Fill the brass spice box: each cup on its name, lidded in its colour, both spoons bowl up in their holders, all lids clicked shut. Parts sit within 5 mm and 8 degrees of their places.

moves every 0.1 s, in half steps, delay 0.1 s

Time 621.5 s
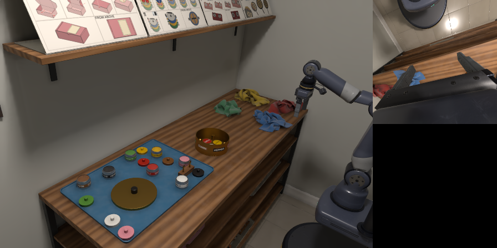C528 R650651583501600500438500422110e718618540

hold
R501496502
R501488502e500488500
R502478499e502476499
R502468499e502466499
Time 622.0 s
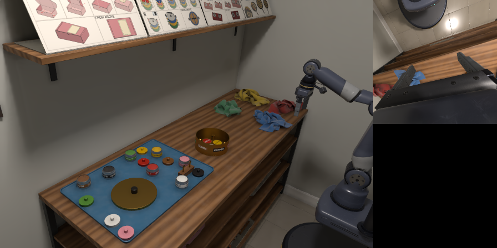C528 R650649583501600500438500422110e718617540

R501458502e500462500
R501450502e497458502
R500448500e497458502
R500454500e498458501
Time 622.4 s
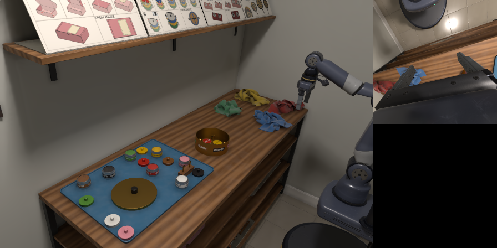C528 R650639583501600500438500422110e718609540

R501460502e500458500
R503460500e502458499
R503458500e500458500
R500456500e500458500
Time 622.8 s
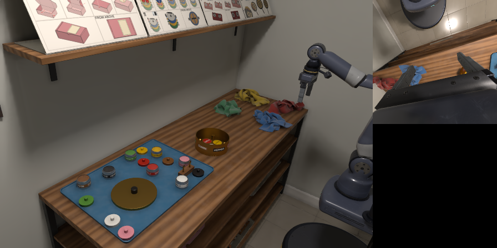C528 R650630583501600500438500422110e718599540

R500456500e498458501
R501460502e500460500
R501460502e500460500
R503460500e500460500
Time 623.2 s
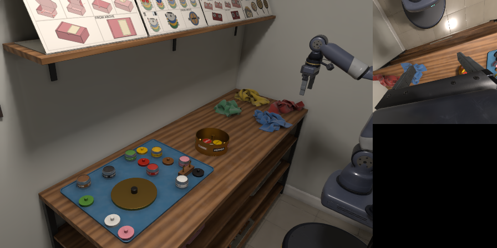C528 R650621583501600500438500422110e718590540

R502462499e502460499
R502460499e500458500
R501458502e500458500
R501458502e500458500
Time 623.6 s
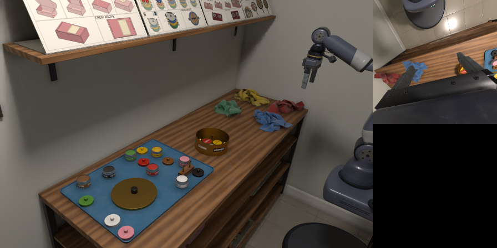C528 R650612583501600500438500422110e718582540

R501458502e500458500
R500460500e502458499
R500466500e503458498
R503478500e503466498
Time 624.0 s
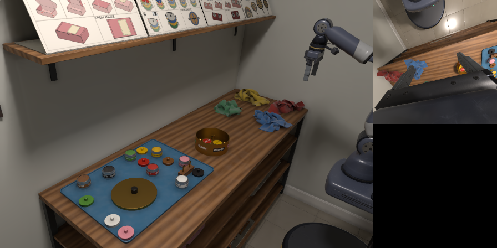C528 R650603583501600500438500422110e718572540

R503488500e503482498
hold
hold
hold
hold
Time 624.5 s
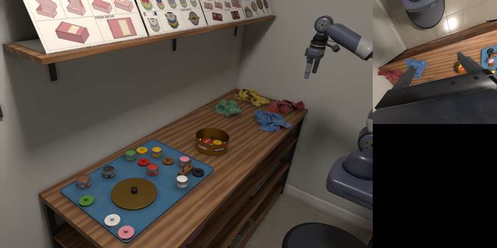C528 R650601583501600500438500422110e718568540

hold
B501504500
B503510500
B504517500
B506524500
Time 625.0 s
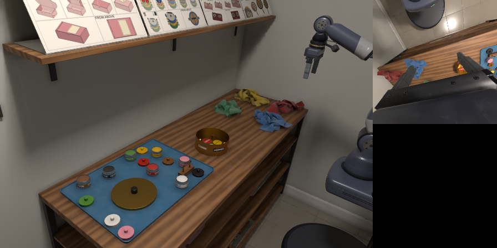C528 R648601582500600500438500422110e717568539

B508531500
B510536500
B511542500
B512548500
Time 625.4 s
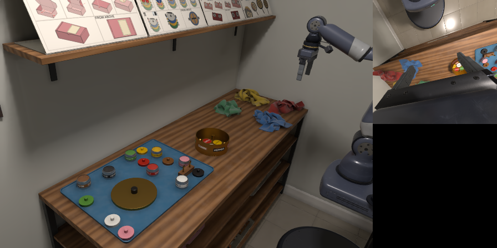C528 R636601573500600500438500422110e706568531

B513553500
B515557499
B516560499
B517564500
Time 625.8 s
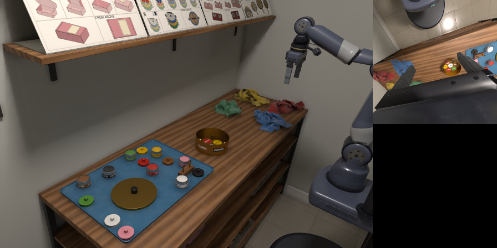C528 R617601558501600500438500422110e688568516

B517567500
B517569500
B518569500
B518569500
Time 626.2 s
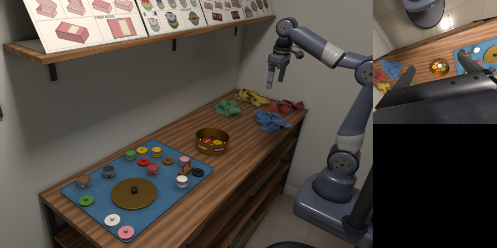C528 R593601539501600500438500422110e664568498

B518571500
B518569500
B518567499
B517565499
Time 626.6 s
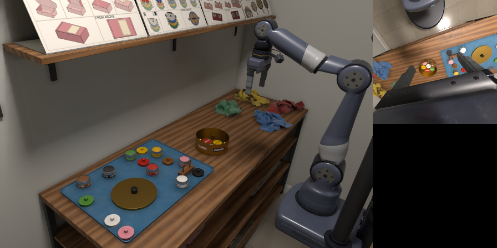C528 R568601520501600500438500422110e639568479

B516563500
B515559500
B514555500
B513551500
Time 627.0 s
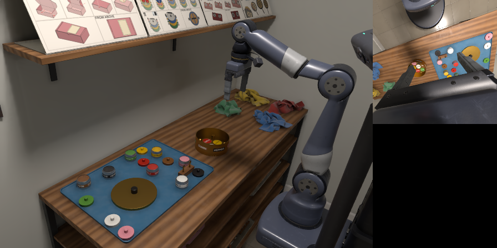C528 R546601504501600500437500422110e617568462

B512545500
B511540500
B509533500
B507528500
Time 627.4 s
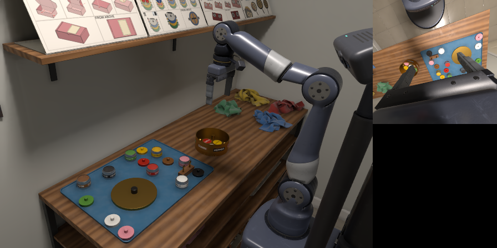C528 R530601492501600500438500422110e600568450

B505521500
B503515500
B502508500
hold
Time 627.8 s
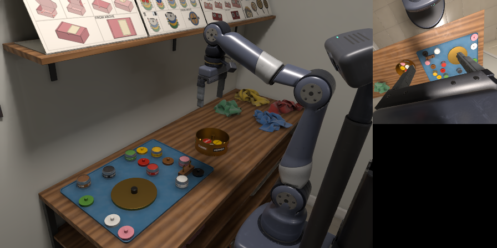C528 R523601487501600500437500422110e592568443

hold
hold
hold
R498510504500504500460
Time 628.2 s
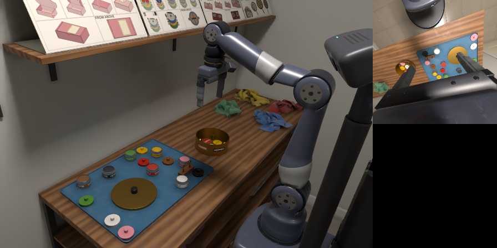C528 R523601487501600500437500422110e591568443

R495522511501512502460
R491542519502522503460
R487560526502530503460
R482580533502538503460
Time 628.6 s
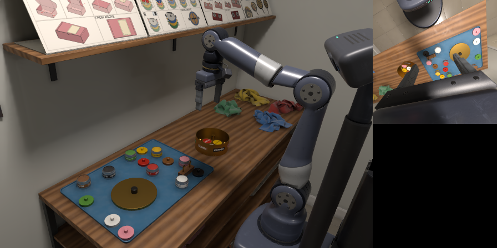C528 R522608489499600501429500430086e591568443

R478592538505544504460
R479596542505546504460
R479596542505548504460
R479596542507548503500
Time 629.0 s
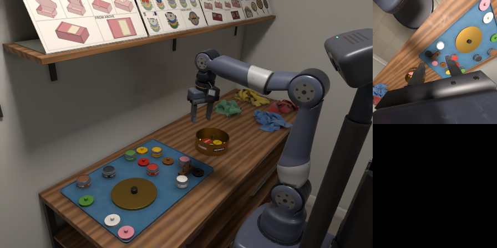C528 R517628498498600504410500457050e588568445

R479596540507548503500
R480596541507546503500
R480596541508546501500
R480598541508548501500
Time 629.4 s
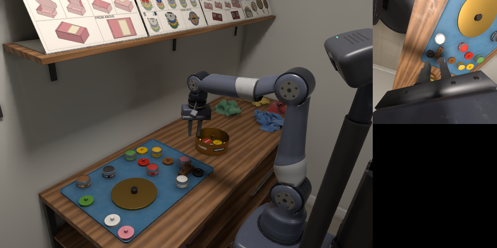C528 R512650507500600510400501491024e580569451

R480596541508548501500
R480596541507546500500
R479596540507546500500
R481594538507546500500
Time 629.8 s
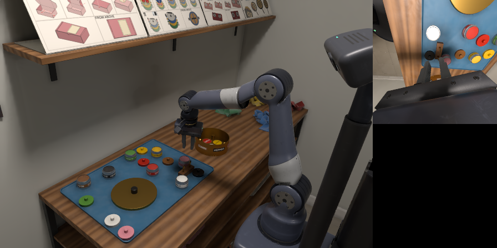C528 R508671515505599514404501527024e568574460

R482592537504546499500
R486586532504542499500
R491572521504534499500
R497550510504520499500
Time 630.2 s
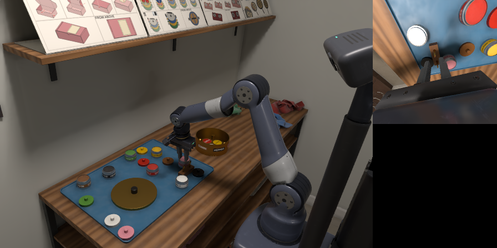C528 R505691523511598515418500557024e555583471

R500530503
R502512499
hold
hold
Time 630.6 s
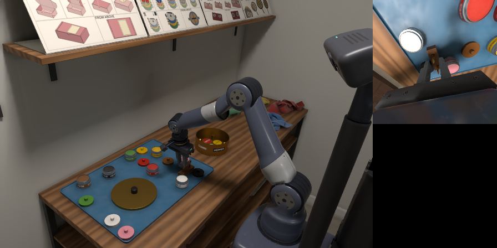C528 R504697523512598516421500562024e550586474

hold
hold
hold
R504498499
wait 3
R503506498
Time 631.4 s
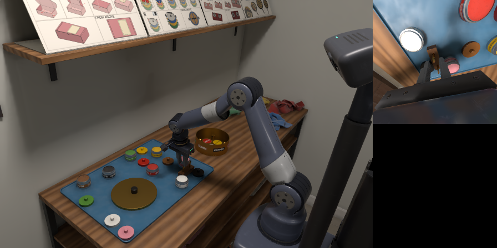C528 R504697523512598516421500561024e551586474

R503512498
R503518498
R503522498
R503524498
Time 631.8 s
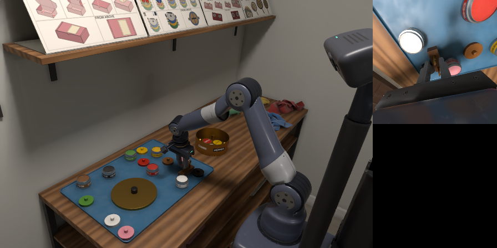C528 R505700523512598516421500561024e550587474

R503522498
R502520499
R502516499500500500477
R502510499
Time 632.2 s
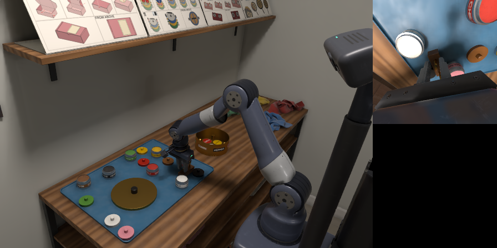C528 R505705523512598516421500561023e548589476

hold
R503500500
hold
hold
hold
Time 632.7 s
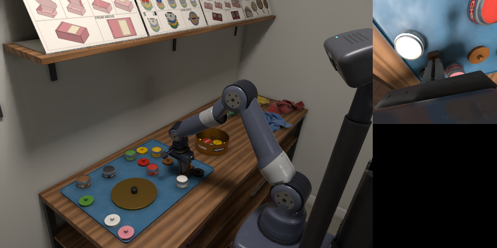C528 R505706523512598516421500561006e547589476

R502490499
R502476499
R502452499
R504434502
R508422514500496500500
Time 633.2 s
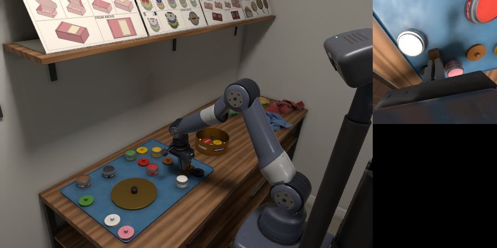C528 R505701522512598516421500561006e550587474

R516424530500492500500
R531440557499488498500
R540460580499486498500
R546478592500486500500
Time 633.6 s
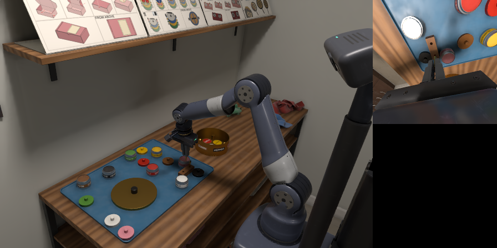C528 R509686529511598516418500557006e557582473

R547488594501486502500
R547496594502486499500
R547498594502486499500
R547498594500488500500
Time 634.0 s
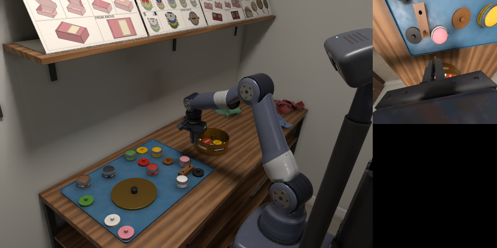C528 R519683550510598517412500548006e561585482

R549498596501488502500
R547500594503486500500
R546500592502486499500
R547500594502486499500
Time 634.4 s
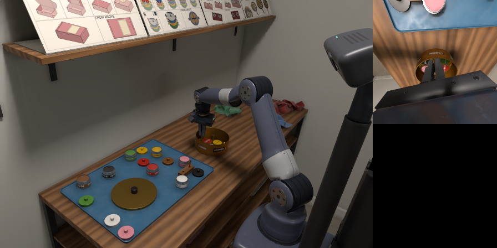C528 R529683570507598518408500539006e564590493

R547500594500486500500
R546500592501486502500
R546502592503486500500
R544510589502486499500
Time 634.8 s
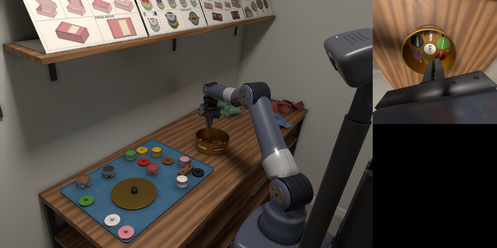C528 R539683591505598518404500528006e568600505

R541524581502488499500
R528540556500490500500
R516550530501492502500
R505542511
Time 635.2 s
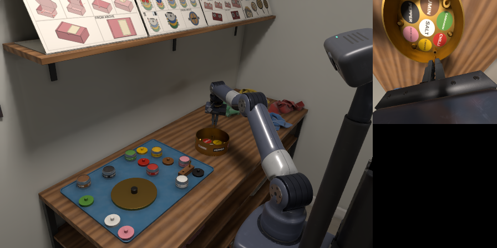C528 R548689608504598518402500519006e570615517

R500526500
R500512497
hold
hold
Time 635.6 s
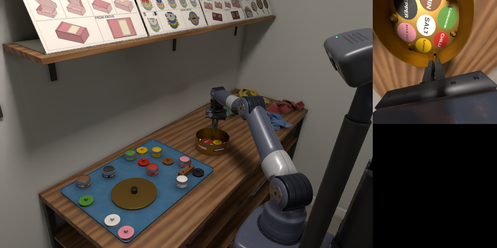C528 R548696610503598519402500518006e571618519

hold
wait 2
R499496496
hold
hold
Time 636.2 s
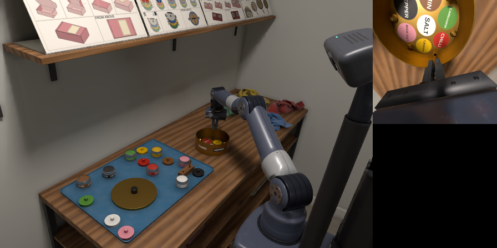C528 R548695609503598519402500518006e571618519

hold
R500500500
R500504503
R500508503
R501510502
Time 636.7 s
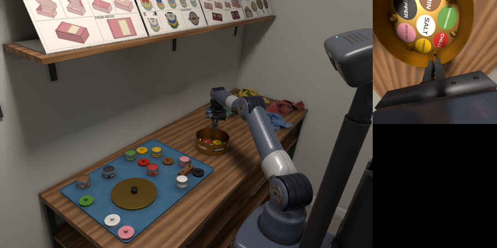C528 R548696610503598519402500518006e570619519

R500508500
R502508499
R502510499
R502510499
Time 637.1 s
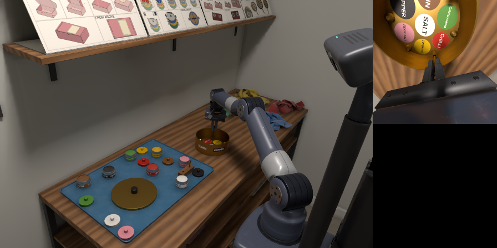C528 R548698610503598519402500518006e570620520

R500508497
R500508497
R499510498
R502510499
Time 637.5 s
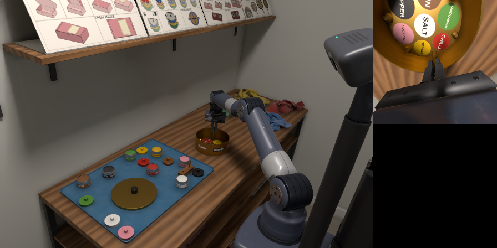C528 R548701610503598519402500518006e570621520

R502508499
R500510497
R500510497
R500510497
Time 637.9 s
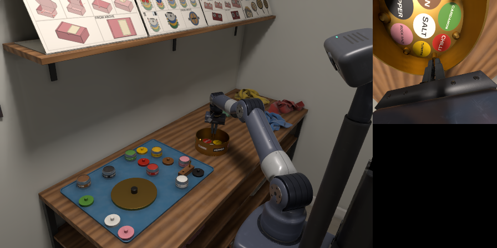C528 R548703610503598519402500518006e570622521

R502510499
R502506499
R502502499500500500510
hold
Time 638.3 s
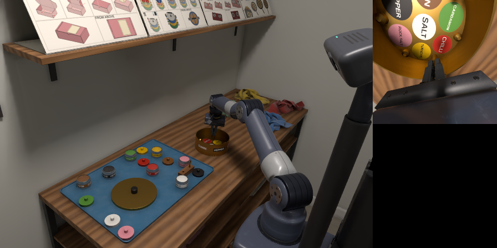C528 R548706610503598519402500518006e570623521

hold
hold
hold
hold
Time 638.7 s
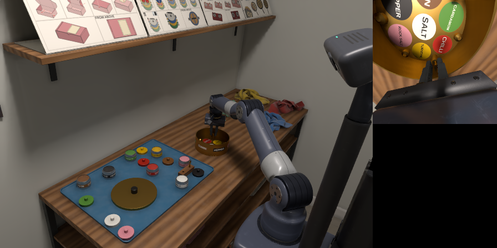C528 R548706610503598519402500518016e570624521

hold
R500496497
R500488497
R500474497500500500508
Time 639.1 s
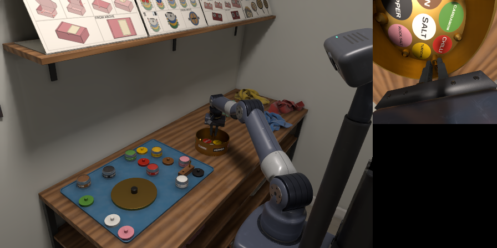C528 R548706610503598519402500518016e570623521

R502448499
R499430496500496500500
R493424483502472499500
R483430466502444499500
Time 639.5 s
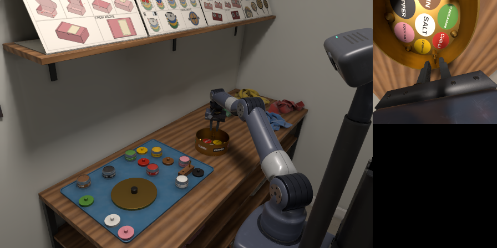C528 R548696610503598519401500517024e570620520

R476448446500432500500
R470472430500430500500
R465486424500428500500
R464494422500428500500
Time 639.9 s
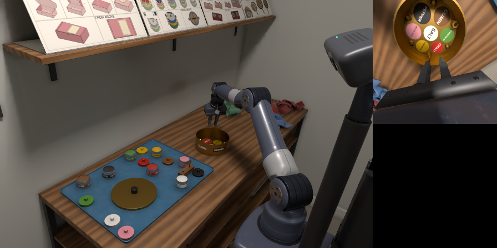C528 R542685600494598519405500470024e572605510

R466500421500428500500
R466504421500428500500
R466506421499428498500
R468506420499428498500
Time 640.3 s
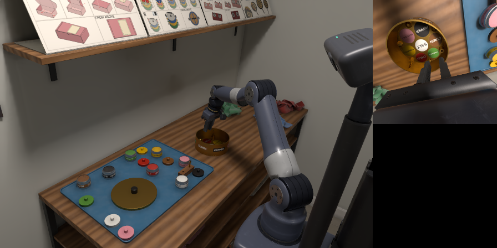C528 R534685583485598514434500425024e571595501

R469506422498428501500
R468506420498426501500
R468506420500426500500
R468506420500428500500
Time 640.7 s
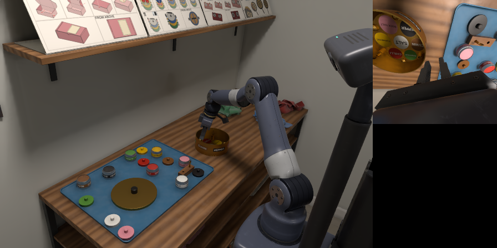C528 R527687566480598503483500401024e570590495

R470506420500428500500
R471506422500428500500
R470508420500428500500
R471510425500430500500
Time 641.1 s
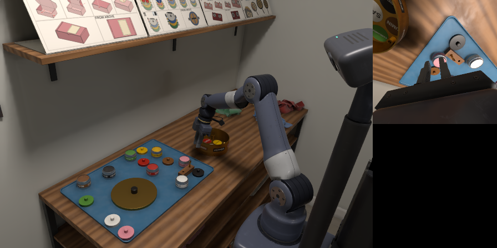C528 R520689549482598493538500407024e567587489

R477518437500436500500
R484526453498448501500
R491530474498470501500
R499526491500488500500
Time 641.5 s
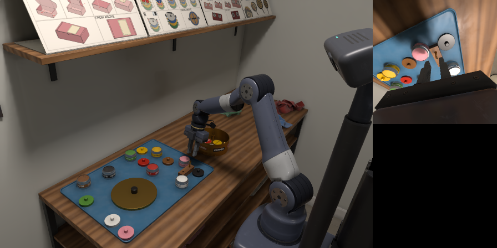C528 R514693535487598485576500435024e562587486

hold
R503502500
hold
hold
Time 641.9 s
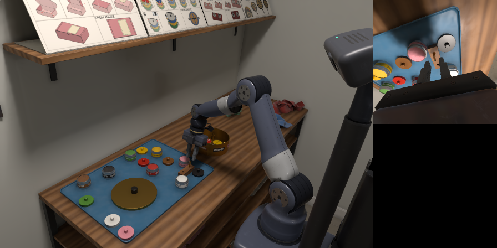C528 R514696534488598484579500439024e561588487

hold
hold
hold
R501500502
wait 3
R502506499
R503514500
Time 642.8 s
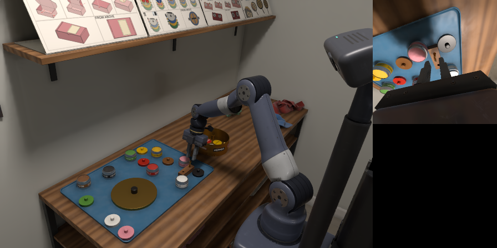C528 R514696534488598484579500439024e561588488

R503520500
R503522500
R503524500
R502524499
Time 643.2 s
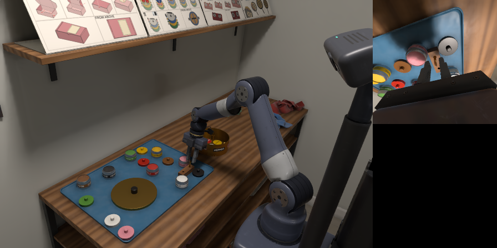C528 R514701535488598484579500439024e560590489

R502522499
R502516499500500500477
R502512499
R502512499
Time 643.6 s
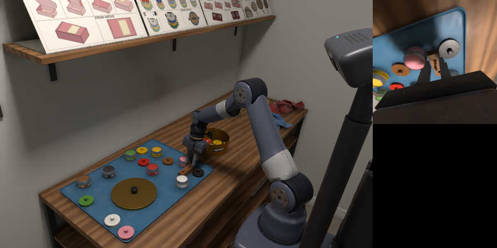C528 R514705535488598484579500439019e559591491

hold
hold
hold
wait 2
R502488499
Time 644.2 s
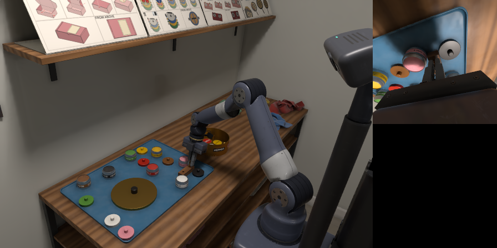C528 R514706535488598484579500439006e559592492

R502472499
R502446499
R502426503500502500500
R506414518500510500500
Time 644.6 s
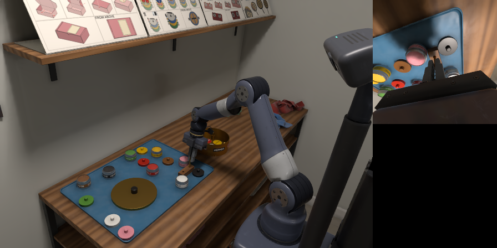C528 R514698535488598484579500439006e560590489

R511416539500518500500
R518432566500524500500
R524450589498528501500
R526468602498528501500
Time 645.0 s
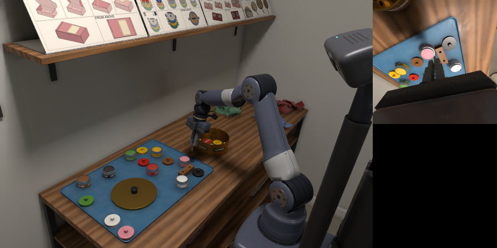C528 R517682546486598487569500428006e565586487

R527480606500526500500
R528490608502528499500
R528502608502528499500
R525522600500526500500
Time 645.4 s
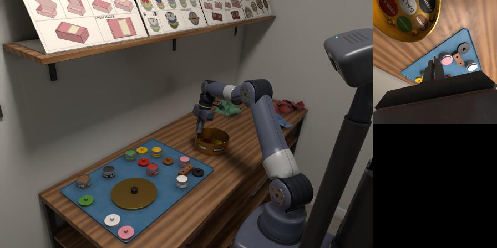C528 R523678569483598489552500415006e567595499

R522542590500526500500
R515560558501522502500
R507568527503516500500
R503556508503510500500
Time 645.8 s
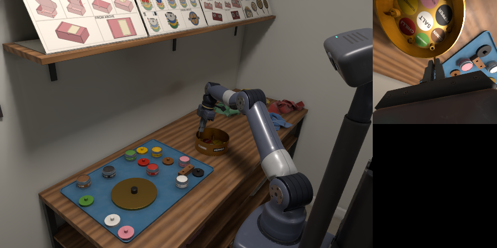C528 R527689585481598492537499407006e567609512

R502534499
R502514499
hold
R500498497
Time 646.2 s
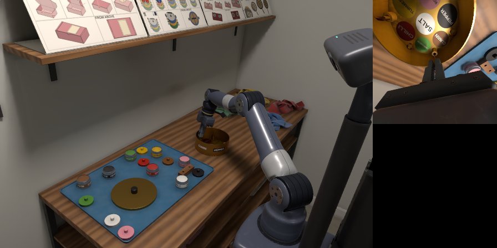C528 R527696586481598493534500406006e567612514

hold
R500498497
R500502497
R502508496
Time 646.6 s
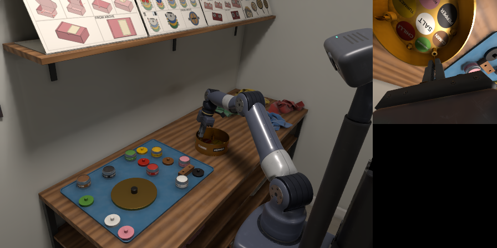C528 R527696586481598493534500406006e567612514

R503510498
R503510498
R502508499
R502508499
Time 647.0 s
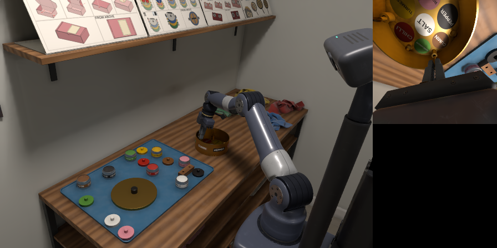C528 R528698586481598493534500406006e567612514

R502510499
R500510497
R500508497
R500508497
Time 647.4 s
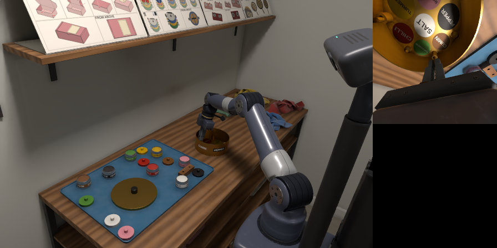C528 R527701586481598493534500406006e567613515

R502510499
R502510499
R502510499
R502510499
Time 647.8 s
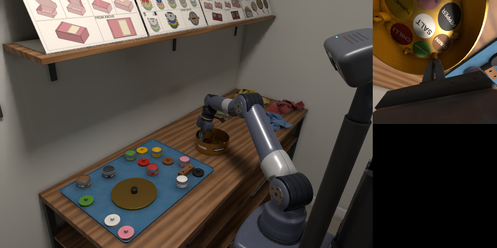C528 R527703586481598493534500406006e566614515

R500510497
R500508497
R502506499
R502502499500500500510
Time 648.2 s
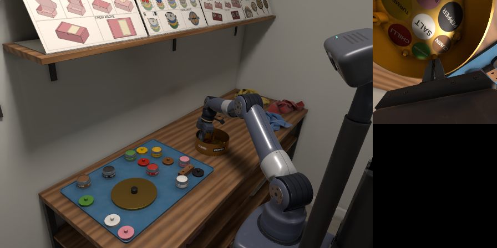C528 R527706585481598493534500406006e566615516

hold
hold
hold
hold
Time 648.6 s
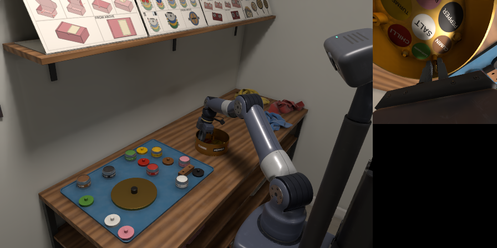C528 R528706586481598493534500406016e566616516

hold
hold
R502488499
R502474499500500500513
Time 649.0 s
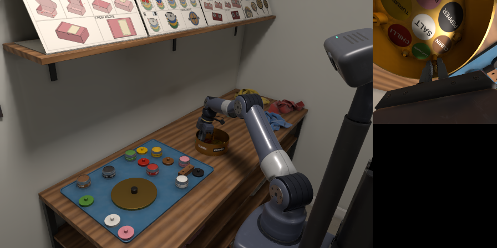C528 R528706585481598493534500406016e566616516

R502454499
R498438497502498499500
R488434494504486495500
R474442491505472489500
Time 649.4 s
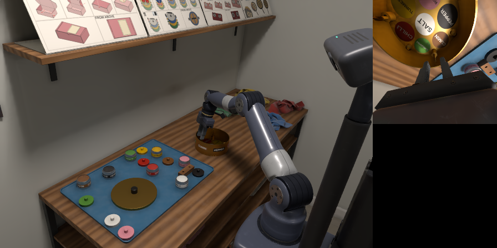C528 R527695585482598494536500407029e567612514

R448464486508456484500
R423486479512446482500
R407504476516440481500
R403514478519438482500
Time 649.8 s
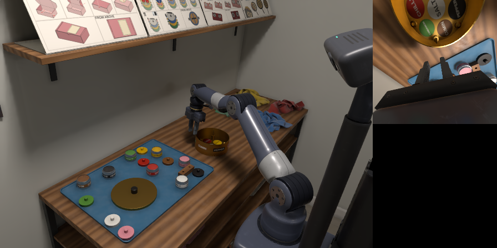C528 R514689582496600497566500425029e558614511

R404516480521438485500
R403516481521438488500
R403514481523438491500
R400516480525438494500
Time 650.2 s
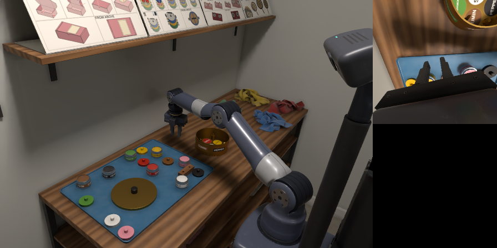C528 R492693578505599512593499463029e543622506

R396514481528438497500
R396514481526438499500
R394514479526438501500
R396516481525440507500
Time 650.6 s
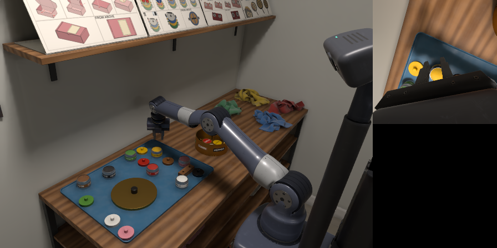C528 R469697574497595532599499510029e533626499

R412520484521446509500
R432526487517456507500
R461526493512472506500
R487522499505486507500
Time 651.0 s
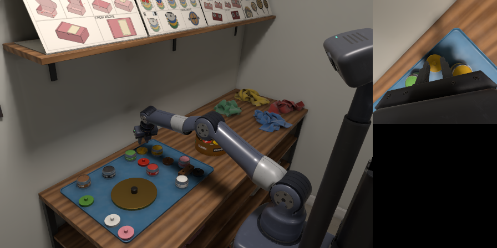C528 R451702571480589542589499546029e528629495

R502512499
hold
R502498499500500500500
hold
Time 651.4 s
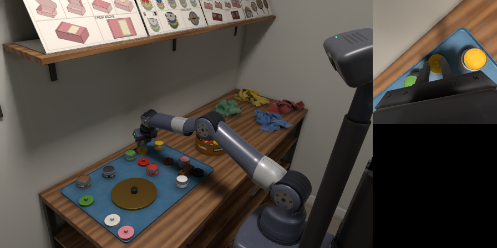C528 R450704571476588542587500549029e528629495

hold
R504504499
R504512499
R503518500
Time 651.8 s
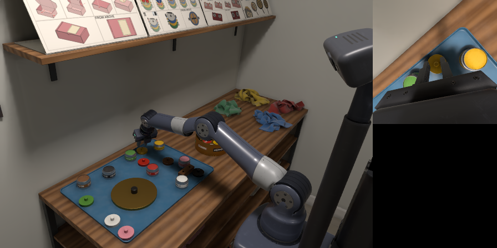C528 R450705571476588542587500549029e528629495

R503520500
R503518500
R502514499500500500472
R502508499
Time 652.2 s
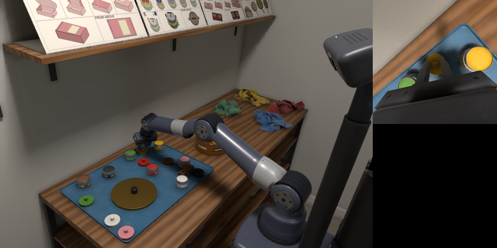C528 R451710571477588542587500549028e527631496

R502502499
hold
hold
R503488500
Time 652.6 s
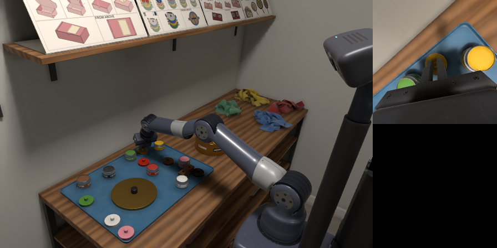C528 R451710571477588542587500549013e527632496

R503474500
R505450497500502500500
R509434491500504500500
R520428480500504500500
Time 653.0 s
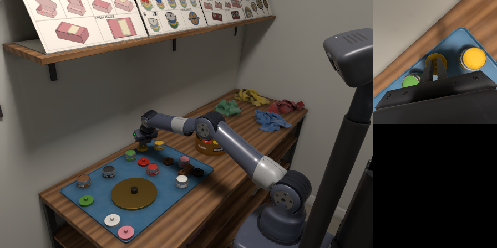C528 R451703571477588542588500548013e528629495

R537436469500504500500
R547462459500504500500
R549490455500504500500
R538506463
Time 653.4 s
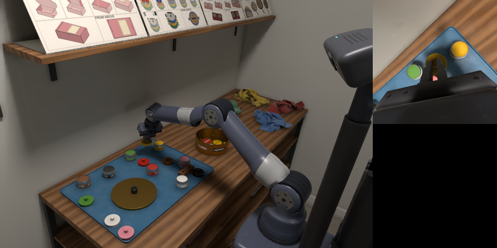C528 R459693564478588543589500546013e533613490

R525508477
R513506491
hold
hold
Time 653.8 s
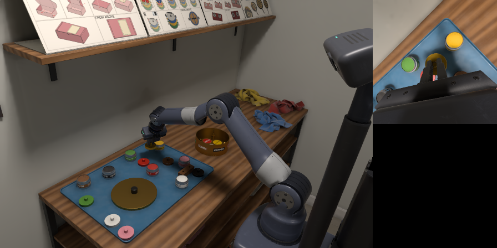C528 R463694560478588543589500545013e536606487

hold
R507498510500502500500
R514498520500504500500
R523498535500508500500
R530498545500510500500
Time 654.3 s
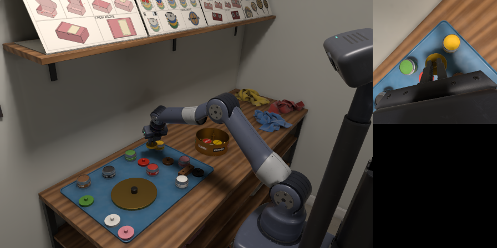C528 R465694563479588543590500543013e537606488

R528500539500508500500
R517498524
R508498511500502500500
hold
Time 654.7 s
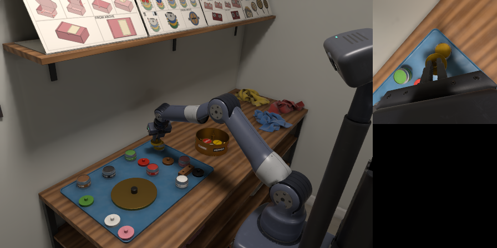C528 R469694570482588544592500539013e538608491

hold
R502496499
hold
hold
R505500511
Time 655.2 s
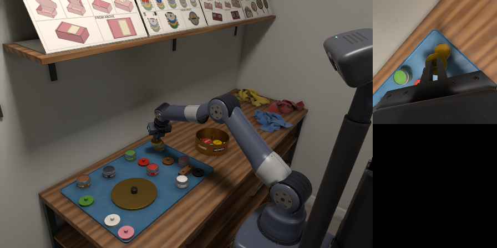C528 R469694570482588544592500538013e538608492

R507502524
R512506538
R513510545
R511518536
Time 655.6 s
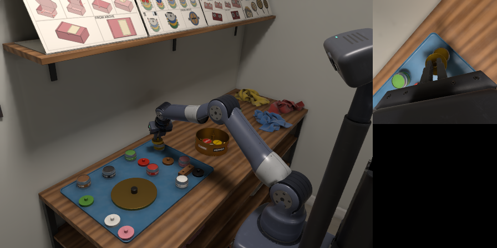C528 R471695575482588544592500538013e538611494

R507526520
R504526509
R504524502
R502522499
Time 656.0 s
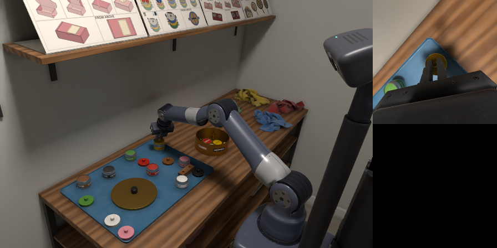C528 R472700580482588544592500538013e538616498

R502522499
R502526499
R502532499
R503534498
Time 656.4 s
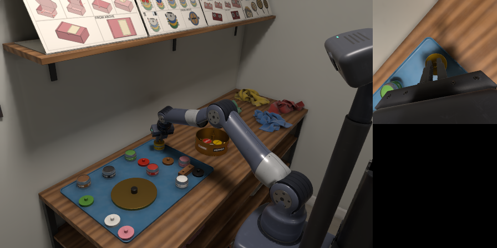C528 R472702581481587545592500539013e538617499

hold
hold
R502520499
R503506498
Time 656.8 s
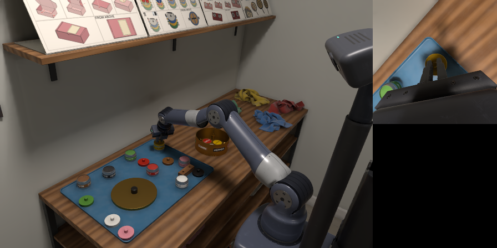C528 R472703581481587546592500539013e538617499

R506478498497502500500
R513448501497506500500
R531420510500510500500
R555418515500514500500
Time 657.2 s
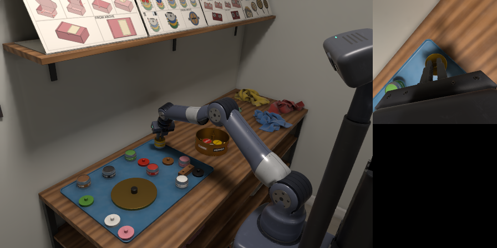C528 R474696581483588545593500536013e539615498

R577430521500516500500
R590448527500516500500
R597464529500514500500
R600474530502514499500
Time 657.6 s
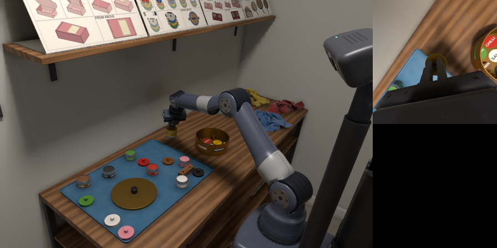C528 R491682586488588546597500525013e548604496

R601482528502516499500
R604486529500516500500
R604490532500516500500
R603494530502516499500
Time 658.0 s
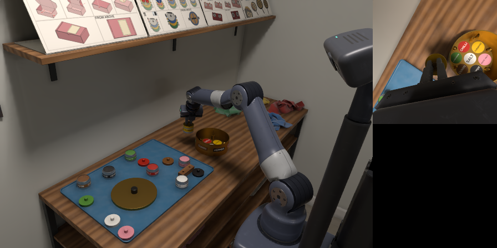C528 R513679593493588548599500514013e558597497

R604496529502514499500
R603496530501514502500
R603498530500516500500
R601500528500516500500
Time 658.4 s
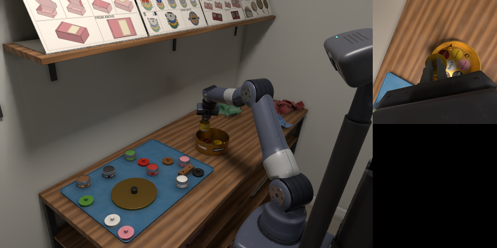C528 R535678599498587549600501502013e567594499

R589504525502514499500
R571510521502510499500
R545516512500508500500
R521516502
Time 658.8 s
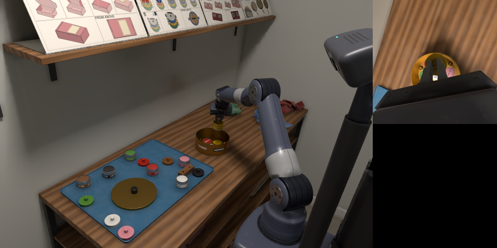C528 R553680605503587549600500493013e575594501

R507510500
hold
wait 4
R500496497
hold
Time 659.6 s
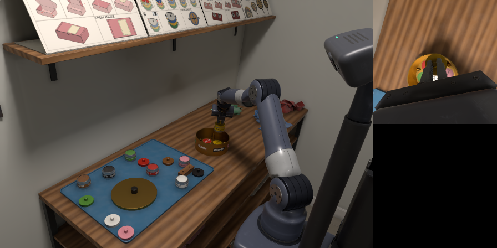C528 R554682605504587549600500492013e575595503

hold
hold
R500508497
R502518499
R502530499
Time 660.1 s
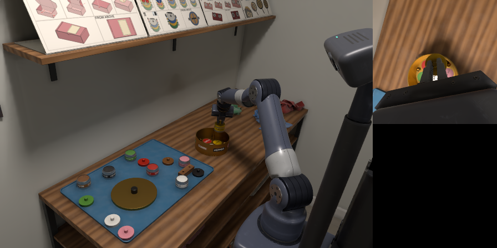C528 R554683605504587549600500492013e575595503

R502538499
R500544500
R500546500
R500544497
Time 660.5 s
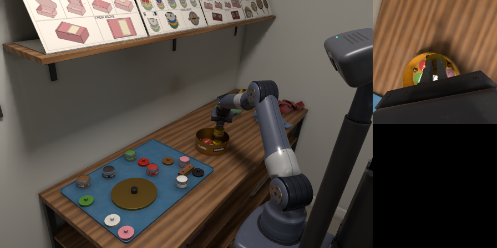C528 R554691605504587549600500492013e574598505

R500542497
R502532499
R502522499
R502510499
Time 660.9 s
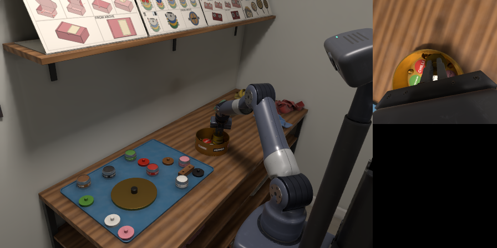C528 R554701605504587549600500492013e573602509

R500504497502502499510
R500500497502502499509
R500500497500500500500
hold
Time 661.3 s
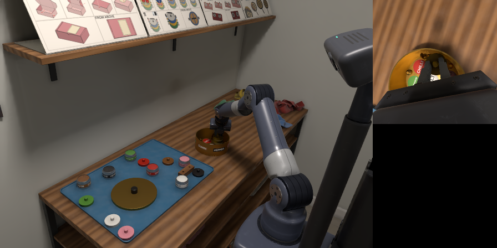C528 R554702605504587549600500491022e573602509

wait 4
R502500499
hold
hold
R502490499
R502476499500500500507
R491456494498496501500
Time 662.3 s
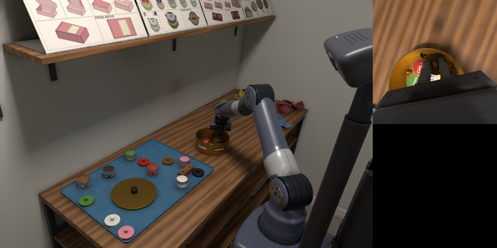C528 R554702605504587549600500492022e573602509

R477444485497490500500
R450450467496486501500
R426466452493484500500
R413484447493484500500
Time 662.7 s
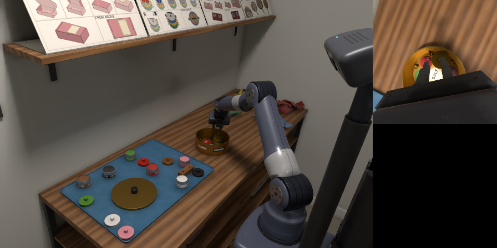C528 R549692601501588547600500498029e572597504

R409496445493484500500
R409504442493482500500
R411508443494482499500
R408510443494482499500
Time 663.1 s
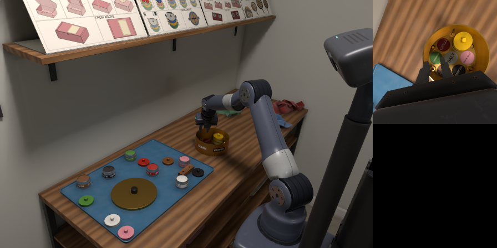C528 R529691590496590542599500510029e565595499

R409510442493482500500
R409508442493482500500
R411510443492484499500
R411510443493484497500
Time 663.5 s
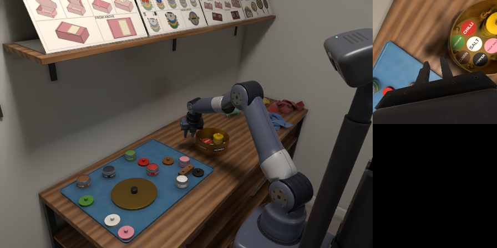C528 R509693578491592537597500524029e557596495

R411510443494482499500
R411508443494482499500
R412510442493482497500
R412510442493482497500
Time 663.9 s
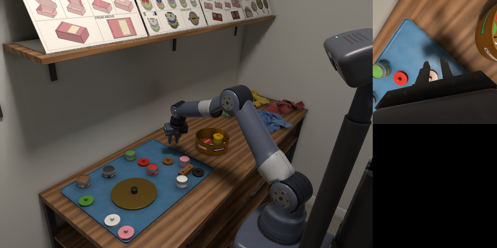C528 R489695566488594531593500536029e547600492

R411508443493482497500
R412508445493482497500
R414510446494484499500
R427518453494486499500
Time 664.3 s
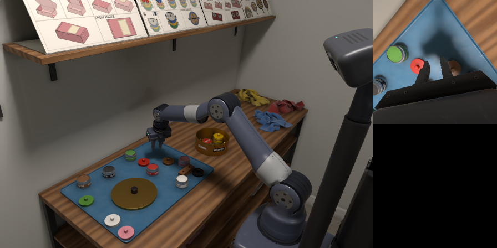C528 R469698554487596525588499548029e537608489

R444524463496488498500
R470526479497492500500
R490522493498496501500
R500510500
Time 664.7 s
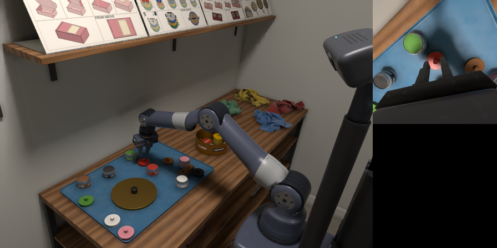C528 R456703546487597521583500556029e529616487

R503502500
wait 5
R503498500
hold
hold
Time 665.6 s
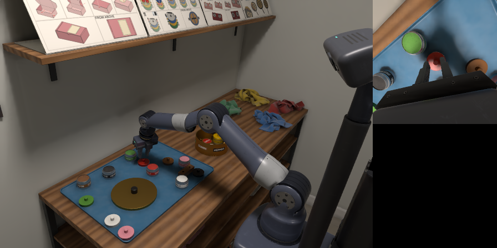C528 R456705546486597520583500556029e529617488

hold
R502504499
R502512499
R502518499
R503520500
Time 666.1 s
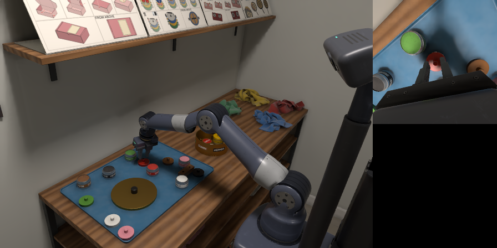C528 R456707546486597520583500556029e529617488

R503518500
R500514500500500500472
R500508500
R502504499
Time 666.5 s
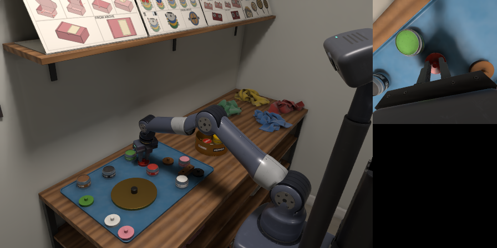C528 R456710546486597520583500556019e528619488

hold
hold
hold
R503492500
R503482500
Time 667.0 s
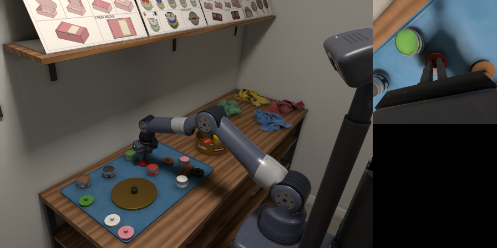C528 R456711546486597520583500556013e528620488

R503460498
R503444490500498500500
R507432475500496500500
R511430457500496500500
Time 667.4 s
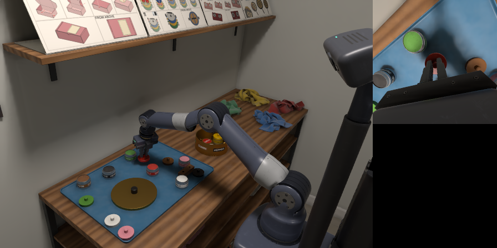C528 R456702544486597520582500557013e529616487

R518446436500496500500
R523474422500496500500
R521496426
R516504440500498500500
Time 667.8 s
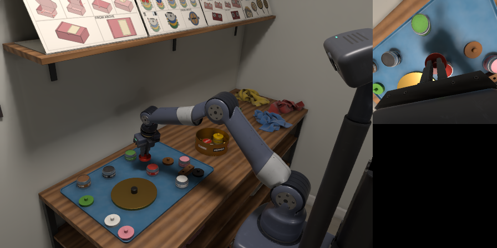C528 R460693530485597520580500559013e534602479

R513508459
R508504477
R505502489
R502498496
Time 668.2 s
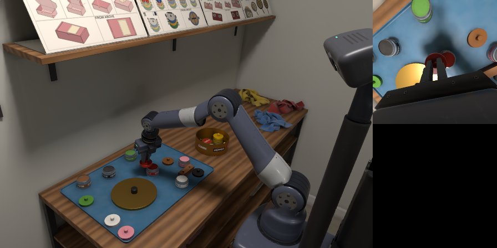C528 R461694522485597520580500560013e536598474

hold
hold
R511500505
R523502511
R533508518
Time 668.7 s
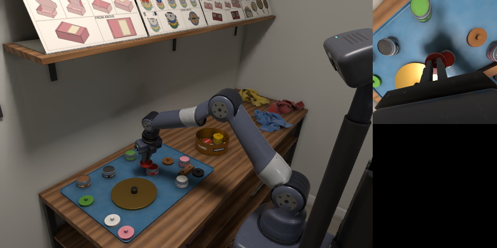C528 R463695523485597520580500560013e536597474

R538514522
R529522516
R515526507
R506524501
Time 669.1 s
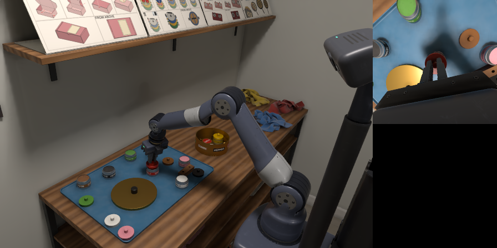C528 R468698526485597520580500560013e539596476

R503522500
R503520500
R502522499
R503528498
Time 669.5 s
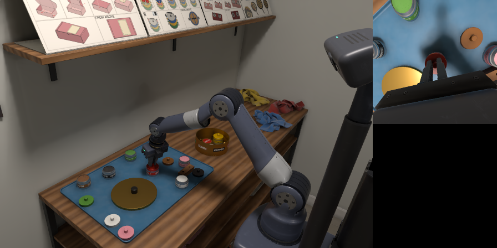C528 R469702527485597520580500560013e537598477

R503534498
hold
R503530500
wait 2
R502518499
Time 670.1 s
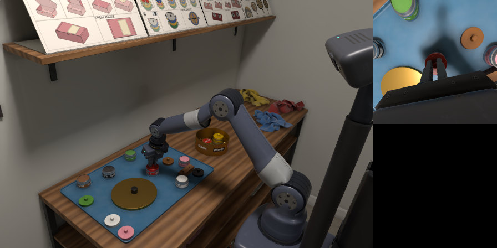C528 R469703527484597521580500560013e537598477

R504504499
R509476506499502498500
R519448516499506498500
R537436542500512500500
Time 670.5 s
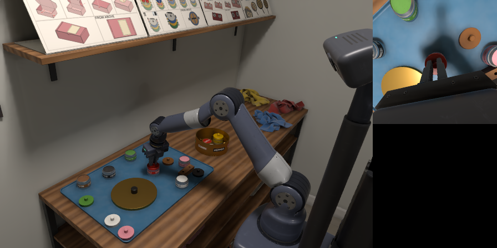C528 R470700528485597520581500559013e538597477

R558448564500516500500
R569462579500518500500
R574474583500518500500
R575478584500518500500
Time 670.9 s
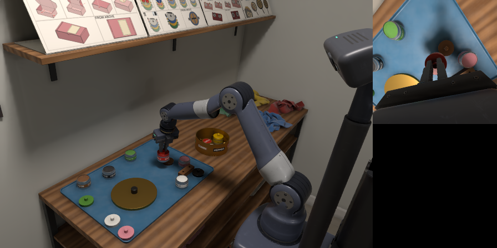C528 R482690542488597522587500549013e546593480

R574480583501518502500
R572480584503520500500
R575480584502520499500
R575480584500518500500
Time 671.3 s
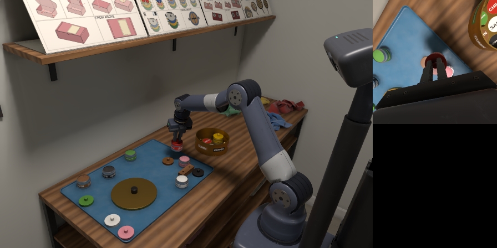C528 R498686560491597524593500536013e553592487

R574480583500518500500
R574478583502518499500
R574480583502518499500
R572480581501518502500
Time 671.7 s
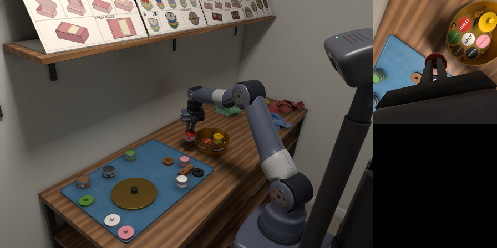C528 R514682579494597525597500523013e559595495

R574480583501518502500
R575480584502518499500
R571486582502518499500
R564500572502516499500
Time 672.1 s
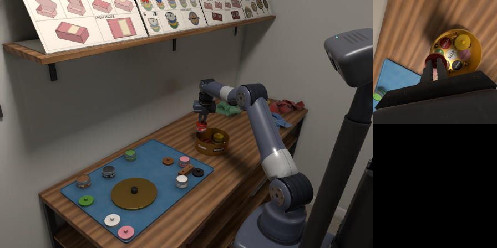C528 R530678597498597525600500509013e565601505

R552514556502514499500
R533522536503510500500
R512522513501506502500
R504512502
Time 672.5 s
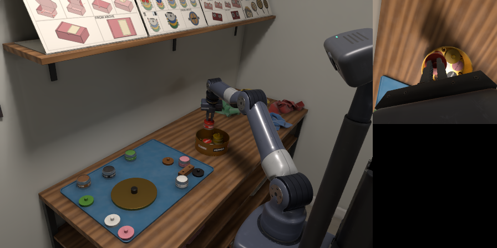C528 R540682608500596526600500500013e568610513

hold
hold
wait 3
R500498497
R499498496
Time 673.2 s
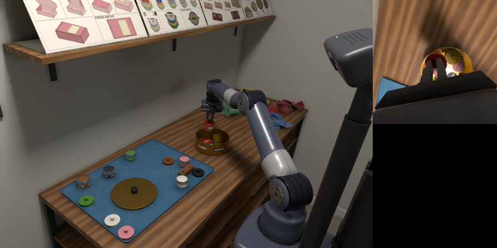C528 R540683608500597526600500499013e568611514

hold
hold
hold
R502504499
R502516499
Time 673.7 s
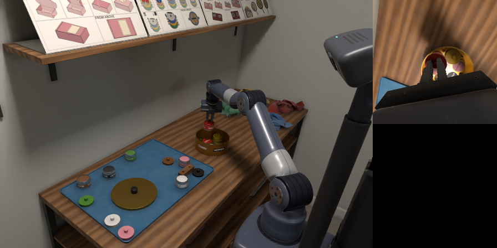C528 R540683608500597526600500499013e568611514

R502530499
R502538499
R502542499
R502546499
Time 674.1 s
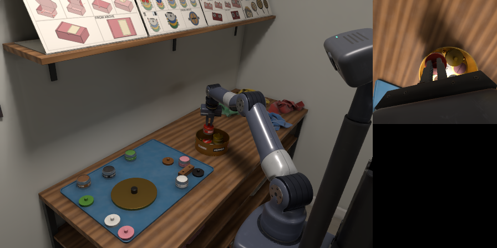C528 R540690608500597526600500499013e568612515

R502544499
R500540497
R500532497
R502520499
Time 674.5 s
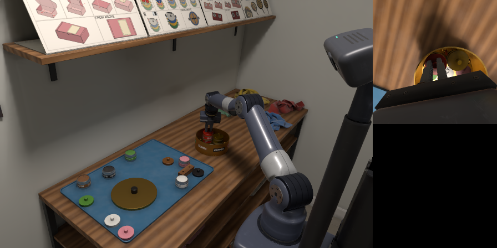C528 R540700608500597526600500499013e567616516

R502510499
R502504499500500500510
R500502497500500500508
hold
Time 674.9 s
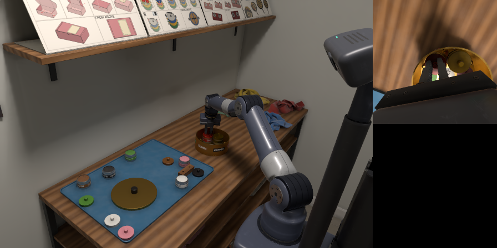C528 R540703608500597526600500500021e567617517

hold
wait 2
R502486499
R499470496500500500508
R490450485502496499500
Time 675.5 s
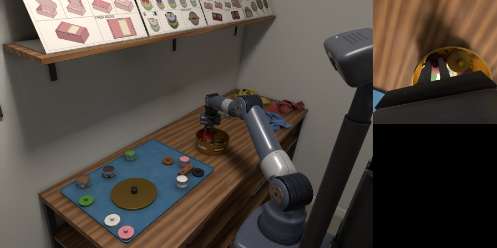C528 R540701608500597526600500500021e567617517

R475440471503490500500
R453448448503484500500
R434466429503482500500
R423484420503482500500
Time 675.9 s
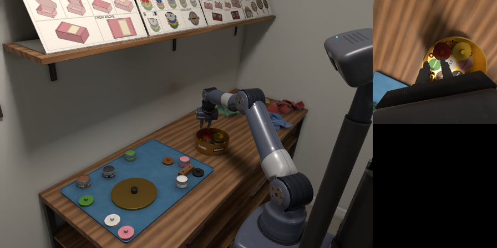C528 R532691600498596528600500508029e566608511

R422496418503482500500
R422502418503482500500
R425504419503482500500
R424504417501482502500
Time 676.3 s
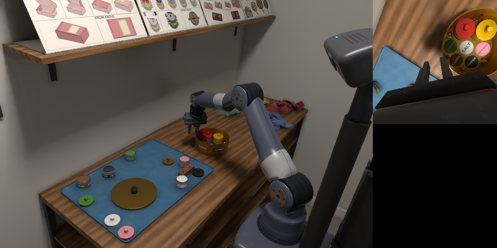C528 R514690582494595530598500522029e559599500

R421504416501482502500
R421504416503482500500
R422506415503482500500
R424506417502482503500
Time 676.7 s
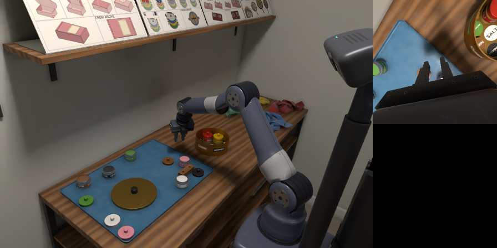C528 R497691565489595530594499535029e553595491

R421506416502482503500
R422506418501482502500
R423506420501482502500
R422506418502482503500
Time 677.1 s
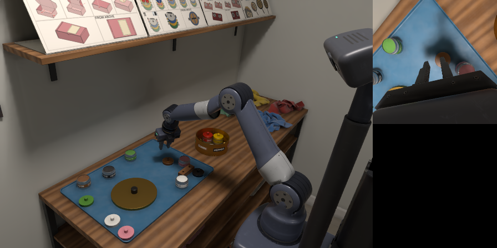C528 R479693547484594530588500547029e546594483

R424504417502482503500
R422504415502480503500
R422504418502480503500
R422504418502482503500
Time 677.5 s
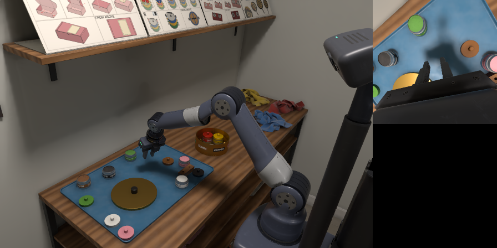C528 R461694529478593530580500559029e538596475

R422506418501482502500
R422504418502482503500
R424504417502482503500
R422504415502482503500
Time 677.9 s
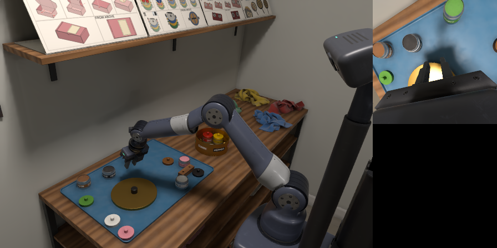C528 R443696511473592528572500570029e530600468

R421504416502482503500
R424504417502482503500
R424504417502480503500
R425504419501480504500
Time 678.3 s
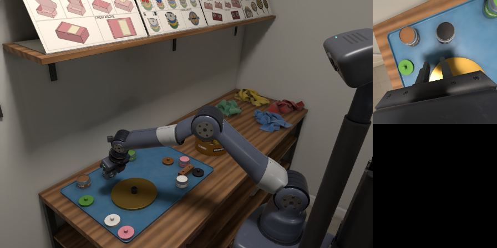C528 R426697493468591526561499579029e521608460

R425506419500482503500
R434512429500484503500
R448520444501486504500
R468524466
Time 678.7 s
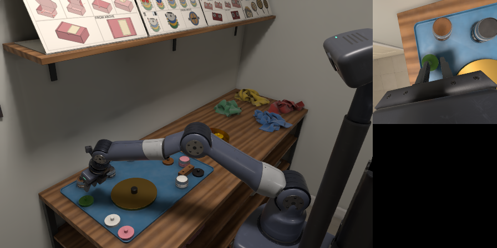C528 R410700477463590522551500586029e513620453

R490522485501496502500
R500512500
hold
hold
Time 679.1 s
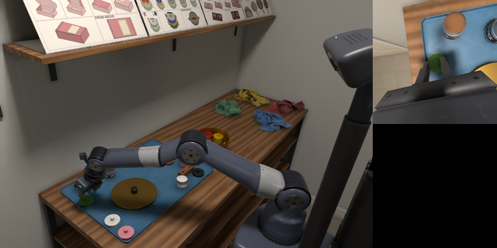C528 R407704474462590521548500588029e510627451

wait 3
R504498502
hold
R504496502
hold
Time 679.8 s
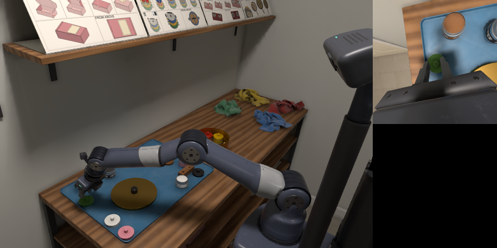C528 R407704474462590521548500588029e510626451

hold
R503506500
R503512500
R503518500
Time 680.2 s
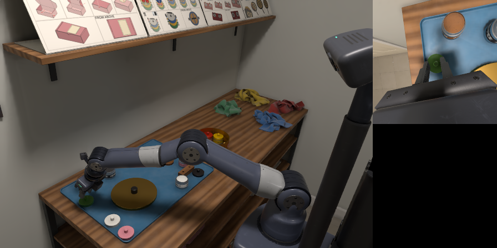C528 R407705474462590521548500588029e510626451

R503518500
R503518500
R502516499500500500471
R502508499
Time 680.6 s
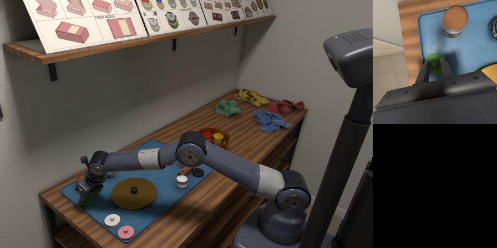C528 R407710474462590521548500588029e510628451

R503502500
hold
hold
hold
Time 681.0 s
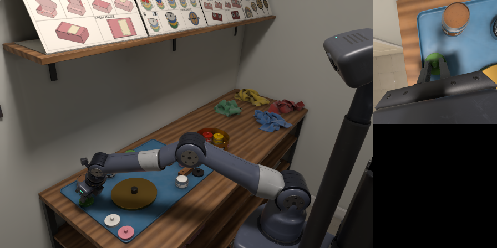C528 R407711474462590521548500588018e509629451

hold
hold
hold
R503486500
R502474503500502500500
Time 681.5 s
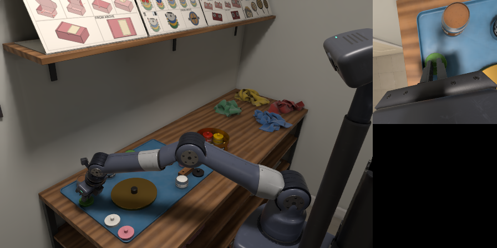C528 R407711474462590521548500588012e509629451

R509458516500506500500
R517448534500510500500
R529448561500514500500
R536458582500516500500
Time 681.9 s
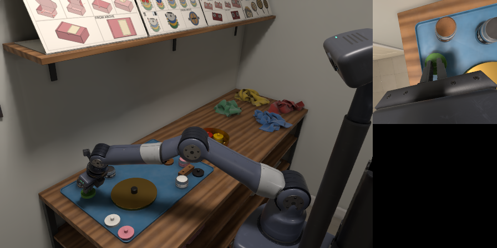C528 R409701479463590523553500585012e511625453

R540472594500518500500
R541482599500518500500
R542490600500518500500
R542492600500518500500
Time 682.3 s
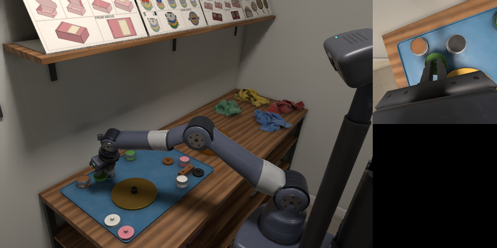C528 R418696500466590528563500577012e516618461

R542492600500518500500
R544492599500518500500
R542494597500518500500
R541494596500518500500
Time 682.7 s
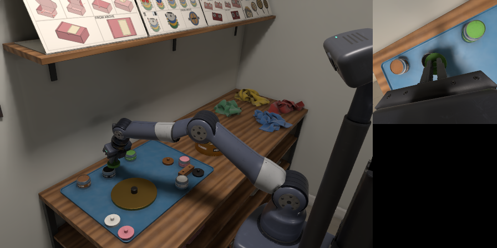C528 R427695522471590532573500568012e519618471

R536494585500516500500
R531494571501512502500
R523496550503508500500
R514496530502506499500
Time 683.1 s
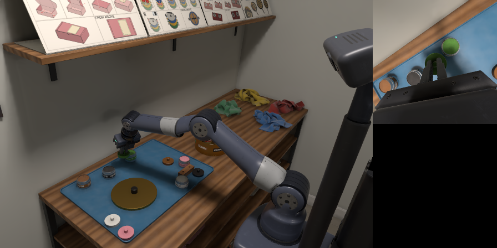C528 R434694539474590535580500560012e522620479

R507498513
R503498505
hold
hold
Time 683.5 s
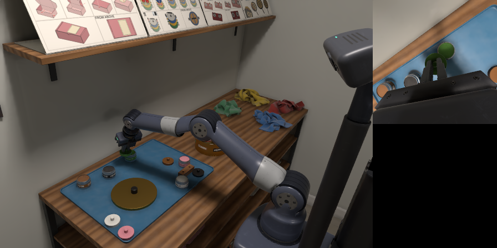C528 R435694542475590536581499558012e522621481

R506498508
R508500519
R510502532
R512504541
R514510544
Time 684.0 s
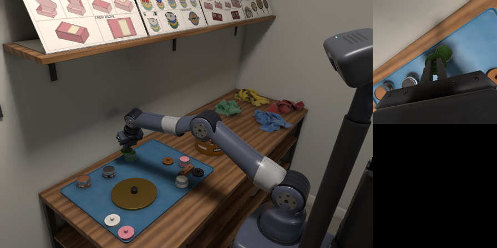C528 R436695546475590536581499558012e522623483

R513516540
R508522521
R505522507
R502522499
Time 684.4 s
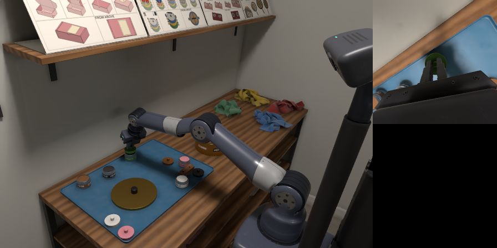C528 R438698553475590535581500558012e523627487

R502522499
R502520499
R503518500
R503524500
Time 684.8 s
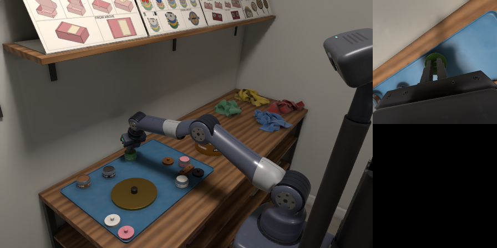C528 R438702553475590536581500558012e522629487

R503530500
R503532500
R503530500
hold
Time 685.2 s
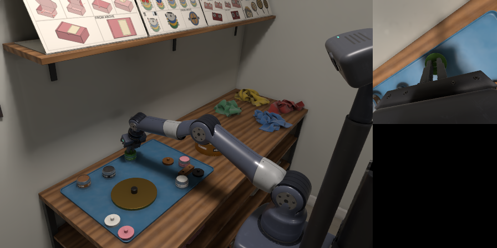C528 R438703553474589537581500558012e522629487

hold
R503520500
R503506500
R508480501497504500500
R517450507497508500500
R540430518500512500500
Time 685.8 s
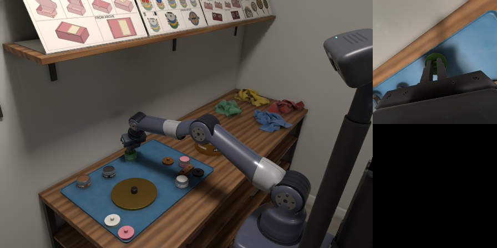C528 R439702554475590536582500557012e523628487

R567436528500518500500
R585450540501520502500
R596466545500520500500
R596478545500520500500
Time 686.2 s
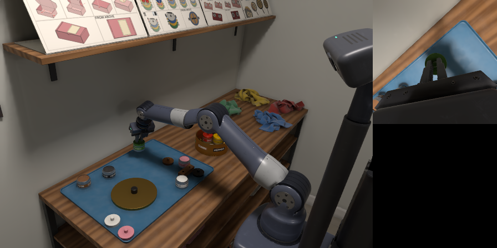C528 R451689560479590539588500547012e530615488

R599482545500520500500
R599486545502520499500
R599488545502522499500
R599486545500522500500
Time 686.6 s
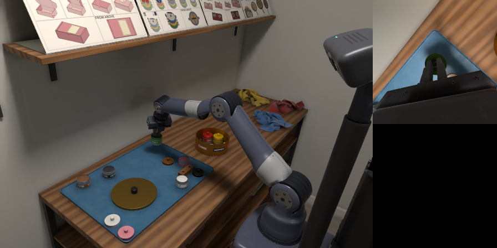C528 R472685569485590542594500533012e540605490

R597486546500520500500
R599486545500520500500
R599486545500520500500
R597486544502520499500
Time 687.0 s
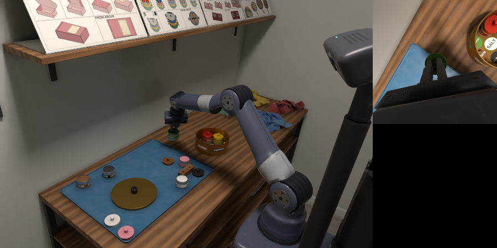C528 R494683579492590544598500518012e550599493

R597488544502520499500
R595488543500520500500
R595488543500520500500
R583494537502518499500
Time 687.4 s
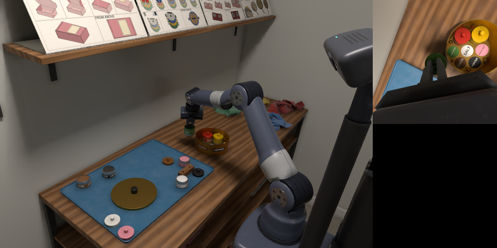C528 R515680589498590545600500503012e559596496

R570500529502516499500
R546510519500510500500
R523514508500506500500
R507510503
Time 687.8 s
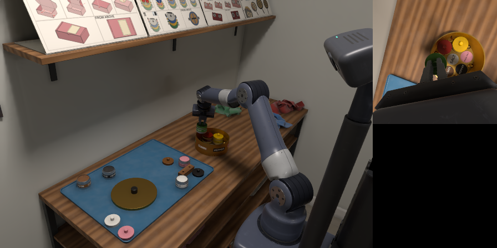C528 R530681596503589545600500492012e564596499

hold
hold
R500496497
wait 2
R500498497
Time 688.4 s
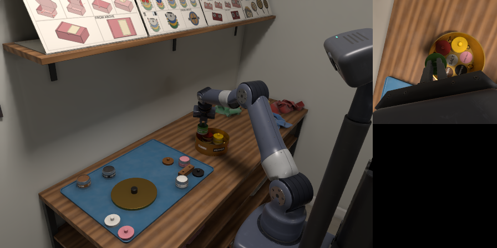C528 R530682596504589545600500490012e564597500

R499498496
hold
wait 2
R502506499
R502516499
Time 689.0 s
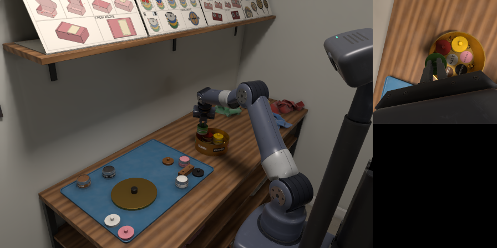C528 R530682596504589545600500490012e564597500

R502530499
R503540498
R502544499
R502544499
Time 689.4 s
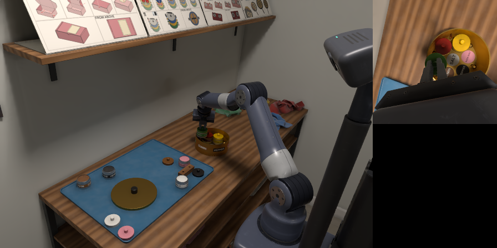C528 R530689596504589545600500490012e563599502

R500544497
R500542497
R502532499
R502520499
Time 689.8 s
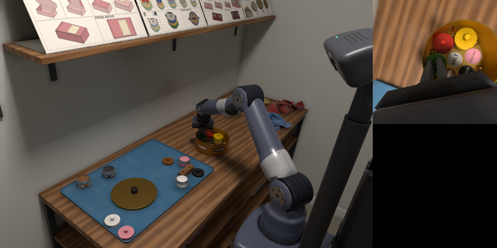C528 R530699596504589545600500490012e561603504

R502510499
R502504499500500500510
R502500499500500500509
hold
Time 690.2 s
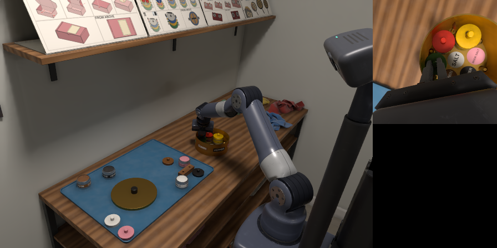C528 R530702596504589545600500491018e561604506

hold
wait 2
R500488497
R499476496500500500507
R493460490500494500500
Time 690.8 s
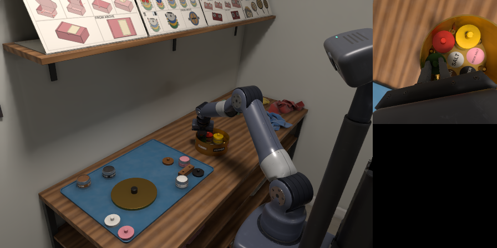C528 R530701596504589545600500490021e561604505

R482446481503486500500
R462446461503480500500
R444452442503474500500
R434464432503472500500
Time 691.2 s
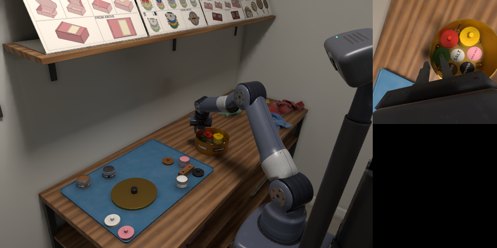C528 R524691590499589546600500502028e562597500

R432472428503472500500
R440480437500476500500
R450482447500480500500
R464488464501486502500
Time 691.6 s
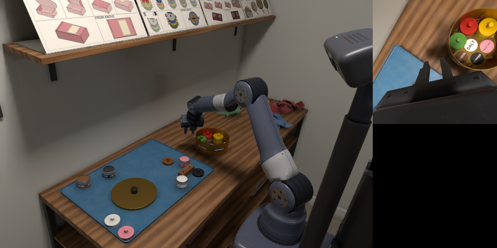C528 R509685576490588546598500521028e559591490

R479494478501492502500
R493496490500496500500
hold
hold
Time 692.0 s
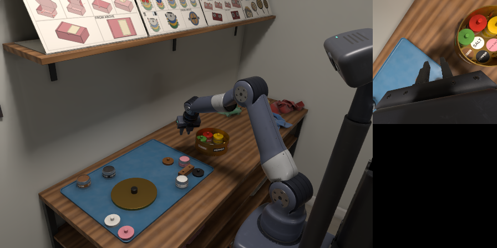C528 R505684572487588546596500527028e558589487

hold
hold
hold
R503498500
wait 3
B500504500
B501516500
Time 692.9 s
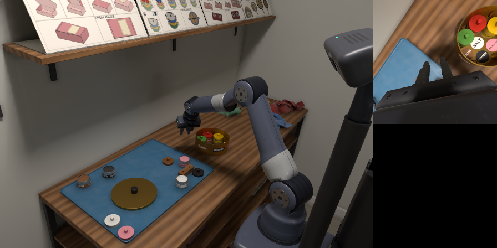C528 R505684572487588546596500527028e558589487

B502532500
B503545500
B503550500
B502547499
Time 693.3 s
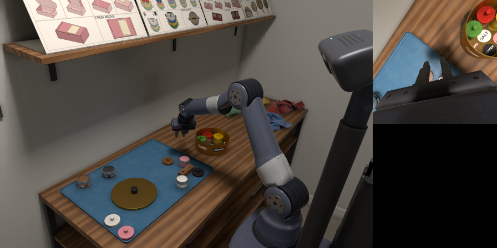C528 R497684563487588546596500527028e550589478

B502538499
B501522500
hold
hold
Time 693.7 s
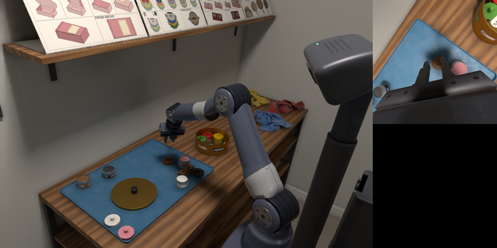C528 R486684550488588546596499527028e540589466

hold
hold
R502508499
R502522499
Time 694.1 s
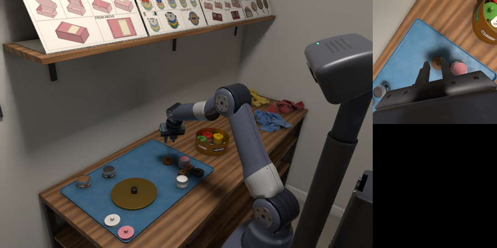C528 R487684551487588546596500527028e540589466

R499542498
R499558498
R499568498
R499566498
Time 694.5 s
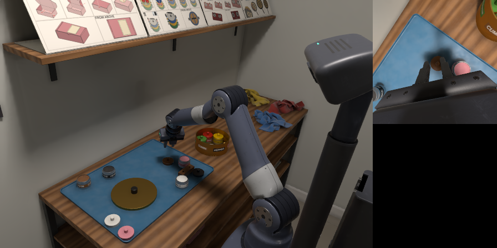C528 R486692551487588546596500527028e537592468

R500548497
R502528499
R502512499
hold
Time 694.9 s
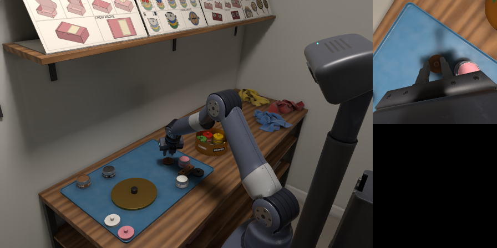C528 R486703550487588546596500527028e534597472

hold
R502504499
R502512499
R502518499
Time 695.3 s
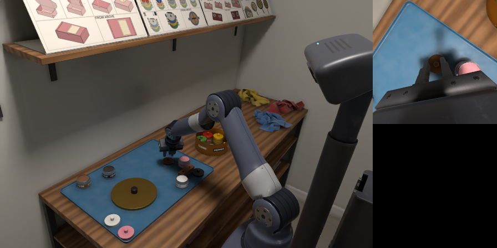C528 R486705550487588546596500527028e534598472

R502520499
R502518499
R502514499500500500472
R502508499
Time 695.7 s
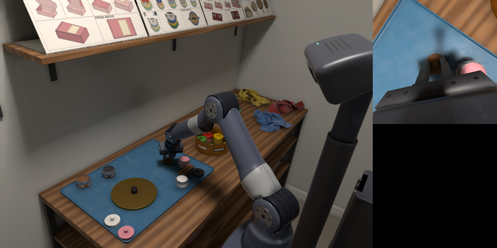C528 R486709550487588546596500527028e533600474

R502502499
R502500499
hold
hold
R502488499
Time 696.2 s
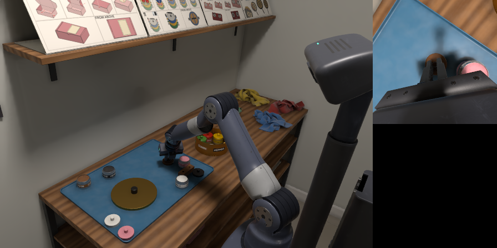C528 R486710550487588546596500527013e532600474

R497476495500498500500
R474466481500492500500
R448464466500488500500
R426470452500486500500
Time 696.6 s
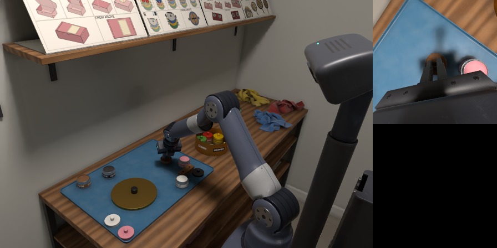C528 R482705548486588546595500531013e533598472

R414478441500482500500
R406480437501480502500
R406480437501480502500
R407480439500482500500
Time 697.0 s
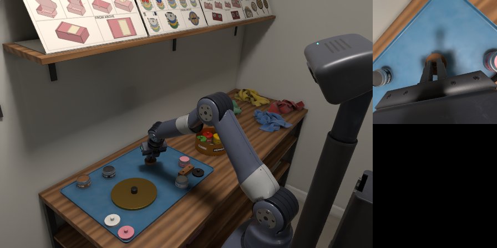C528 R463700536480588544590499543013e526597465

R406482437498482501500
R406482437498480501500
R407480439500480500500
R407480439500482500500
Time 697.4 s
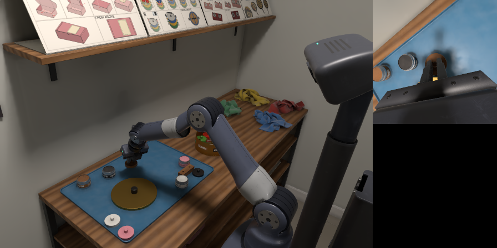C528 R442697522474588540583499555013e519600459

R407482439500482503500
R406480437500480503500
R411480438500482500500
R419488445500484500500
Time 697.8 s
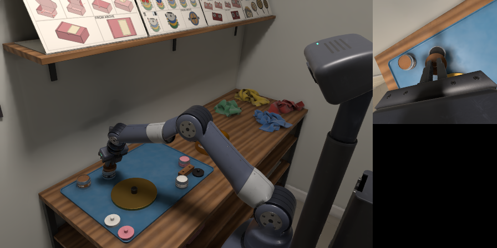C528 R421693509469588536575500566013e510606454

R433496454498486501500
R456506470500490503500
R480512485501494502500
R495508496
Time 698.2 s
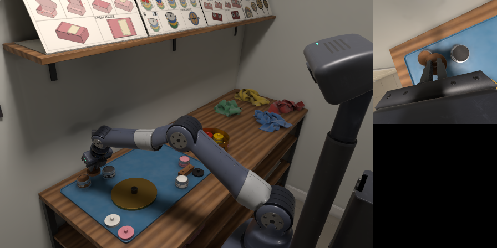C528 R408693501465588533569500573013e503613450

R500502500500498500500
hold
R503498500
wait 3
R503496500
hold
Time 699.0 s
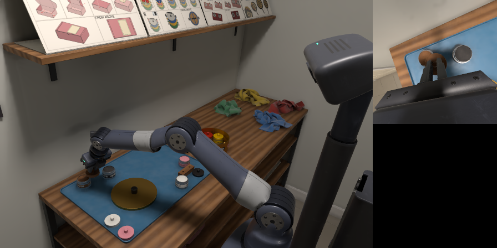C528 R407694500465588533568500573013e502615450

hold
R503498500
hold
R497498500
R487500499
R472504495
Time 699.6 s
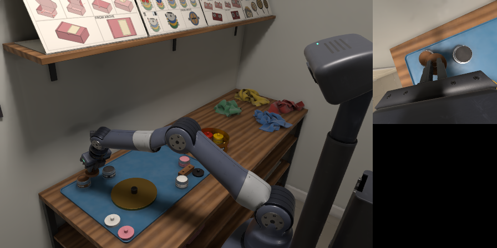C528 R406694500465588533568500573013e502615450

R457506494
R459514495
R474522499
R490526500
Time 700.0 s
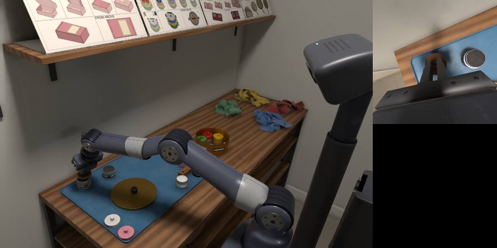C528 R398697499465588533568499573013e497626450

R497526500
R500522500
R503522500
R503522500
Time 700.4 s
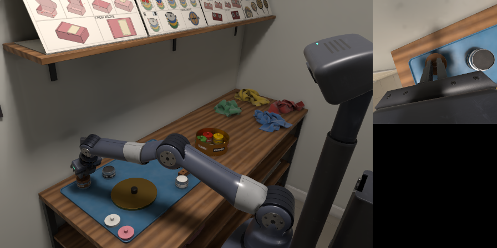C528 R397702499465588533568500573013e495631450

R504530499
R504532499
R504532499
hold
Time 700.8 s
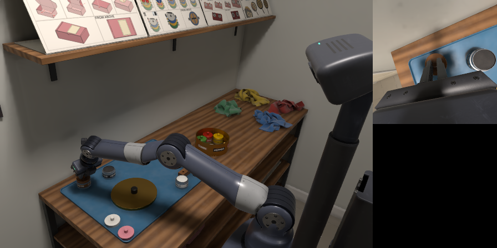C528 R397703499463587534568500573013e495631450

hold
R504518499
R504502499
R510472503498506497500
R520438510499514498500
R544420527500522500500
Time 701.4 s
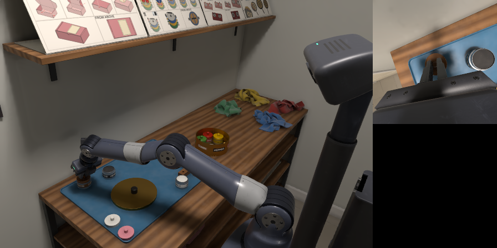C528 R398701500466588533569499572013e495630450

R572426542500528500500
R589448552498528501500
R595464557500528500500
R600476561500530500500
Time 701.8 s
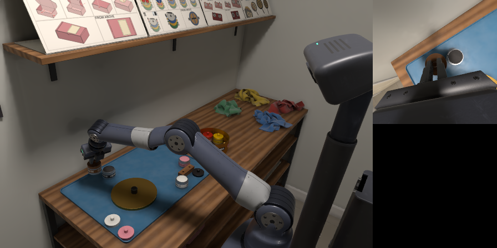C528 R411687508472588539581500558013e503615451

R600482561500532500500
R600488561502530499500
R600492561502530499500
R599494560500530500500
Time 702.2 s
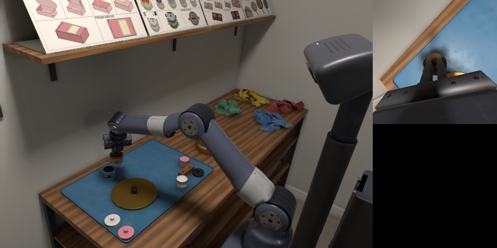C528 R432683521481587545592500538013e513603455

R602494560500530500500
R601494558500530500500
R603494562500530500500
R602494560502530499500
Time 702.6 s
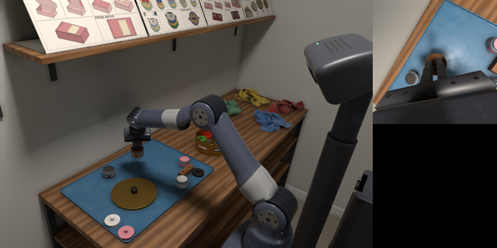C528 R454682534492587548599500517013e522597459

R601494558502530499500
R601492558500530500500
R601492558500530500500
R599494557500530500500
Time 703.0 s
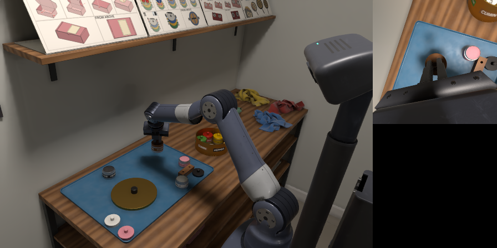C528 R476681547503587549600500494013e530594464

R599496557502530499500
R599494557502528499500
R601494558500530500500
R601494558500530500500
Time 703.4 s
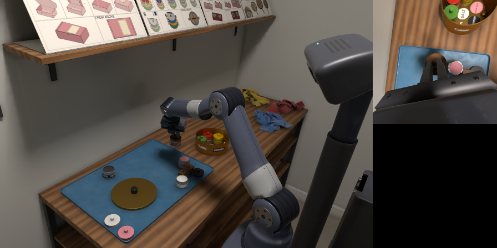C528 R498680559514587547596500472013e537594470

R599494557502530499500
R598492555502530499500
R597494554500528500500
R586500549500526500500
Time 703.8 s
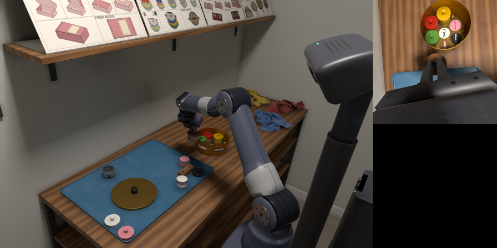C528 R519679572524587543587500451013e544596478

R573504541502522499500
R547512525502516499500
R524514513500510500500
R510510503
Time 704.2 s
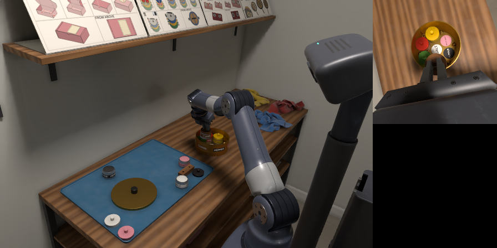C528 R535681581531587538578500437013e548601484

hold
hold
hold
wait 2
R499498496
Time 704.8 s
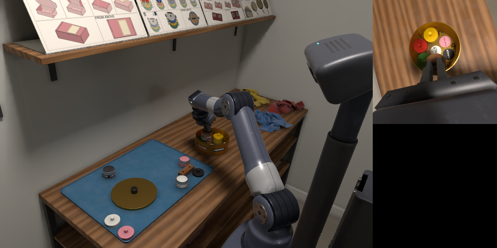C528 R536682582532587537577500436013e548602485

hold
hold
hold
R499506498
R500516500
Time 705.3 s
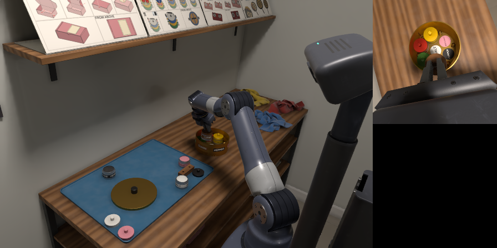C528 R536682581532587537577500436013e548602485

R500530500
R502540499
R502544499
R502544499
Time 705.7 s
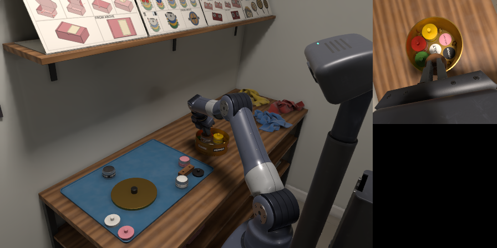C528 R536689581532587537577500436013e547604487

R502544499
R502542499
R500534497
R500522497
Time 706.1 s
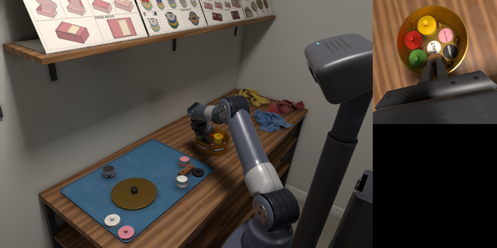C528 R536699582532587537577500436013e546609490

R500510497
R502504499502500499510
R502500499502500499508
hold
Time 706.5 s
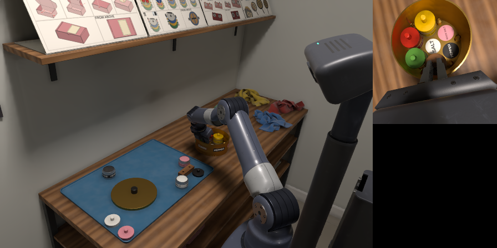C528 R536702582532587538577500436014e546610490

hold
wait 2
R502488499
R500476497498500501508
R500456490498498504500
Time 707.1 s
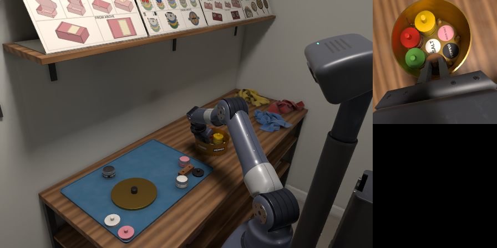C528 R536702582532587538577500436021e546610490

R497444478495496503500
R491450450495494503500
R484466423493490505500
R481486405492490506500
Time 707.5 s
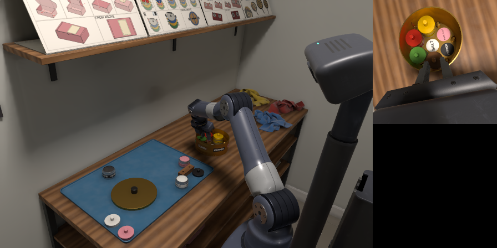C528 R534692576529589536578500438029e548602485

R480504396490490507500
R480516396490492507500
R480522396490492507500
R480528399490490507500
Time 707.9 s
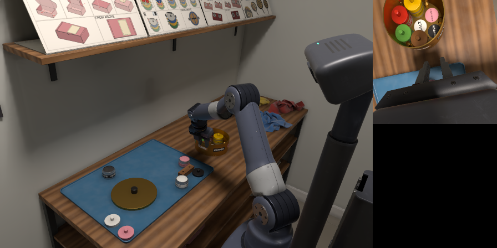C528 R530692555522592533583500444029e549590472

R481532401489490505500
R485536420491492504500
R489538439493494505500
R494534465495496503500
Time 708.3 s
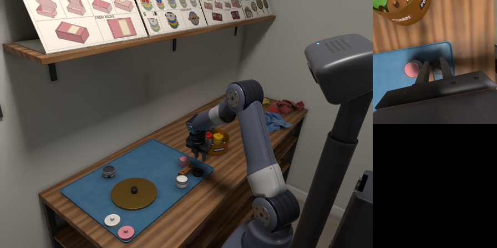C528 R525699535516595528587500450029e548585465

R498524487
R500514497
hold
hold
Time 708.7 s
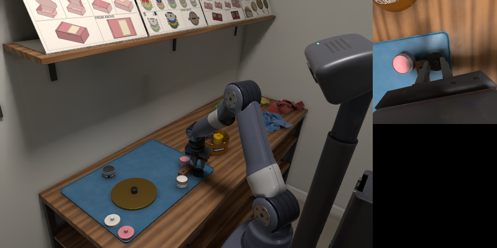C528 R524704530514595526587500451029e547586465

hold
hold
R501500502
R502500503
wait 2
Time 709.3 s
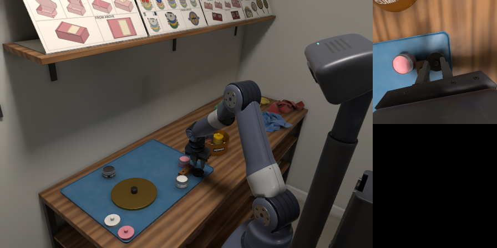C528 R524704530514595526587500451029e547586466

hold
R500504497
R500512497
R502518499
R502520499
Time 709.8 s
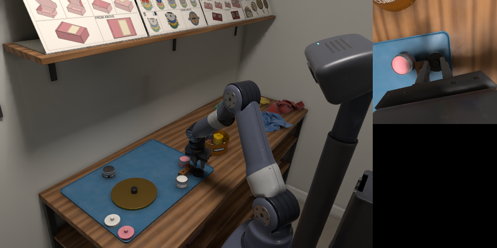C528 R524706530514595526587500451029e546586466

R502518499
R500514500500498500471
R500510500
R502504499500500500500
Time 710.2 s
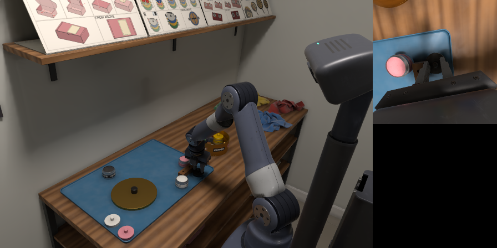C528 R524710530514595526588500452025e545588468

R502500499
hold
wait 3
R502490499
R502476499
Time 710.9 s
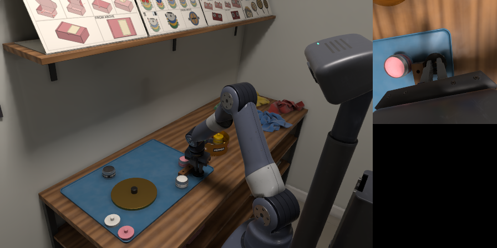C528 R524710530514595526588500452013e545589469

R499454498500496500500
R493434497500490500500
R472422495500480500500
R450422492500470500500
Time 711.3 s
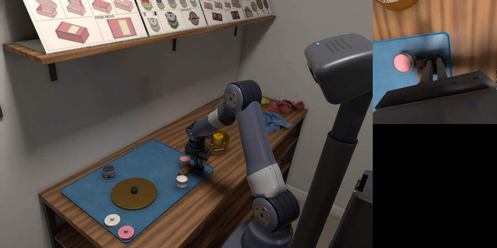C528 R524701530513595527589500455013e548584464

R425434487500466500500
R410452483500466500500
R401468482500466500500
R398480482498468501500
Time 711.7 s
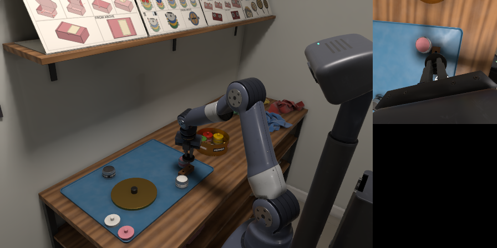C528 R508687528507595529597500478013e547581457

R394486482498466501500
R397494483500466500500
R396496481501466502500
R396500481500466503500
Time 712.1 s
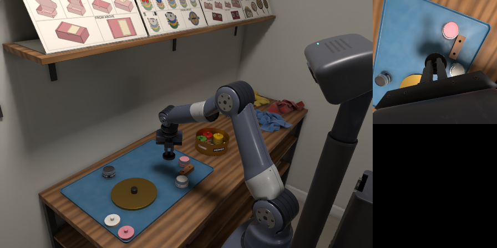C528 R485684524500596530600499503013e538584456

R396502481498466501500
R396504481500466500500
R396504481501466502500
R396506481501466502500
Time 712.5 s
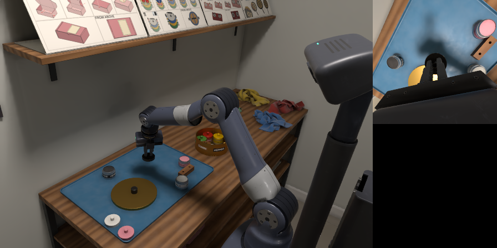C528 R462685520493596528596499528013e527591457

R397510480500466503500
R400514480500466503500
R419524486501472502500
R440532489501476502500
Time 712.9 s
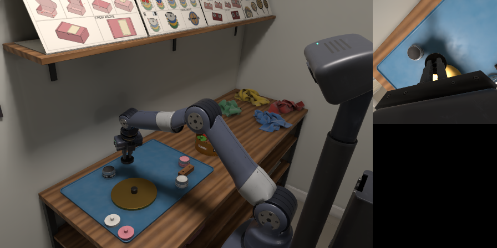C528 R439688516485596525586500552013e515603458

R465530493501482502500
R488522497500490500500
R497510500
hold
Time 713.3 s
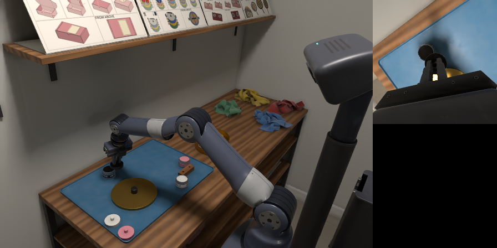C528 R430694515482596523578499563013e510610459

R503498500
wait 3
R504498499
hold
hold
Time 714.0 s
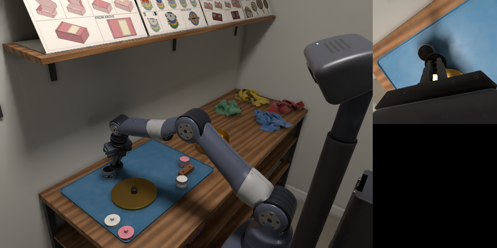C528 R430695515482596523578499563013e510611459

hold
R492498503
R477500506
R463504510
R457510511
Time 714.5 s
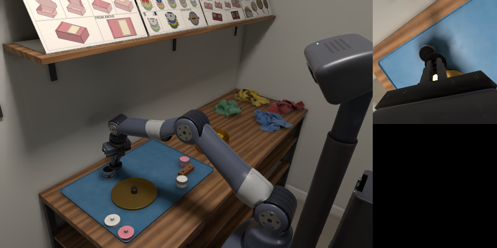C528 R428695515482596523578499563013e508613460

R468518510
R480526507
R492526503
R500524500
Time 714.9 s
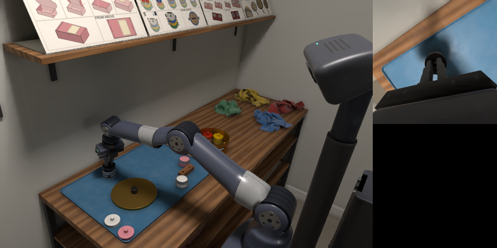C528 R420699518482596523578499563013e503625462

R503522500
R503522500
R503524500
R503530500500500500500
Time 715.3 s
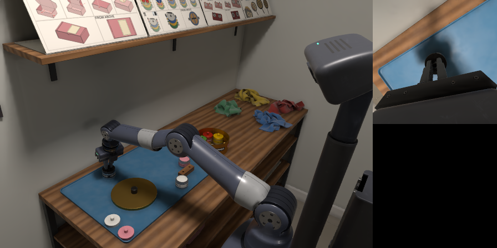C528 R420703518481595523578500563013e502627462

R503532500
hold
hold
R503518500
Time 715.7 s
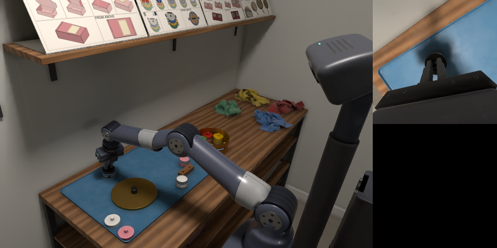C528 R420703518481595524578500563013e502627462

R504504499
R510476503497504500500
R520444508497508500500
R548428522500512500500
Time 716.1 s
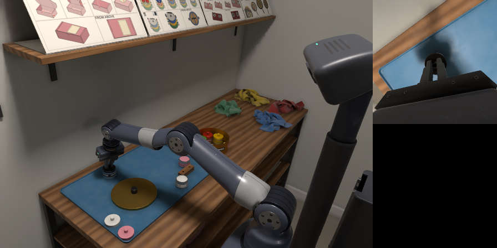C528 R421700518481595523579500562013e503625462

R577440536500516500500
R593458544500518500500
R600472547500518500500
R603482547500518500500
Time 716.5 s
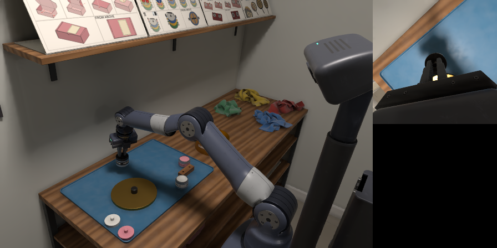C528 R437689526484595526586500552013e512611463

R601488548500518500500
R601490548502518499500
R601490548502518499500
R603488547500518500500
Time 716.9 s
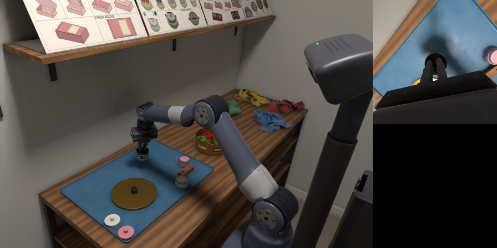C528 R459686536488595528592500540013e523601466

R604488549500518500500
R600490547500518500500
R601492548502518499500
R603490547502518499500
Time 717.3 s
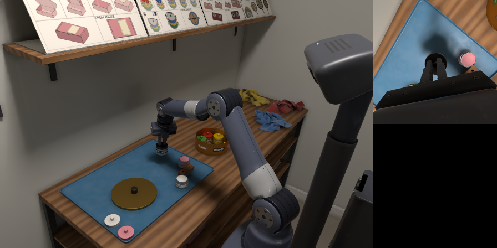C528 R481685547491595529596501527013e534595469

R603490547500518500500
R603488547500518500500
R600490547500518500500
R603490547502518499500
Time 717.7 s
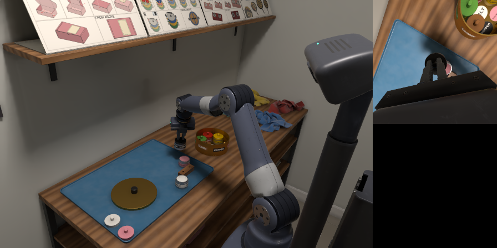C528 R503683557495595530599501514013e544592472

R603490547502518499500
R600488547500518500500
R600488547500518500500
R601490546502518499500
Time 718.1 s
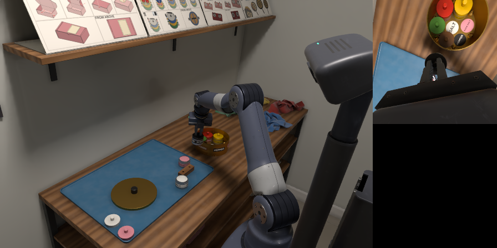C528 R525681568499595531600501500013e553591476

R599492545502518499500
R588496541500516500500
R573502534500512500500
R547510521502508499500
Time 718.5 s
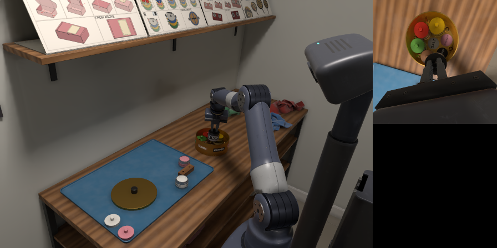C528 R546680577503595530599501488013e561593481

R524516510502506499500
R507510503
R502502499500502500500
hold
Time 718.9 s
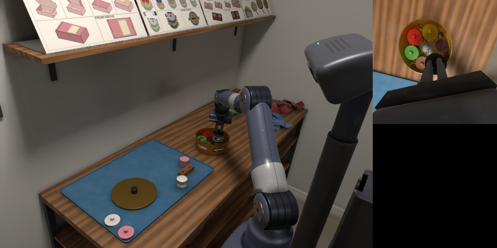C528 R550683580505595531599500484013e563595484

hold
hold
hold
R498496497
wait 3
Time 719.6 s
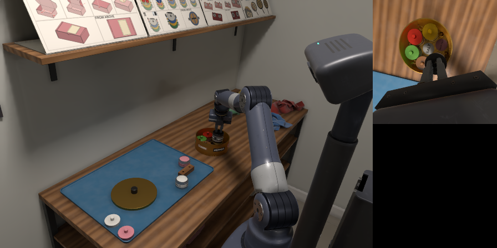C528 R550683579505595531599500484013e563595484

R500508497
R500518497
R502530499
R502540499
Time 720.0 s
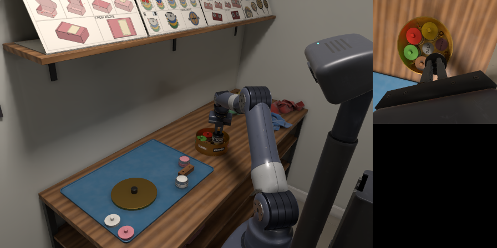C528 R550685579505595531599500484013e563596484

R502544499
R500544500
R499544498
R500542497
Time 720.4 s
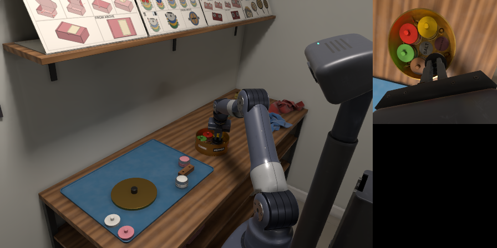C528 R550696579505595531599500484013e562599487

R500532497
R502522499
R502510499
R502506499500500500510
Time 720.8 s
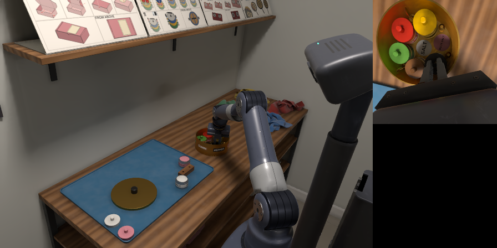C528 R550702579505595531599500484013e561602490

R500502497500500500509
hold
hold
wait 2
R502488499
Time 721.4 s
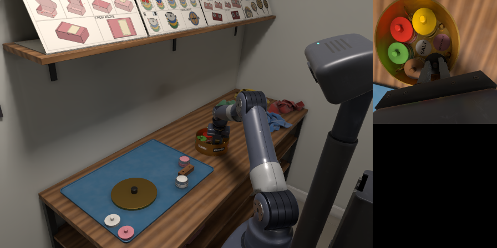C528 R550703579505595531599500484022e561602490

R499472496500498500507
R492452486500494500500
R481442470500490500500
R464450442500488500500
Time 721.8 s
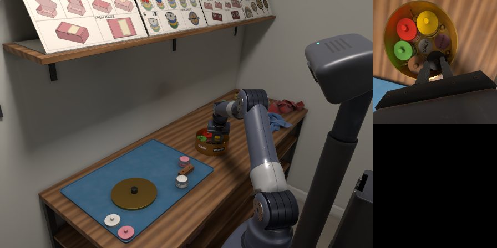C528 R549696577504595531599500487029e562599487

R449466421498486501500
R441482410497484500500
R440494405497484500500
R439502404498484501500
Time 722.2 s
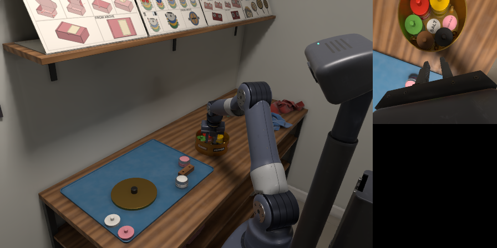C528 R537690560501595530600500498029e559589476

R440506405498482501500
R440508405497480500500
R439508404497480500500
R440506405498478501500
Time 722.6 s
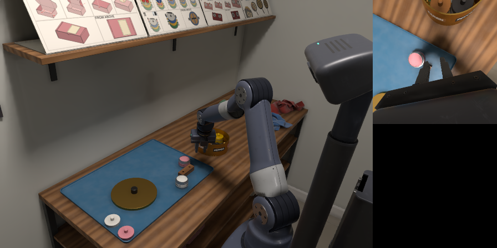C528 R523691540497596529599500512029e555582464

R441506407498478501500
R440508405497476500500
R440508405497476500500
R440506405498474501500
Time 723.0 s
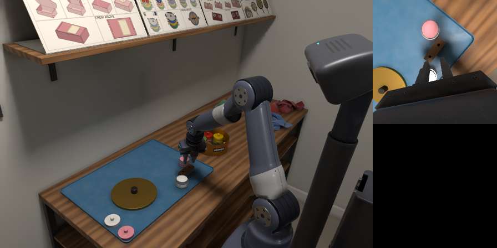C528 R510693519492596527596499529029e551578454

R438506406498474501500
R440508405497472500500
R440506405497472500500
R438506406498470501500
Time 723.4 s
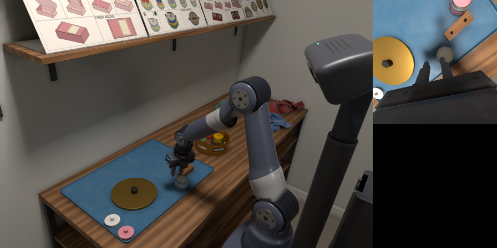C528 R496694499487596525588499547029e548576446

R437508405498470501500
R440506405497472500500
R440506405497472500500
R438508406497472500500
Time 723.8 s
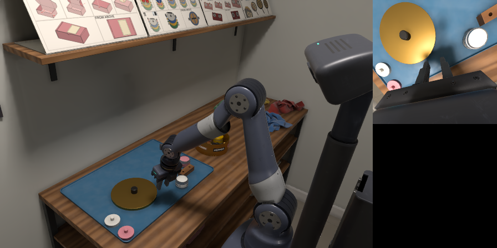C528 R482696478483596521576499565029e543576439

R438508406497472500500
R440506405498474501500
R440506405498476501500
R440506405499476498500
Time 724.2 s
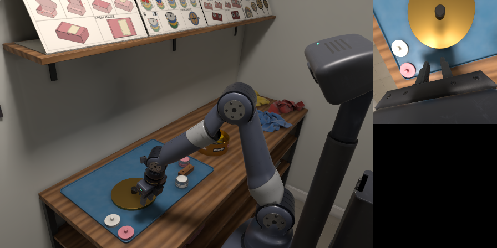C528 R469697458480597516561500579029e537577432

R439506408499476498500
R448514420498480501500
R460522437498484501500
R476524463498488501500
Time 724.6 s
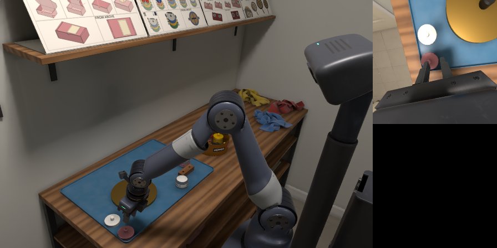C528 R457700439478597513548499588029e529581425

R491524484
R499514498
hold
hold
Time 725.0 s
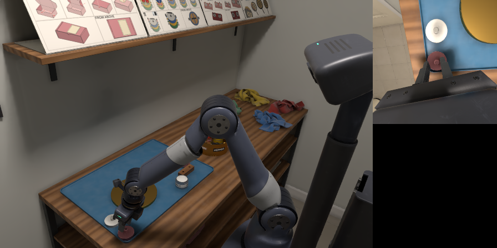C528 R454704435478597511544500590029e524584424

hold
hold
R502498503
R503498505
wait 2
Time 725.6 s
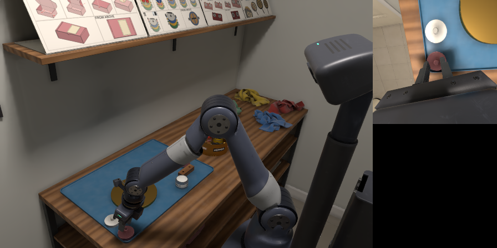C528 R454704436478597511544500590029e524584424

hold
R503506500
R504512502
R502518503
R501520502
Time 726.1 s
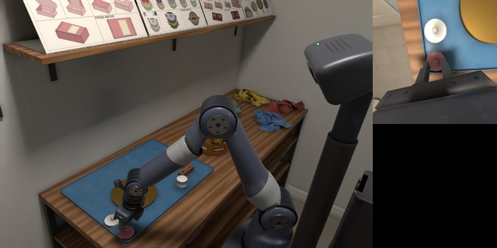C528 R454706436478597511544500590029e523584424

R501520502
R503516500500500500472
R503510500
hold
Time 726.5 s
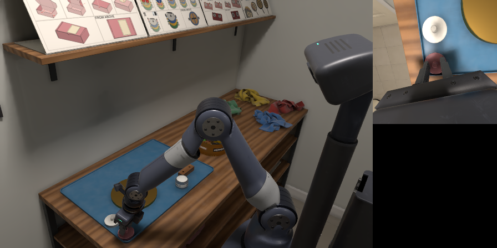C528 R454710436478597511545500590025e521587425

hold
hold
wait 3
R501488502
R503478505500502500500
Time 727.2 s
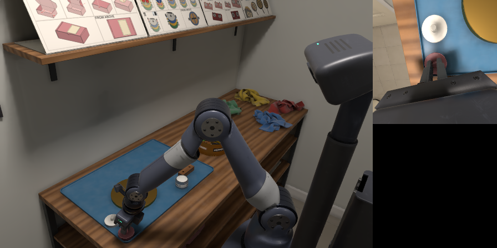C528 R454711436478597511545500590013e520587425

R513470525500508500500
R525466549500514500500
R537472572500520500500
R544480589500524500500
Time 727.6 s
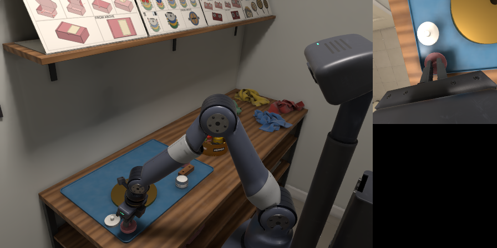C528 R457705442478597512550500587013e525584427

R549484596500526500500
R547486594500526500500
R549486596502526499500
R550484597502526499500
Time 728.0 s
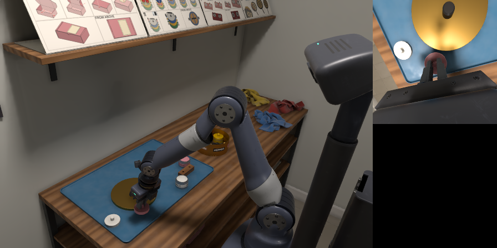C528 R467701461481597516565501576013e532581434

R550484597500526500500
R547486594500526500500
R546486595502526499500
R548484598502526499500
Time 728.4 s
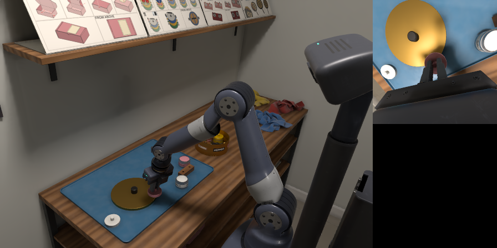C528 R477698482484597519578501562013e537579442

R549484596502524499500
R549484596502524499500
R547486594502526499500
R547486594500526500500
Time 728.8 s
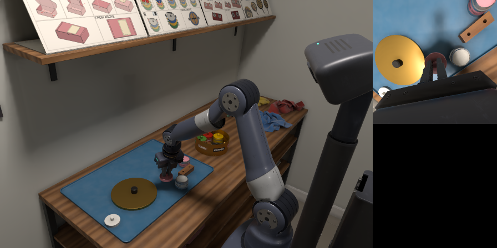C528 R488695503489597522589500546013e541580450

R549484596501526502500
R546484592503524500500
R541492581502522499500
R535500566500518500500
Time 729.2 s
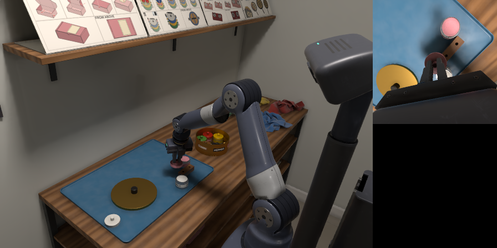C528 R498692524493597524596500528013e545582458

R523510543500512500500
R512514521502508499500
R503510505
hold
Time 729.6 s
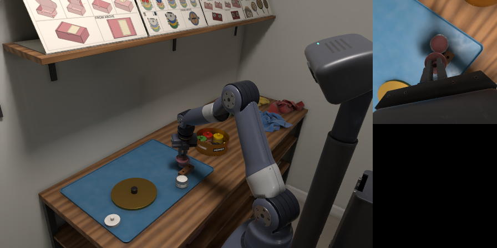C528 R503694534496597524598500518013e545586464

hold
hold
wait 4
R500498497
hold
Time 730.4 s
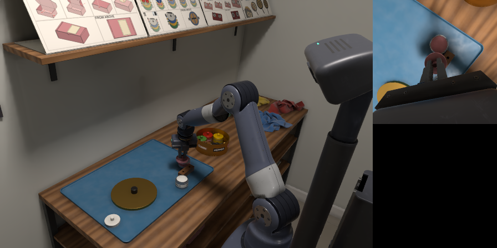C528 R503694534496597524598499518013e545586464

hold
hold
R504500509
R508500519
R510502532
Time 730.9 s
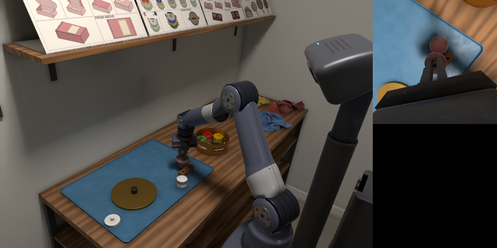C528 R504695535496597524598500518013e545586464

R513506542
R514512547
R512518538
R508522521
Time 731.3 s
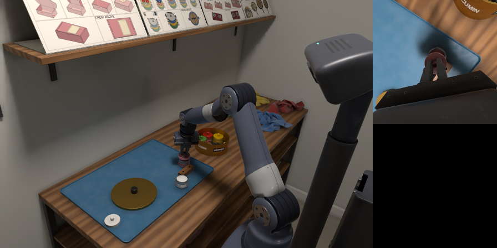C528 R506697544496597524598500518013e545589470

R503522508
R501520502
R502522499
R502520499
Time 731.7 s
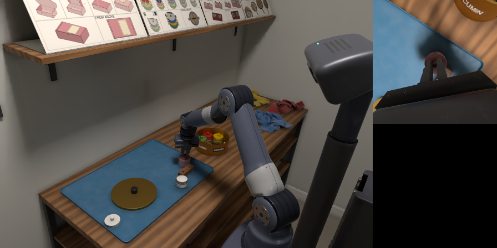C528 R507702546496597524598500518013e544593473

R502520499
R500526497
R500532497
R502532499
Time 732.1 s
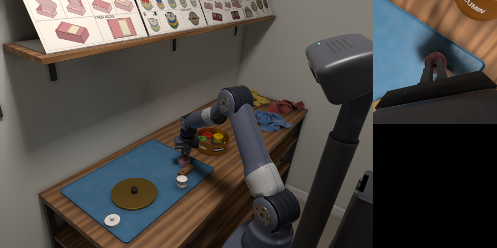C528 R507703546496597525598500518013e543593474

hold
hold
R500520497
R503504498
R506474501497504500500
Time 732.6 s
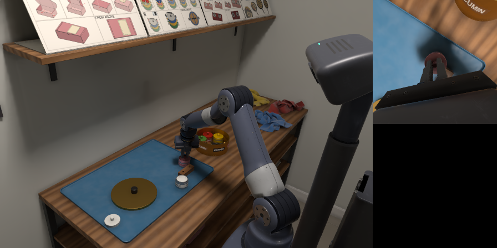C528 R507703546496597525598500518013e543593474

R512438506498508501500
R532416524501512502500
R553418540500514500500
R569436556500516500500
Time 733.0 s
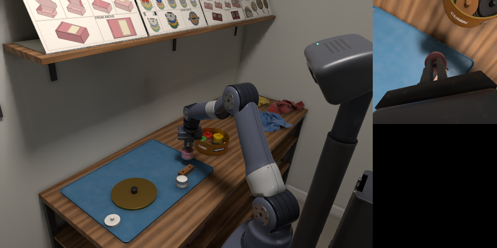C528 R512690550497597525599500511013e547589471

R578454565502516499500
R584468570502516499500
R586476572502516499500
R587484573500516500500
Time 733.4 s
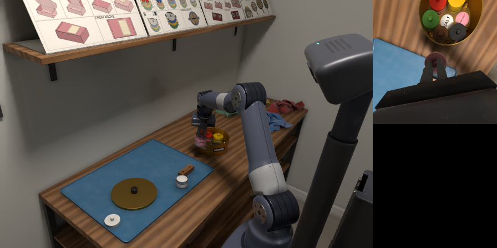C528 R529681564500597525600500499013e554590475

R587490573500518500500
R587494573503518500500
R584496570503516500500
R575502564502514499500
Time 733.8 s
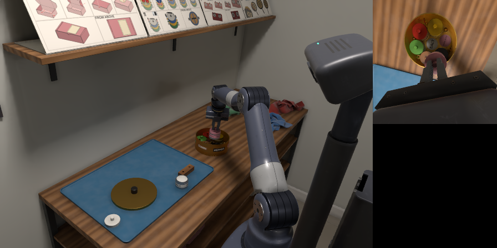C528 R548679580503597525599500486013e561596484

R563510554502512499500
R540516533502508499500
R520516515502506499500
R506510505
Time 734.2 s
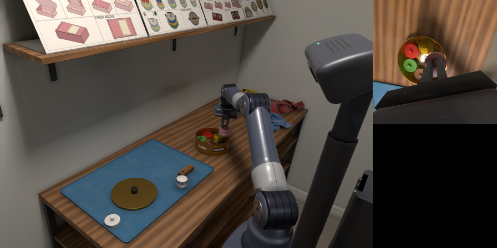C528 R559682590506597525598500478013e566605493

R502502499
hold
hold
hold
hold
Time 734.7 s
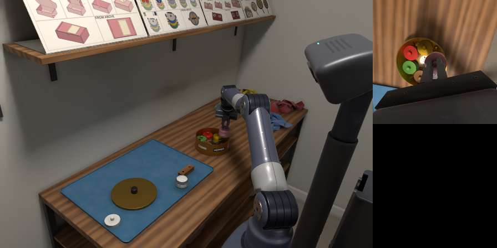C528 R560683591506596526597500477013e566606493

R500506497
R500516497
R502528499
R502538499
R500544497
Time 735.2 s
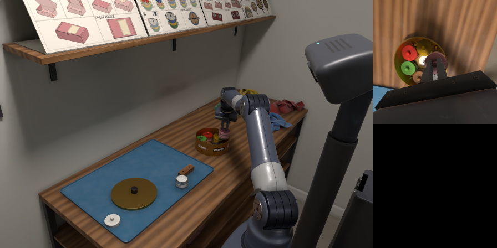C528 R560687591506596526597500477013e566607494

R499544498
R500544500
R502542499
R500532497
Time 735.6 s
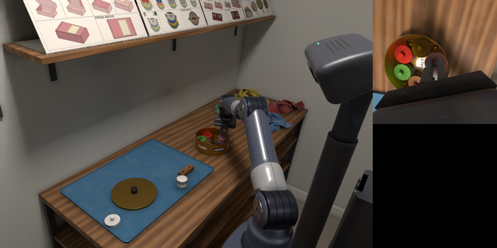C528 R560697591506596526597500477013e566611496

R500520497
R500512497
R502504499500500500510
R502500499500500500509
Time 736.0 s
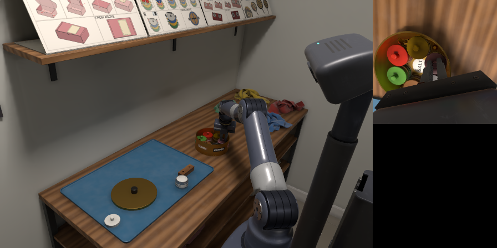C528 R560703591506596526597500477013e566613498

R500498497
hold
hold
hold
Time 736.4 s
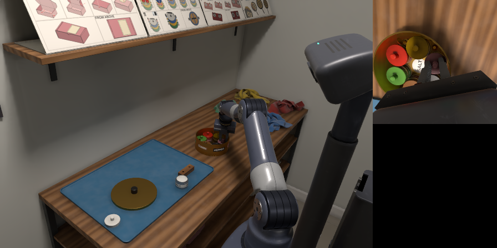C528 R560703590506597525597500477022e566613498

R500486500
R498472497500498500507
R490454485500494500500
R478442469500490500500
R457448447500488500500
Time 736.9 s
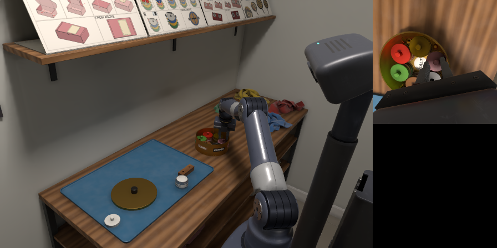C528 R559698590506597525598500479029e566610496

R439466425500486500500
R430482415500486500500
R428494413498484501500
R427502412498482501500
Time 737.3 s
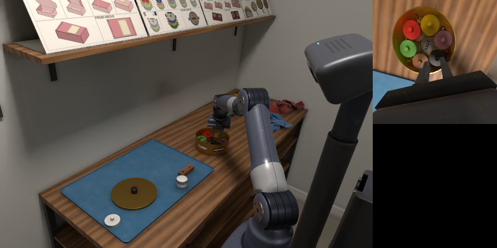C528 R547690576503596526599500489029e561597485

R430504412500482500500
R430506412500482500500
R428506413498482501500
R430506415498480501500
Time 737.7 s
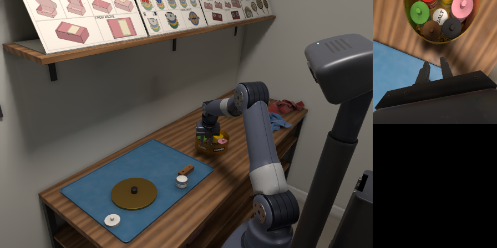C528 R531691557500596527600500503029e556588473

R427506412498478501500
R427506412498478501500
R427506412498478501500
R428506413500476500500
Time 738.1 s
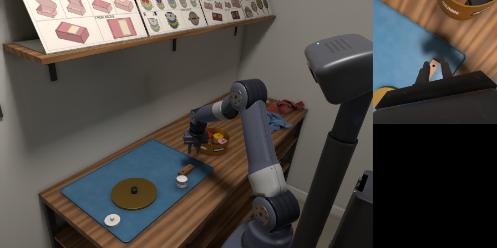C528 R514692538495597525598500518029e551583464

R428506413500476500500
R428506413498476501500
R430506412498474501500
R428506413498474501500
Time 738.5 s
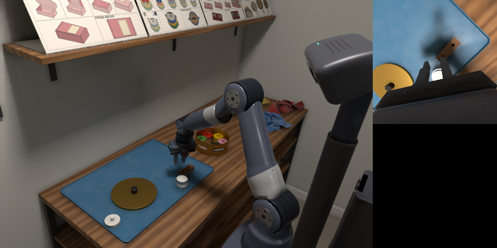C528 R498694519491597524593500536029e545581456

R428506413498474501500
R428506413500474500500
R428506413500474500500
R430506412498476501500
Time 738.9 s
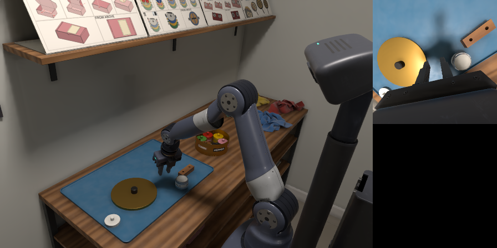C528 R482695500487597522584499553029e539581448

R428506413498476501500
R428504413498478501500
R431506414497478500500
R430506412498478501500
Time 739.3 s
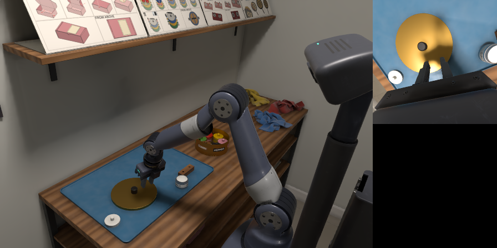C528 R466697482483597519574500568029e532582442

R428506413500478500500
R428504413500480500500
R432506416498480501500
R441514424498480501500
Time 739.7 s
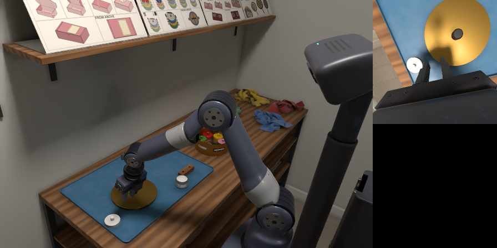C528 R450698463481597516562499578029e523586435

R453522440498484501500
R473524465498490501500
R491522487498494501500
R500514500
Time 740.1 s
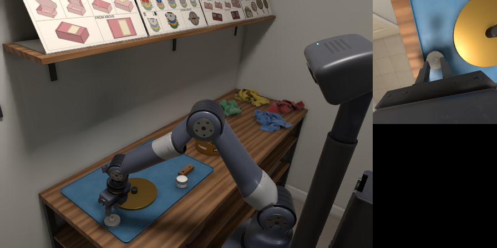C528 R439703450479597513552500585029e516591430

hold
hold
hold
hold
hold
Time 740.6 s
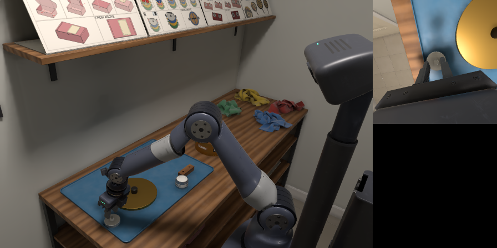C528 R439705450479597512551500586029e515592430

R504498502
hold
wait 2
R503504500
R501512502
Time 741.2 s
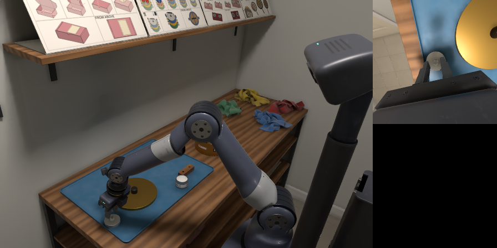C528 R439705450479597512551500586029e515592431

R501518502
R501518502
R503518500
R503514500500500500472
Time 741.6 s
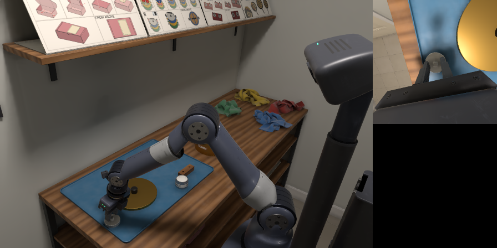C528 R439709450479597512551500586029e513594431

R503508500
R500504500
hold
R503500500
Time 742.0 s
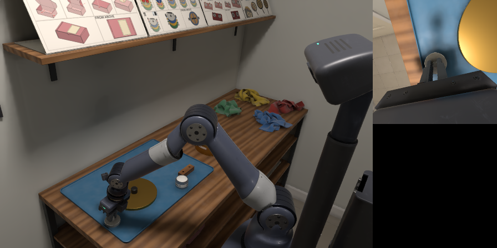C528 R439711450479597512551500586013e512595431

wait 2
R503490500
R505478504501502502500
R518462514501510502500
R535452529500516500500
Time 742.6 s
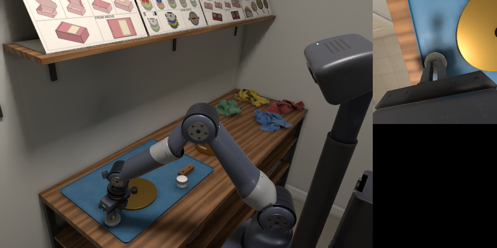C528 R440708450479597513553500585013e513594431

R558456547500522500500
R576470561500526500500
R582480570500526500500
R582486570499526498500
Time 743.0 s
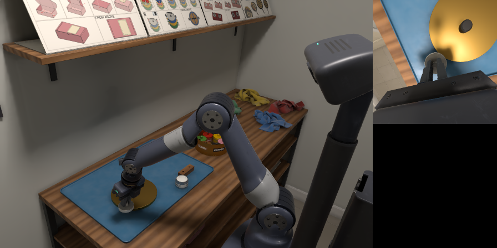C528 R453700461481597516566501575013e523586434

R583488568500526497500
R584488570502526499500
R584488570502526499500
R584490570500526500500
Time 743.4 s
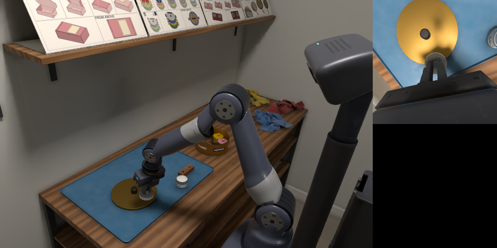C528 R471697476485597520580500560013e533581438

R584490570500528500500
R582490567502526499500
R573490558502524499500
R559492549500520500500
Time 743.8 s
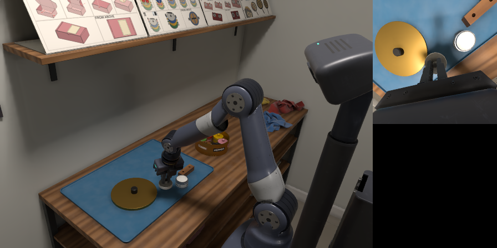C528 R488695491489597522590500544013e542577443

R543494536500514500500
R525496521502508499500
R513496511
R504498502
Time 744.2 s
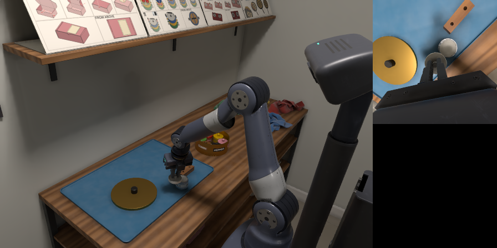C528 R496694497491597523594500535013e546576445

hold
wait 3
R500500500
hold
R500500500
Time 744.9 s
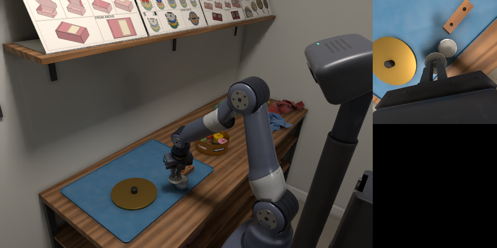C528 R496694497491597523594500535013e547576445

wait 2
R507500507
R513500515
R521502527
R528504536
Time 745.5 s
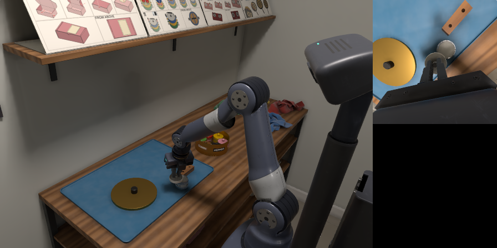C528 R498695499491597523594500535013e547576446

R530510538
R525516531
R516522518
R506524505
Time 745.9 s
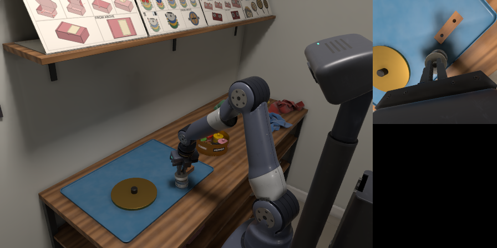C528 R503697506491597523594500535013e548578450

R502522499
R500520500
R500520500
R502520499
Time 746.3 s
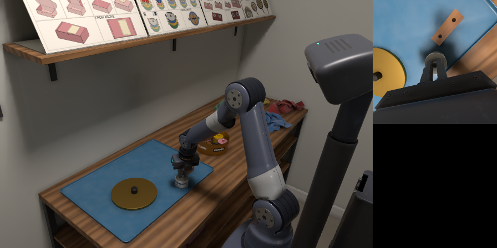C528 R504702507491597523594500535013e545580453

R502528499
R502532499
R502532499
hold
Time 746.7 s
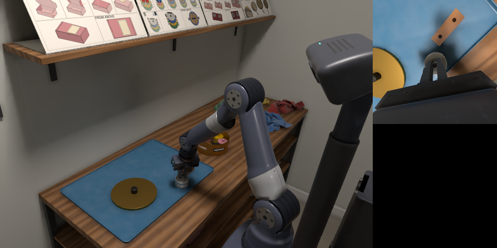C528 R504703507491597524594500535013e545580454

hold
R502520499
R502506499
R502476499
R503440500497502500500
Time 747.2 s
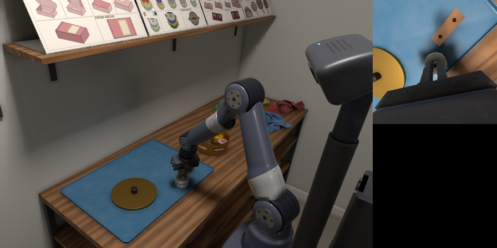C528 R504703507491597524594500535013e545580453

R509412516500506500500
R518406536500512500500
R530420560500516500500
R539440578500514500500
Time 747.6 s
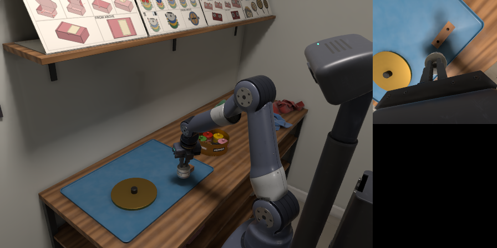C528 R506687511492597524595500531013e553575447

R543456592500514500500
R545470593502516499500
R545480598503516500500
R546486600503516500500
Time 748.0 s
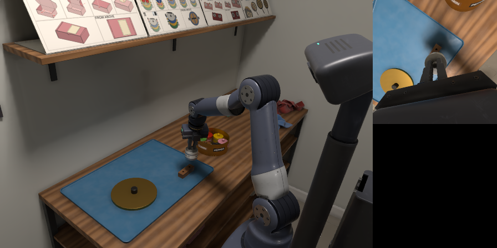C528 R515676530495597524598500520013e556576453

R546490600502516499500
R547494597502516499500
R547498597501516502500
R548500598501516502500
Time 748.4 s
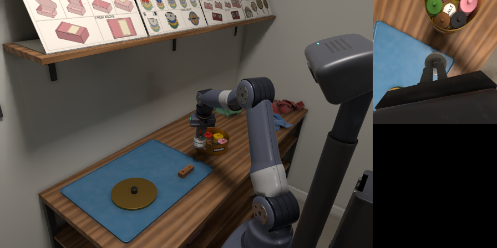C528 R525674552498597525600500508013e556582465

R546500600502514499500
R545500598502512499500
R544504596503512500500
R545510593503514500500
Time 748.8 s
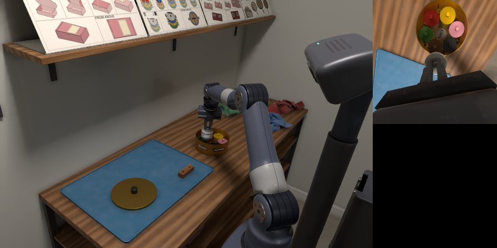C528 R535675573501597525600500497013e558593480

R541520581502512499500
R531528564502510499500
R517528537503508500500
R509522516
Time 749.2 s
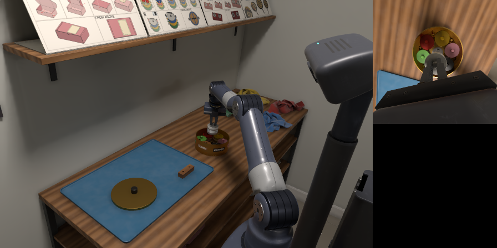C528 R544679591503597525599500488013e560609494

R502510503502502499500
hold
hold
hold
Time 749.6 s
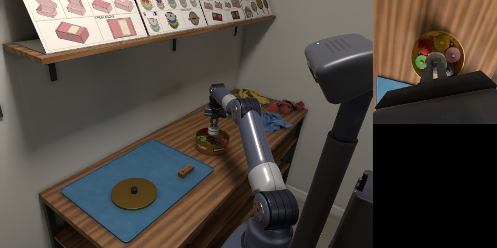C528 R545683594504596526599500485013e560612496

hold
hold
R502496496
R501496494
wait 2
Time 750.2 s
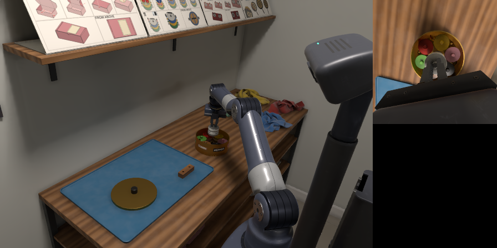C528 R545683593504596526599500485013e560612496

hold
R502506499
R502516499
R502530499
R500540500
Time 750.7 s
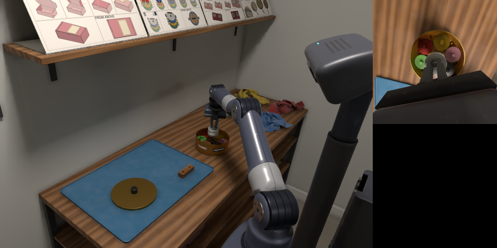C528 R545685593504596526599500485013e560612496

R502544499
R502544499
R500544497
R500542497
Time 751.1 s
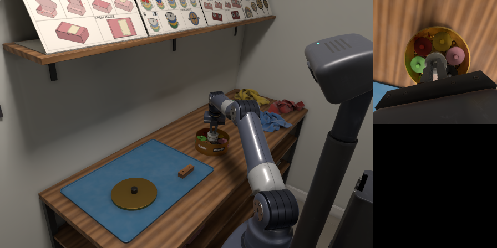C528 R545694593504596526599500485013e559615498

R500530500
R502522499
R500512497
R500504497500500500510
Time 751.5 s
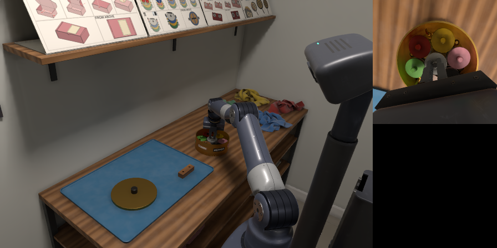C528 R545702594504596526599500485013e559618499

R500500497500500500509
hold
hold
hold
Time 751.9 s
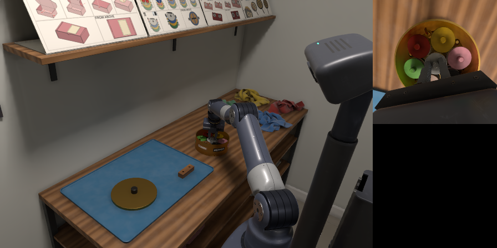C528 R545703593504596526599500485022e559618499

hold
R502488499
R500474497500500500523
R492454489501496502500
R481444477500490500500
R463448455500488500500
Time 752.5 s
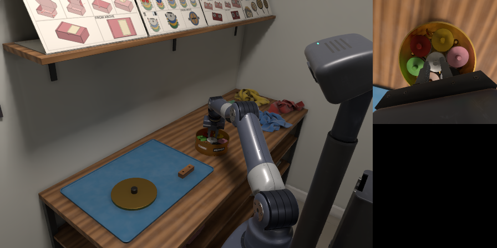C528 R544698593504596526599500487032e559615498

R444462432498488501500
R433478420500486500500
R434492417500484500500
R432500416498484501500
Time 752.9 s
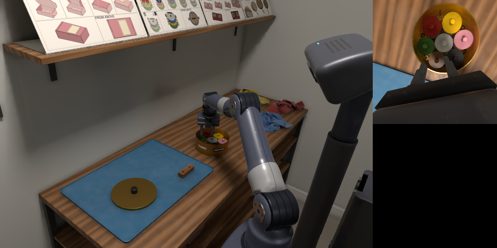C528 R533690580501596526600500496045e555603488

R432504418498484501500
R431506417500482500500
R432506418500482500500
R432506418498482501500
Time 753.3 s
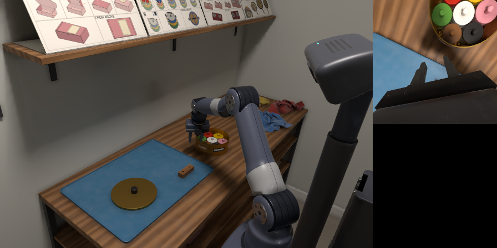C528 R518691562498596526600500509045e550594478

R432506418497480500500
R431506417499480498500
R431504417500480500500
R434504417498480501500
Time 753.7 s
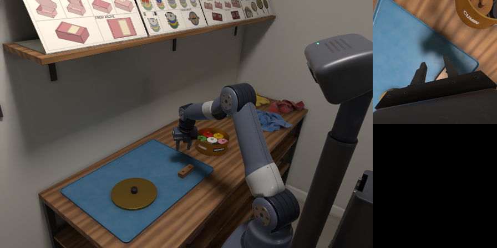C528 R502692545495597525597499524045e544589469

R434506417498480501500
R432506418498478501500
R432506418498478501500
R432506418500478500500
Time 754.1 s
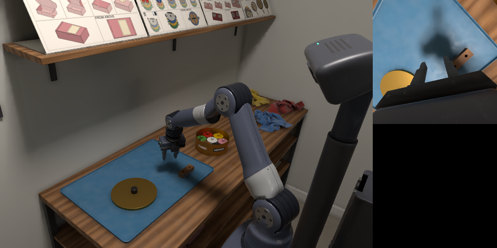C528 R487694527491597523592500539045e538587461

R432506418500480500500
R431504417498480501500
R432506416498480501500
R434506417498480501500
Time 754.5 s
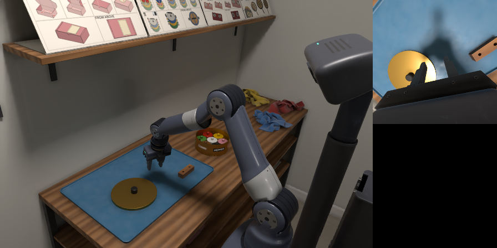C528 R471695509487597522585500552045e532587454

R433508420498482501500
R444514432500484500500
R457522447500486500500
R475524469
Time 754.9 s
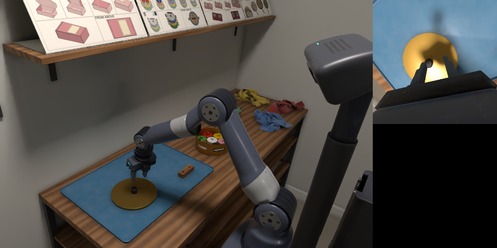C528 R457697493485597520577499564045e525589448

R493520490498496501500
R502512499
R503504500
hold
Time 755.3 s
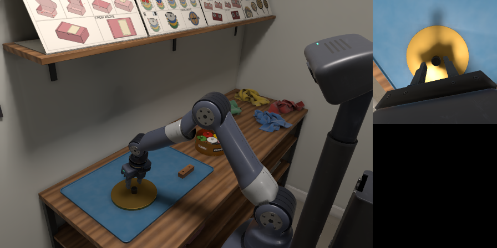C528 R453702488484597518574500567045e522591447

hold
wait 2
R504498502
hold
hold
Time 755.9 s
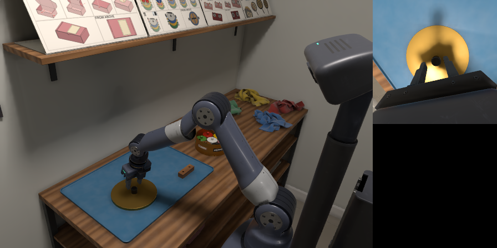C528 R454702489484597518574500567045e522591447

hold
R501504502
R501512502
R503516500
R503518500
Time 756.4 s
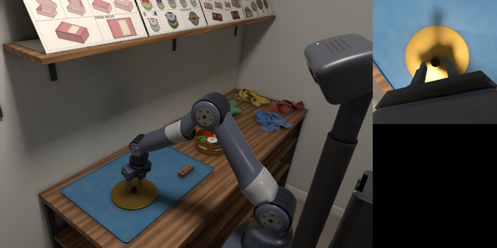C528 R454704489484597518574500567045e521592448

R503520500
R503520500
R503518500
R503514500500500500460
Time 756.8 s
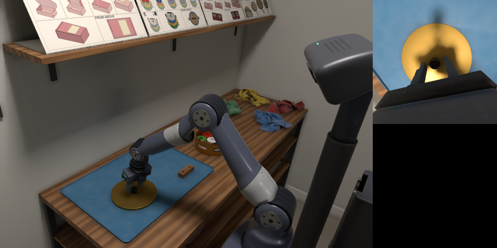C528 R454708489484597518574500567045e519594449

R503508500500500500460
R500504500501500502460
R502500499500500500467
R502500499500500500500
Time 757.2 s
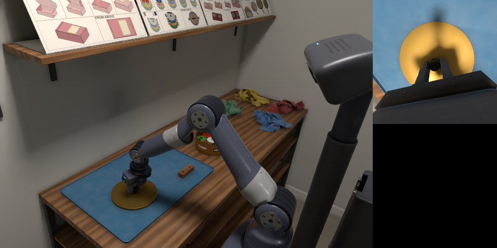C528 R454710489483597519574500567028e518595449

hold
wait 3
R503488500
R503474500
R505450504500504500500
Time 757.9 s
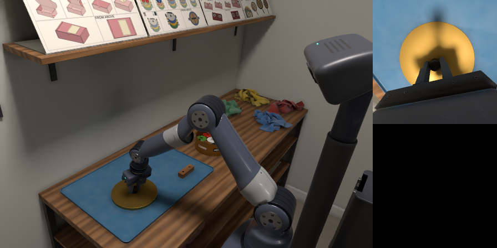C528 R454709489484597518574500567027e519594449

R514432512500508500500
R531430537500514500500
R550442563500518500500
R561456579500520500500
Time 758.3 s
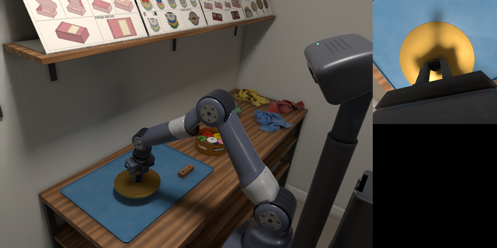C528 R458696495485597520579500561027e525589448

R565472584500520500500
R567482587500520500500
R568488589500520500500
R570490588503520500500
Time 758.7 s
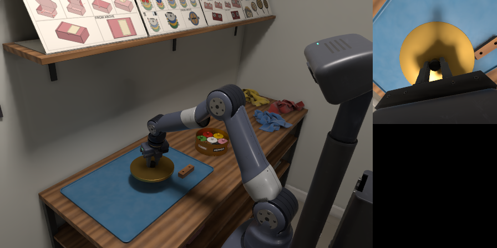C528 R472691513488597521588500548027e533586454

R568490584503520500500
R569490586500520500500
R570490588500520500500
R568490584500520500500
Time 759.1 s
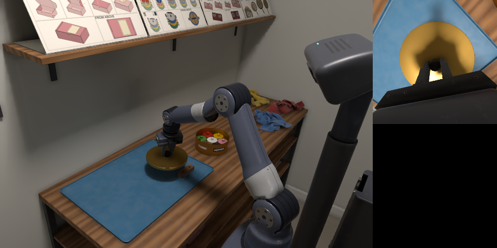C528 R487689532491597523594500534027e539587462

R568488584502522499500
R569490586502522499500
R567490587500520500500
R569490586500520500500
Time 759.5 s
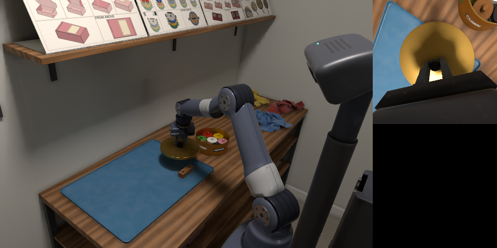C528 R502688551495597524598500519027e543591471

R569488586502520499500
R569488586503520500500
R566490586501520502500
R568490584500520500500
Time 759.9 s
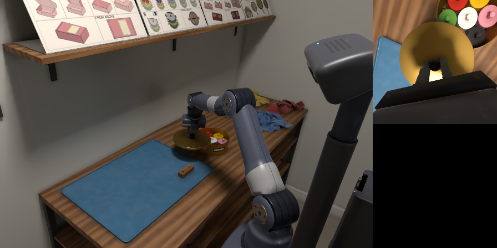C528 R517686570499597525600500504027e548598481

R566490583502520499500
R559496573502518499500
R549502561500514500500
R530508538501510502500
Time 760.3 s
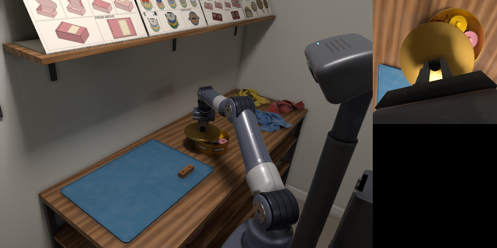C528 R531686587503597524599500489027e553609492

R514512517503506500500
R505508504
R503502500500502500500
hold
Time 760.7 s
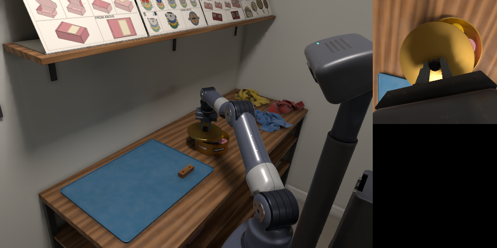C528 R534688592503597525599500486027e554615496

hold
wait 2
R500496497
R499496496
hold
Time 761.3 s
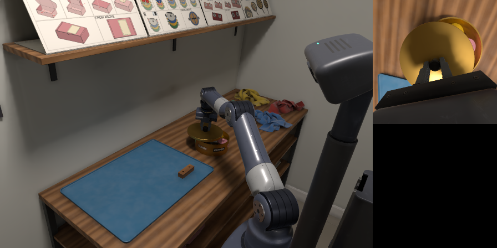C528 R534688592503597524599500485027e554616497

R499496496
hold
hold
R512496499
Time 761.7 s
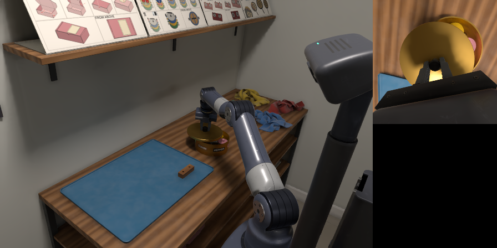C528 R533688591503597524599500485027e554615496

R522496499
R531498502
R537500503
R541502505
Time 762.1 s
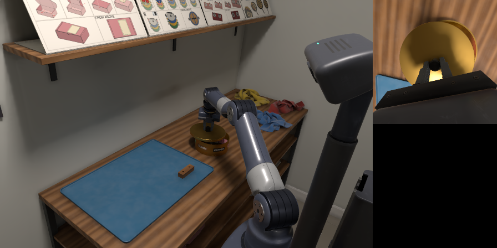C528 R538688592503597524599500485027e556614497

R538506505
R523512501
R510516497
R503514498
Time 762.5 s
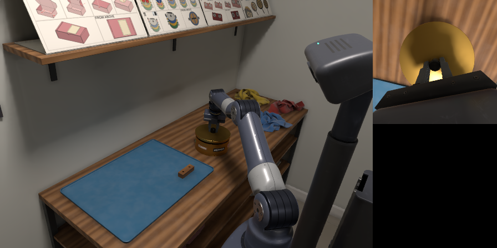C528 R545691593503597524599500485027e559614497

R502512499
R500510497
R500508497
hold
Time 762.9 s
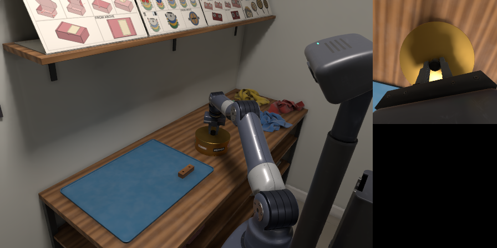C528 R545694593503597524599500485027e560615498

R500498497
hold
hold
R500502497
R502508499
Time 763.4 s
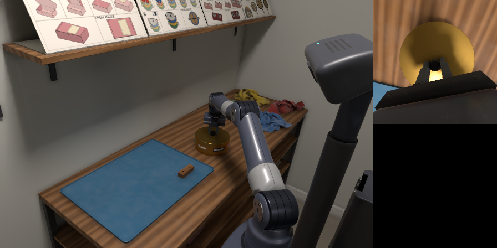C528 R545695593503597524599500485027e559616498

R500514497
R500518497500500500500
R500524497
R500530497
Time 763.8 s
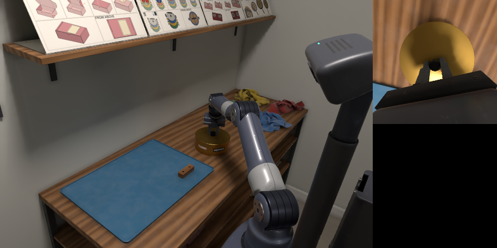C528 R545696593504597525599500485027e559616498

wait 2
R500524497
R500518497
R500510497
R500502497
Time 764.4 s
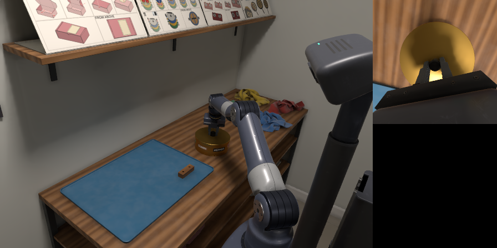C528 R545696593504597526599500485027e559616498

R500496497
R500490497
hold
hold
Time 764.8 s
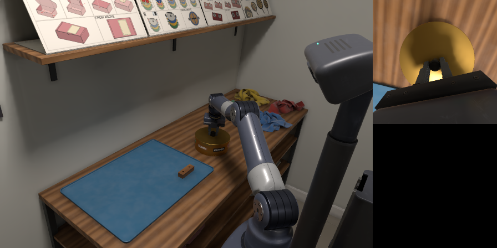C528 R545696593504597525599500485027e559616498

R500496497
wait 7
R500496497500500500517
R500494497
R500492497
hold
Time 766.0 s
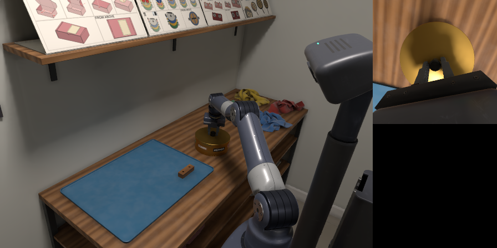C528 R545695593504597525599500485036e559616498

R502496499
R502486499
R502474496
R503452493
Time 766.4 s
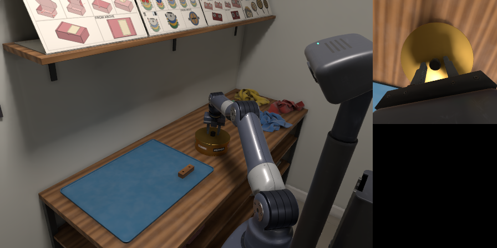C528 R545694593504597524599500485044e559616498

R504436485
R506422464
R510420441
R515424428
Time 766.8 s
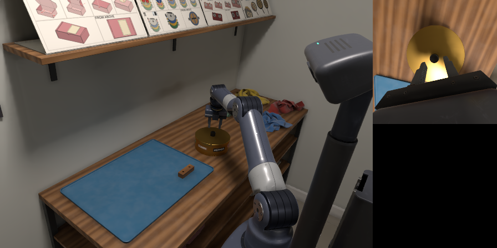C528 R546681590504597524599500485044e560607493

R516432422
R515446428
R511458440
R508470460
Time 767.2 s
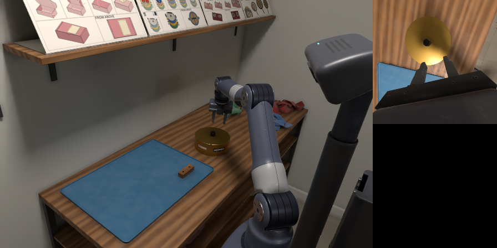C528 R548667574504597525599500485044e563590478

R505482477
R502492489
hold
hold
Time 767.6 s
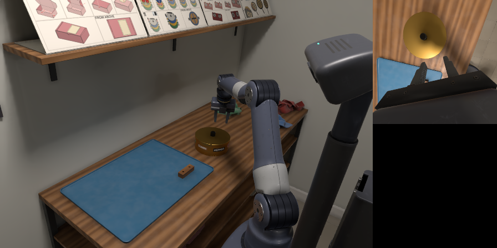C528 R549662568504597525599500485044e564586473

R502500499
hold
hold
R502500499
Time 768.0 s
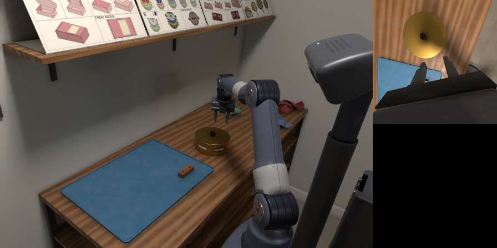C528 R549663568504597524599500485044e564586473

hold
hold
hold
hold
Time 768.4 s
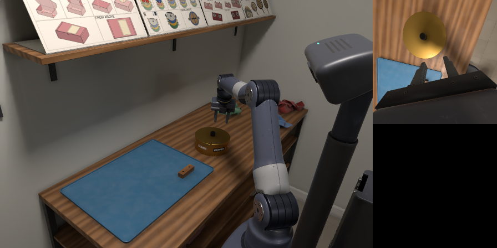C528 R550663568504597524599500485044e565586473

done
